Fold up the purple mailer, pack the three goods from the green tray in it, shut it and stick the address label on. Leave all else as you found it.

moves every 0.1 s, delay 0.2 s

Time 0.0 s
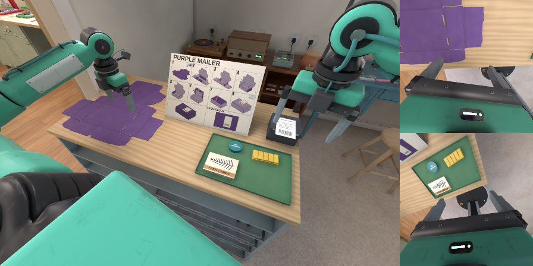C546 R563573324501600500583499444110e630534261 L427597381500600499583500444110e365566316 E534546

R500499498 L500499498
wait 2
L501499499
L502500499500499499500
hold
L501501498500499499500e501503501
L502502498499499498500e501505501
L503502498499499498500e502505502
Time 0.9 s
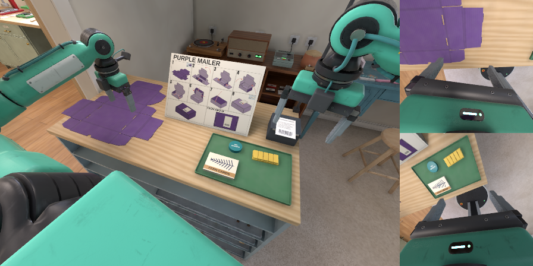C546 R563573324501600500583499444110e630534261 L427598381501600499583499445110e365566316 E534546

L504502498499498498500e502503503
L504503498499498498500e502505502
L505504498499498498500e502507502
L506503499499498497500e502506502
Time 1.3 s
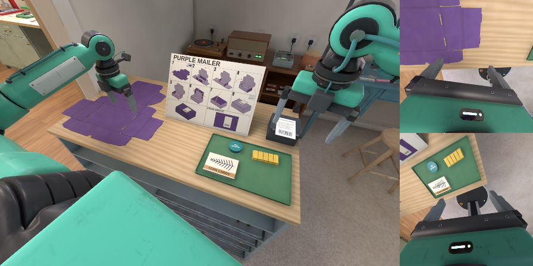C546 R563573324501600500583499444110e630534261 L428599381504600498585496447110e366569316 E534546

L507505498499498497500e502506502
L508504499499498497500e503505504
L509505499498498497500e504507505
L510505499498498496500e504506505
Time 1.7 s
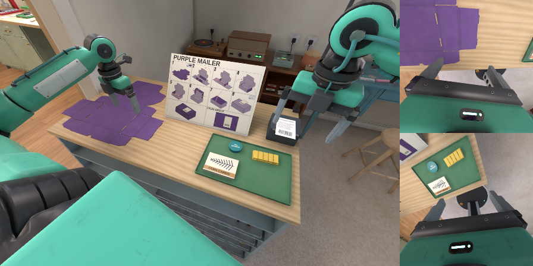C546 R563573324501600500583499444110e630534261 L431602381507600496586492449110e367572317 E534546

L511505499498498496500e504508504
L513505498498499496500e505510505
L515504499498499496500e506508507
L516505499498499496500e506507507
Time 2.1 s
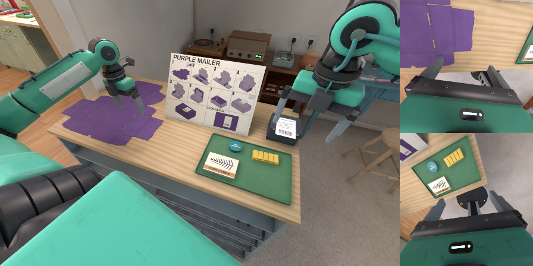C546 R563573324501600500583499444110e630534261 L435604381513599493587486452110e368576318 E534546

L517504499498499496500e507508508
L518504498498499496500e508508509
L519504499498499496500e509508510
L521503499498500496500e510507511
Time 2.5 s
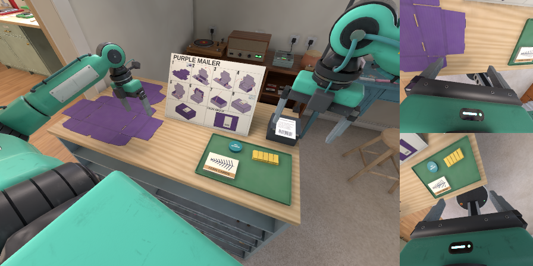C546 R563573324501600500583499444110e630534261 L442607382519598490586479454110e371580321 E534546

L522502498498501497500e511506512
L524502498498501497500e512506513
L525501498498501496500e513507513
L525500498498502497500
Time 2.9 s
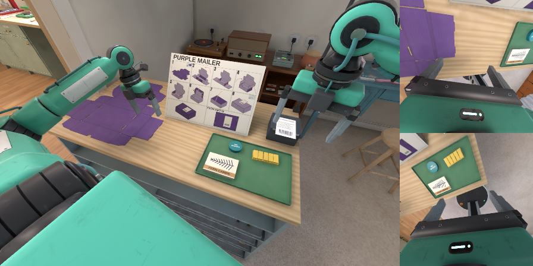C546 R563573324501600500583499444110e630534261 L451609382523596487585473455110e375583326 E534546

L526499498499502498500
L527498498499502498500e514503515
L527497498499503498500e515501516
L526496498499503498500e516500516
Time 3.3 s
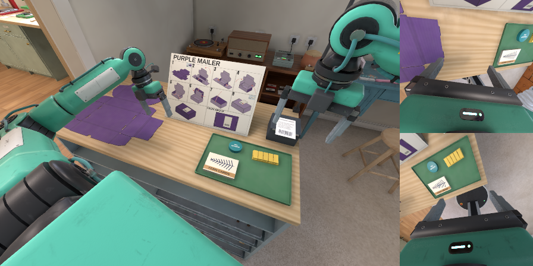C546 R562573323501600500583499444110e630534261 L462610382527595484583469453110e381585332 E534546

L526496497500503498500e516500515
L526495496500504499500e517499516
L526494496500504500500e517496517
L525493497501504500500e516493516
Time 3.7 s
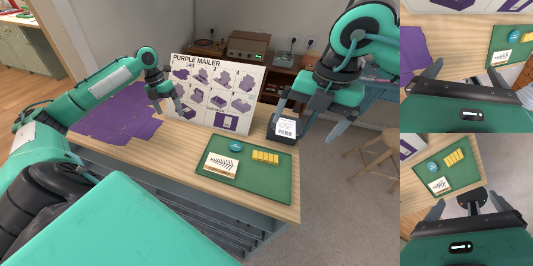C546 R562573323501600500583499444110e630534261 L473609381528594481580466450110e387585338 E534546

L523493497501504501500e515491515
L521492496501503501500e517492515
L521492496502503501500e516491514
L519492496502504502500e514489513
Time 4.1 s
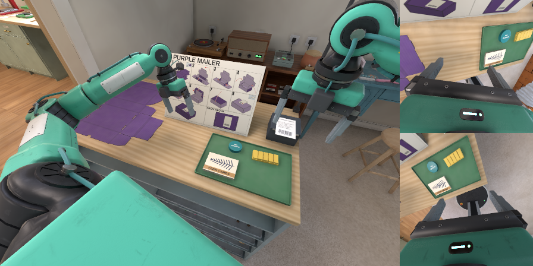C546 R562573323501600500583499444110e630534261 L484606380526594480577467445110e393581345 E534546

L517491497502503502500e515487513
L516491497502503502500e514486512
L515491498503503502500e513485511
L513491498503502503500e512484510
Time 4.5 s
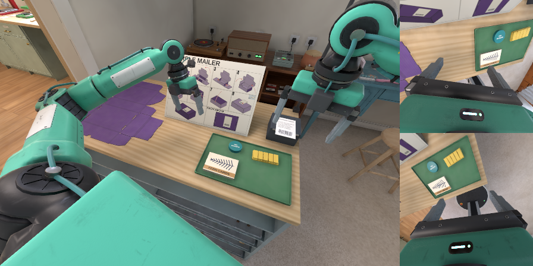C546 R562573323501600500583499444110e630534261 L492603379522596481575471440110e399576351 E534546

L511491498503502503500e511484509
L509491499503502503500e511486508
L508492499502501503500e510486507
L507492499502501502500e509485506
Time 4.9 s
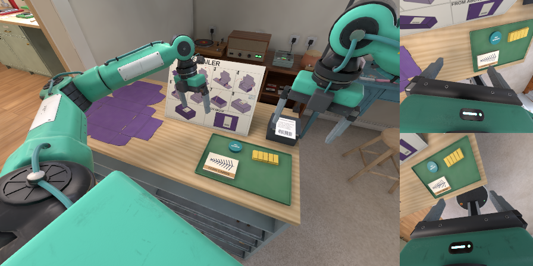C546 R562573323501600500583499444110e630534261 L498600379517597484574477436110e404569355 E534546

L505492500503501502500e507483505
L504492500503501503500e508485505
L504492500503500503500e506486504
L503493500502500502500e505487503
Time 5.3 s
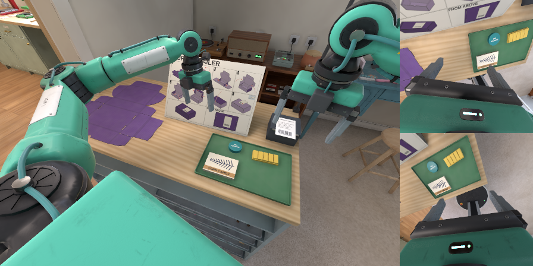C546 R562573323501600500583499444110e630534261 L501597380513598488573482434110e407562357 E534546

L502494500502500502500e505491504
L502494500502500502500e506492502
L501495499502500502500e505492502
L501495500502500501500e503491501
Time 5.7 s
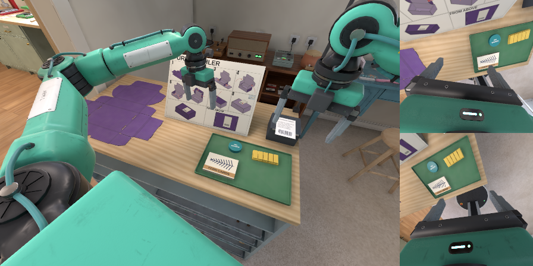C546 R562573323501600500583499444110e630534261 L502594380509599491574487434110e409557358 E534546

L501496499502500501500e503493501
L500496499501500501500e502497501
L500497499e502498501
hold
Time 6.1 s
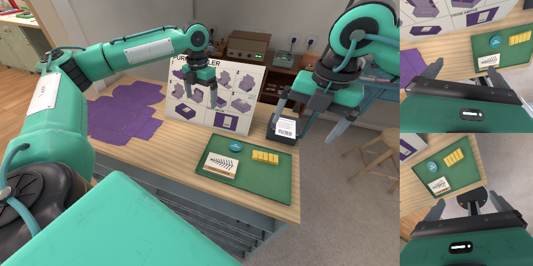C546 R562573323501600500583499444110e630534261 L502593381507600494574490434110e410553358 E534546

hold
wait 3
L501498497
L501497497
hold
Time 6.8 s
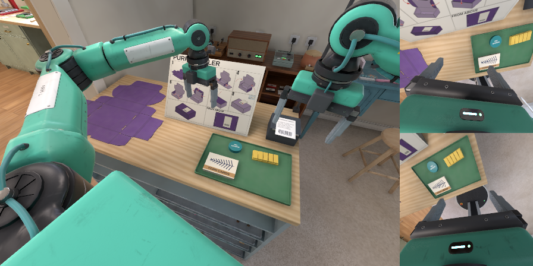C546 R562573323501600500583499444110e630534261 L502592381507600494574491433110e410553358 E534546

hold
L500499498
hold
B499504502
B498512506
B497522511
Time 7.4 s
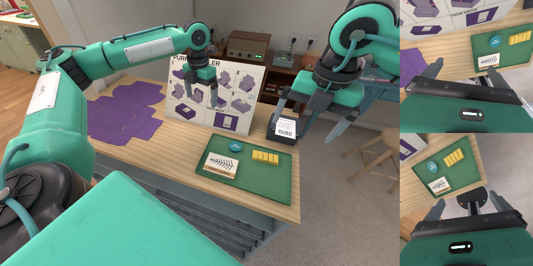C546 R562573323501600500583499444110e630534261 L502592380507600494574491433110e410553359 E534546

B496532516
B495540521
B493547524
B492553528
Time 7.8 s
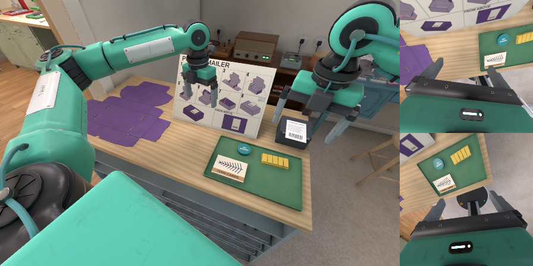C546 R562573324500600500583500444110e628534262 L502592381506600494574491433110e409553359 E534546

B491559531
R499499499 B490564533
B490567534
B490568535
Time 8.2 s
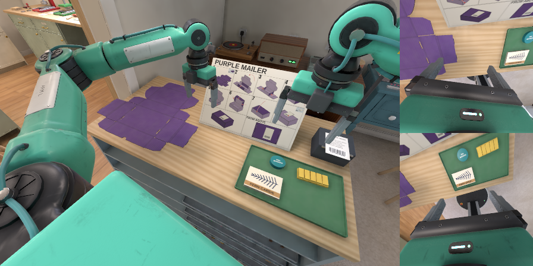C546 R562573323500600500583500444110e629534262 L502592381507600494574491433110e409553359 E534546

B489568535
B489567535
B490564534
B491560532
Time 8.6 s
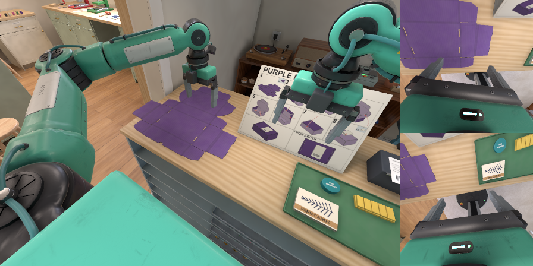C546 R562573323501600500583499444110e629534261 L502592380507600494574491434110e410553358 E534546

B492555528
B493549525
B494542522
B495533517
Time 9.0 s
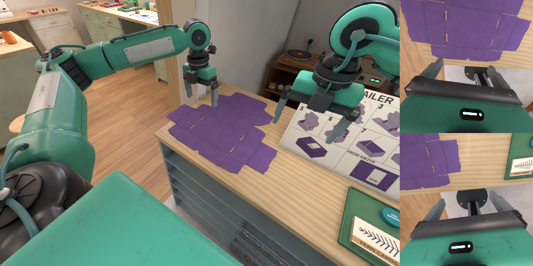C546 R563573323501600500583499444110e630534261 L503592380507600494574491433110e411553358 E534546

B497524513
B498515508
hold
hold
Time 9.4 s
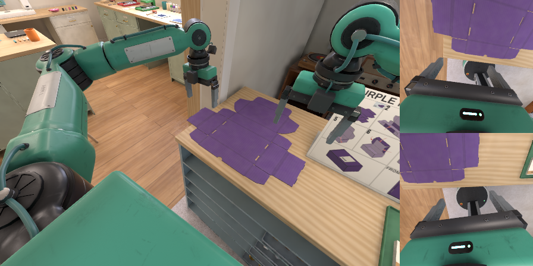C546 R563573323501600500583499444110e631534260 L503592380507600494574490433110e412553358 E535546

B500500500
E490502
E464507
E431513
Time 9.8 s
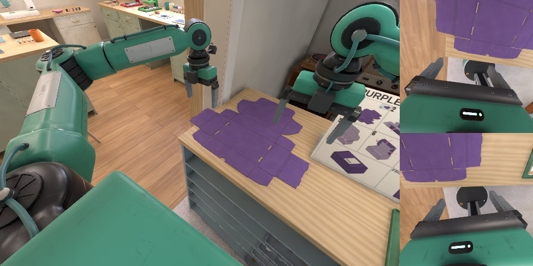C546 R563573323500600500583500444110e629534261 L503592380507600494574491433110e410553359 E534546

E403519
E392521
E400519
E428513
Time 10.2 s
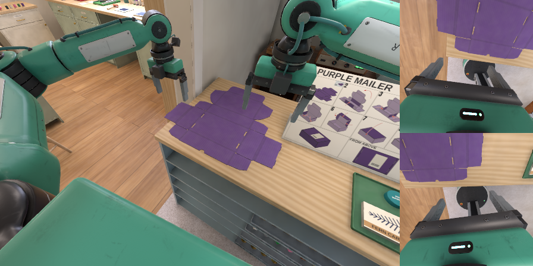C548 R539572336501600500594499465110e619533290 L468591377508600495587491452110e383552334 E521548

hold
hold
hold
hold
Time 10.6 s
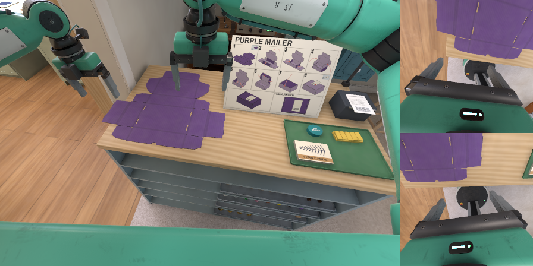C552 R500571343501600500600499499110e591532329 L419590357509600499599491486110e354551288 E501552

hold
hold
R501502499 L501501499
R499517500500501501500 L501514499
R497535502500503502500 L502529500
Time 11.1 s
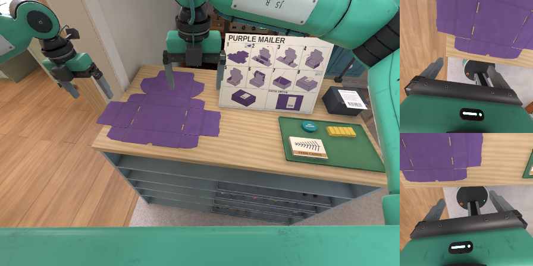C552 R498571343501600500600499501110e589532330 L416590356509600499599491488110e353551285 E500552

R495549504500504502500 L502542501
R493556504500504503500 L502549501
R493559504501504503500 L502552501
R493559504501504503500 L502550501e503514504
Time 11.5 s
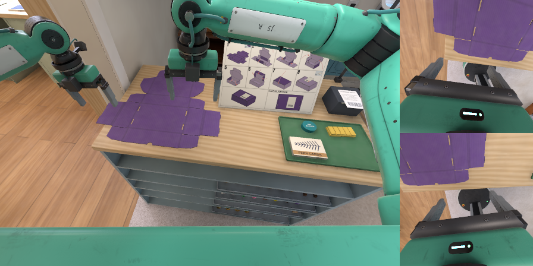C552 R497585344499600500600501498110e589540332 L417601356509600499599491488110e353555285 E500552

R493559503500504503500 L502544500
R494557503500504503500 L501535500501500501500
R495551504501504503500e496527500 L501520499
R496542503501503503500
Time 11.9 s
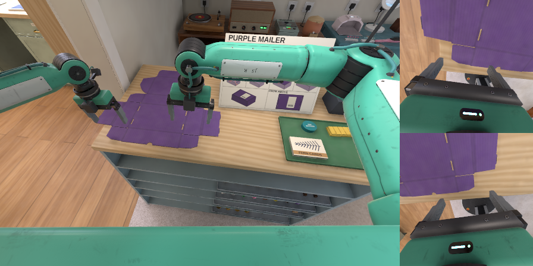C552 R493611346495600500600505492110e588555333 L417623357509600498599491488110e353561285 E500552

R498523500
R500507499
hold
hold
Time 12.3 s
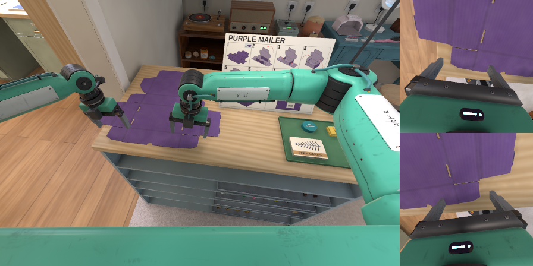C552 R491629347491600501599509488110e587564333 L417629357508600499599492487110e354563285 E500552

hold
hold
R501498499
R502498498
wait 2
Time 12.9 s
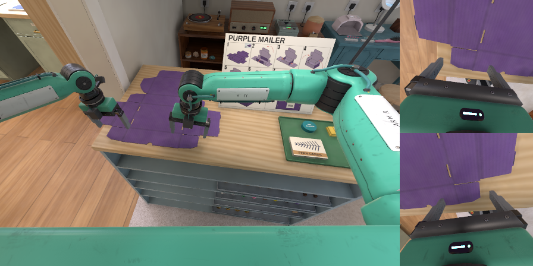C552 R491629347491600501599509488110e587564333 L417629357508600499599492487110e354563285 E500552

hold
R497512500500501500500 L503511500
R493524500 L505522501
R492526500 L506525500
R493520500 L507519499
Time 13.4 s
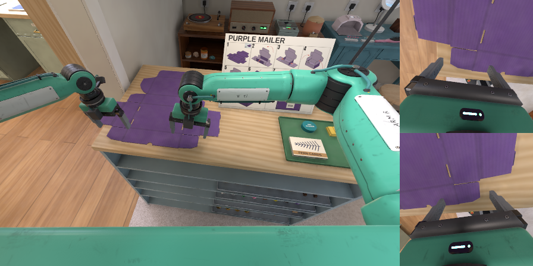C552 R490632348491600501599509487110e586567333 L418632357508600499599492487110e354565287 E500552

R492510499 L510509498
R489504499 L513503497
R490503500 L511503498
hold
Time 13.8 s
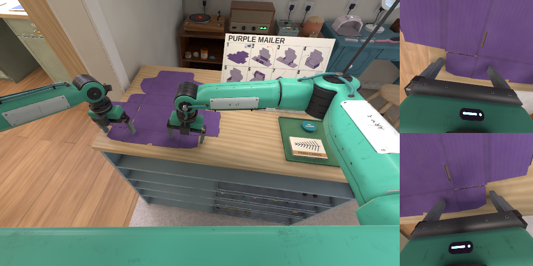C552 R487638348493600501599507487110e582570334 L420638357507600499599493488110e356567288 E500552

R494502500
hold
R494501500 L506501498
R493497500 L506498498
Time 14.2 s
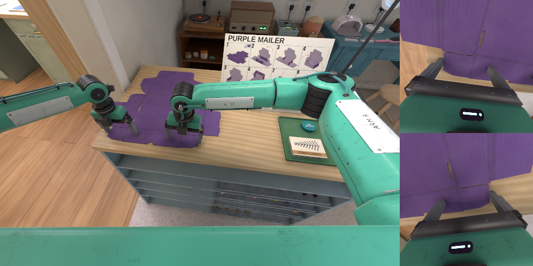C552 R486639348495600501599505487110e580569334 L421638357505600499599495488110e356567290 E500552

R493493500 L507494498
R493490499 L508491498
R493486498 L510488497
R491482498501500505500 L512483497500501496500
R490479499501500506500 L513479497499501494500e500494501
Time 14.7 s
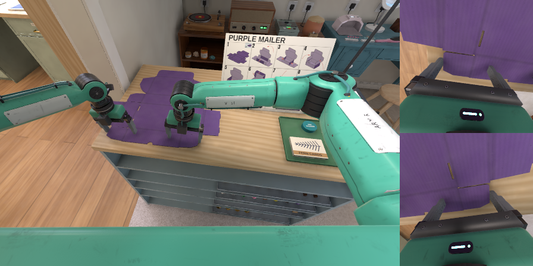C552 R486637348494600501599506487110e581569334 L421637357506600499599494488110e356566288 E500552

R487478500501500508500 L516478496499501492500e500493501
R486478500501500509500 L517480496499501491500
R483480501501500510500 L519481496498500490500
R482482501501500510500 L520483496498500490500
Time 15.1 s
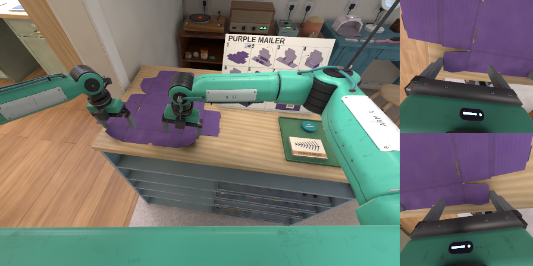C552 R484629348491600502599510487110e581565334 L423629357509600499599491487110e356564289 E500552

R484486501501500510500 L519487496499500490500
R487490500501500510474 L516491497499500490474
R489496500502500510500 L514497497498501490500
R488503500501500510460 L514504497498501491460
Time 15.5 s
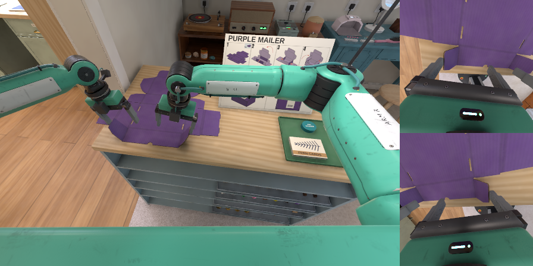C552 R477621349480598503597520487110e581564335 L429621356520598498597480488110e355562289 E500552

R487512501501500509472 L514513497498500491500
R487518501501500508468 L514518497499500491468
R487525501500500508500 L514524497499500491500
R484521502501500508491 L517521498499500492491
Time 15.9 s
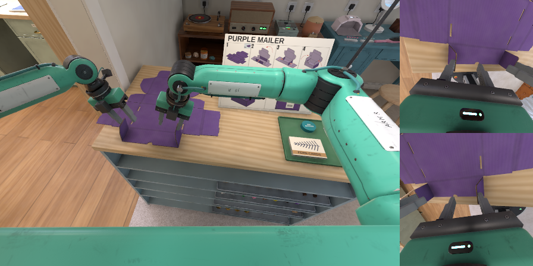C552 R472619350468595505594532488054e581567335 L434619356531595496594469488054e355564289 E500552

R487517500502500506500 L516517496500500494500
R490518499501500504500 L513517496
R493520499 L509520497500500498500e504508504
R496521500 L505521499e504507504
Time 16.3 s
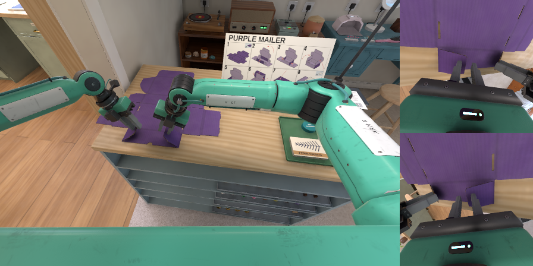C552 R466629350460591505591541489023e581575332 L441629354541591495591459488024e356569288 E500552

R499514500 L503513499500500500500e503505503
L502509499e503505503
Le503505503
hold
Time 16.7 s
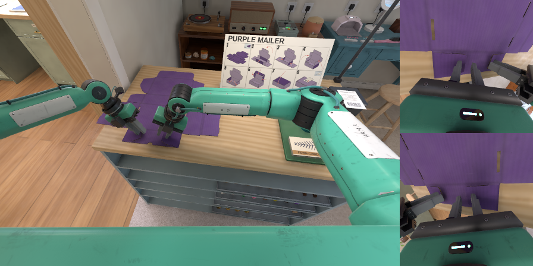C552 R464635351458591506590542489023e578579333 L443635355542591495590458488023e357572290 E500552

R500506500 L501506499
R503495500499501499500 L498496500499500501500
R508482499499501497500 L494483500500500504500
R517469497499500492500 L485469501501500509500
R525463494499499486500 L478462500502500514500
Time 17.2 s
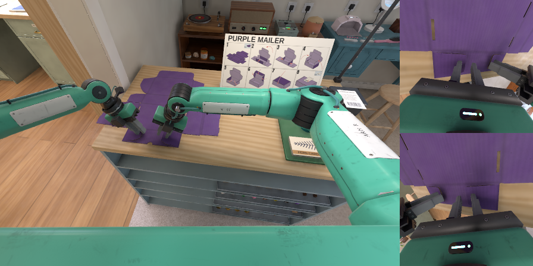C552 R464634351459591505590541488023e578578333 L442634355541591494590459488023e357571290 E500552

R530469493498500481500 L473470501503500519500e501476506
R530479494497500479500 L471480503503500521500e503481507
R527486496496500480500 L475486504502500520500e505485509
R522488496497500484500 L480489503502500516500e505489508
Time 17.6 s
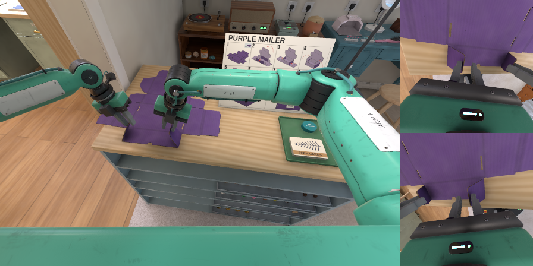C552 R473621350477597504596524488023e579565335 L433621355523597497597477487024e356562290 E500552

R514494496499500490500 L489493501501500509500
L497496499
L500499498500500501500
L501500499
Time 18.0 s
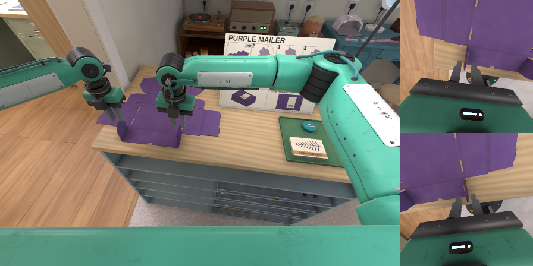C552 R482617348499600500599501487023e575557335 L425617356501600500599499487024e357558291 E500552

hold
R501499499
hold
L501500499
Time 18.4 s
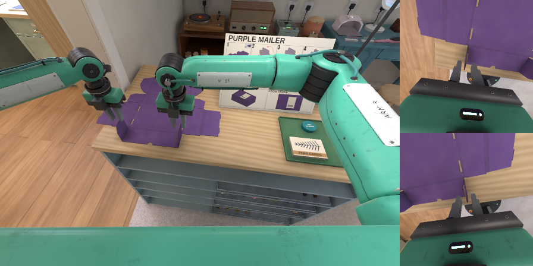C552 R483618348500600500599500487023e575557335 L425618356500600500599500487024e357558292 E500552

hold
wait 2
R500506500 L502506499
R499514501500500500510 L504513500500500500510
R499517501 L503517500
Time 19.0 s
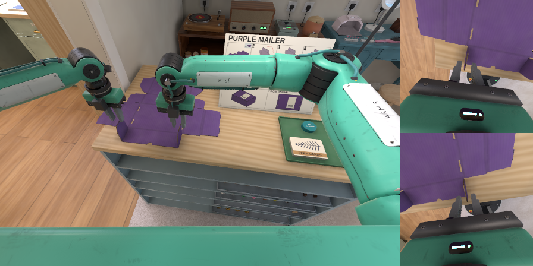C552 R483618348500600501599500487023e575558335 L425618356500600500599500487024e358559292 E500552

R500516500 L501516499
R501509499 L501509498
L501502499
R501499499
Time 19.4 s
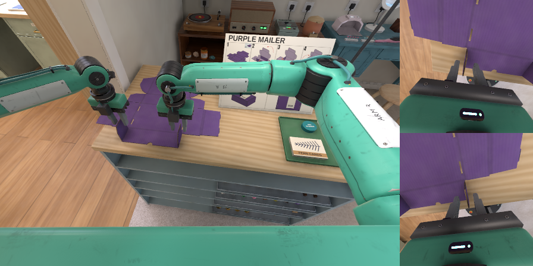C552 R482624349500600500599500487033e574561335 L425625357500600499599500487034e358561292 E500552

hold
R501500499500500500466 L501499499500500500466
hold
R501499499
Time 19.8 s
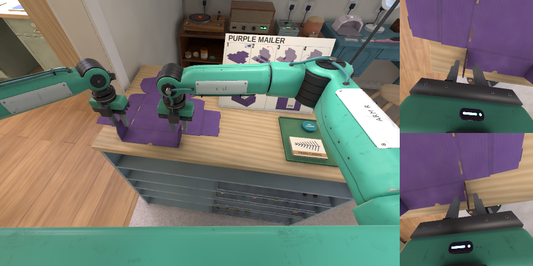C552 R482625349500600500599500487033e574561335 L425625357500600500599500487034e358562292 E500552

hold
hold
hold
hold
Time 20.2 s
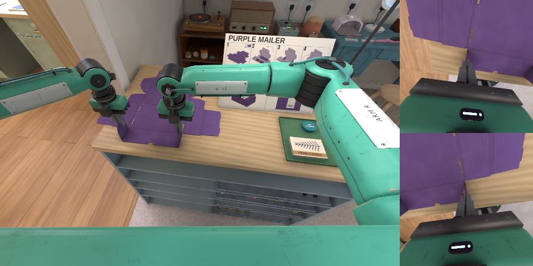C552 R482625349500600500599500488001e574561335 L425625357500600500599500487002e358562292 E500552

hold
L501498498
hold
L501498499
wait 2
R510499490500499501500 L511498487500499500500
R520499480500498501500 L520499475500498500500
R526499474500498501500 L526498468501497500500
R527499473500498500500 L527498466500497500500
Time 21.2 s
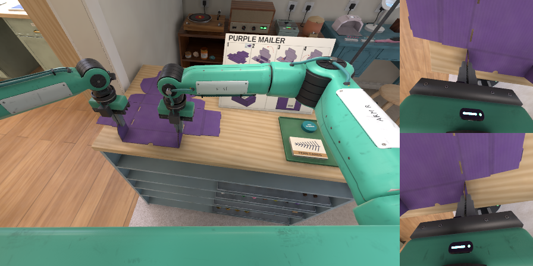C552 R484625347500600500599500488001e576561335 L427625355500600500599500488002e359562292 E500552

R527500472500498500500 L527499466500497499500e503499504
R525500475499498500500 L525500469500498499500e505500506
R516499484 L516499480
R506500494499500500524 L507499492500500499524
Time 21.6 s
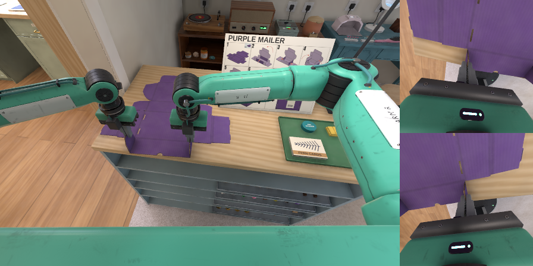C552 R494625337500600501600500493001e587561333 L437625341499600500600501493002e358562293 E500552

L501500498500500499500
hold
R501499498
hold
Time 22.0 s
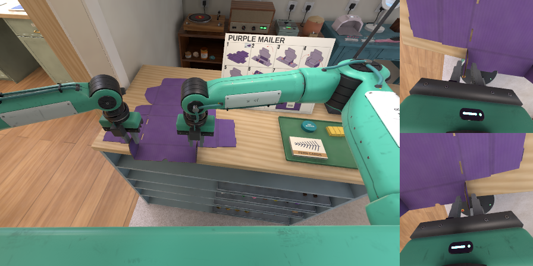C552 R498625333500600500600500494025e591561332 L441625336500600500600500494026e359562294 E500552

hold
hold
hold
hold
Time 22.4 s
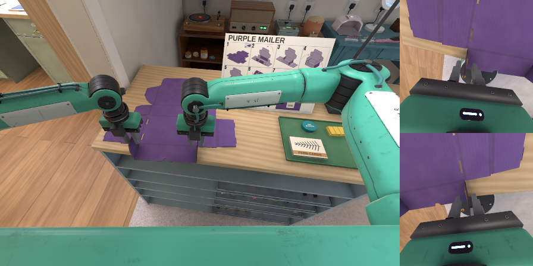C552 R498625333500600500600500494025e591561332 L441625336500600500600500494026e359562293 E500552

R501485500 L501484500
R501472504501500502500 L502472504500500499500
R503473521501500506500 L503473522500500495500
R505484540500500509500 L503484540499500491500
R508496551500500509500 L501496552499500491500e510501513
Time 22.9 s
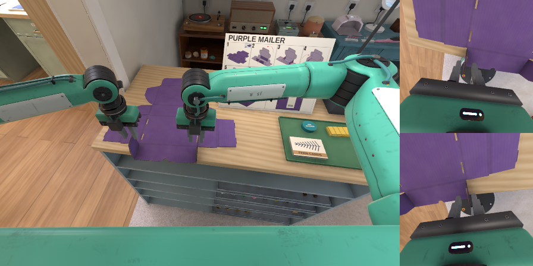C552 R498618335498600501600502494025e592558332 L442618338502600500600498494026e359560294 E500552

R511505553501500506540e511506496 L498505554500500494540
R514512551501500502540e502506499 L495511552501500498540
R515516549501500499540e496507501 L493516551501500501540
R515519548500500498540e492509502 L491519550501500503540
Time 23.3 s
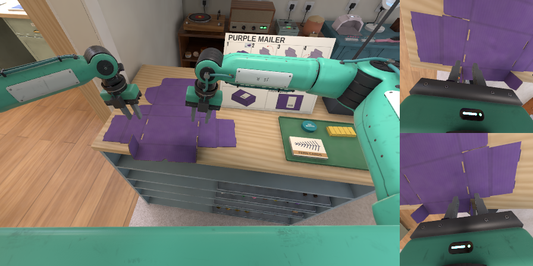C552 R502617356488599500599512494049e598559330 L441617360513599499599487494040e363560298 E500552

R516518547500500498532 L492518549501500503540
R514515541 L493515542
R511512531501500499500 L495512532501500502500
R506506516 L497507517
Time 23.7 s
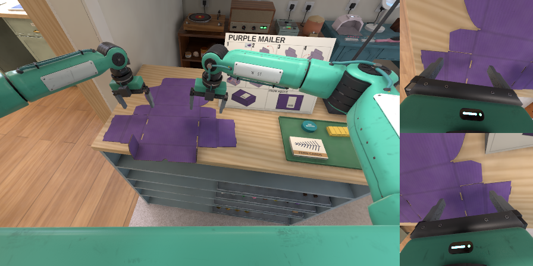C553 R508625377490599499599510494110e595562331 L437625382510599498599490494109e372563308 E500552

R502501504
hold
hold
hold
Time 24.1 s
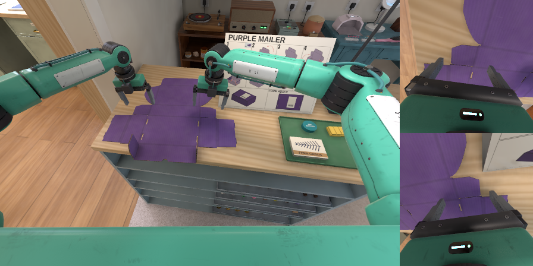C553 R510627384491600500599509494110e592564331 L436627388509600499599491494109e378565312 E500552

hold
R500500499 L500499500
hold
hold
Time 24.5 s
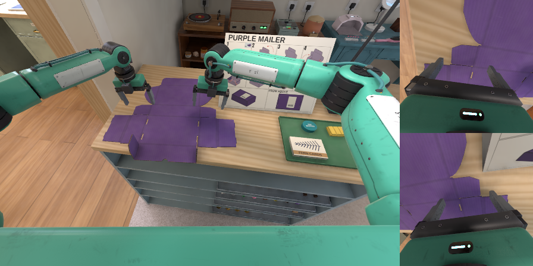C553 R510627384491600500599509494110e592564331 L436628388509600499599491494109e377565312 E500552

hold
R498512499 L503511499
R496523500500499500500 L505523498500499500500
R495526500 L506526498
R494519500 L507520498
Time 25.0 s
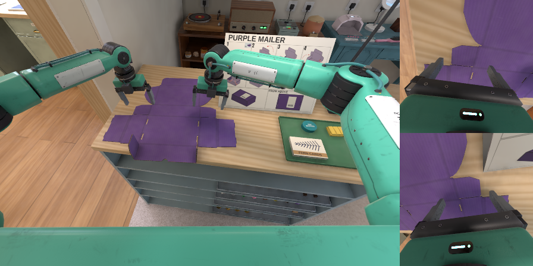C552 R509629384491600500599509494110e592565332 L436629389509600499599491494109e378566313 E500552

R491510499501500500500 L510510498e507503504
R490501499 L511501498
R491499500 L511499498500500499500
R494496500 L508496499
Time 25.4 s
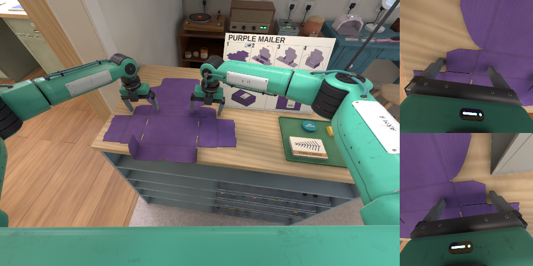C552 R506638384491600500600509495110e588569332 L438638389508600500600492495110e380569314 E500552

R493492499 L508492499
R492487498 L509488498
R491482497 L511483497500500497500
R489479497500499505500 L513479497500500495500
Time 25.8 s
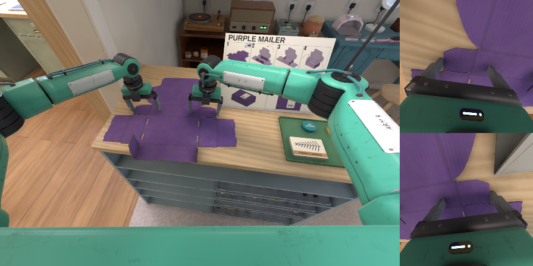C553 R505637384493600500600507494110e586568332 L440637388507600499600493495110e381568314 E500552

R487478498500499508500 L515478498500501493500
R485478499501500509500 L517479498499501491500
R482480499501500510500 L520480498499500490500
R481482499500500510500 L521482498500500490500
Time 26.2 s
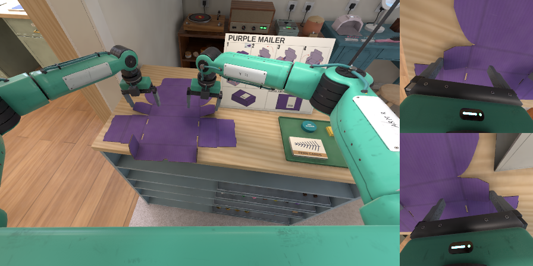C552 R503629385490600501599510495110e586565333 L442629388509600500599491495110e380566314 E500552

R483486499500500510500 L519487497500501490500
R487491499500500510474 L515492498499501490474
R489497499500500510500 L514498498499500490500
R487504499500500509460 L515503498499500490460e501507500
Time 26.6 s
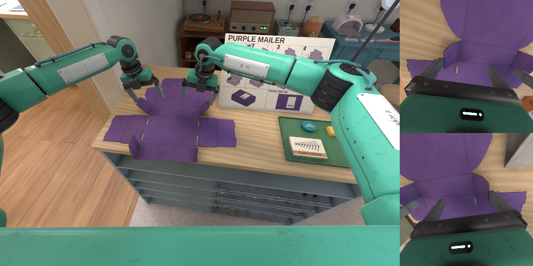C552 R497621385480598501598520495110e586564333 L448621388520598499598480495110e380565315 E500552

R487512499500500509472 L515513498499500491470
R486518500500500509468 L514520498499500491462
R486525500500500508500 L513526498499500491500
R484522500500500508491 L515522499500500492490
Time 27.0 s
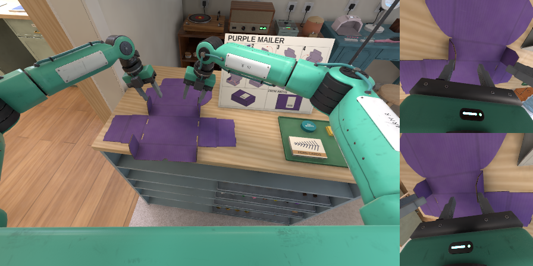C552 R492619386468595502595532496055e587566334 L454619389531595499595469495055e380566315 E500552

R487517499501501506500 L515516498500500494500
R490517498501501504500 L514516497500500496500
R493520499 L510520498
R496521499 L505521498
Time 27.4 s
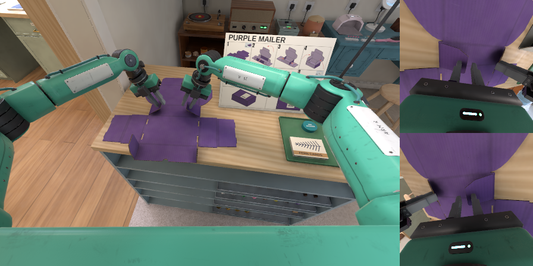C553 R486629385459591502591541495024e586574331 L460629387541591497591459495023e381573313 E500552

R498514500 L502513499
L502510499
hold
hold
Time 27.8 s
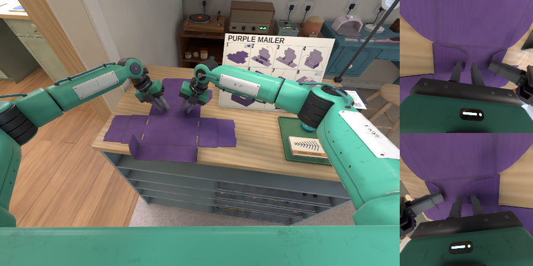C552 R483635386458591503590542495023e583578332 L462635388542591498591458495023e383577315 E500552

R504493499499500499500 L497493499500500502500
R510477499499500496500 L490477499500500504500e495483501
R524462498500500494500 L476463500500500506500
R538457493500499492500 L463457498501500508500
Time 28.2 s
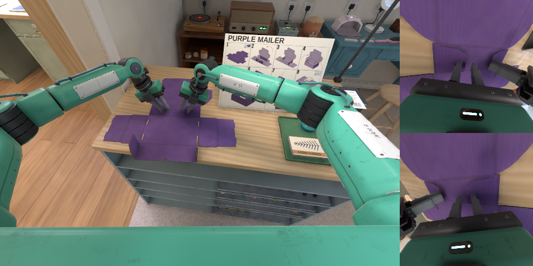C552 R484634386459591502591541495024e583577332 L461634388541591498591459495023e383577315 E500552

R547464484500500489500 L455464489501500511500
R548475474499500487500 L452475480500500513500
R545490463499500487500 L454490469500500513500e473485477
R541503456499500487540 L456504461500500513540e470491471
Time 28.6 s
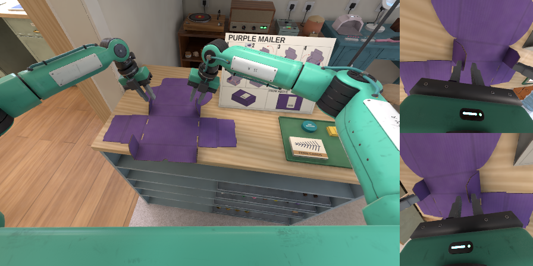C552 R498619383470595502595530495024e593566331 L447619386529596499595471495023e375566311 E500552

R540517457499500490540 L457517461500500510540e472498470
R541526463499500494540e533505483 L458526468500500506540e475504470
R537528471499500496540 L463526476500500503540
R529523478499500497540 L471522481500500502540
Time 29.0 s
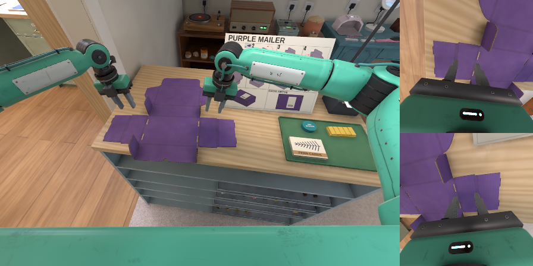C552 R516619367487599502599513495049e608561326 L427619372512599500599488495051e363562298 E500552

R516513487499500498521 L484512489500500502523
R507504495 L495504496
hold
hold
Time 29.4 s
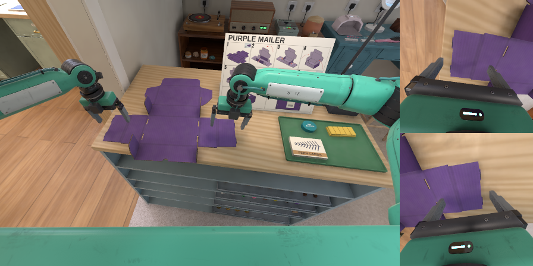C552 R528629357491600501599509495110e618564320 L414629364509600500600491495110e355564288 E500552

R500499499
hold
hold
hold
R498510499 L504510498
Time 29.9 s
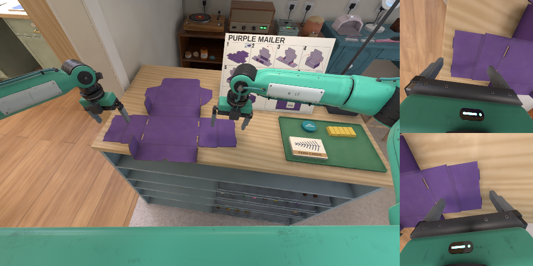C552 R528629357491600501599509495110e618564320 L414629364508600500600492495110e355564288 E500552

R495521499 L507520498
R493523500 L508522498
R493518500 L508517498
R492508499 L509509498500500500500
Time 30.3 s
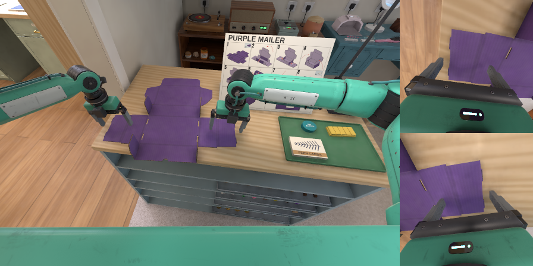C552 R527635357492600500600508495110e617566320 L416635363508600500600492495110e356566289 E500552

R491501499 L510501498
R491500500 L511500498
R494498500 L508498499
R494494500 L509494499
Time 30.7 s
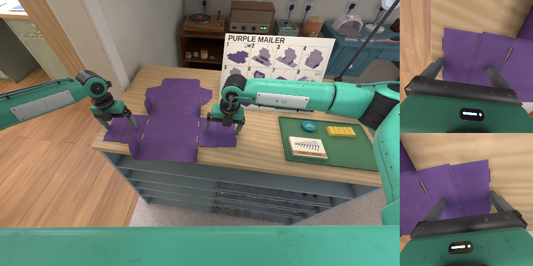C552 R524638358493600501600507495110e613569322 L419638363507600500600493495110e358568291 E500552

R493489499 L509489498
R491485498 L511486498
R489484498500499504500 L513484498
R487482499500499507500 L515482498499501494500e502494504
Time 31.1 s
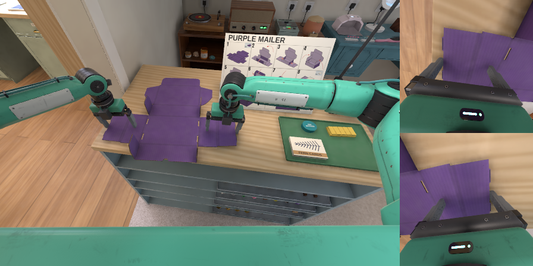C552 R524636357494600500600506494110e613568323 L419635363506600500600494496110e358567291 E500552

R485481500501500509500 L517482498499501491500
R482481500501500510500 L520482498500500490500
R479482500500500509500 L522484497500500491500
R477486500500500507500 L524488497499501493500
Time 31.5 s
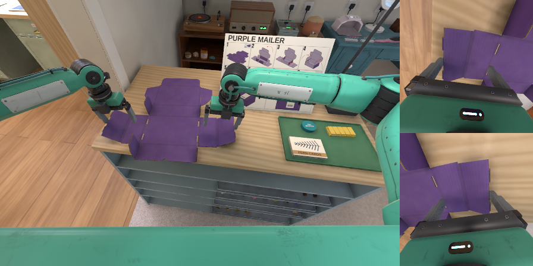C552 R521628358490599501599510495110e613565324 L422627364510599500599490495110e357564292 E500552

R476489500 L525490497
R475493500 L526493497
R477495500 L525495497
R485498499 L517499498
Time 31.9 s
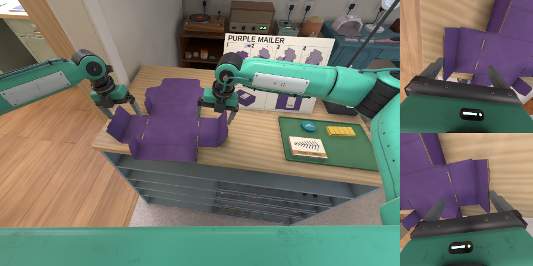C552 R512621359486599501599514494110e609563326 L430620363514599499599486495110e359563294 E500552

hold
hold
hold
R497490499500499499500 L497489497501504500500
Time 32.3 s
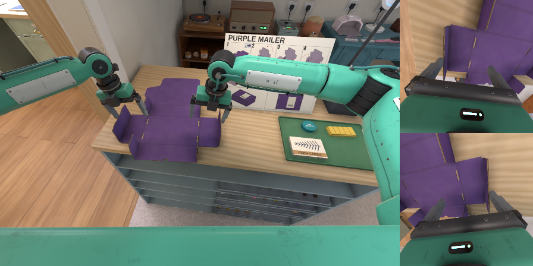C552 R508619358484599501599516495110e604562328 L435619363515599499599485495110e361563297 E500552

R491481499500500495500 L493479493501509502500
R471487500500500493500 L496482487502517502500e497489497
R452503501499500492494 L502494482502525502470
R443516502499500492500 L504501481502529502500
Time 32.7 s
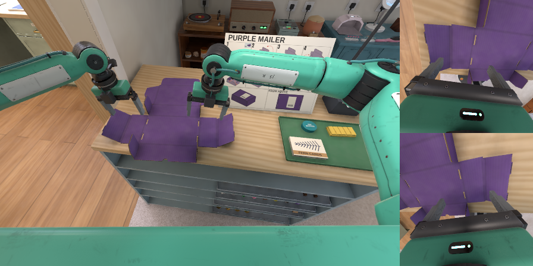C552 R504615358489599501599511495110e601559329 L434614361513599499598487486110e360561295 E500552

R445523502500500494500 L505503481502530502500
R456525501501500497500 L506503481502529502500
R468523500 L507502480502529502500
R484514500 L507502480502529502500
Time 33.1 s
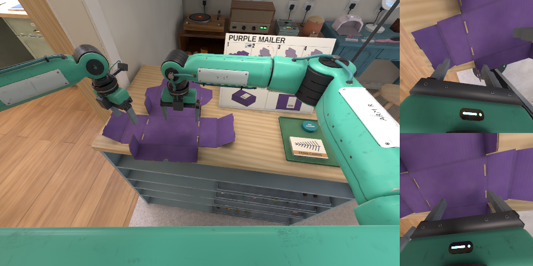C552 R481623359500600500600500495104e575560335 L436615353509600497583491445080e360560294 E500552

L507502481502530502500
L507502481502530502500e501498501
R501499499500500500500 L506502481502529502500e500497500
L506502481503529502500
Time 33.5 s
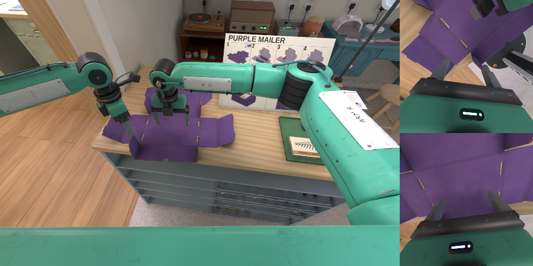C552 R475628360500600500600500495104e565563336 L438616345505600497552495414080e359561293 E500552

L506503481503528502500
L505503483502526502500
L505501486501522502500
L503500491500513501500
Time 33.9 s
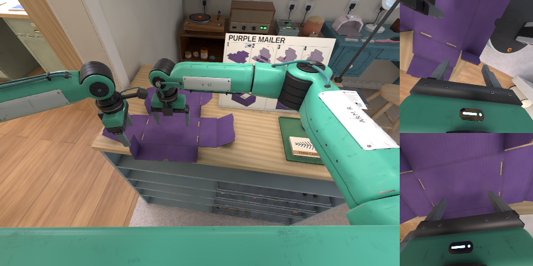C552 R475628360500600500600500495104e565563336 L440617337501600500511499401080e358560293 E500552

hold
hold
hold
R501510499 L502511500
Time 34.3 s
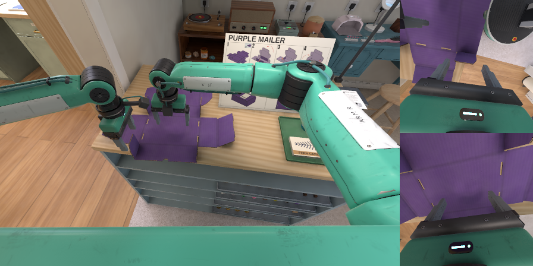C552 R475628360500600500600500495104e565563336 L441618334500600500494500400080e358560292 E500552

R501521500 L502523500
R501526500 L502525501
R501523500 L501519503
R501518499 L502511503e503501504
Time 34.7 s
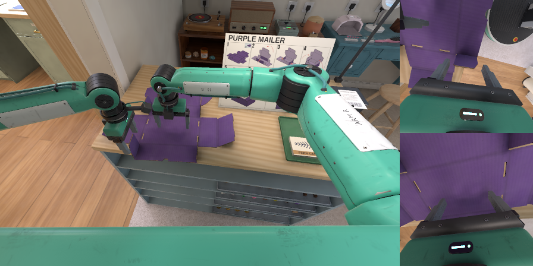C552 R475634360500600500600500495104e564566335 L441624335500600499495499400080e358563293 E500552

R502512499 L502503504e504498505
L502498508
R502509499 L501498511
L501495512
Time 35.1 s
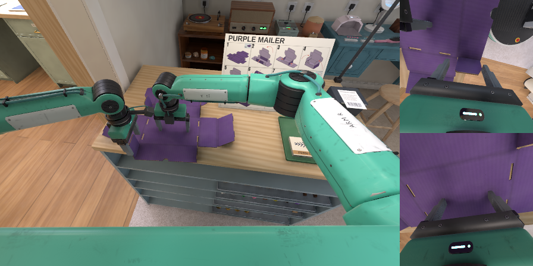C552 R474639361500600501600500495103e563569336 L441629337500600500495500400080e359564295 E500552

L501490513
R501509499 L502487515
L502486519
L502487524
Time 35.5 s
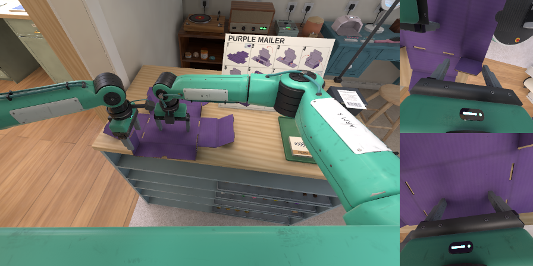C552 R475639361500600501600500495103e563569336 L442626342500600499495499400081e361564297 E500552

L502488527
L502493531
L502499532
L502506530
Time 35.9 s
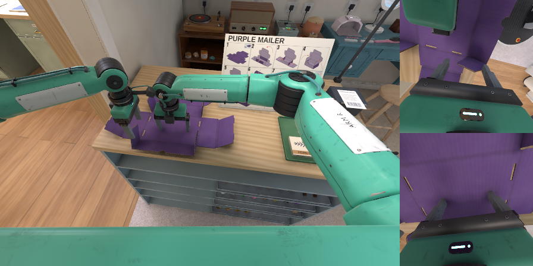C552 R474639361500600501600500495103e563570336 L442620351500600498495498400081e364562301 E500552

L501511527
L501515522
L501517516e504504504
Re500502500 L500516508
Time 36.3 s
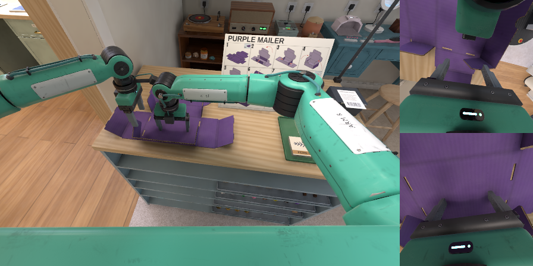C552 R474639361500600501600500495103e562570336 L442620363500600497495497400080e369562307 E500552

L499514501503500500500
hold
hold
L500506497
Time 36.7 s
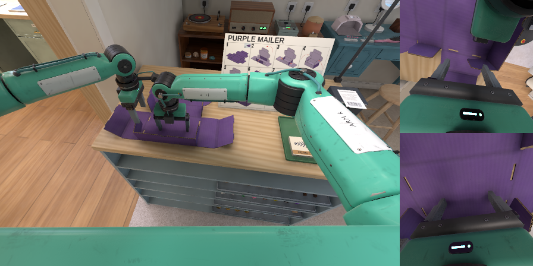C552 R474639361500600501600500495103e562568336 L443620367500600498495498400079e371561309 E500552

L500498497
L500486499
L501476505
L502484525501500500500
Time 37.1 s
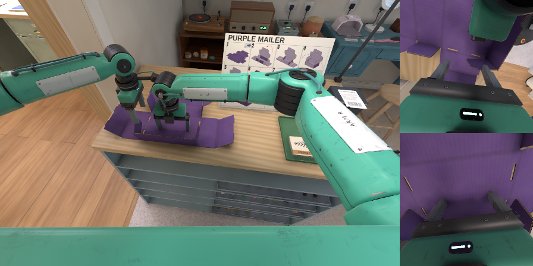C552 R474638361500600501600500495103e563568336 L443619366500600498495498400080e371561308 E500552

L503500545499500500530
L504509548498500500500
L503509539498500500500
L502505521
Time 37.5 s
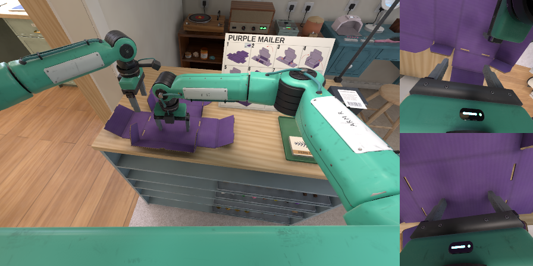C552 R474638361500600501600500495103e563568336 L443615379500600498495498400097e376559312 E500552

L501501507e507497505
Le502498501
hold
hold
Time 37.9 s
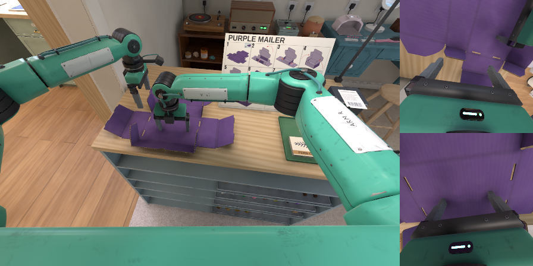C552 R474639361500600501600500495103e563568335 L444617387500600496495496400110e383560317 E500552

hold
hold
hold
L505499508500504500500
L508500516500508500500
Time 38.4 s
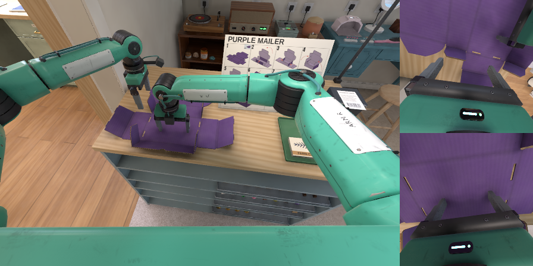C552 R474640361500600501600500495103e563569335 L444619387500600497495497400110e383561317 E500552

L507500513
hold
hold
hold
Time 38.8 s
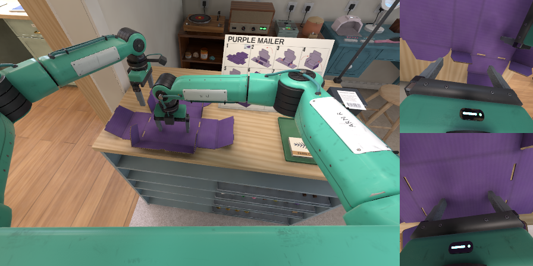C552 R474640361500600500600500495103e562569335 L446619391500600496488496401110e387561320 E500552

L500513499
L500526497
L500526493
L499516490500501500500
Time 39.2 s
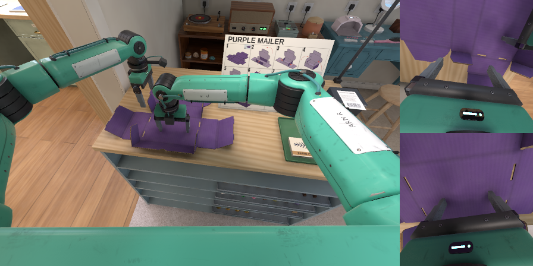C552 R474640361500600501600500495103e562569335 L445622391500600497488497401110e387562320 E500552

L499507488
L499500487
L499495487498500501500
L498491486497500501500
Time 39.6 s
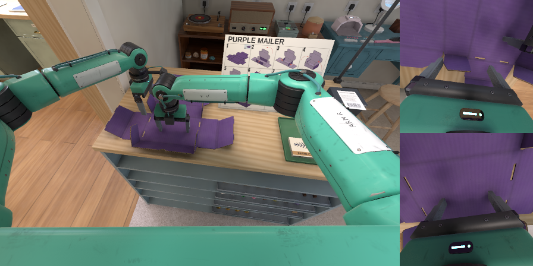C552 R474640361500600501600500495103e563569335 L445628387500600497487497401110e385566318 E500552

L499488483496500501500e496493498
L498486480494500501500e496492498
L497486475491500501500e496493498
L497488472489500501500
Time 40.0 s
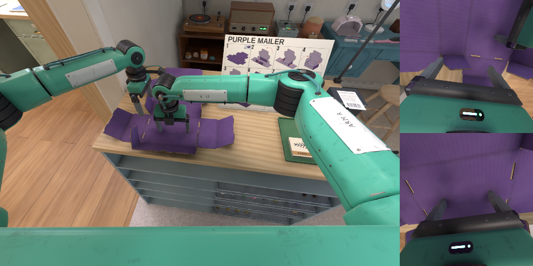C552 R474640360500600500600500496103e562569335 L444624382499600495487495401110e382565316 E500552

L497491472488500501500
L497495473489500502500
L498500474491500501500
L498503477494500501500
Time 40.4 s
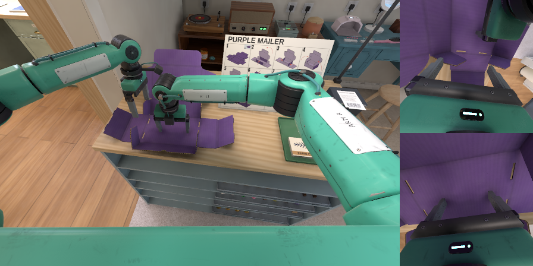C552 R474640360500600500600500496103e562569336 L443618372498599483488483402110e379562315 E500552

L498505480
L498506482
L498506486497500500500
L499505489
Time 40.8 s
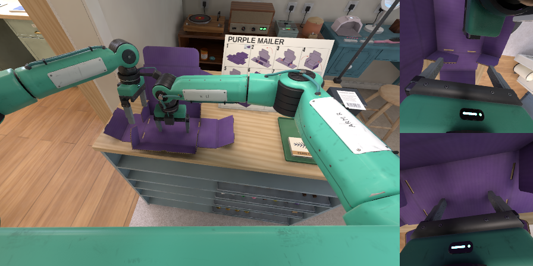C552 R474640361500600500600500496103e562569336 L442618364497598479488478403110e376562312 E500552

L499505493
L500506496
hold
hold
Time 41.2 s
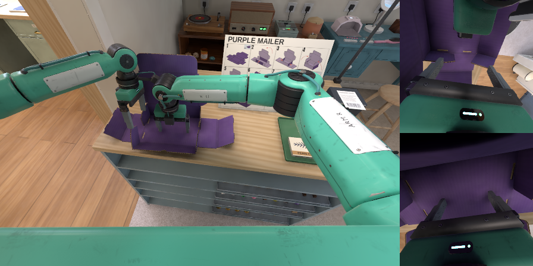C552 R474640361500600500600500496103e562569336 L442620360497597478488477403109e374563310 E500552

hold
R502511500 L500502498497498501500
R502512500 L500501496496496501500
R502513500 L500502494
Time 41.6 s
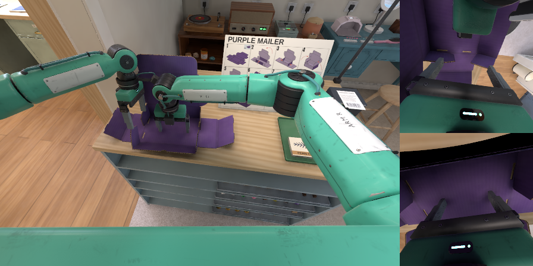C552 R474640361500600500600500495103e562569336 L442620360497597478488477403110e374563310 E500552

L500503492498498500500
L499503490e498499498
L499502491
L500502494
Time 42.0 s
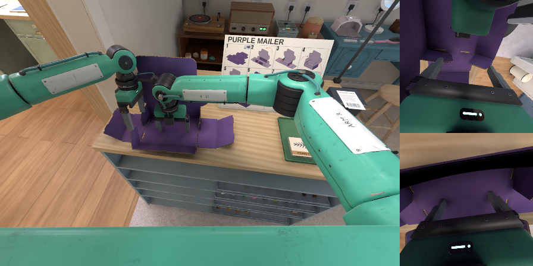C552 R474640361500600500600500496103e562569336 L442620358498597477492477403110e373564310 E500552

hold
hold
L501507499503500500500
L501511500508500500500
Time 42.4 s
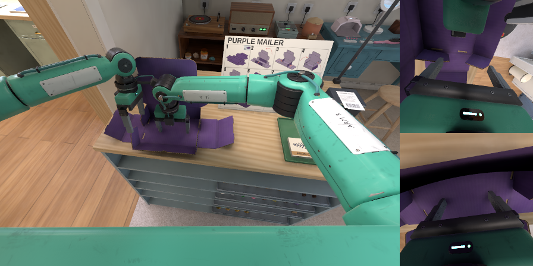C552 R474641361500600500600500496103e562569336 L441621356498597476492476403110e372564309 E500552

L500510504
L501507508498500500484
L501508511496500500500
L501509511497500500479
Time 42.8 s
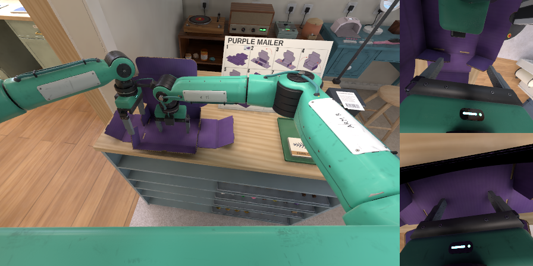C552 R474641362500600501600500495103e562570337 L441622357498599484492484402108e370564308 E500552

L501510511
L502511510503500500485
L502513512507500499500
L502512510511500499486
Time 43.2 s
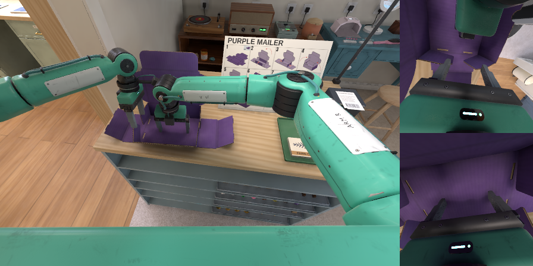C552 R474641362500600501600500495103e562570337 L442623361498598481492481402065e373565311 E500552

L501514509515500499500
L501512506517500498489
L501513504517501498500
L501510503515501498500e488501488
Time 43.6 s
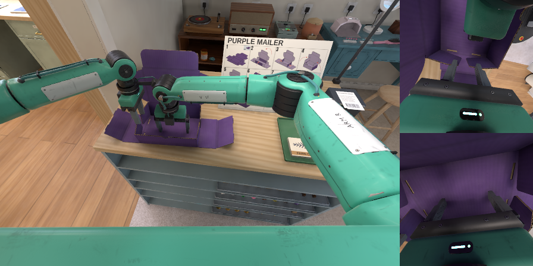C552 R474641361500600501600500495103e562570336 L442624365499600499493499400034e371565309 E500552

L500510501508501499500e493501493
L500510500
L500510500500500500500
hold
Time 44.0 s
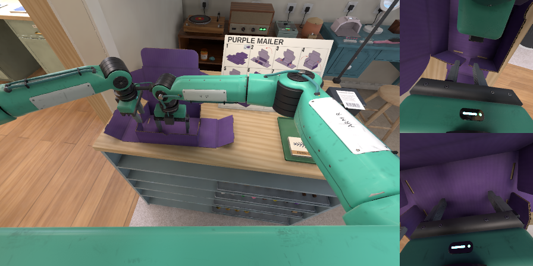C552 R474640361500600501600500495103e562569337 L442624366501599516492516402033e366564304 E500552

hold
L500510499497500500500
L500511498494500500496
L500511497492500501500
L500511497491500501494
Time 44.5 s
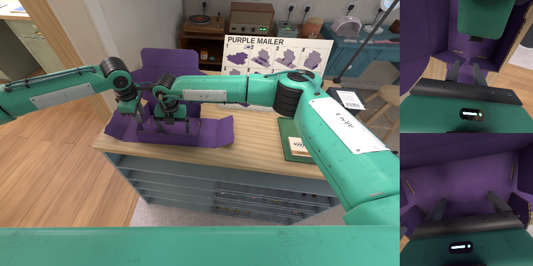C552 R474640361500600500600500495103e562569336 L442624366501599514492514401032e366564304 E500552

L500510497489500501500
L500510498489500501497
L501509498492500501500
hold
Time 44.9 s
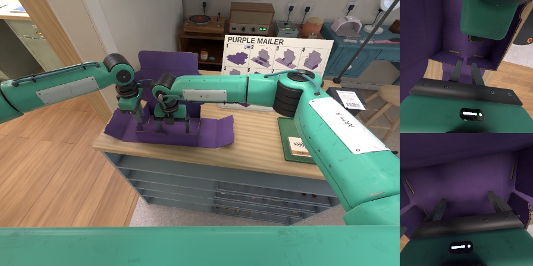C552 R474640361500600500600500495103e562569336 L442625365500600501492501400023e369564307 E500552

hold
R502497502500502501500 L501506499496500500503
R504479503500503501460 L501504499492500500500
R510458502500503501460
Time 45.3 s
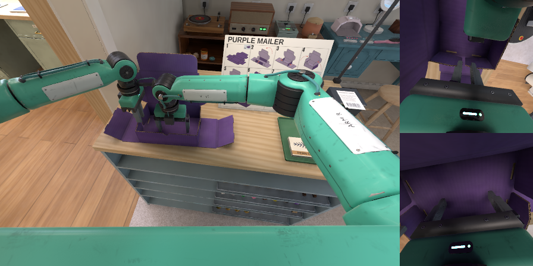C552 R474640361500600500600500495104e562569336 L442625364499600494492494401020e371564309 E500552

R518447499500502500460
R531452498501501500460 L501505498500500500500
R543464499503500500460
R554481501505500500464
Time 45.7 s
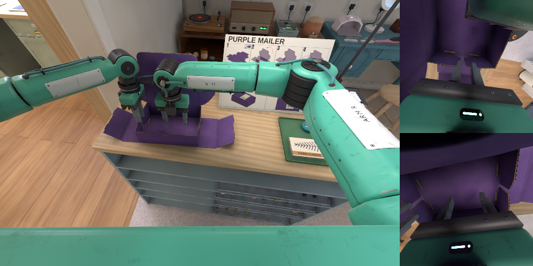C552 R478625361500600500600500492058e568561336 L442624363499599487492487401022e373564309 E500552

R560494502506500499500
R563500503506500499500
R562501503505500499500
R561501502506500499500
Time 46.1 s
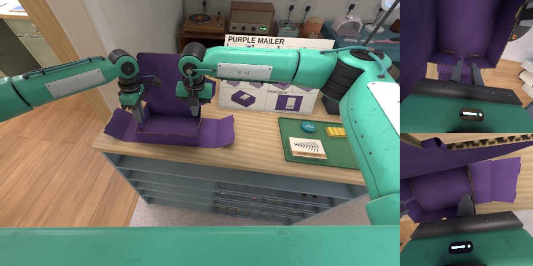C552 R500615362500600508600501492000e590554333 L442624363499599487492487401022e373564309 E500552

R561502502506500499500
R557510502507500499500
R550520502507500499500
R533530501506500499500
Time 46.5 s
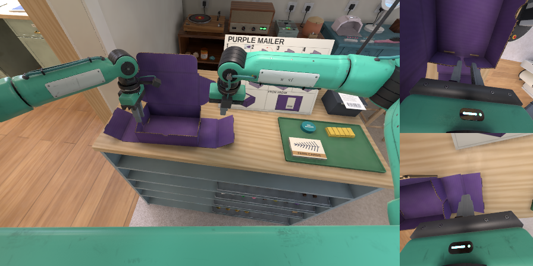C552 R526616363501599517600501492000e613554323 L442624363499599487492487401022e373564309 E500552

R515533500504501499500
R504521499
R501507499501500499500
hold
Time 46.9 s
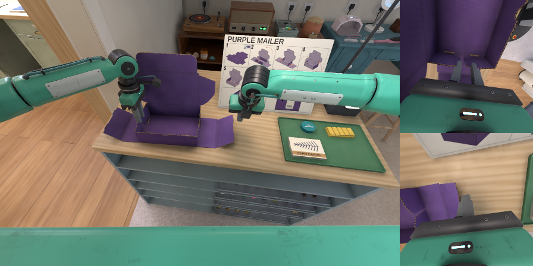C552 R541627364501597525600501492000e625559316 L442624363499599487492487401022e372564309 E500552

hold
R497511500e496504503
R494521501e493508505
R490519501e490509507
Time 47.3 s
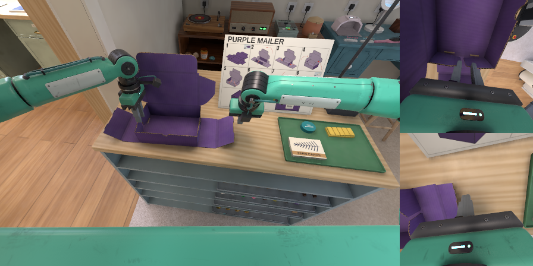C552 R541629364502597526600500492000e625560315 L442624363499599487492487401022e373564309 E500552

R485509501502500500500e489505508
R481496501505500500500
R478484501509500499500
R476476500513500499500
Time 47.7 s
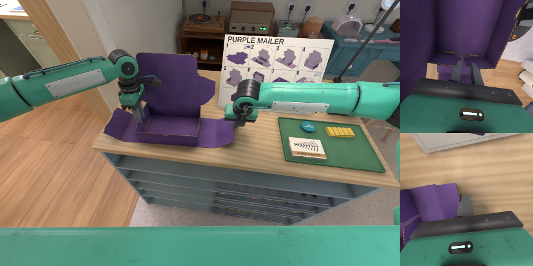C552 R537636364502596527600500492000e621563318 L442624363499599487492487401022e372564309 E500552

R477472499515500499500
R477468500517500498500
R476468501517500499500
R475475501512500505500
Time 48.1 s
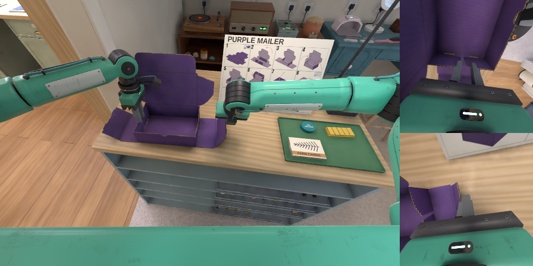C552 R528627365503590543600501491000e616560322 L442624363499599487492487401022e373564309 E500552

R477483501505500511510
R481490501502500514500
R484495501501499516530
R485501501501499517500
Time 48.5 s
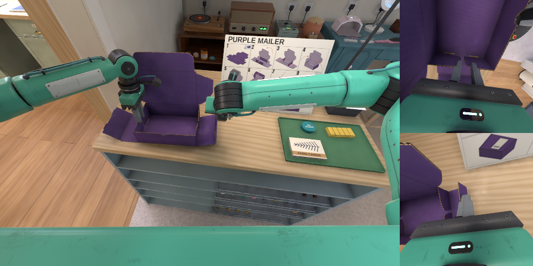C552 R518616365498581558599509491003e611558325 L442624364499599487492487401022e373564309 E500552

R484504501502500517525
R482507501502500516500
R481508501502500515507
R479507501501500509500
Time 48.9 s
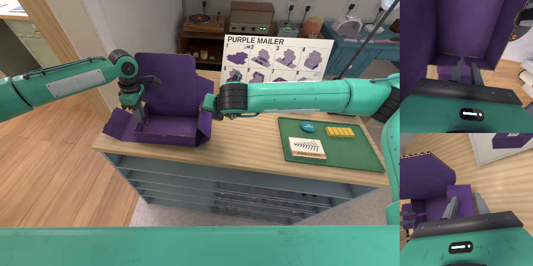C552 R511616366479578559594532492054e614564322 L442624363499599487492487401022e372564309 E500552

R478505501500499503488
R478503501500499498500
R482505501499500494486
R487508501499500488500
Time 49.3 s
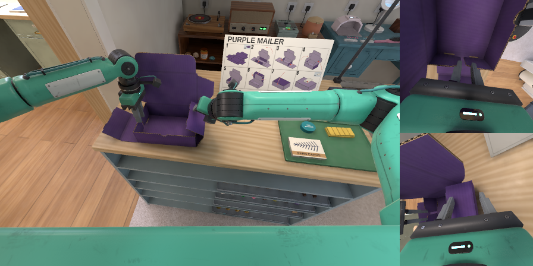C552 R502619367468573560589546493053e612571323 L442625364499599487492487401022e372564309 E500552

R493512500498500483500
R497517500497500481500
R499521499497500481500
R501525499496500481500
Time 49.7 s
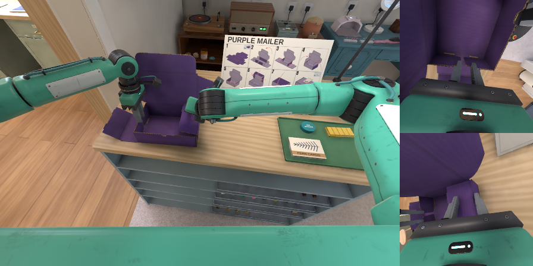C552 R497620368480577561595531492039e600568329 L442625364499599487492487401022e373565310 E500552

R503530499495500482497
R504518501498500489500
R505511499499500496494
R507511498
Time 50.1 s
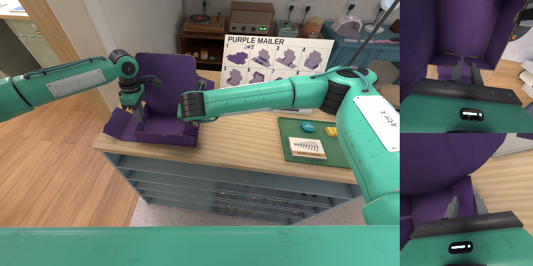C552 R497627367502582558600504492036e587565333 L442624364499599487492487401022e373564309 E500552

R508511499500500500490
R510510499
R510510499500500500490
R509510499499501500488
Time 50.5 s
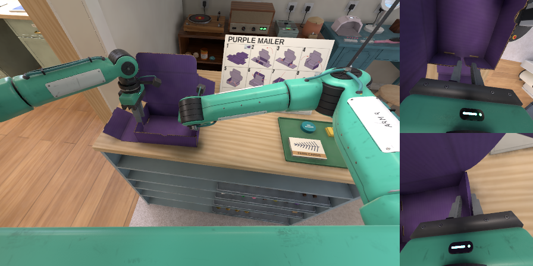C552 R498632367504582558600500492021e587566333 L442624364499599487492487401022e373564309 E500552

R507511500499501499500
R505520500
R504526500
R504523500
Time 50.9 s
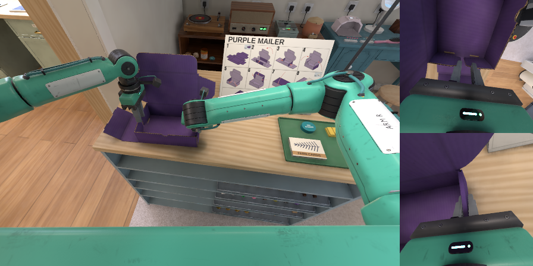C552 R500634367504582558600501492010e589568333 L442624364499599487492487401023e373564309 E500552

hold
R504518501502500500497
hold
hold
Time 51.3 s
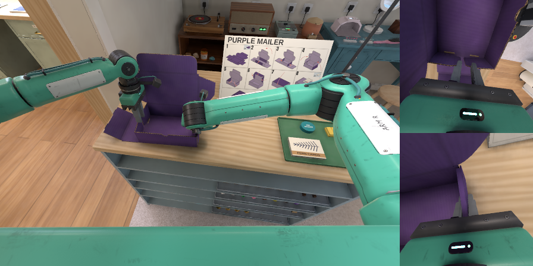C552 R500637367504584555600500491009e588569333 L442625364499599488492488401022e373565310 E500552

hold
hold
R504515502 L499490499500499500500
R504513502 L496476500500496500500
R504511502 L486476503503487499500
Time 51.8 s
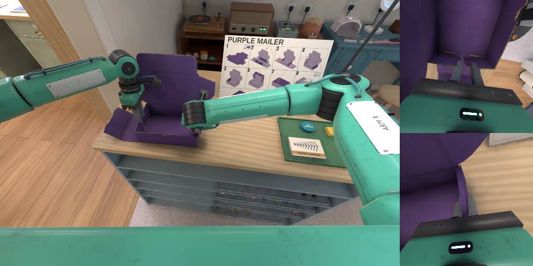C552 R500637367504584554600501491009e588569333 L442624364499599487492487401022e373565310 E500552

R504509502 L476487505505478499500
R504507502 L470495506506474499500e479495479
R504504502 L469498507507473499477
R504502502 L469498506507473499500
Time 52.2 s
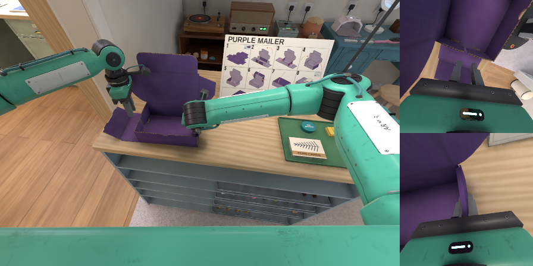C552 R501637366504584554600501491009e589569333 L435617365502600492515492401023e368562305 E500552

R504501502 L469499505506473499500
L470498506507474499500
R503501502504499499500 L469498506507474499500
R503501502 L470500506506473499500
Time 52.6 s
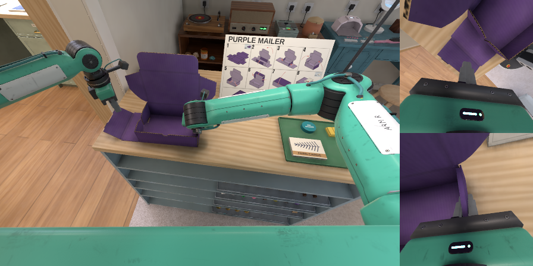C552 R501637366504584554600501491009e589569332 L421617368505600504553501415000e360561294 E500552

L473503507506473498500e491499486
L479507507506474498500
L484512507505474497500
L490518508505474495500
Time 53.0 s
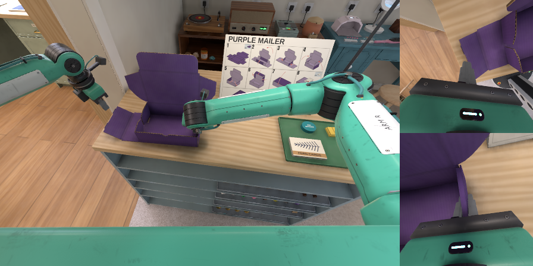C552 R501636366504584555600500491009e589568332 L408617371503599516582506443000e354560286 E500552

L494521509505474494500
L498520508504478495500
L500516506503483496500
L501509503502490498500
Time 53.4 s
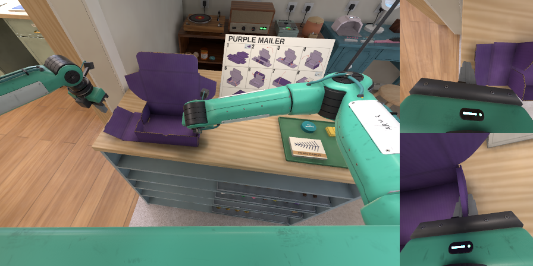C552 R501636366504583555600500491009e589568332 L404625375503597524598502479000e352563283 E500552

hold
hold
hold
L504510501
L509520503
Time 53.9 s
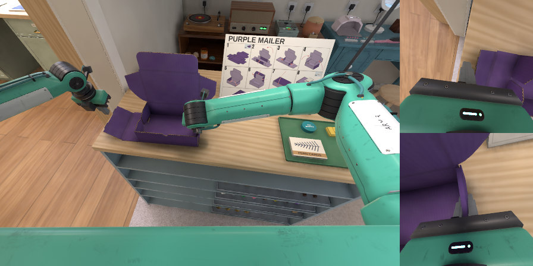C552 R501636366504583555600500492009e589568332 L404629376502597526600500491000e353566283 E500552

L513519503e508505512
L517509501501500500500
L521495499505500500500
L525485496509501499500
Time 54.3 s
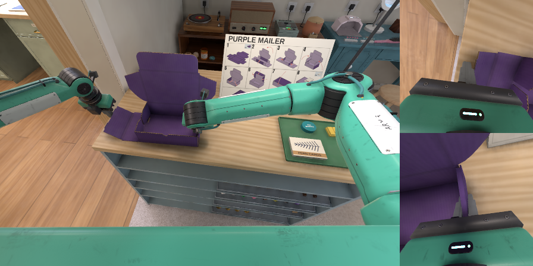C552 R501637366504584555600500492009e589568332 L407635377502597526600500491000e354568286 E500552

L526479495513501498500
L523475495515500498500
L523469495517500498500
L525467495517500498500
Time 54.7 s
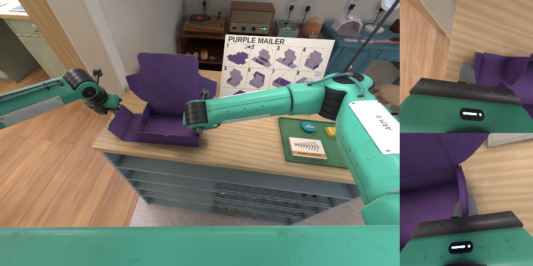C552 R501637366504584554600500492009e589569332 L415630377503593538600500491000e354567285 E500552

L526474496510500494500
L524483498503500489510
L521491498499500485500
L518495498498500484526
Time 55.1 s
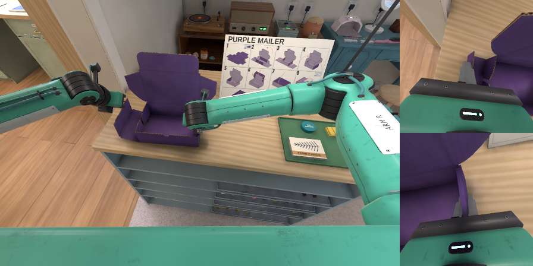C552 R501637366504583555600501493009e590569332 L425617375508582556600497491000e352567282 E500552

L516499497499500483500e497500494
L517503497499501483525e498502495
L518506497499501484500
L520508498498500485507
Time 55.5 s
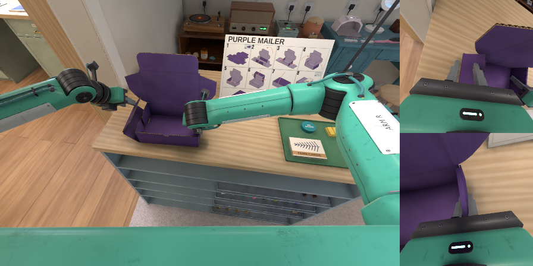C552 R501637366504584555600500492009e589568332 L433615375526579555596474492034e351567280 E500552

L521507497499500491500
L523504497500501497488
L522504497500501503500
L518505498500500507488
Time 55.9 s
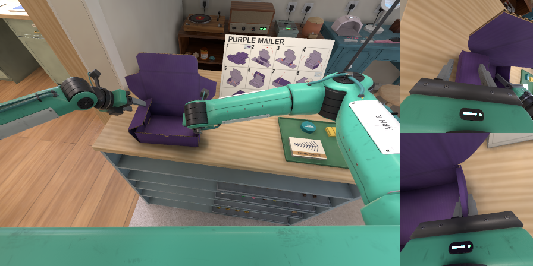C552 R501637366504584555600500492009e590568332 L441618374542573554589455492062e351570279 E500552

L513507498501500512500
L508510498502500516500
L506513498501500518500
L506515498501500518500
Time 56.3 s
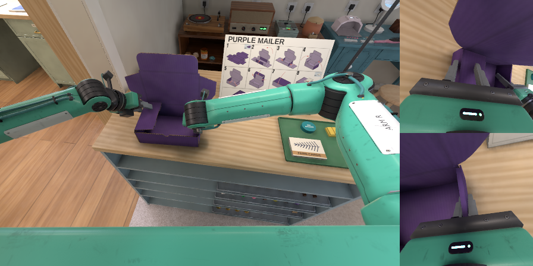C552 R501637366504584554600500492009e589569332 L448620373535576555593464491040e355572286 E500552

L505516499501501518500e518503523
L503516499501501518495e516501521
L500516499500500511500
L498515499499500503491
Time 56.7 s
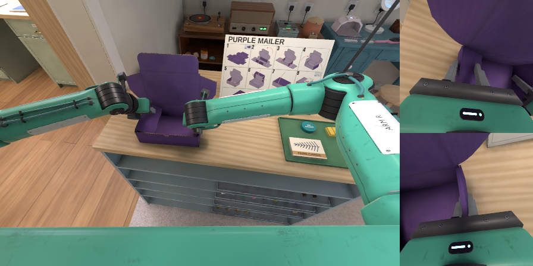C552 R502637366504584554600500492009e589569332 L449625373513581557599490491040e361573295 E500552

L496515499
L496514499499500499490
L493511500500500500500
L494512500499500500490
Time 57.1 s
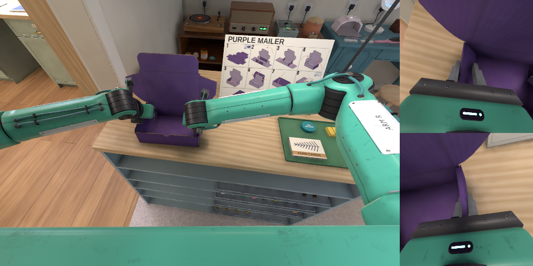C552 R501637366505584554600500492009e589569332 L447630373505582557600500491030e363575297 E500552

L494512500499500500487
L497513500
L499521500
L499528499
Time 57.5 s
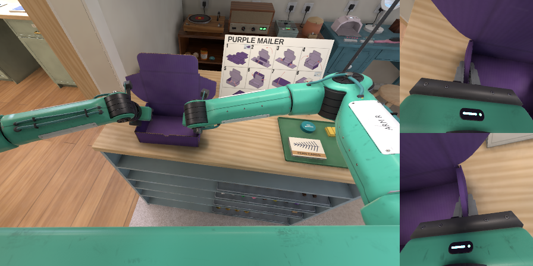C552 R501637367504584554600500492009e589569333 L445633374505581558600500491010e362576296 E500552

L499524499
L499522499
hold
hold
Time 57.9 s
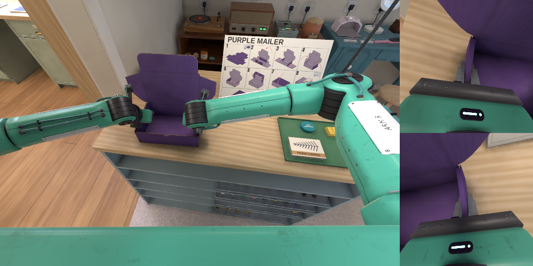C552 R501637367504584554600500492009e589569333 L444637374505582557600500491010e362577296 E500552

hold
hold
hold
R500501502504500500519 L499518501503500500519
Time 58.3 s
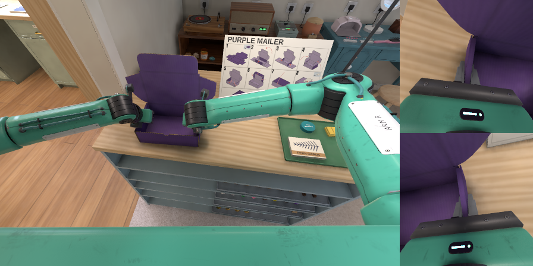C552 R501637367504584554600500492009e589569333 L444637374505583555600500491009e363577297 E500552

hold
hold
hold
hold
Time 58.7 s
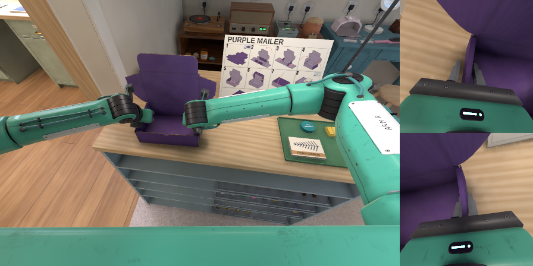C552 R501637367504584554600500492009e589569333 L445637374505584554600500491028e363577297 E500552

L498517502505500500500
hold
L498517502
R500500501 L498512502
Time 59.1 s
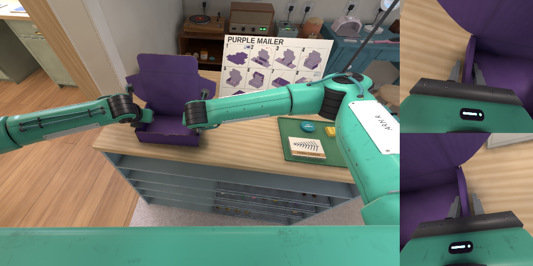C552 R501637368504583556600501492028e589569333 L445637374505584554600500490028e363577297 E500552

R500495501502501499500 L498501502e498499498
R500487501501501499500 L499488501504500500500
R499476498497501500500 L499474499500500500500
R500467493492500501500 L500463495495500501500
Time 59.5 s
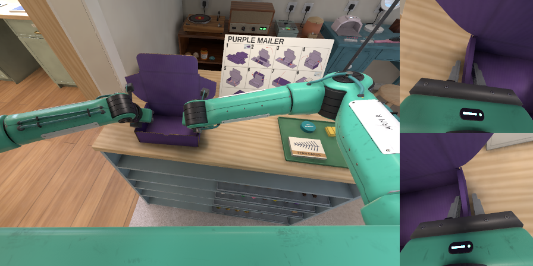C552 R501635367505583556600500491028e589568332 L444636373505584554600500490028e363576296 E500552

R500462489488500502500 L500460491490500502500
R500463489487500502500 L501462490487500502500
R500467492488500502500 L501467491488500501500
R500475494490500501500 L500475493491500501500
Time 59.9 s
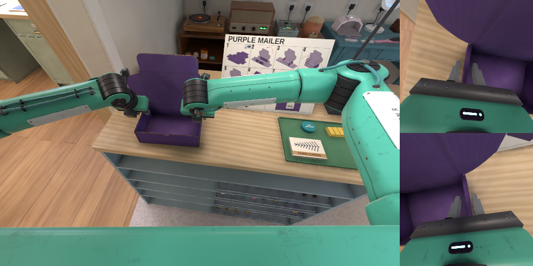C552 R501621364504589544600500491028e591561333 L444622371504589544600500491028e362569297 E500552

R500488496 L500487496495500500500
R501496498 L501495498498500500500
hold
L501500499
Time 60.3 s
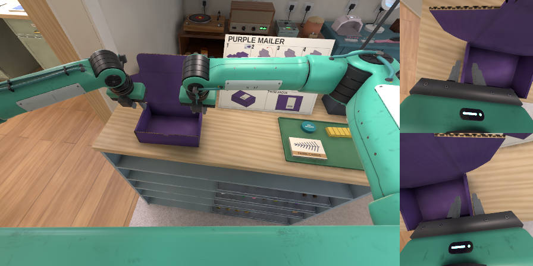C552 R501613362503594534600500491028e591556332 L444613368503594534600500491028e364564299 E500552

hold
hold
R501501499
L501500499
Le500496501
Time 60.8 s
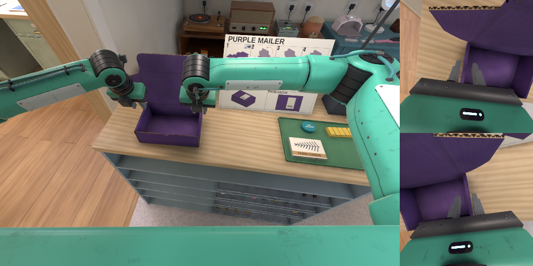C552 R501613362503594534600500491028e592556332 L444613368503594534600500491028e364564299 E500552

hold
hold
R508499492496506502540 L491491497496500501497
R515500485491513503540 L480481495492500501500
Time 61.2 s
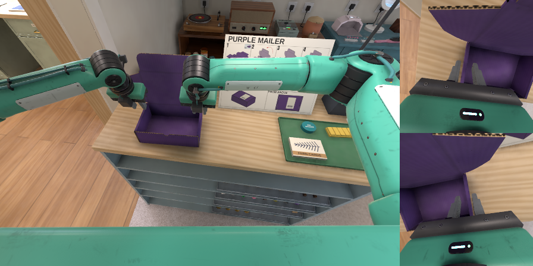C552 R501613362503594534600500491028e591556332 L444613368503594534600500491028e364563299 E500552

R520500479488517504540 L473473494489500501500
R524500475486520505529 L469469494487500501500
R530500475486523506500 L466467494486499501500
R537500477487524505500 L467467494486500502500
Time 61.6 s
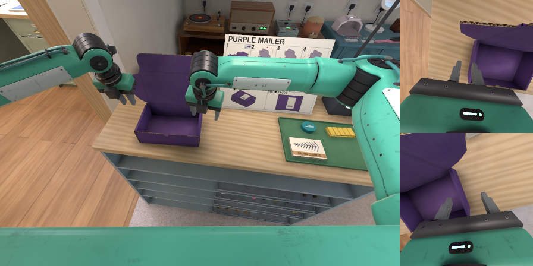C552 R507613356504598520596502471082e596558331 L435605367502598522600500491025e361559297 E500552

R546500480490525504500 L472471494488500502500
R553500484493525503500 L478477495491500501500
R559500488496524502500 L488486496495500501500
R561500491498523501500 L496495497498500501500
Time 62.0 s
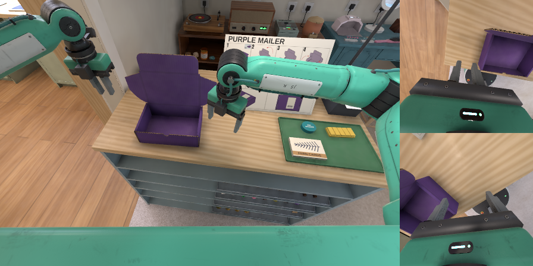C552 R524614347501600503578501438093e612562324 L421592365501600503600499491025e359554294 E500552

R561500492499522500500e546495461
R561500493500522499500
R560500494500522499500
R560500493500521500500
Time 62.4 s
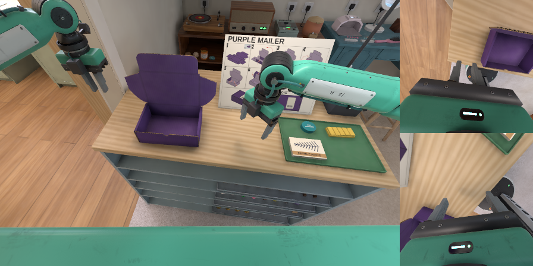C552 R553614343499600500549501413093e638561303 L419590364500600500600500491025e359553294 E500552

R560500493500521500500
R561500493500522500500
R561500494499522500500
R559500494499521499500
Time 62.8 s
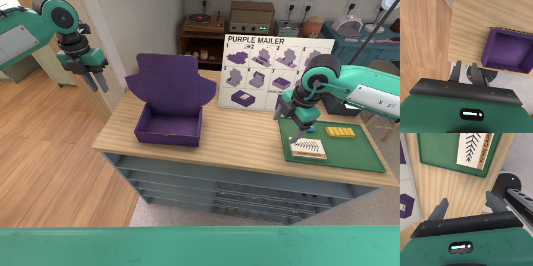C552 R576614341499600501523501403093e650560287 L419590364500600500600500491025e359553294 E500552

R552500494500519499500
R542500495500516500500
R524499497500509500500
R508499498
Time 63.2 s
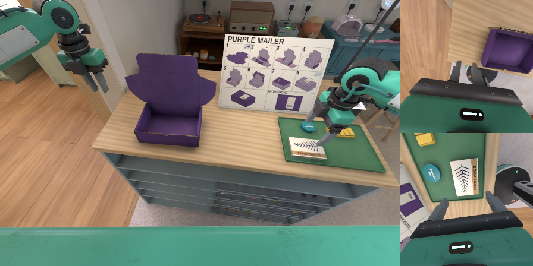C552 R600614339499600500492500400093e659559268 L419590364500600500600500491025e359553295 E500552

hold
hold
L500499499
hold
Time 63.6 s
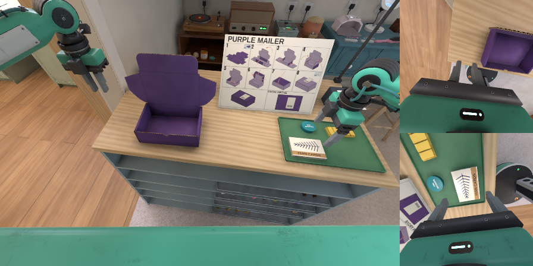C552 R604614339499600500487500401093e660559263 L419590364500600500600500491025e359553295 E500552

R499499499
R498498499 L499498499
hold
hold
hold
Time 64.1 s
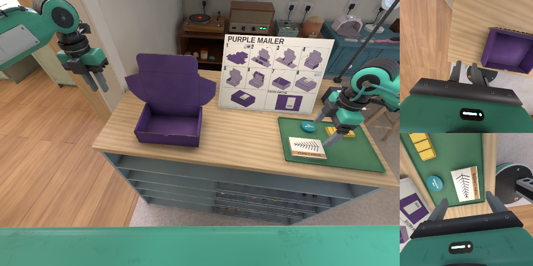C552 R604614339499600500488500401093e660559264 L419590364500600500600500491025e359553295 E500552

R499514498e499500503
R499531498
R499541498
R499544498
R499539499
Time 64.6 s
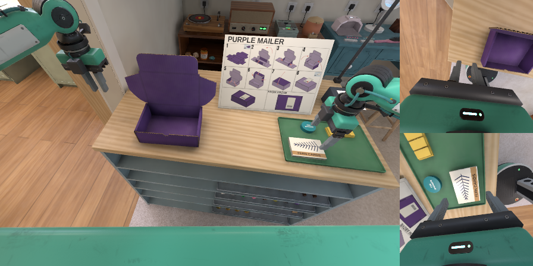C552 R604621338500600500488500401093e660559264 L419590364500600500600500491025e359553295 E500552

R500530499
R500516499
hold
hold
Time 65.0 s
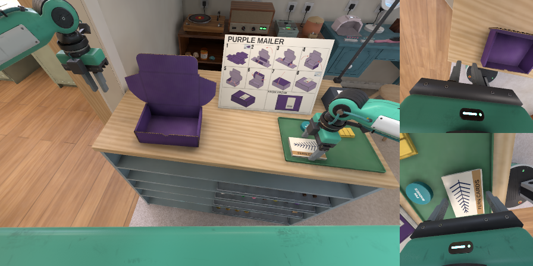C552 R603638338499600500488500401093e659563265 L419590364500600500600500491025e359553295 E500552

R499498499500499500484
hold
hold
R500499499
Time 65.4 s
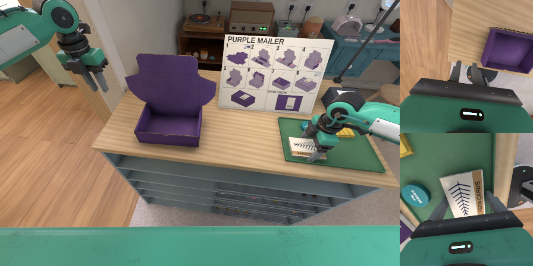C552 R603639338499600500488500401087e659564266 L419590364500600500600500491025e359553295 E500552

hold
R500499499501500500493
R500499499501500500504
hold
hold
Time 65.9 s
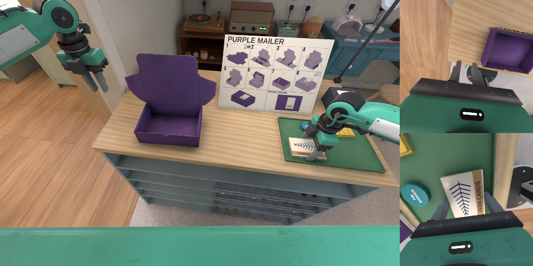C552 R603639338499600500489500401083e659564265 L419590364500600500600500491025e359553295 E500552

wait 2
R500482499
R497463499
R485453500500495500500
R471455502499489499500e494492522
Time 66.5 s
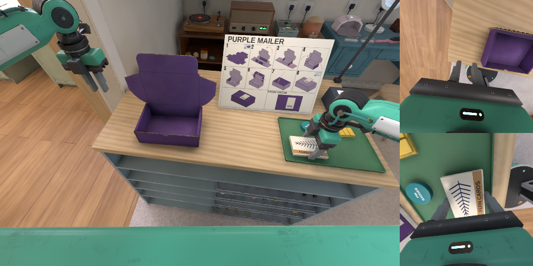C552 R603634338499600501488501401083e660563265 L419590364500600500600500491025e359553294 E500552

R453469504499483499500e487496538
R441484506500479500500e480501548
R435493506500477500500e475504553
R435494506500477500500
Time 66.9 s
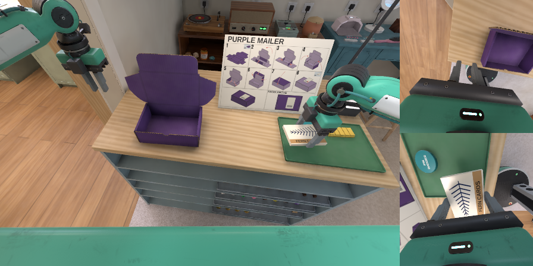C552 R588618340500600500508500400083e657560273 L419590365500600500600500491025e359553295 E500552

R435495505500477500500
R435495505500477501500
R435495505500477501500
R436494506500477501500
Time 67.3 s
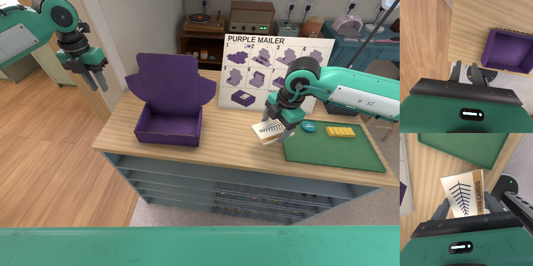C552 R560616342500600500541500409083e645561295 L419589364500600500600500491025e359552294 E500552

R436494506501476501500e448498544
R436495506501477500500e447496540
R436496507501478500500
R436497509500479501500
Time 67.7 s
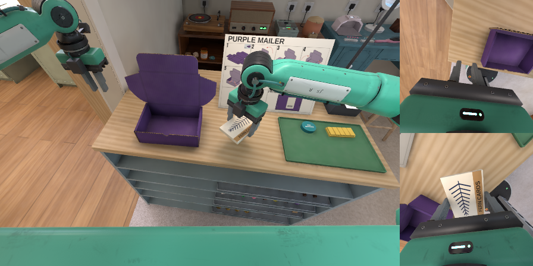C552 R533614345500600500570500429083e625562315 L419590364500600500600500491025e359553294 E500552

R437498512500480501500
R438500514501482501500
R439501516501483501500
R439501517501483501500
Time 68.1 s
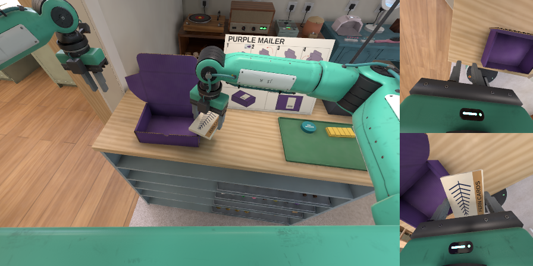C552 R505614349500600499589499454083e599562329 L419590364500600500600500491025e359553294 E500552

R439501517501484501500
R441501517501484501500
R448501515501486501500
R459501512501489501500
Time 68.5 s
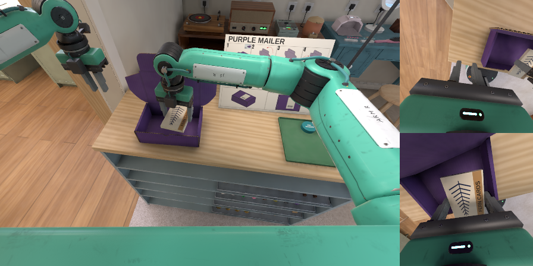C552 R478615357500600500597500478083e572562335 L419590364500600500600500491025e359553294 E500552

R478500507501494500500
hold
R502499500500500501500
hold
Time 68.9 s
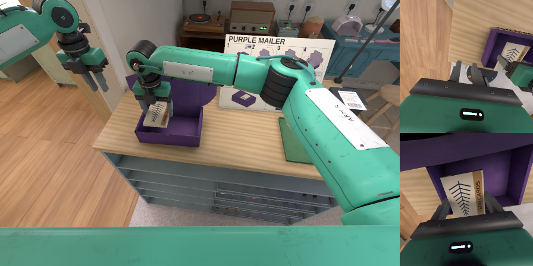C552 R463615361500600500600500491083e553561335 L419590364500600500600500491025e360552294 E500552

R502501500
R501513500
R501528500
R502539500
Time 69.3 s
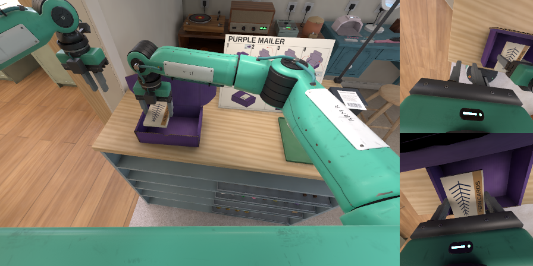C552 R463616361500600500600500491083e553561335 L419590364500600500600500491025e360552294 E500552

R502542500
R501536499
R501526499
R501514499
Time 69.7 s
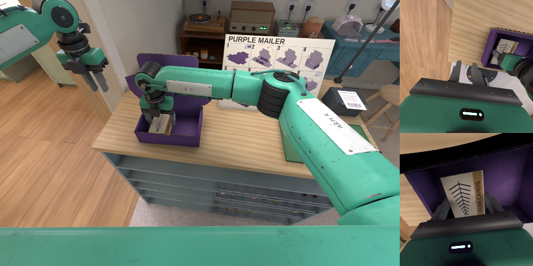C552 R463633361500600500600500491083e552569334 L419590364500600500600500491025e360552294 E500552

R501504499501500500510
hold
hold
hold
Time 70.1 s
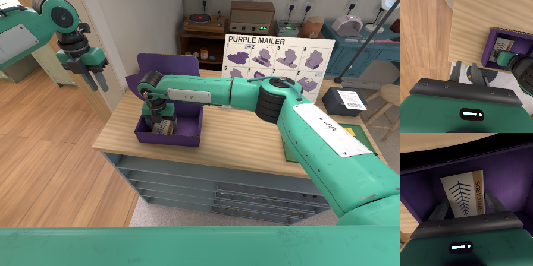C552 R463639361500600500600500491093e552573333 L419590364500600500600500491025e360552294 E500552

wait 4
R503498499
hold
hold
hold
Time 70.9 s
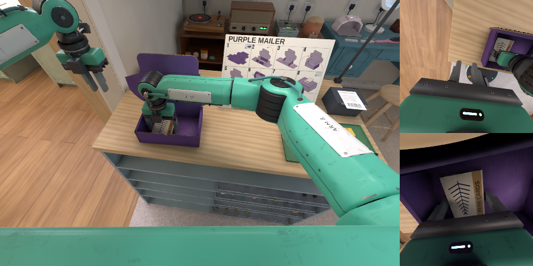C552 R464639362500600500600500491093e552573333 L419590364500600500600500491025e360552294 E500552

R501482499
R501464499
R501449499
R505446497
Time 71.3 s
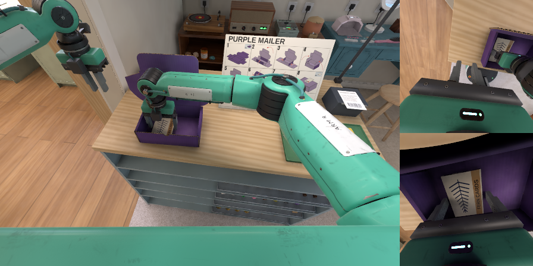C552 R464634361500600500600500491093e553571334 L419590364500600500600500491025e360553294 E500552

R523457493
R543474487
R556489484
R560497482499500500485
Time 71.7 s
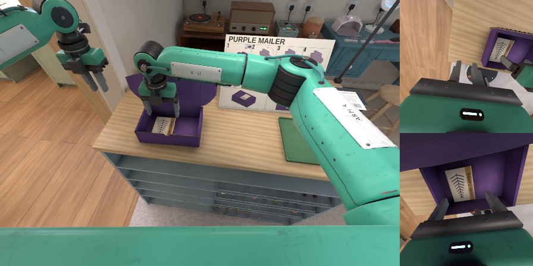C552 R470614360500600501600500491093e558561336 L419590364500600500600500491025e360553294 E500552

R561500481
R560500482
R561501484
R563501487
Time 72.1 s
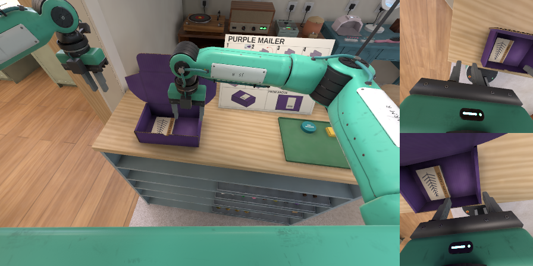C552 R494613353499600501600501491078e583560334 L419590364500600500600500491025e359552294 E500552

R564501492
R563501497
R563501502
R563501506
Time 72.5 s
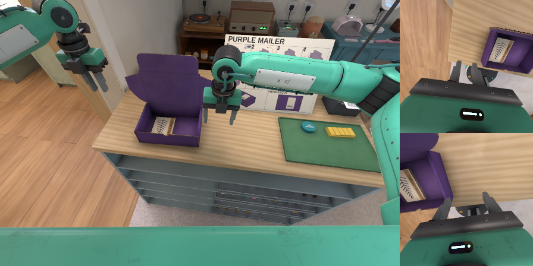C552 R521613349499600500600501491078e608560326 L419590364500600500600500491025e359553294 E500552

R562501508
R562500509
R562500509
R561500509
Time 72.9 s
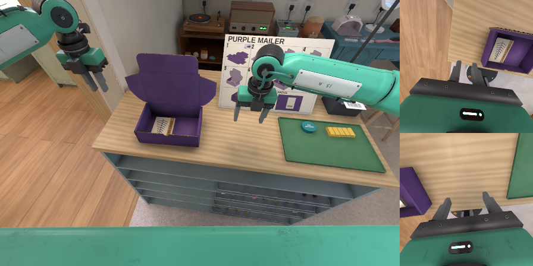C552 R547613352499600500600501491078e629560312 L419590364500600500600500491025e359553294 E500552

R561500509
R561500509e524496469
R561500509e520495472
R560500509e517495473 Le502498501
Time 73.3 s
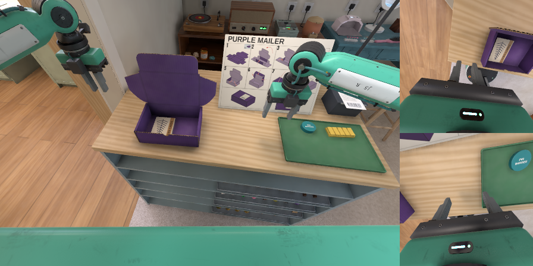C552 R574614357499600500600501491078e643560297 L419590364500600500600500491025e359553294 E500552

R560500509
R559499509
R553500507
R544499506501501500500
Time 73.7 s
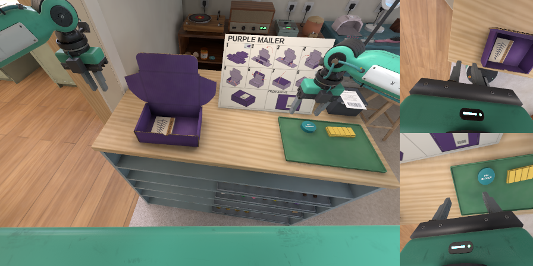C552 R600613361499600499600501491078e651558285 L419589364500600500600500491025e359551294 E500552

R525499504
R508499501
hold
R499498499
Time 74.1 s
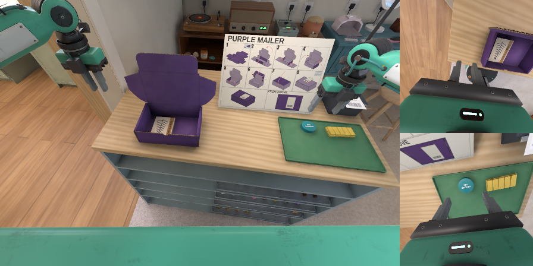C552 R615614364499600500600501491078e654558278 L419589364500600500600500491025e358551294 E500552

R499501499
R500514499
R499529499
R499540499
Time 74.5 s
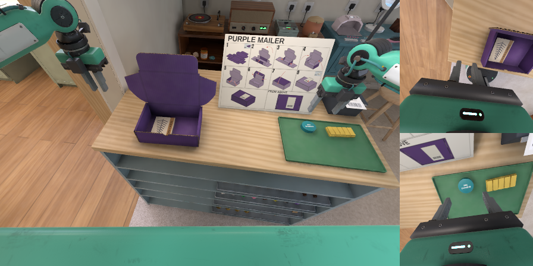C552 R615615364499600500600501491078e655558279 L419589364500600500600500491025e359551294 E500552

R500544499
R500539499
R500529499
R500515499
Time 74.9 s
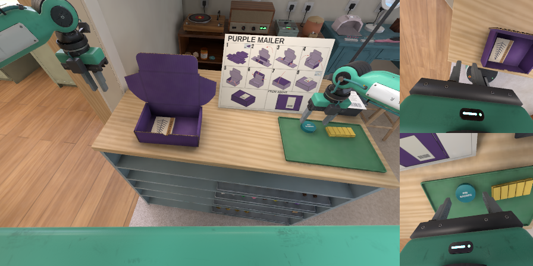C552 R615632364499600500600501491078e654563279 L419589364500600500600500491025e359551294 E500552

hold
R499499499
R499499499500500500470e499497502
hold
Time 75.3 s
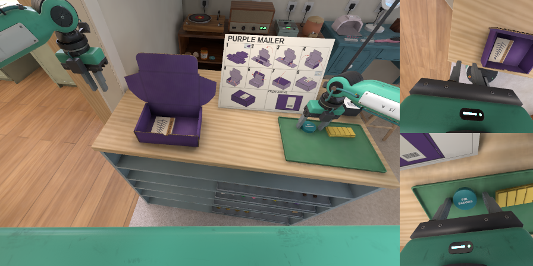C552 R615638364499600500600501491078e653565280 L419589364500600500600500491025e359551294 E500552

hold
hold
hold
R500499499500500500493
R500499499500500500504
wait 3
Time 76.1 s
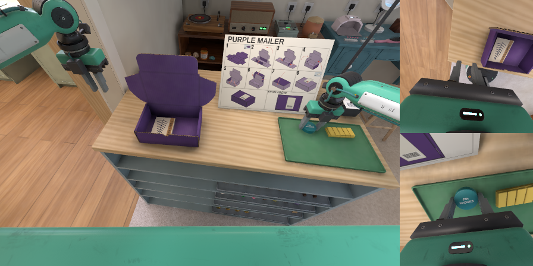C552 R615639364499600500600501491054e653565280 L419590364500600500600500491025e359552294 E500552

hold
hold
R499499499
R498499499
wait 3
R500483499
R498466499
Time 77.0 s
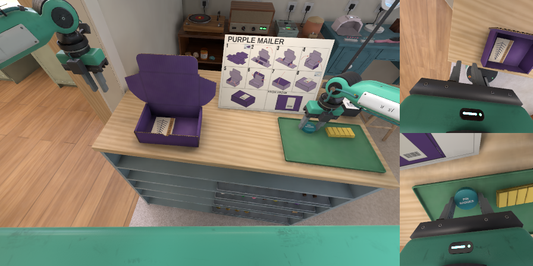C552 R615639364499600500600501491054e653565280 L419590364500600500600500491025e359552294 E500552

R489456497
R477455495
R461467493
R448483491
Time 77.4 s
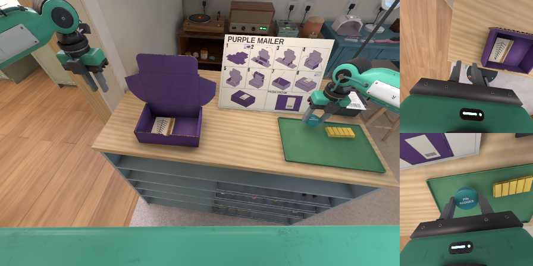C552 R612625363499600500600501491054e654562279 L419590364500600500600500491025e358552294 E500552

R441493490e486497526
R440495489e484500527
R440495489e481503529
R440496489e478502532 Le500501501
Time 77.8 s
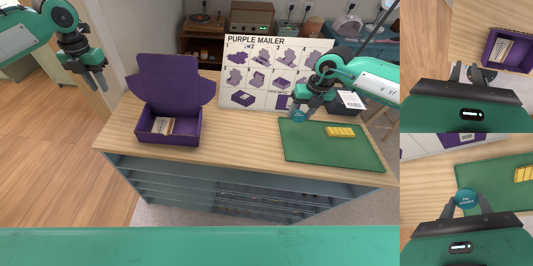C552 R586617359500600500600500491054e649560289 L419590364500600500600500491025e359551294 E500552

R440496489500499500500e476501533
R440495489
R441495489
R441496489
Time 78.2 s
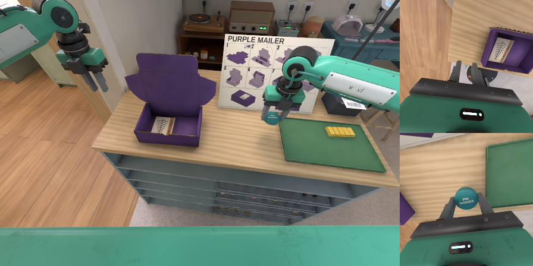C552 R564616355500600500600500491054e642560299 L419589364500600500600500491025e359551294 E500552

R441496489
R441496490
R440496492
R440497494
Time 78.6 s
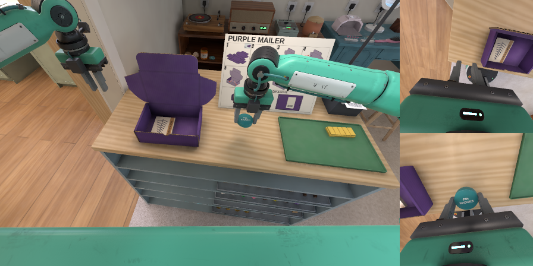C552 R538614350500600500600500491054e627561314 L419589364500600500600500491025e359552294 E500552

R440498498e447497528
R441499503e446499524
R443501509e445503520
R445503513e446504516
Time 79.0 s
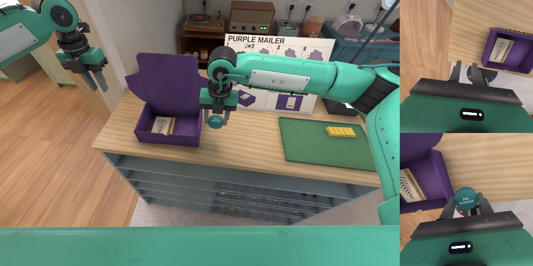C552 R512614349500600500600500491054e606561327 L419590364500600500600500491025e359552294 E500552

R453503513e451502512
R463502511
R480501506
hold
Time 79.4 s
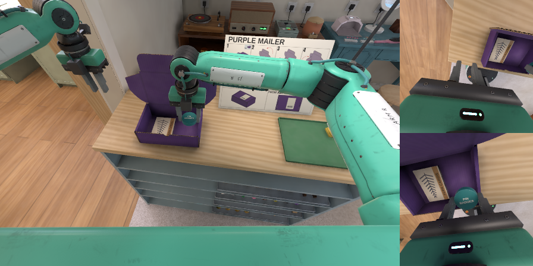C552 R490615354500600500600500491054e583562334 L419590364500600500600500491025e359552294 E500552

hold
hold
hold
hold
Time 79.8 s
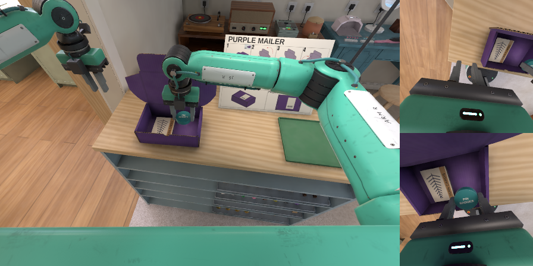C552 R486616355500600500600500491054e578562335 L419590364500600500600500491025e359552294 E500552

hold
R502499500
hold
hold
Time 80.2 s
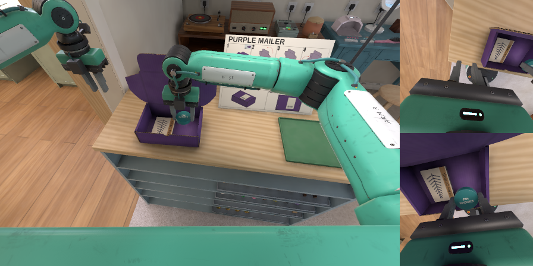C552 R486616355500600500600500491054e578562335 L419590364500600500600500491025e359552294 E500552

hold
R501513499
R500529499
R500540499
R500542499
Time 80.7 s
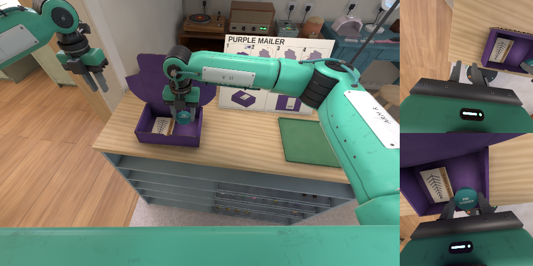C552 R487618356500600500600500491054e578563335 L419590364500600500600500491025e359552294 E500552

R500537499
R501527499
R501513499
R501504498500500500516
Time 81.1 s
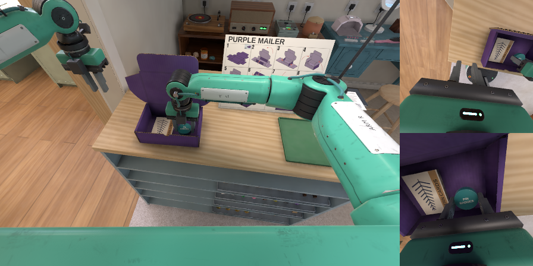C552 R486635356500600500600500491054e577572334 L419590364500600500600500491025e359552294 E500552

hold
hold
hold
hold
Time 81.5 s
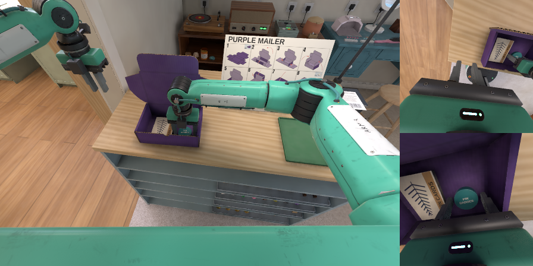C552 R486639355500600500600500491070e576574333 L419590364500600500600500491025e359552294 E500552

hold
R501481499
R501462499
R502448499
R506444497500502500500
R524457492500511500500
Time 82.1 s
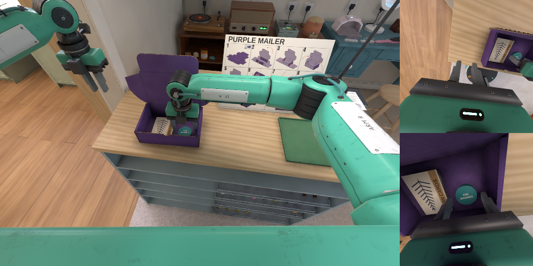C552 R486631355500600500600500491070e577570334 L419590364500600500600500491025e359552294 E500552

R545476486500520500500
R559491484499524500500
R563498484499525500497
R564501488499523500500
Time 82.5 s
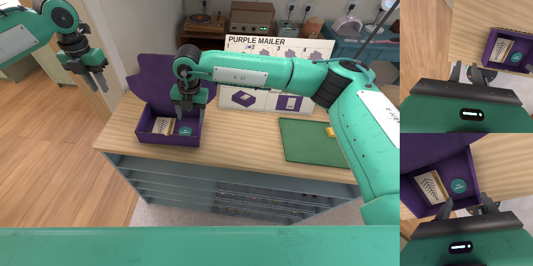C552 R496614353500600501597501476070e588561333 L419590364500600500600500491025e360552294 E500552

R564501493500521500500
R565501497500519499500
R565501500499516499500
R564501503499515500500
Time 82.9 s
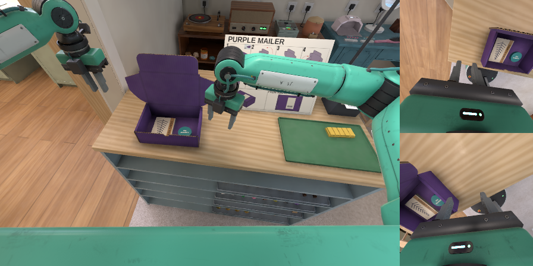C552 R522613348499600501583501445067e613562323 L419590364500600500600500491025e359552294 E500552

R564500504500515500500
R564500504500515500500
R564500503500515500500e534494462
R564500504500515499500
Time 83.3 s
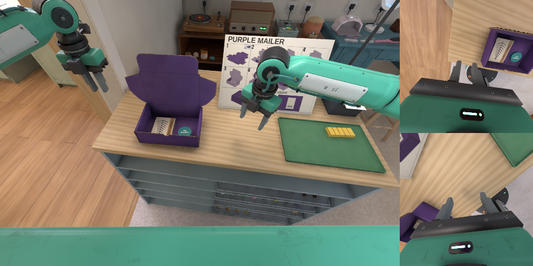C552 R550614350499600500568501427067e634562308 L419590364500600500600500491025e359552294 E500552

R563499504500514499500
R563500504500514500500
R563500504500515500500
R563499504500515500500
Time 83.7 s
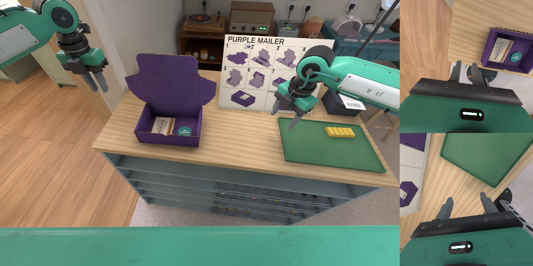C552 R577614352500600500550501414067e648560290 L419590364500600500600500491025e359552294 E500552

R563499503500515499500
R563500503500515499500
R562500504500514500500
R561499504500514500500
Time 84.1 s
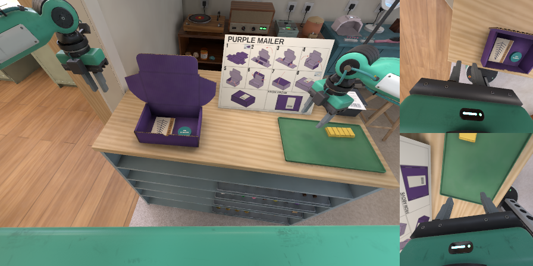C552 R608614354500600500527500404067e657559273 L419590364500600500600500491025e359552294 E500552

R560499503500514499500e505495487
R556500503500513499500
R549499503500512499500
R529499501500507500500
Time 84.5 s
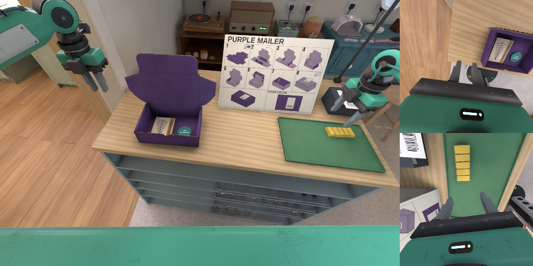C552 R632614356499600500509500400067e659558267 L419590364500600500600500491025e359552294 E500552

R509499500
R500499499501500499500
hold
hold
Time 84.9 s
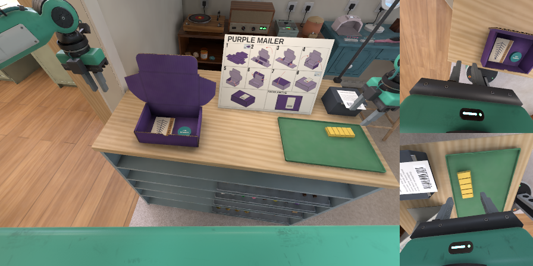C552 R645614357499600500497500400067e660558265 L419590364500600500600500491025e358552294 E500552

hold
hold
R498498500
R497498499
hold
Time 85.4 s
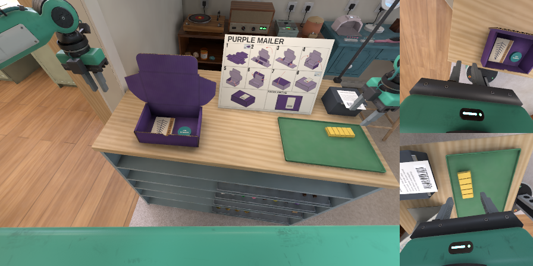C552 R645614357500600500497500400067e660558265 L419590364500600500600500491025e359552294 E500552

R499499499
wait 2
R499514499
R498530499500501500500
R497541499
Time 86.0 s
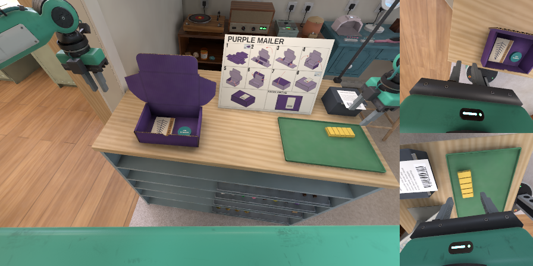C552 R645614358500600500497500400067e660558265 L419590364500600500600500491025e359552294 E500552

R497543500500501500500
R498539499500501500500
R499529499
R499515499
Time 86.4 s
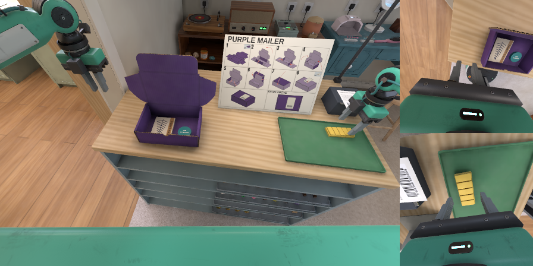C552 R644631358500600500496500400067e659561266 L419590364500600500600500491025e359552294 E500552

hold
hold
R500499499500500500470
R500499499
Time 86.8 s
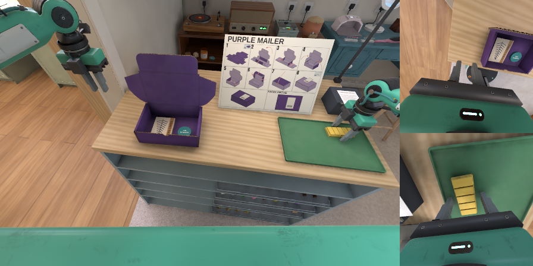C552 R644639358499600500496500400067e659563267 L419590364500600500600500491025e359552294 E500552

hold
hold
hold
R499498499500500500492
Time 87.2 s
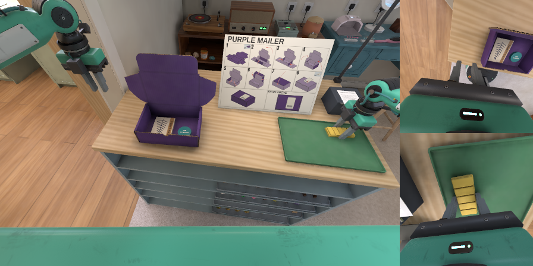C552 R644639357499600500496500400044e659563267 L419590364500600500600500491025e359552294 E500552

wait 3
R500481499
R497464499
R485453497500497500500
R470455496500493500500e500489503
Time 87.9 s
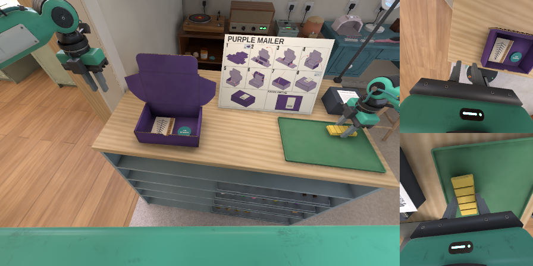C552 R644634357499600500496500400044e659563267 L419590364500600500600500491025e358552294 E500552

R454469496500489500500
R441485495500486500500
R436494495500485500500
R436496494500485500500
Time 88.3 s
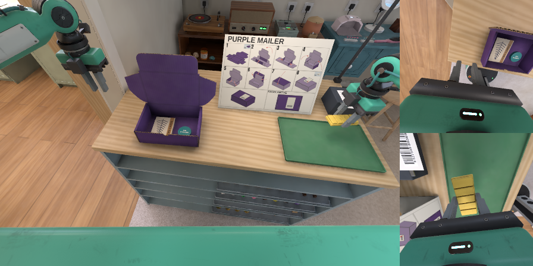C552 R629619356500600500508500400044e659559267 L419590364500600500600500491025e359552295 E500552

R435496494500485500500
R435496494500485500500e485501533
R435496494500485500500e483499535
R435496494500485501500
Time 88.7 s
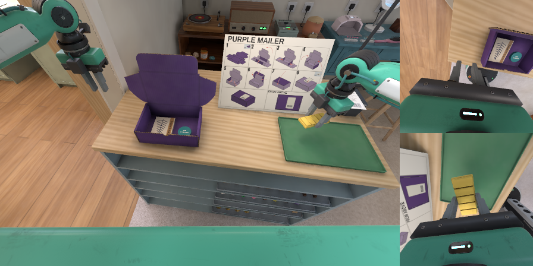C552 R601617354500600501530500405044e656560276 L419590364500600500600500491025e359552294 E500552

R436497494499485501500
R436496494500484500500
R436496494500484500500
R436496494500485501500
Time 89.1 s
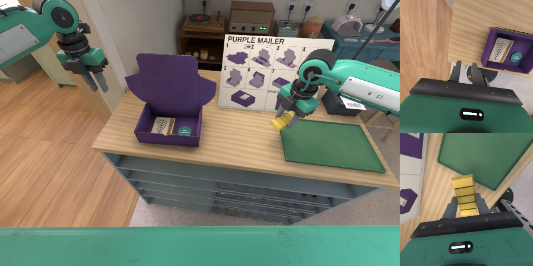C552 R573616352500600500551500414044e648561291 L419590364500600500600500491025e359552294 E500552

R436496494500485501500e461500541
R436496494500485500500
R436496495500485500500
R437496496500485501500
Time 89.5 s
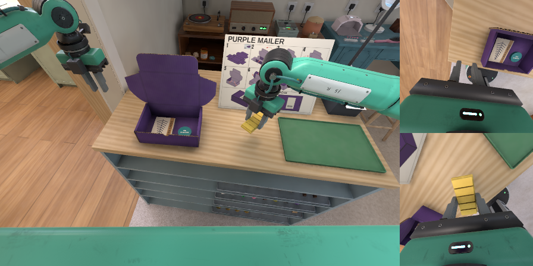C552 R546615349500600500570500428044e633562308 L419590364500600500600500491025e359552294 E500552

R436497498501485501500
R436498501501485501500
R437499506500484500500
R438500510500484500500
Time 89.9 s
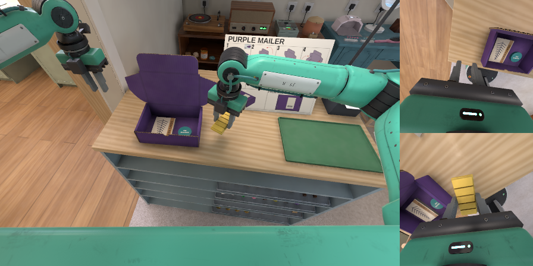C552 R518614348500600500584500446044e611562324 L419590364500600500600500491025e359552294 E500552

R439501513501485501500
R439501515501485501500
R439501516501484501500
R441501516501484501500
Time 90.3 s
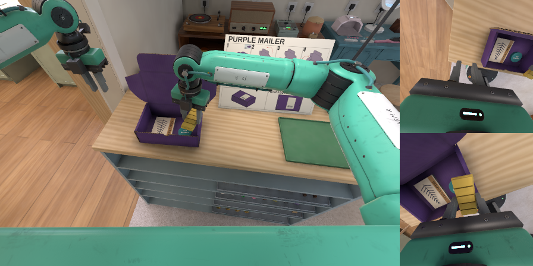C552 R491614353500600500594500467044e585562333 L419590364500600500600500491025e359552294 E500552

R448501514501487501500
R459501511501490501500
R478500506501494501500
hold
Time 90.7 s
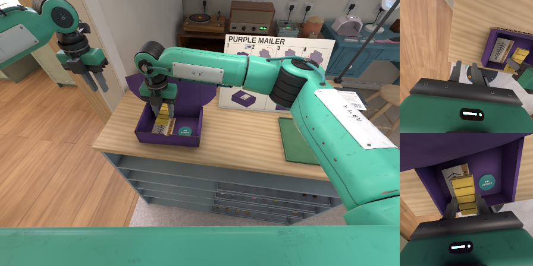C552 R466615359500600499599500488044e559562335 L419590364500600500600500491025e360552294 E500552

hold
R503499500500500500500
R501499500
hold
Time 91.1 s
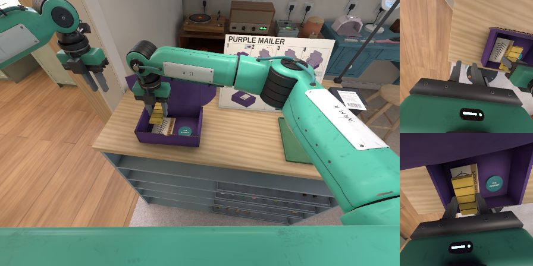C552 R462615360499600500600501491044e553561335 L419590364500600500600500491025e359552294 E500552

hold
hold
R503498499
R504498499
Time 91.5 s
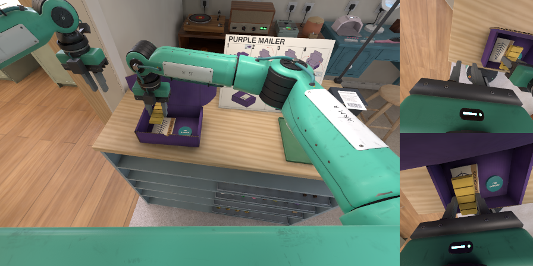C552 R462616360500600500600500491044e553561335 L419590364500600500600500491025e360552294 E500552

hold
hold
R501501499
R502512499
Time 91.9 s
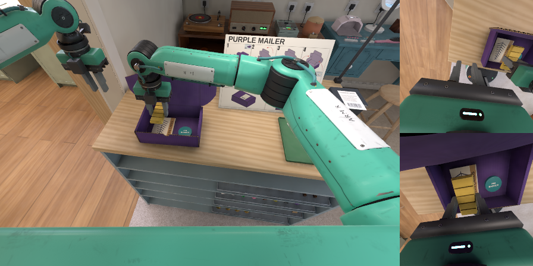C552 R463615360500600500600500491044e553561335 L419590364500600500600500491025e359552294 E500552

R502524499
R502533499
R502537499
R501532499
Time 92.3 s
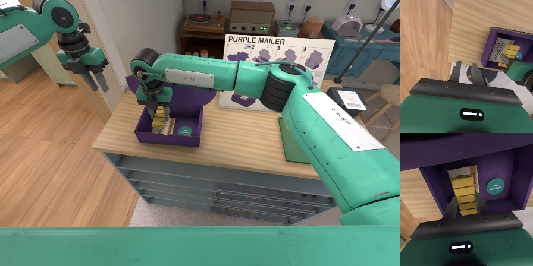C552 R463623361500600500600500491044e553564335 L419590364500600500600500491025e359552294 E500552

R501523499
R501511499
R501503499500500500515
hold
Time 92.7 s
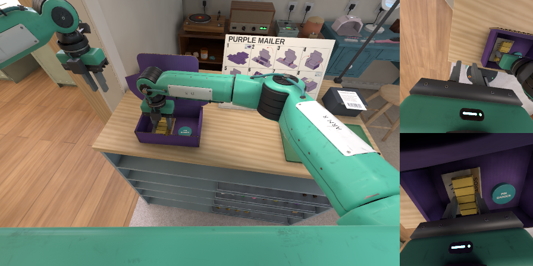C552 R464635360500600500600500491044e553571334 L419590364500600500600500491025e359552294 E500552

hold
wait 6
R500499498
hold
hold
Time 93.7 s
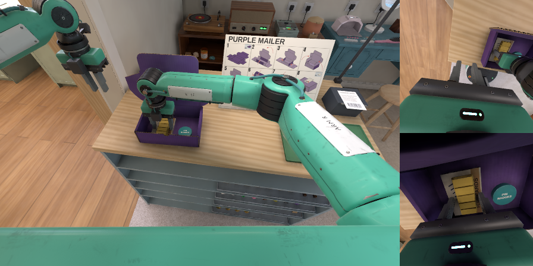C552 R464636361500600500600500491059e553572334 L419590364500600500600500491025e359552294 E500552

hold
R501482499
R502463499
R504448499501501500500
R509444498500503500500 L503495499501500500475
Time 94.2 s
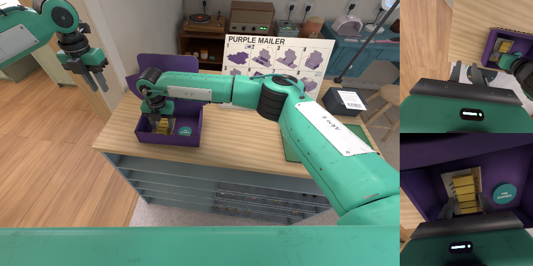C552 R463633360500600500600500491059e553570334 L419590364500600500600500491025e359552294 E500552

R525448498500509500500 L515478505505500500500
R542457497500516500500 L528459511509500499500
R553463496500519500500 L537450513511500499500
R556466496499520500500 L539452513511500499500
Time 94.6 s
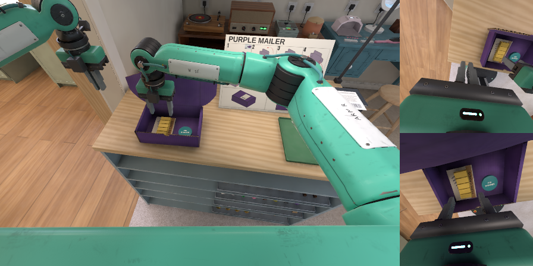C552 R468611360500600501599500485059e559559336 L422587365500600503600500491000e361551295 E500552

R554466496499521500500 L544461515510500499500
R553467496499521500485 L549472517508500499500e532482528
R551470499498523502500 L555485518506500500500
R546474502497525504500 L556494518505500500500
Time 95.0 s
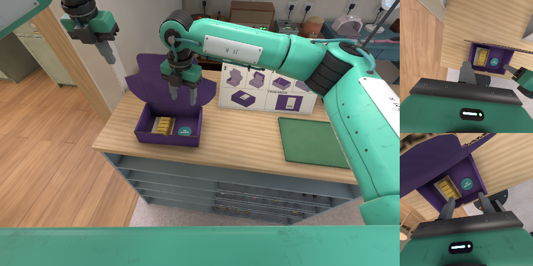C552 R490596359499600500590501457059e580552335 L437567372502598519600500491000e369543305 E500552

R534482507496526507500 L550498515504500500500
R520491511495526509500 L539499511503500499500
R509498514495526511500 L521499506502500499500
R503500515495525513500 L506499501
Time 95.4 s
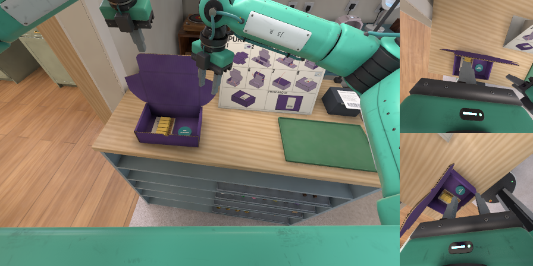C552 R508585360493600498569504427044e598549330 L460563380502597526600501491000e384539317 E500552

R501501516495525513500
R502500517495525513500
R503501517495524513500
R503501517495523513500
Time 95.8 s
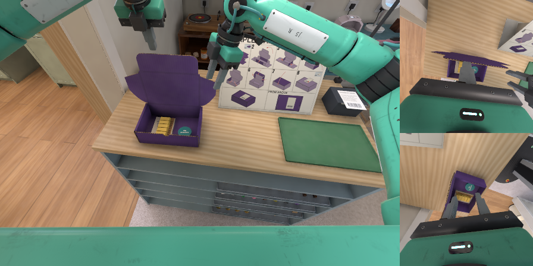C552 R511585367474596497535506407044e606554327 L465563381502596527600500491000e389538319 E500552

R502500515496521512500
R502500512497518510500
R501500506498510505500
R500499501
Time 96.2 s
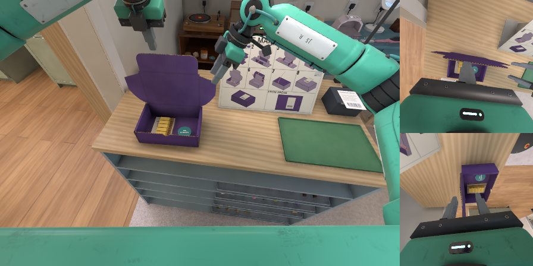C552 R512585375455590502500502400044e611560324 L465563381502596527600500491000e388538319 E500552

hold
hold
R500499499
hold
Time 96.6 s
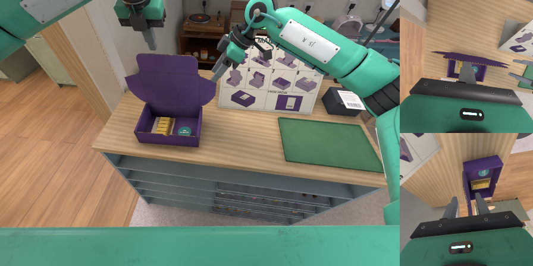C552 R512586377452588504491500400044e613561323 L465563381502596527600500491000e389538319 E500552

hold
R499499499
hold
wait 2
L501508499
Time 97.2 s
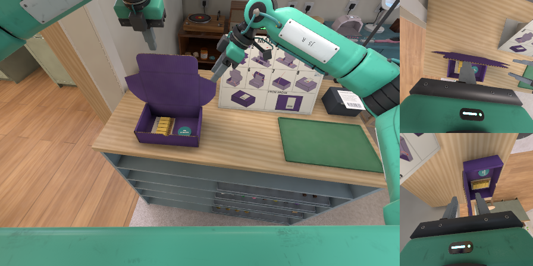C552 R512586377452588504491500400044e613561323 L465563381502596527600500491000e389538319 E500552

L501516499
L500516498
L500511496
L500507493e498501499
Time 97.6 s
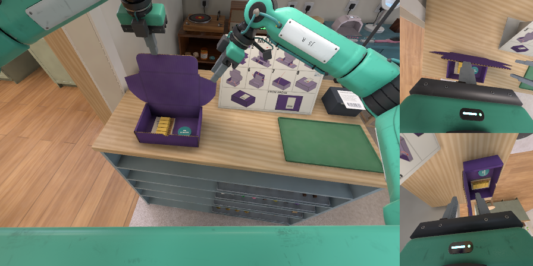C552 R512586377452588504491500400044e612561323 L466568381502596527600500491000e388540319 E500552

L499509490
L499512487
R500501500 L499516484
L499521482
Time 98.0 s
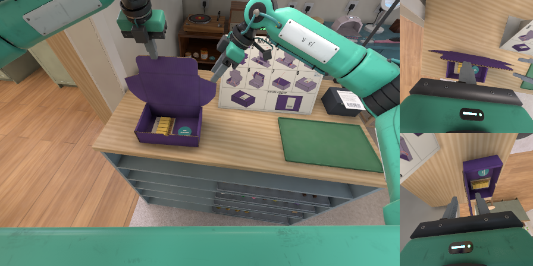C552 R512586377452588504491500400044e612561324 L465569379503596529600500491000e386541319 E500552

L499525482
L499527484
L499524485
L499524488
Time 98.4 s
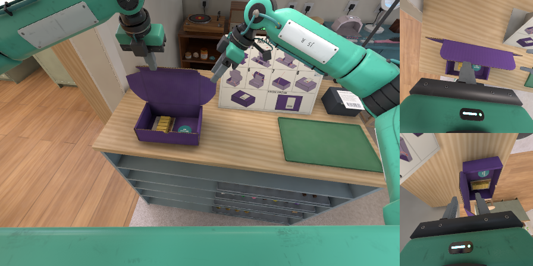C552 R512586377452588504491500400044e613562324 L465575371502596528600500491000e383544317 E500552

L500525492
L500524497
L500521501
L500512502
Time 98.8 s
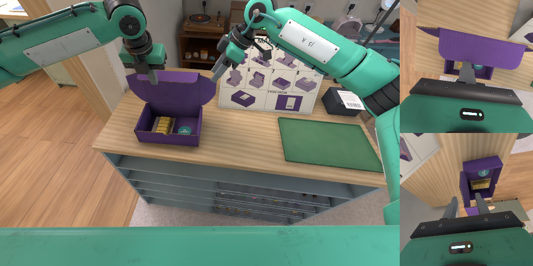C552 R512586377452588504491500400044e613561323 L464585367502596528600500491000e380549315 E500552

R500499499
hold
L500500499
hold
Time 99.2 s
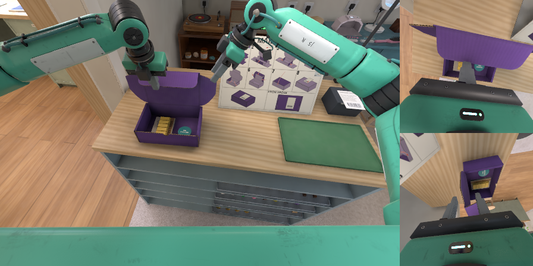C552 R512586377452588504491500400044e613561323 L464590368502596527600500491000e379552315 E500552

L500497499e500496500
R499499500 L500483497
R498499501501500501500 L499466495
R498499500 L498452496500502500500
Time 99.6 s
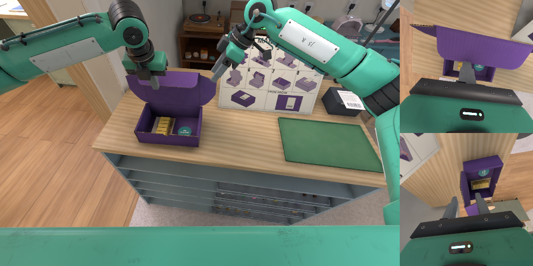C552 R512586377452588504491500400044e613561323 L464589367503596527600500491000e379551315 E500552

L495450499500506501500
L486468504499515501500
L476489508498523501500
L470500510497527502500e484505488
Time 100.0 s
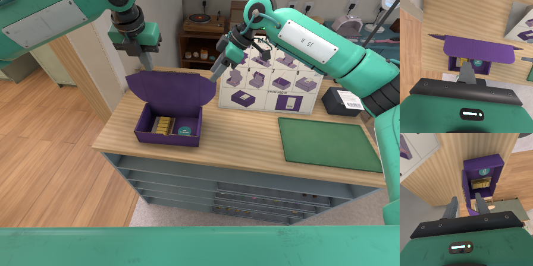C552 R511586378451587505491501400044e612562323 L463570367504596527599501484000e380543314 E500552

L470502510497528502540e486505489
L472501510498528502540e489505491
L473502509498528502540
L474503510499528501521
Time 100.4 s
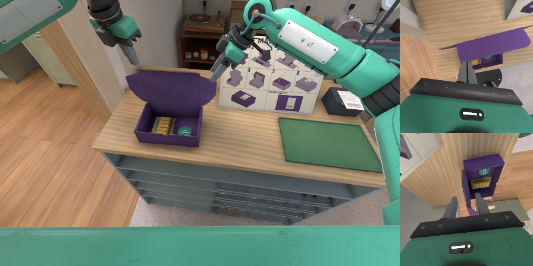C552 R511586378451587505491501400044e613562323 L450570372511598519585501447012e374544309 E500552

L477505510499528499500
L482508510501527497500
L487512510502526494500
L493516510503526491500
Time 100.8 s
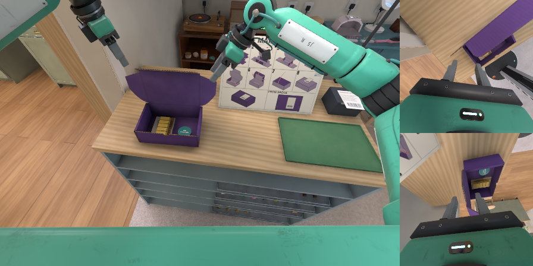C552 R511586378451587505491501400044e612562323 L440571376518598511556499417044e370547306 E500552

L497517510503525489500
L499518509504525488500e500517500
L500518508504524488500
L501516507503520490500
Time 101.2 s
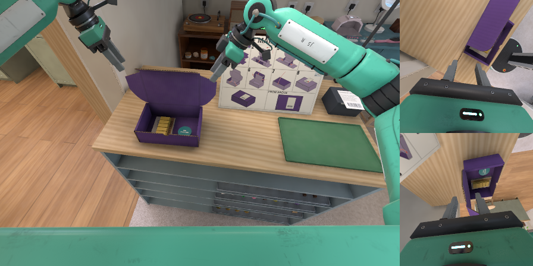C552 R511586378451587505491501400044e613562323 L437579381535594505520497402044e368555304 E500552

L501513505503515492500
L501506502502509496500
hold
L502498499500500500500
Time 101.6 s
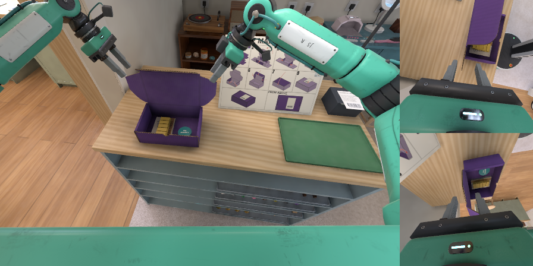C553 R511586377451587505491501400044e613562323 L436586384548588497492501400044e369561305 E500552

R501499499 L501499499
R501502499 L501502499
R501510499498500500500 L501510501498500500500
R501518498496501500500 L501518502496500500500
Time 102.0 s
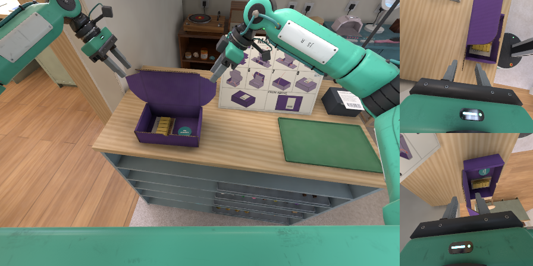C552 R511586378451587505491501400044e613562323 L437586384548588497491501400044e369562305 E500552

R501522499 L501522502
R501520499499500500460 L501520500499500501460
R500511498500501500460 L501511498500499501460
R500502497500504500460 L501501496500496500468
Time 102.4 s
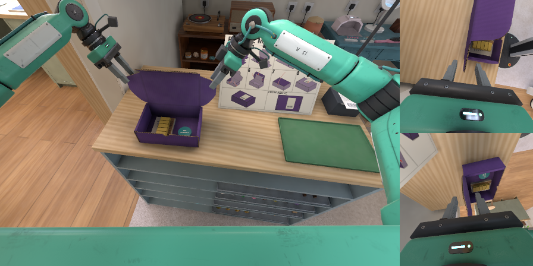C553 R512594377451587502491497400044e612565323 L437594385548587493491497400042e370565306 E500552

R500499493500513500500 L500498493500487500500e489498489
R498498490500522499500 L501497490501478501500
R497498488500526499500 L501497488501474501500
R496498489500527499500 L503497489500473501500
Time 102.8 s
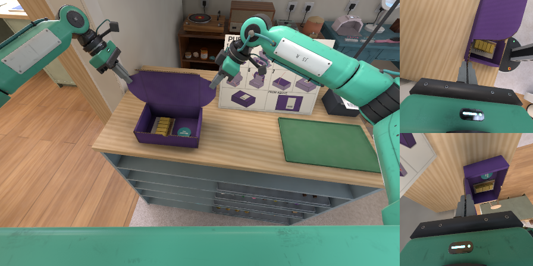C553 R511596376452587509477497403001e614566322 L437596384548588499505497400002e368565304 E500552

R495499490499527499500 L504498490500473501500
R495499491499526499500 L505499490500474501500
R494500491499526499500 L506499490500474501500
R493499492499527499500 L506498490500473501500e495495494
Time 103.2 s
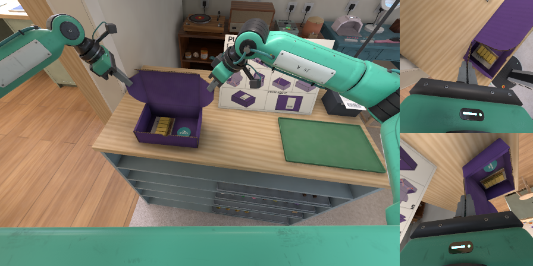C552 R509595372460588527441498419001e616564321 L438595380543588519544498410002e361565296 E500552

R492499493499527499500 L507498491500473500500e498494498
R492499493499526499500 L508499492500474500500e502495503
R491500494499526499500 L509499493500474501500
R491500496499527499500 L510498494499474501500
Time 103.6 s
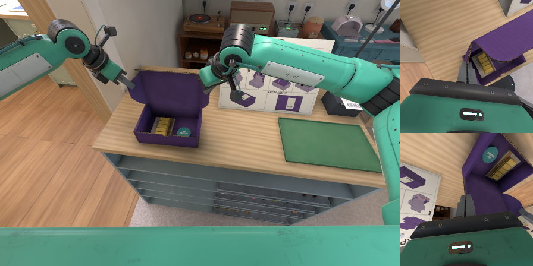C552 R506595369475588540414499449001e611561324 L441595376531588534575499434002e358563292 E500552

R490500496499527500500 L511499495499474500500
R491499497499526499500 L511499495500475500500
R491499498499523499500 L510499495500477500500
R493499498499519500500 L509498497500481500500
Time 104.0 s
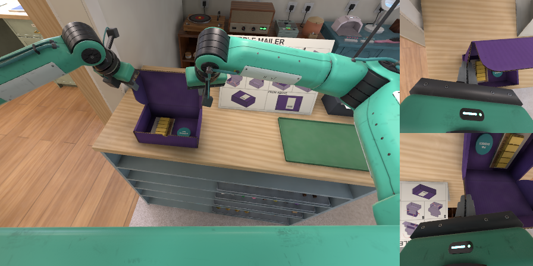C552 R502595367493588546401499487001e599559330 L444595374515589544595500469002e361562296 E500552

R497500498500510500500 L506498498500490500500
R500500499500503500500 L504499498500497500500
L502499498
R500499499
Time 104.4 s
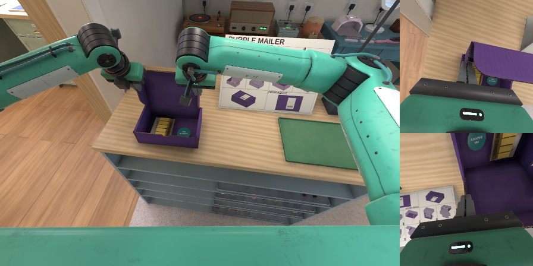C552 R500595367504589546400500509001e589558333 L447595373504589546600500491002e365562301 E500552

hold
R501499499500500501540 L501498499500500500540
R506499498500500501540 L497498499500500500540
R511498497500500500540 L492497499500500500540
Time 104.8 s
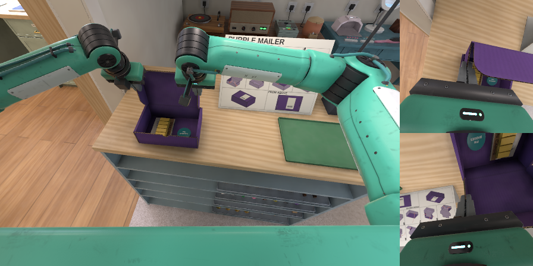C552 R499595367505589546400500510003e589558333 L447595373504589546600500491002e365562302 E500552

R513497497500499500530 L488497499500500500534
R514493495500498500500 L486494497499500500500e493495492
R512479487500494499500 L482480491496500499500e490489489
R509468482500489497500e513479496 L478470487492499497500e489486488
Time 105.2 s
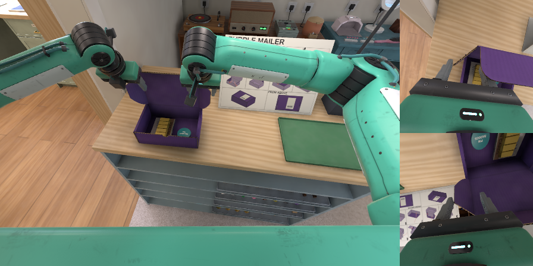C552 R504595367504589546400500509066e592558332 L443595373504589546600500491065e364561299 E500552

R508477487501481495500 L468480494484498495500
R508492497501475494500 L460496505478498494500
R509500503501473494500 L457505513475497493500
R509501503501473494540 L461509516476497493540
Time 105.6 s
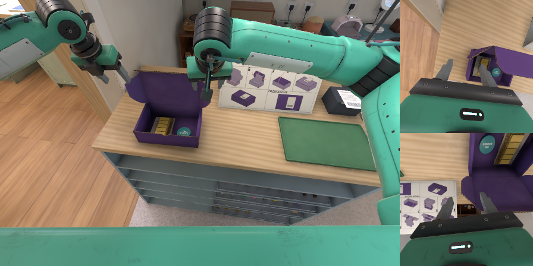C552 R507584362499588547401505487066e599551331 L431585371508595530600493494065e359556295 E500552

R509501500502473493540 L474518521483498495540
R508500499502472493538 L488528524490499498540
R509499499502472494500 L504532518496499500521
R509500500501473494500 L513528509e510509510
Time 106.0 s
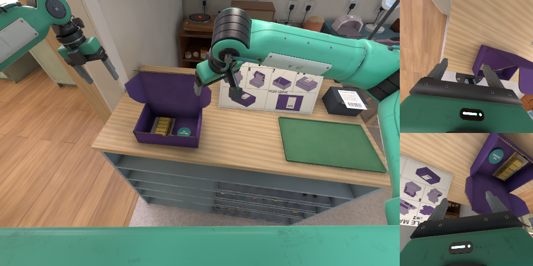C552 R511585363488588546416516449104e607551326 L416592379517599500599483501100e362557297 E500552

R509500499501473494500 L511516502
R508500499502472494500
R509500499502472493500
R509500499502472493500 L500499499500500500500
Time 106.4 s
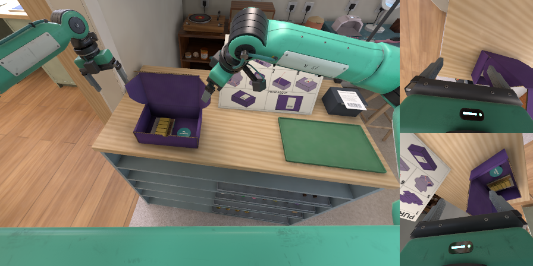C552 R514586363479589541445524420110e615552322 L419602383517599498599483502110e366561302 E500552

R509500500501473494500
R509500499501473494500e509500494
R509500499502472493500e507497495
R509500499502472493500
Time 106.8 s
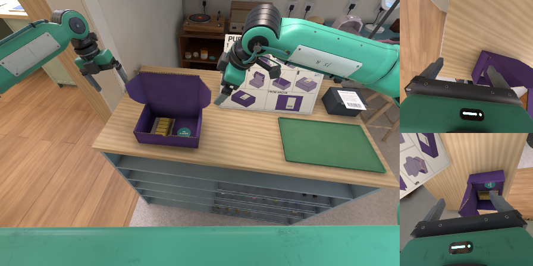C552 R518587363472590533485529406110e620553319 L419602383517599498599483502110e366562302 E500552

R509501499501473493500
R510500499501473494500 L501498499
R510501498502472493500
R510500498502472493500
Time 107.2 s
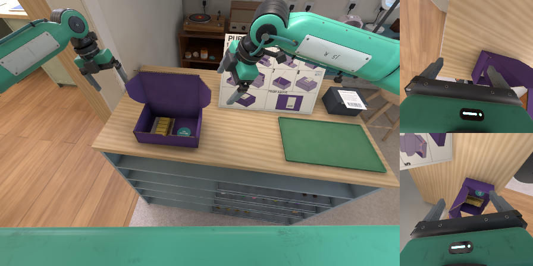C552 R521587363470593523527531409110e623551317 L419602383517599498599483502110e366561302 E500552

R510500499502472493500
R510501499501472494500
R510501499501473493500
R511500499502473493500
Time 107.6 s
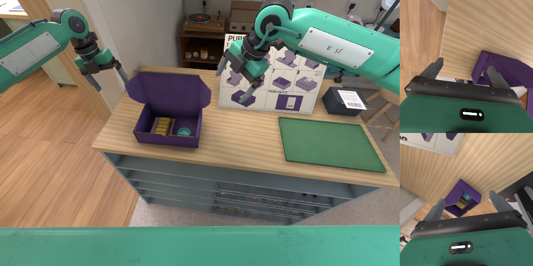C552 R526587363472595513565528429110e624552316 L419602383517599498599483502110e366561302 E500552

R511500499502473493500e497495502
R511503502502474494500
R509515513501478495500
R506527521501484496500
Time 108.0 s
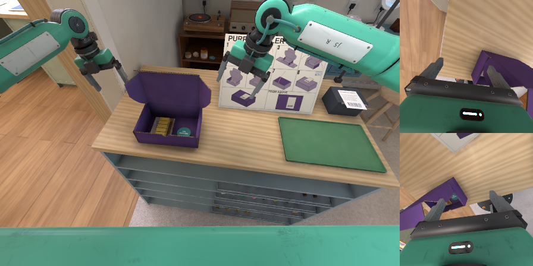C552 R530588363478598505590522462110e623551317 L419602383517599498599483502110e366561302 E500552

R497532519500492498500
R489529512
R491517504
R497504500501500500500
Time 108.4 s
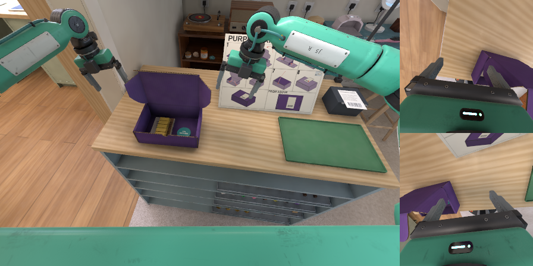C552 R530599371482598501597518481110e619555320 L419602383517599498599483502110e366561302 E500552

R501499498501500500500
hold
R498499499 L503499498
R488498497 L512498495
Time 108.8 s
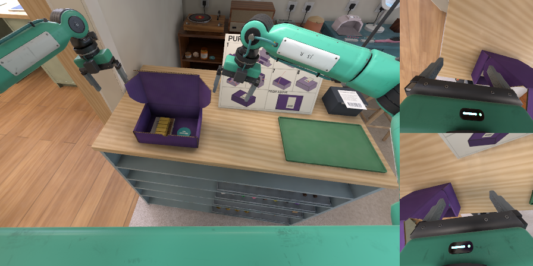C552 R529602372483598502597517481110e617557321 L419602383517599498599483502110e366561302 E500552

R478497495500501500500 L521497493500501500500
R476497496 L524497493
R479498499 L522498495
R481499500 L520499496
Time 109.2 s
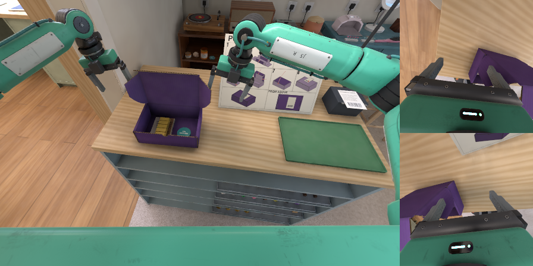C552 R522601371483598502596517480110e613557323 L425601381517599498599483501110e367562303 E500552

R484500499 L517500496e507498507
R490502495 L511502492
R495505488501500501500 L505505487500501499500
R495509478500499502500 L504509478500502498500
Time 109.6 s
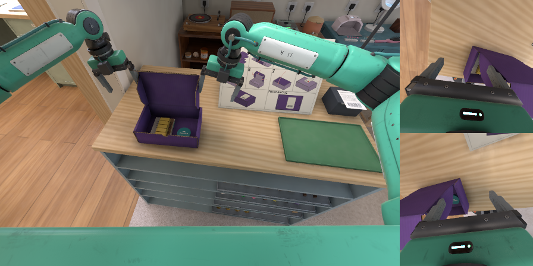C552 R515602371483599502596517480108e607557326 L431602380517599498599483501108e369562305 E500552

R494514472500498502500 L503514471
R493519470 L503519469499503499500
R494523471499497501500 L503524471499504499500
R494529475499496501500 L503529474499504499500
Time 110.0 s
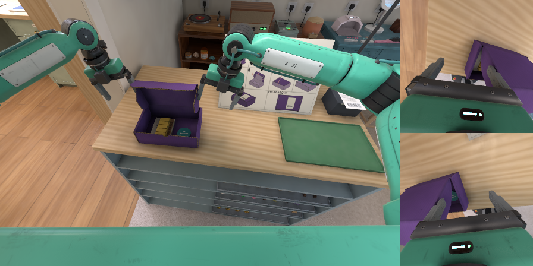C552 R514605362480598504596521480108e611559325 L431605371519598500598481501108e364564300 E500552

R495532479500496500500 L504533478499504499500
R495535484500496500500 L504535484499504500500
R496532489499496500500 L503531489500504500500
R498519493 L504519493500503501500
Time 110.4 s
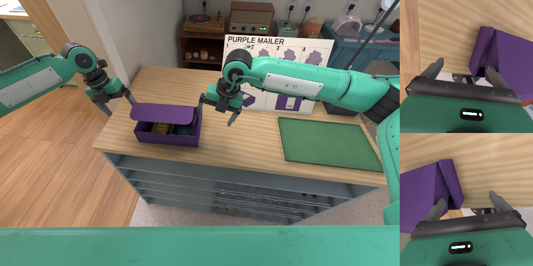C552 R513616353477597504596523484108e614565323 L430616362523597499597477496108e358568292 E500552

R498506497
hold
hold
R516498499500501499500 L488496500e497494497
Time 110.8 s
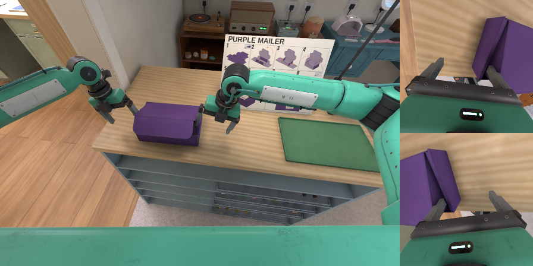C552 R513623350477597502596523487108e615570321 L430623360523597498597477494108e357571289 E500552

R531494503500503500500 L474490501500504502500
R530488521501513502500 L478475500502513504500
R519485540502523504500 L493461498503523506500
R509486548501528506500e499493502 L501455498504527507500
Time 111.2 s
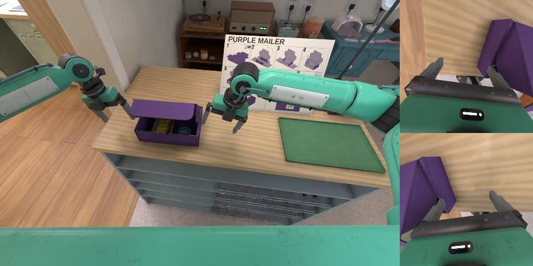C552 R520622352476597504596524483110e620569318 L423620360521598497597479489110e355569287 E500552

R503489547499529507460e494496505 L504455498504528508500
R496493540497528508460 L506455497504528508500
R490497533496527510460 L508457496504528507460
R486501528495527512466 L513464496505528506460e509482514
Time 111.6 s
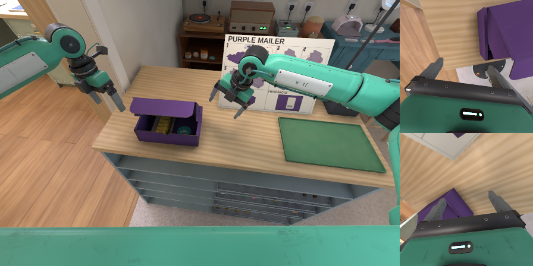C552 R523616372472595514578531446095e621566318 L423601359509600497586490451110e357563290 E500552

R483503525494526513500 L520471496507527506460e510485515
R482504524494526513500 L528480495509527506500
R478505523493526513500 L535489495510527505500
R469506520492526512500 L540496494510526504500
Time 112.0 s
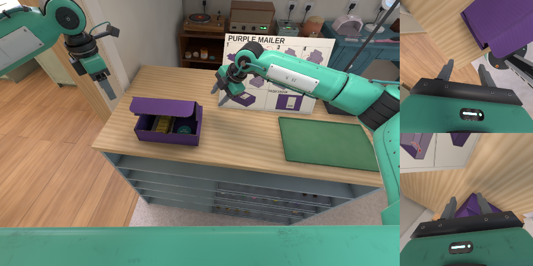C552 R517617385462591519545536418050e615570321 L430586358500600504559503419062e360555296 E500552

R458508516491525512500 L544500494511526504500
R447510510490522511500 L545502494512526503500
R441510504490519510500 L545502494512526503500
R445509501491515508500 L540501494510523503500e516500516
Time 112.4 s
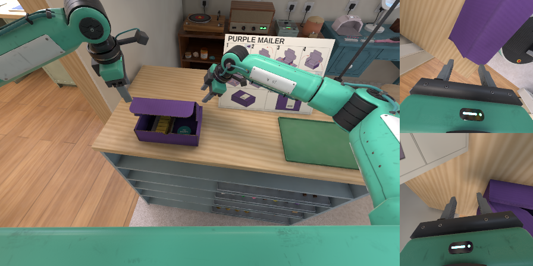C552 R501620393454586523504528404050e604576325 L447586356498598521522521405062e367554303 E500552

R455507500493512506500 L533501494508518502500e515497513
R474503499497507504500 L520500496505510501500e507500507
hold
hold
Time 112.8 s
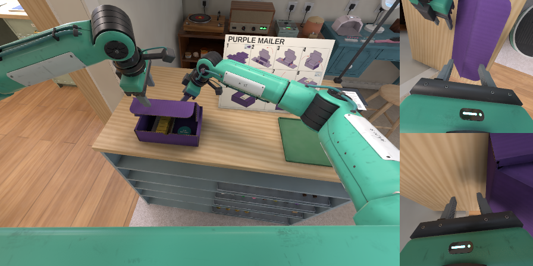C552 R480625394450584522482515403050e587580330 L463587354503594534492534406062e374554310 E500552

R501499499500500500500
hold
R500500498 L501500499
R501502492 L501506499500501500500
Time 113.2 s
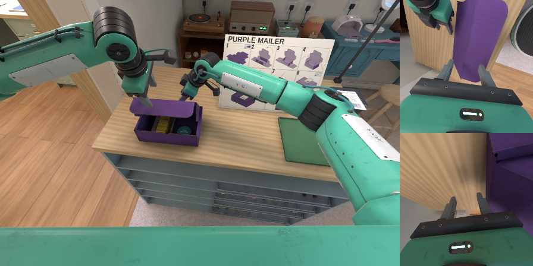C552 R479624394450583523481515403050e585581330 L464587354503594534491534407062e374554311 E500552

R502504488500501500500 L502512499
R502503491 L501515499500501500500
L501517497
L500526494499500500500
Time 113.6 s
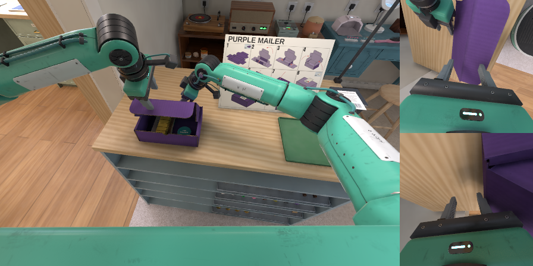C552 R480626392450583523480515403050e587582330 L464590354503594534490534407062e374556311 E500552

L500536492498500500500
L500536496496500501500
L501529502494500501500
L501523507492500501500
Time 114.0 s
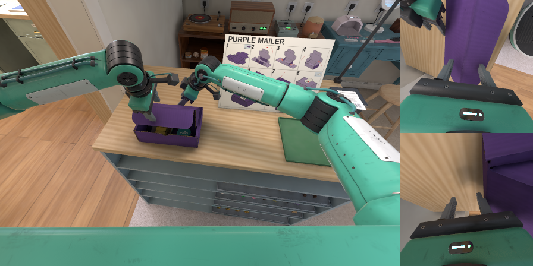C552 R480626391450583523480515403050e587582330 L464603352504595532489532406062e373562309 E500552

L502519508492500501500
L501516504
L500513498499500500534
L499512493498500500500e500503499
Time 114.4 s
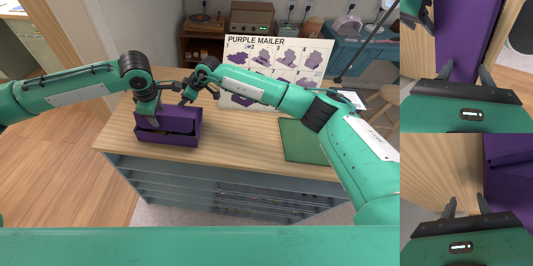C552 R480626391450583523480515403050e587582330 L464613355502598521489521403062e376567311 E500552

L500511493497500500500
L500510494496500501500
L500513494495500501500
L500515495
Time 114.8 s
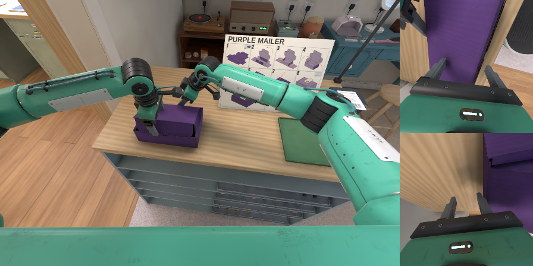C552 R480626391450583523480515403050e587582330 L464618353502598518489518402096e375568310 E500552

L501517496498500500500
L501511498
hold
hold
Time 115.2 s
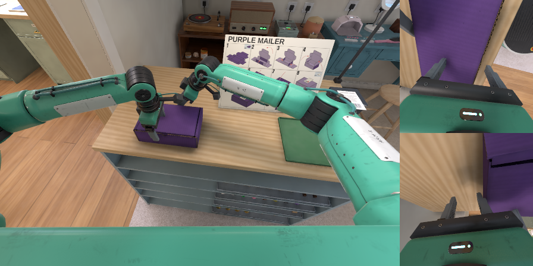C552 R480626391450583523480515403050e587582330 L463624351501599514489514402096e376571310 E500552

R501481501 L501486499
R503464502501499499474 L501471499
R509458494503493495500 L501463498
R516465482506485491500 L501466498
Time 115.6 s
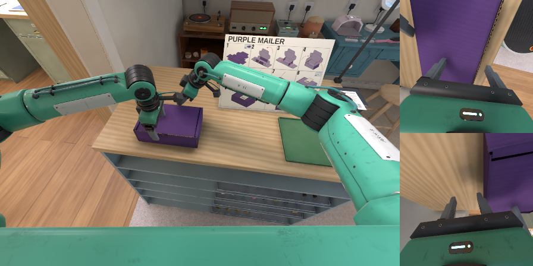C553 R480621392450583523480515403050e587581330 L463620351501599514489514402096e376571310 E500552

R521476473508480488500 L501478499
R523488468509477485500
R524493466509476484500
R524494465509476484500
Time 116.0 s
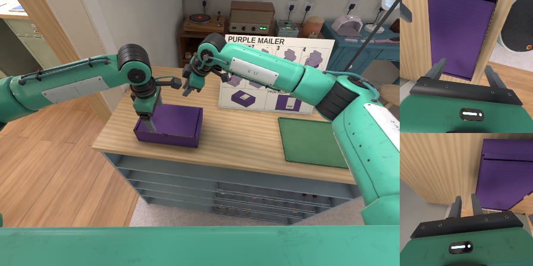C552 R487609384457588521505526403024e592571331 L463609351501599514489514402096e376565311 E500552

R525493465509476484500
R525493465509476484500
R525493466509475484500
R524494467509476484500
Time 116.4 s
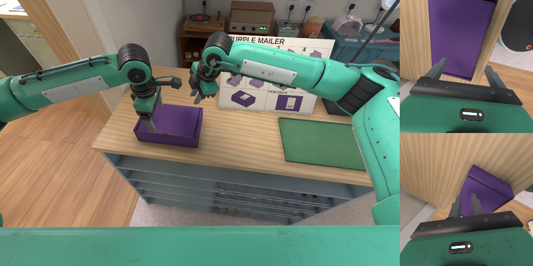C552 R497606370471593521545533417024e600563329 L464609351501599514489514402096e376565311 E500552

R522494471508479486500
R518494475507482488500
R511496485504489493500
hold
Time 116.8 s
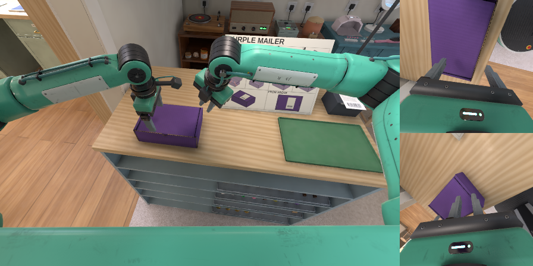C552 R507603357484595527576529441024e607556327 L463609351501599514489514402096e376565312 E500552

hold
L500499499
B499500500
B492497498
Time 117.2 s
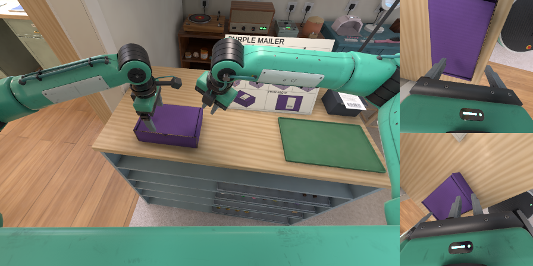C552 R508603355486595528580527447024e608554326 L463609352501599514489514402096e376565311 E500552

B480491494
B467485491
B456481489
B449478487
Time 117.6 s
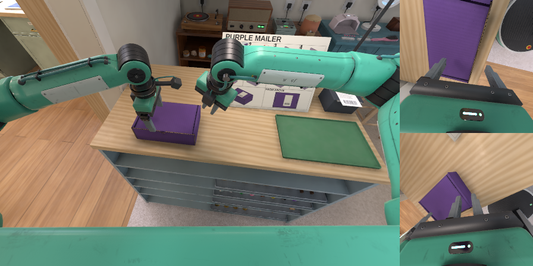C553 R509603354486595527580527447024e608554326 L464610350502599513489513402096e376565311 E500552

B448477486
B453479487
B460483489
B472488492
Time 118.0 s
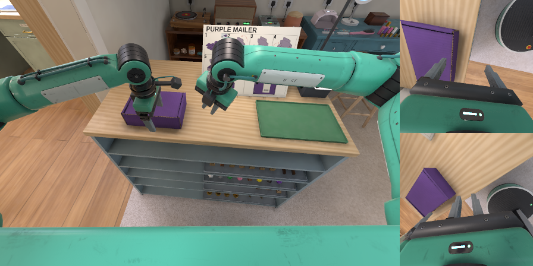C552 R508602355486595528580528447024e606554330 L463609351501599514489514402096e374565314 E500552

B485494496
hold
hold
hold
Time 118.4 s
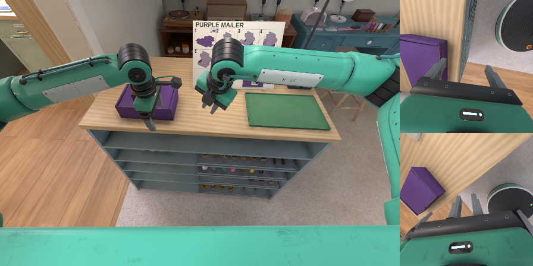C552 R508602356486595528580528447024e607554327 L463609352501599514489514402096e375565313 E500552

hold
hold
hold
hold
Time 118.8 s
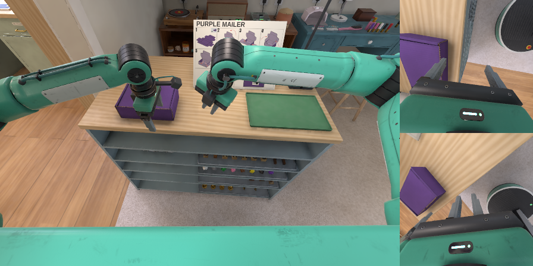C552 R508603354486595528580527447024e608554326 L463609351501599514489514402096e376565311 E500552

R500490500 L487498511501500500460
R500480499 L473495522503499500460
R500475498 L462494530504499499460
R500477498 L458494533504499499460
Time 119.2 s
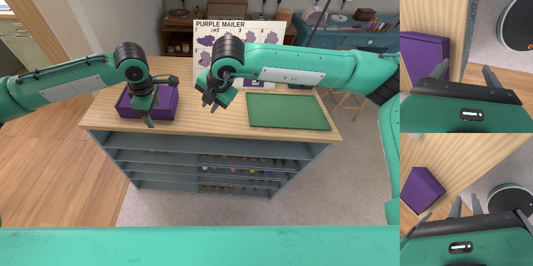C552 R508600355486595528580527447024e608553326 L460609355501599515489515402073e375565310 E500552

R500486499 L457493536505499500460
R500495499 L457493537505499500476
R501499499 L457493537505499500500
L456493537505499500500e492494492
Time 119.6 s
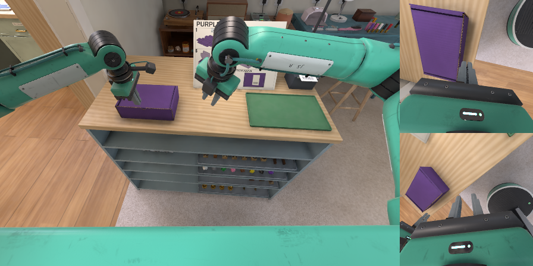C552 R508593355486595528580527447024e608549326 L442606370502598521491521403000e367564304 E500552

L456493537505499500500
L457492536505499500500
L457493536505499500500
L459493535505499500500
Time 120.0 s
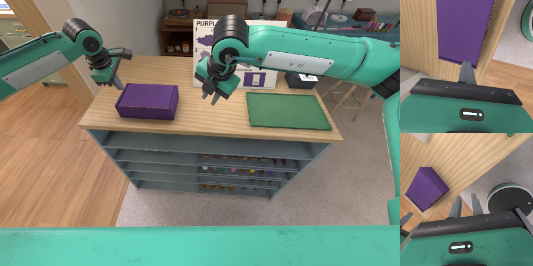C552 R508592354486595528580527447024e608549326 L422603386502596527492527404000e363561299 E500552

L463494531504499500500
L470495526504499500500
L483496515
hold
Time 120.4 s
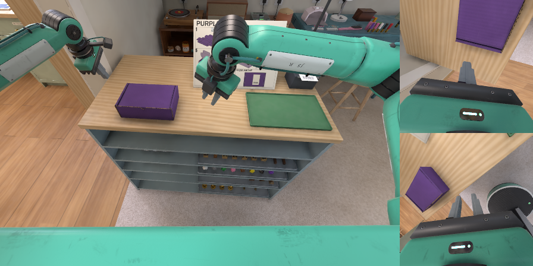C552 R509592354486595528580527447024e608549326 L405601401503595532493532406000e363561299 E500552

hold
hold
L501499499
hold
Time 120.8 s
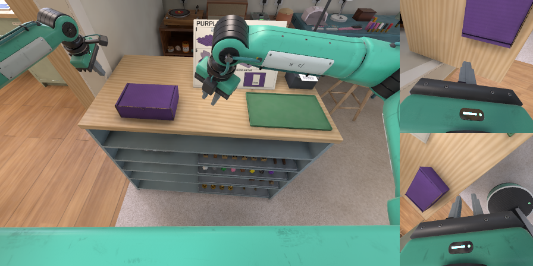C552 R508592354486595528580527447024e608549326 L402600403502594534494534406000e364561299 E500552

L502499499
R502499499 L503499499
hold
hold
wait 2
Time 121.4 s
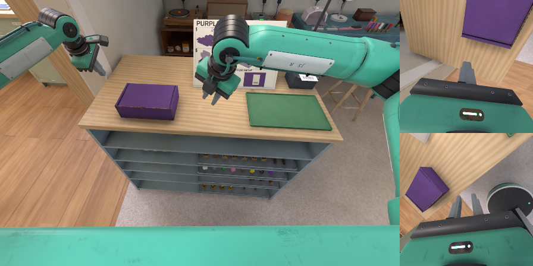C552 R509592354486595528580527447024e608549326 L402601403502594534494534406000e364561300 E500552

R500500498499500501500
R499502496496501503500e503500499
R499503494494502506500e506499497
R497503493492503508500e506501497
R496503491488504510500e508502496 L501499499
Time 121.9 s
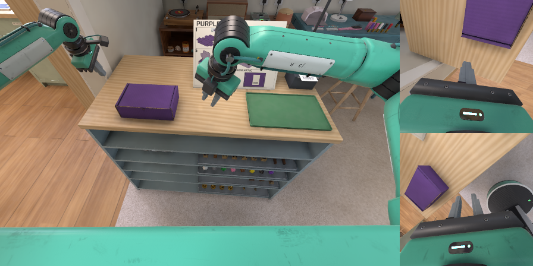C552 R508593354483596524579528445024e609549325 L402601403502594534494534406000e364562300 E500552

R494502490486505513500e509503495
R493499490484507515500e511504494
R491495490482509518500e514502492
R490491493481512520500e515502491
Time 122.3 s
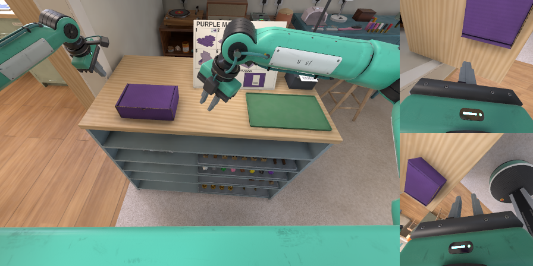C552 R506595350469595508570529435024e612549323 L402602404502594534494534406000e364562300 E500552

R490486498480514522500e517506490
R491479504478517524500e517504489
R494474512477520526500e519503487
R498469522477524527500e518505487
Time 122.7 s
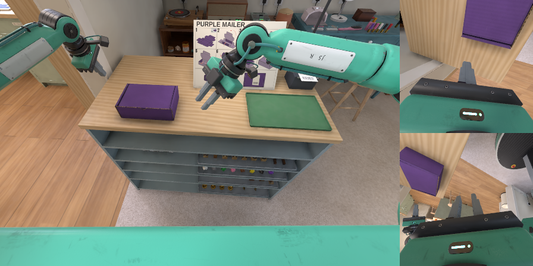C552 R501591348442581490547524415024e619551320 L402601404502594534494534406000e364562300 E500552

R504465533477527528500e519505485
R513464543476530528500e519506484 Le502500502
R524465553476532528500e519506484 Le502500503
R536468562476535528500e518505483
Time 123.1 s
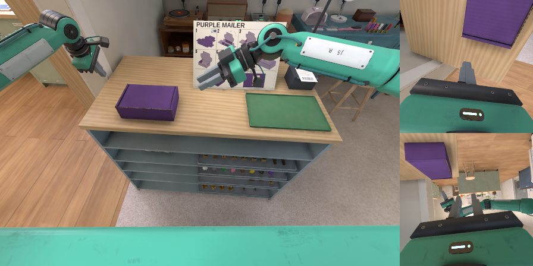C552 R501577360412548495506502400024e627551314 L402602404502594534494534406000e364561300 E500552

R549475568476537527500e518506482
R562483570476538526500e517506482 Le502499502
R574492568476539524500e516505482
R585503563476539522500e516505482 Le502500502
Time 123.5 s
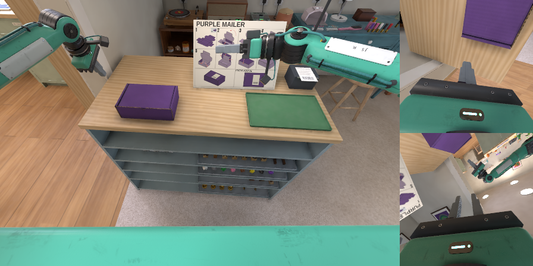C552 R518565388407515534463459416024e636552306 L402601404502594534494534406000e363561299 E500552

R592512555476539521500
R596522544476538520500
R596529532477536518500e512505482
R594533521478534517500e512506485
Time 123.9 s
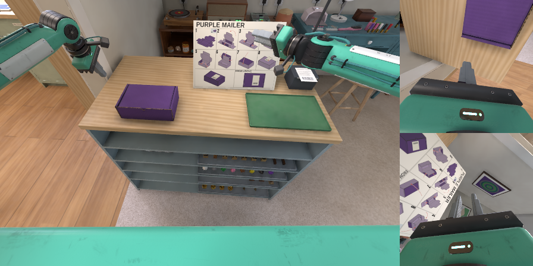C552 R559570416441511580449418473024e645554295 L402602404502594534494534406000e363561299 E500552

R588538510478531516500e510504486
R579537500479529514500e509502488
R571537493481526512500
R561534488483522511500
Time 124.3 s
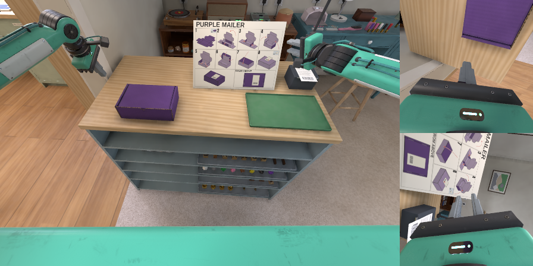C552 R594583423474527593466408518024e649555289 L402602404502594534494534406000e363561299 E500552

R550530485485519510500
R541526484487516508500
R531521485489513506500
R523515488492510505500
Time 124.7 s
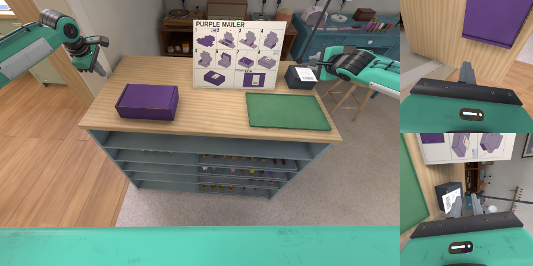C552 R619598418498548588491412547024e652555283 L402601404502594534494534406000e363561300 E500552

R515509491495506503500
R507504495497503501500
hold
R499499499
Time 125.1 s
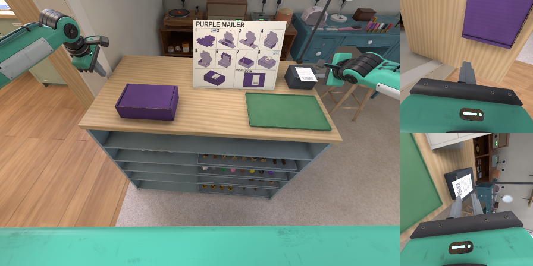C552 R628604414505557582503418557024e654555281 L402601404502594534494534406000e363561300 E500552

R499499499500500500500
hold
R501503499503500500500
R503515498510500499500
R505525496516501499500
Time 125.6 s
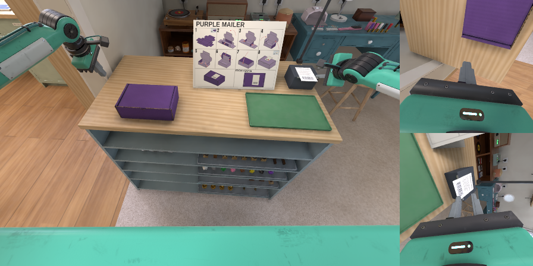C552 R628604414505557582504418557024e654555281 L402601404502594534494534406000e363561300 E500552

R505528495518500499500
R504525495517499499500
R502516496511500499500
hold
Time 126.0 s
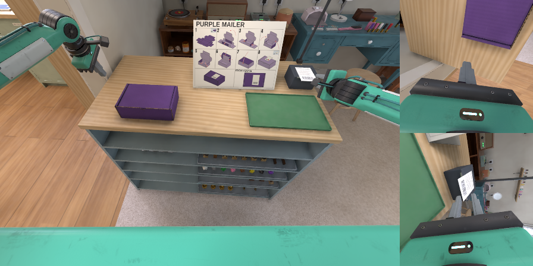C552 R630616412506535594502406535024e655569276 L402601404502594534494534406000e363561300 E500552

R499498500
hold
R500499499
hold
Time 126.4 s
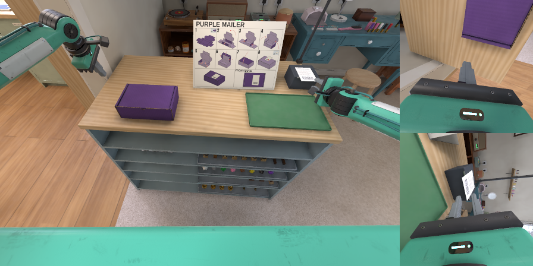C552 R630618412506531595502405531024e655572275 L402601404502594534494534406000e363561300 E500552

hold
R499498498
hold
hold
hold
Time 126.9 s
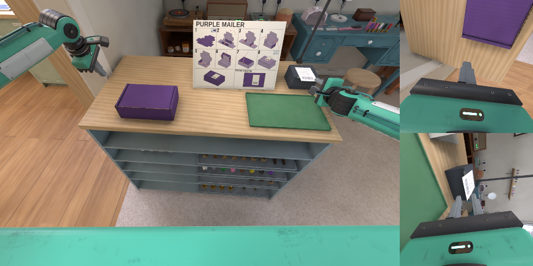C552 R630618412506531595502405531024e655572275 L402601404502594534494534406000e363561300 E500552

R500504509
R500508519
R500510524
R501508523
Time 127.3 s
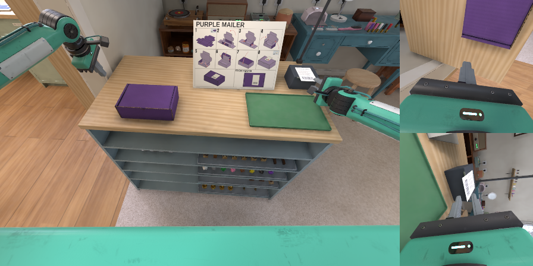C552 R630619415506531595502405531024e654573276 L402601404502594534494534406000e363561300 E500552

R501504519
R501500513
R500499506
hold
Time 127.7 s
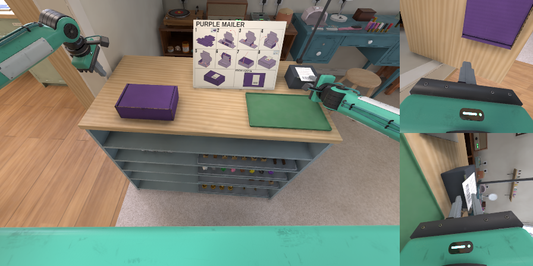C552 R631622424506531595502405531024e649577284 L402601404502594534494534406000e363561299 E500552

hold
R500498499501500500476
hold
hold
hold
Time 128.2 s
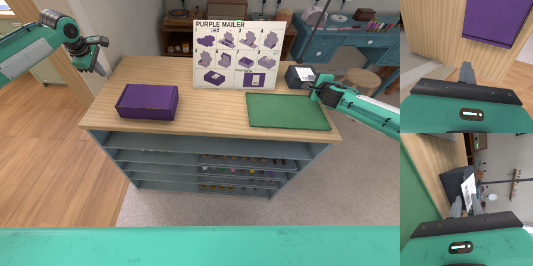C552 R631622426506531595502405531016e648577286 L402601404502594534494534406000e363561300 E500552

hold
hold
hold
R500492499 L519499500
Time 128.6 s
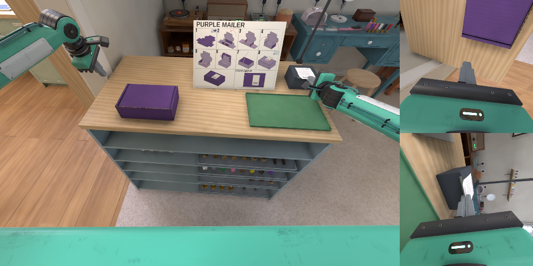C552 R631620426507529596502404529000e648578286 L402601404502594534494534406000e364561300 E500552

R500478499 L540498502
R499465500 L556497502
R496464498 L561496501
R478469494e501481504 L563497502
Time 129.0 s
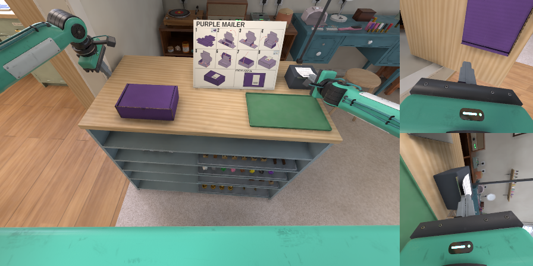C552 R631616426507530595502405530000e649574286 L410601404502594534494534406000e366561303 E500552

R460478489e499489505 L562499503
R445488486e496499507 L556499503
R439496484501500500500e493507510 L545499502
R435499482e490510514 L526498500
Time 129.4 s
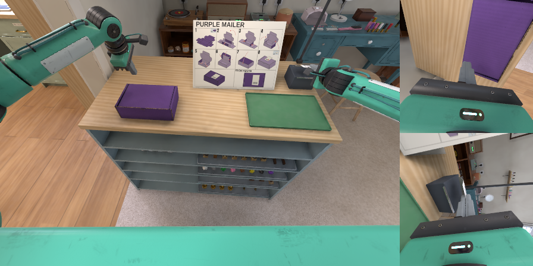C552 R622604424506531595502405531000e650566286 L437600406502594534494534406000e378561314 E500552

R435499481502500500500e488509517
R435498482 L499499498
R436498483
R437499483501500499500
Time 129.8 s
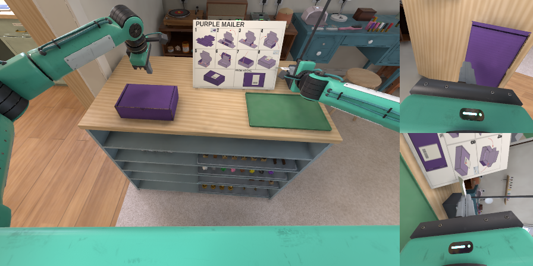C552 R595603416506529595502404529000e646569290 L450600407502594534494534406000e386561319 E500552

R437500482e475510528
R436500482501500500500
R436498482502500500500
R436499482e464514530
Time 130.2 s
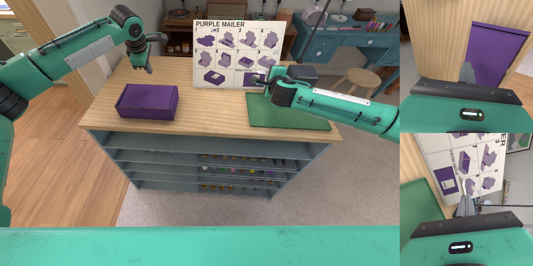C552 R568603409507528596502404528000e638574300 L450600406502594534494534406000e386561319 E500552

R436499482e460510531
R437499482501500500500
R437499482 L500499499
R437500482501500500500e449514525
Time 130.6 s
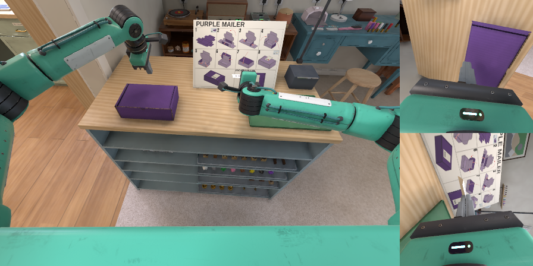C552 R541603401507526596502403526000e623579313 L450600406502594534494534406000e386561319 E500552

R437499482502500500500e447511523
R437499481e444509520
R437499481501499500500e441508517
R437499482501499499500e440508513
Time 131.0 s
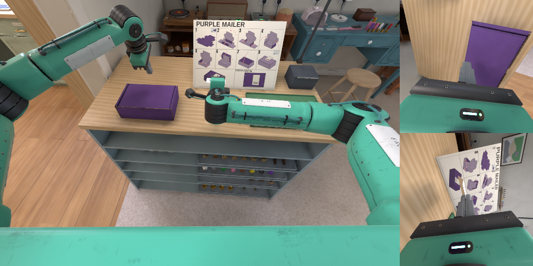C552 R514603393507524597502403524000e602584324 L450600406502594534494534406000e386561319 E500552

R438499482501500499500e438508509
R438499482501500500500e438506505
R437500482e437505501
R438503488501500500500e437505496
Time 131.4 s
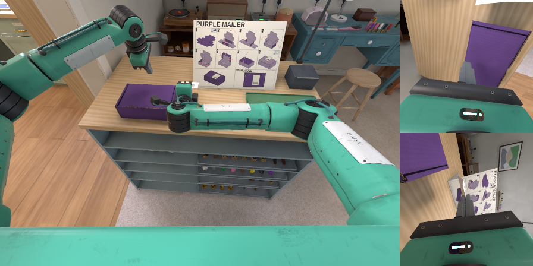C552 R486603386506522597501403522000e576588330 L450600406502594534494534406000e386561319 E500552

R440507496e439504492
R449510504e448503490
R461511508e460502490
R480507506
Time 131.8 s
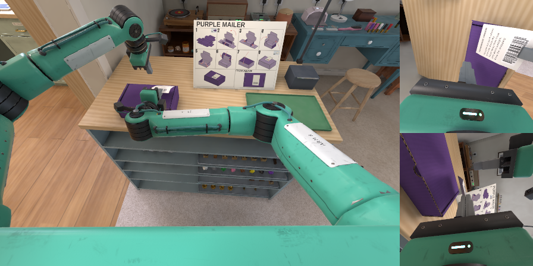C552 R459605381507521597501402521000e549590328 L450600406502594534494534406000e387561319 E500552

R495501502
R502499500
hold
hold
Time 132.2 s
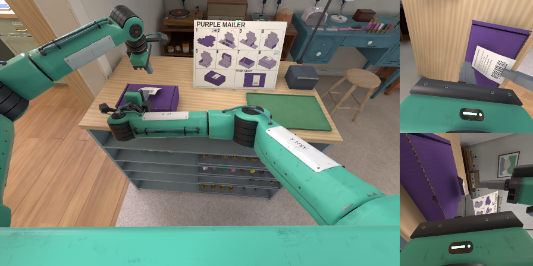C552 R448608384507521598501402521000e538590325 L450601406502594534494534406000e387561319 E500552

hold
hold
R502499500
hold
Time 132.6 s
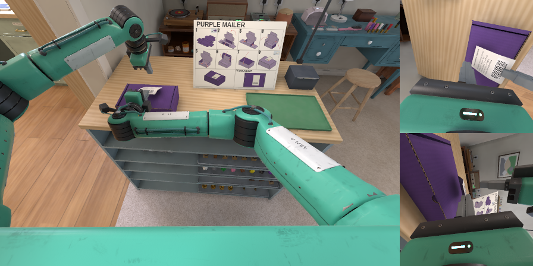C552 R448608384506521598501402521000e538590325 L450601406502594534494534406000e387561319 E500552

L500499499
hold
R501499499
R501503501501500500500 L501506500
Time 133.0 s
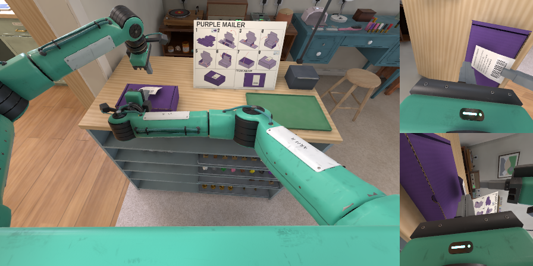C552 R448608384506521598501402521000e538590325 L450601407502594534494534406000e387561319 E500552

R500511505503500500500 L501520502
R499520505505501500500 L501535505
R500525499508501500500 L501543506
R500520495507500500500 L501538505e506517501
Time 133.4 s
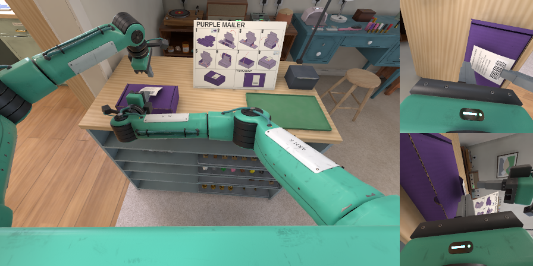C552 R448612386507518598501402518000e537591325 L450607408502594534494534406000e387563319 E500552

R501509496504500500500 L501523501e504510501
L501511499e502506500
L501509498e502506500
R501499499 L500507499e502502501
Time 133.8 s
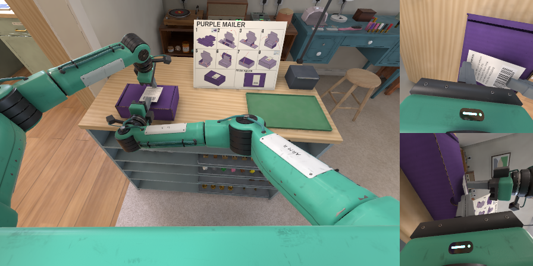C553 R448619385507510599501401510000e535596322 L450620409502594534494534406000e388570319 E500552

Le502502501
hold
R501499499
hold
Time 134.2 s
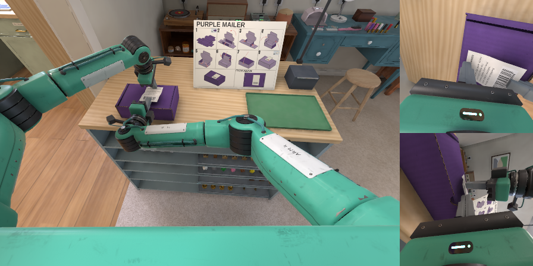C552 R448618385507510599501401510000e535596323 L450621410502594535494535407000e388570319 E500552

R501499499500500500514
hold
hold
hold
R501501495
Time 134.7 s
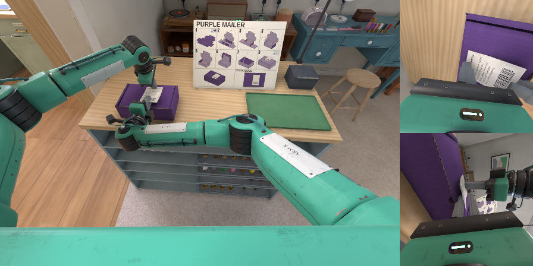C552 R448618385507510599501401510013e535595323 L450621410502594535494535407000e388570320 E500552

R500500486
R499501475497500500500e501502499
R498504467493500501500e501504498
R498509473490500501500 L500505499
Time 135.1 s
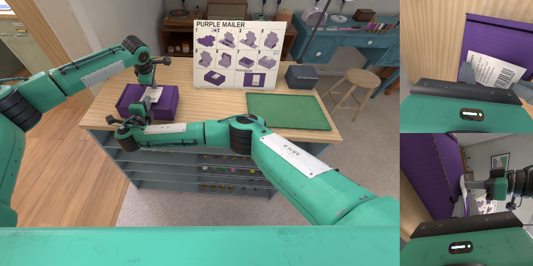C552 R448617383507510599501401510013e535596323 L450621410503594535494535406000e388570319 E500552

R499519484487500501500 L500504499
R500524493487500501500
R501525502490500501500
R502508510495500501500 L500504494498500500500
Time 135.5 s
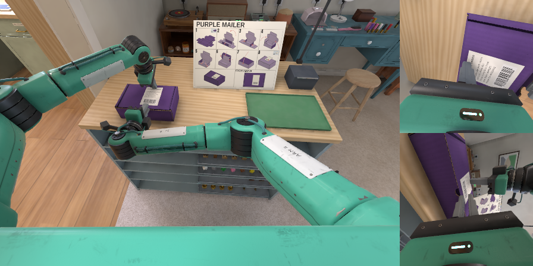C552 R447619375507521597502402521011e535598322 L450621410502594534494534406000e388570320 E500552

R502503506 L499505483495500501500
L499506473493500501500
L498507469492500501500
L498507469491500500500
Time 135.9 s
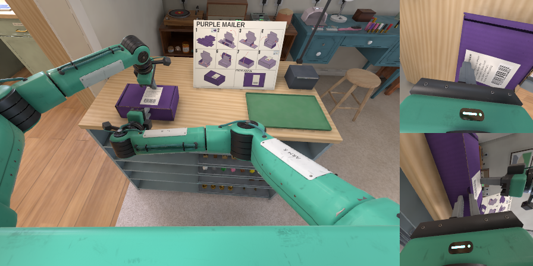C552 R447625375507530595502405530014e536600321 L449621407502595532494532406000e387570319 E500552

L498507469491500500500
L498506468491500501500
L498507467490500501500
L499505474492500501500
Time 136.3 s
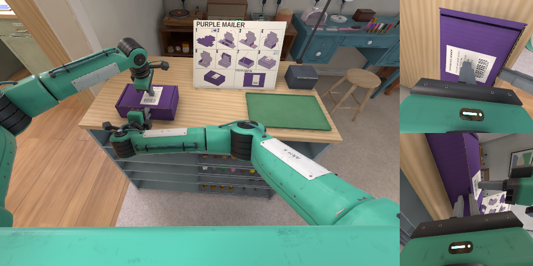C552 R447626375506530595502405530014e536600321 L449622396502597523493524403000e383570316 E500552

L500502485
L501499492
L501496496
L501495498
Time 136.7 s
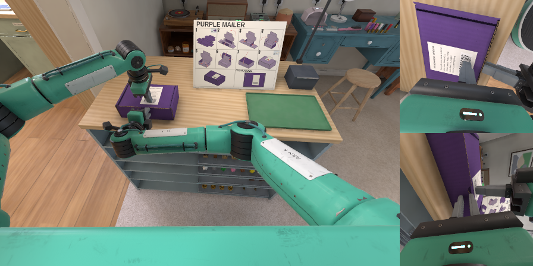C552 R447626375507530595502405530014e536600321 L448622387501599515493515401000e380570314 E500552

hold
hold
hold
hold
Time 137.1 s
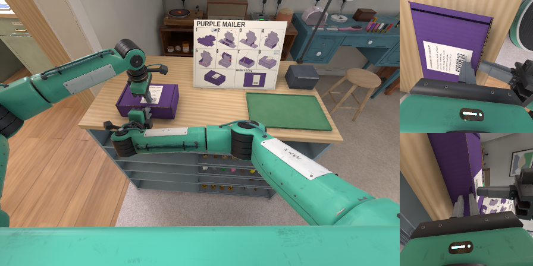C552 R447626376507531595502405531014e536600320 L448621385501599514493514401000e380570313 E500552

R502491485 L497485499
R506481472501500500500 L491471499501498499500e493486497
R521470473502500500500 L475467499504494498500e482485488
R535464480502500500540 L459472499506491498540e473491478
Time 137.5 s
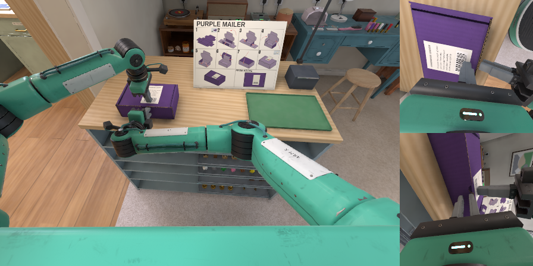C553 R448625373507531595502405531014e537600320 L448619385501599514493514401000e380569313 E500552

R538466487502501500540 L451475500506490497540e469493472
R532472491502501500540 L450475500507490497540e471491472
R519484495502501499526 L449475500507490497540
L451474500507490497530
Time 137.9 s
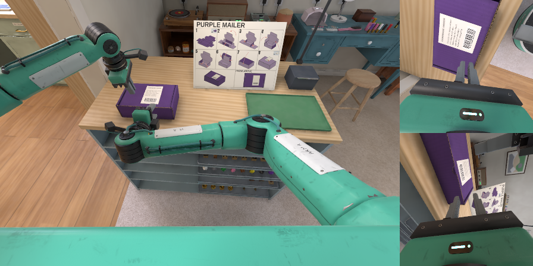C552 R459612365506529596502404529043e548597325 L432607386502598521505521402019e369564305 E500552

R502498499 L457478500506491497500
R502499499500500500500 L466482499505492498500
L482490499
L496495499
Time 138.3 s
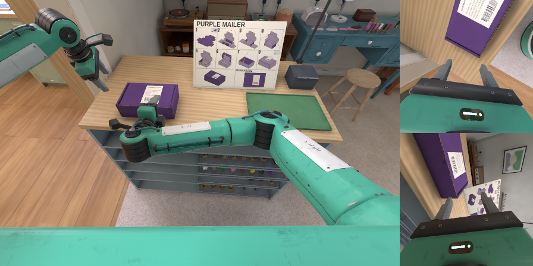C552 R464608364507527596502404527069e552595327 L411596386503595532520530407070e358561292 E500552

L501499500
hold
hold
hold
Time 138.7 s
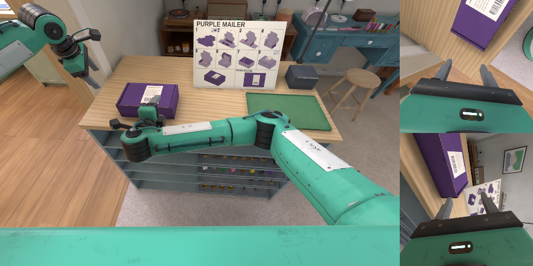C552 R464608364507528596502404528069e552595327 L406594386503594534524532408070e356560289 E500552

hold
hold
hold
hold
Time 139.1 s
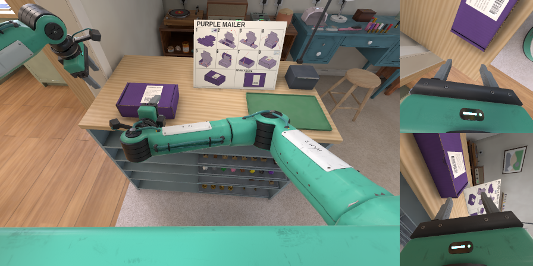C552 R464608364507528596502404528069e552595327 L406594386503594534524532408070e356560290 E500552

hold
hold
hold
hold
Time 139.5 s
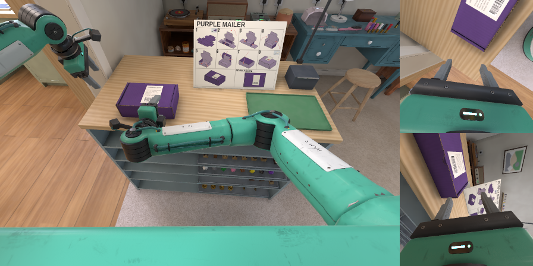C552 R464608364507528596502404528069e552595327 L406594386503594534524532408070e356560290 E500552

done
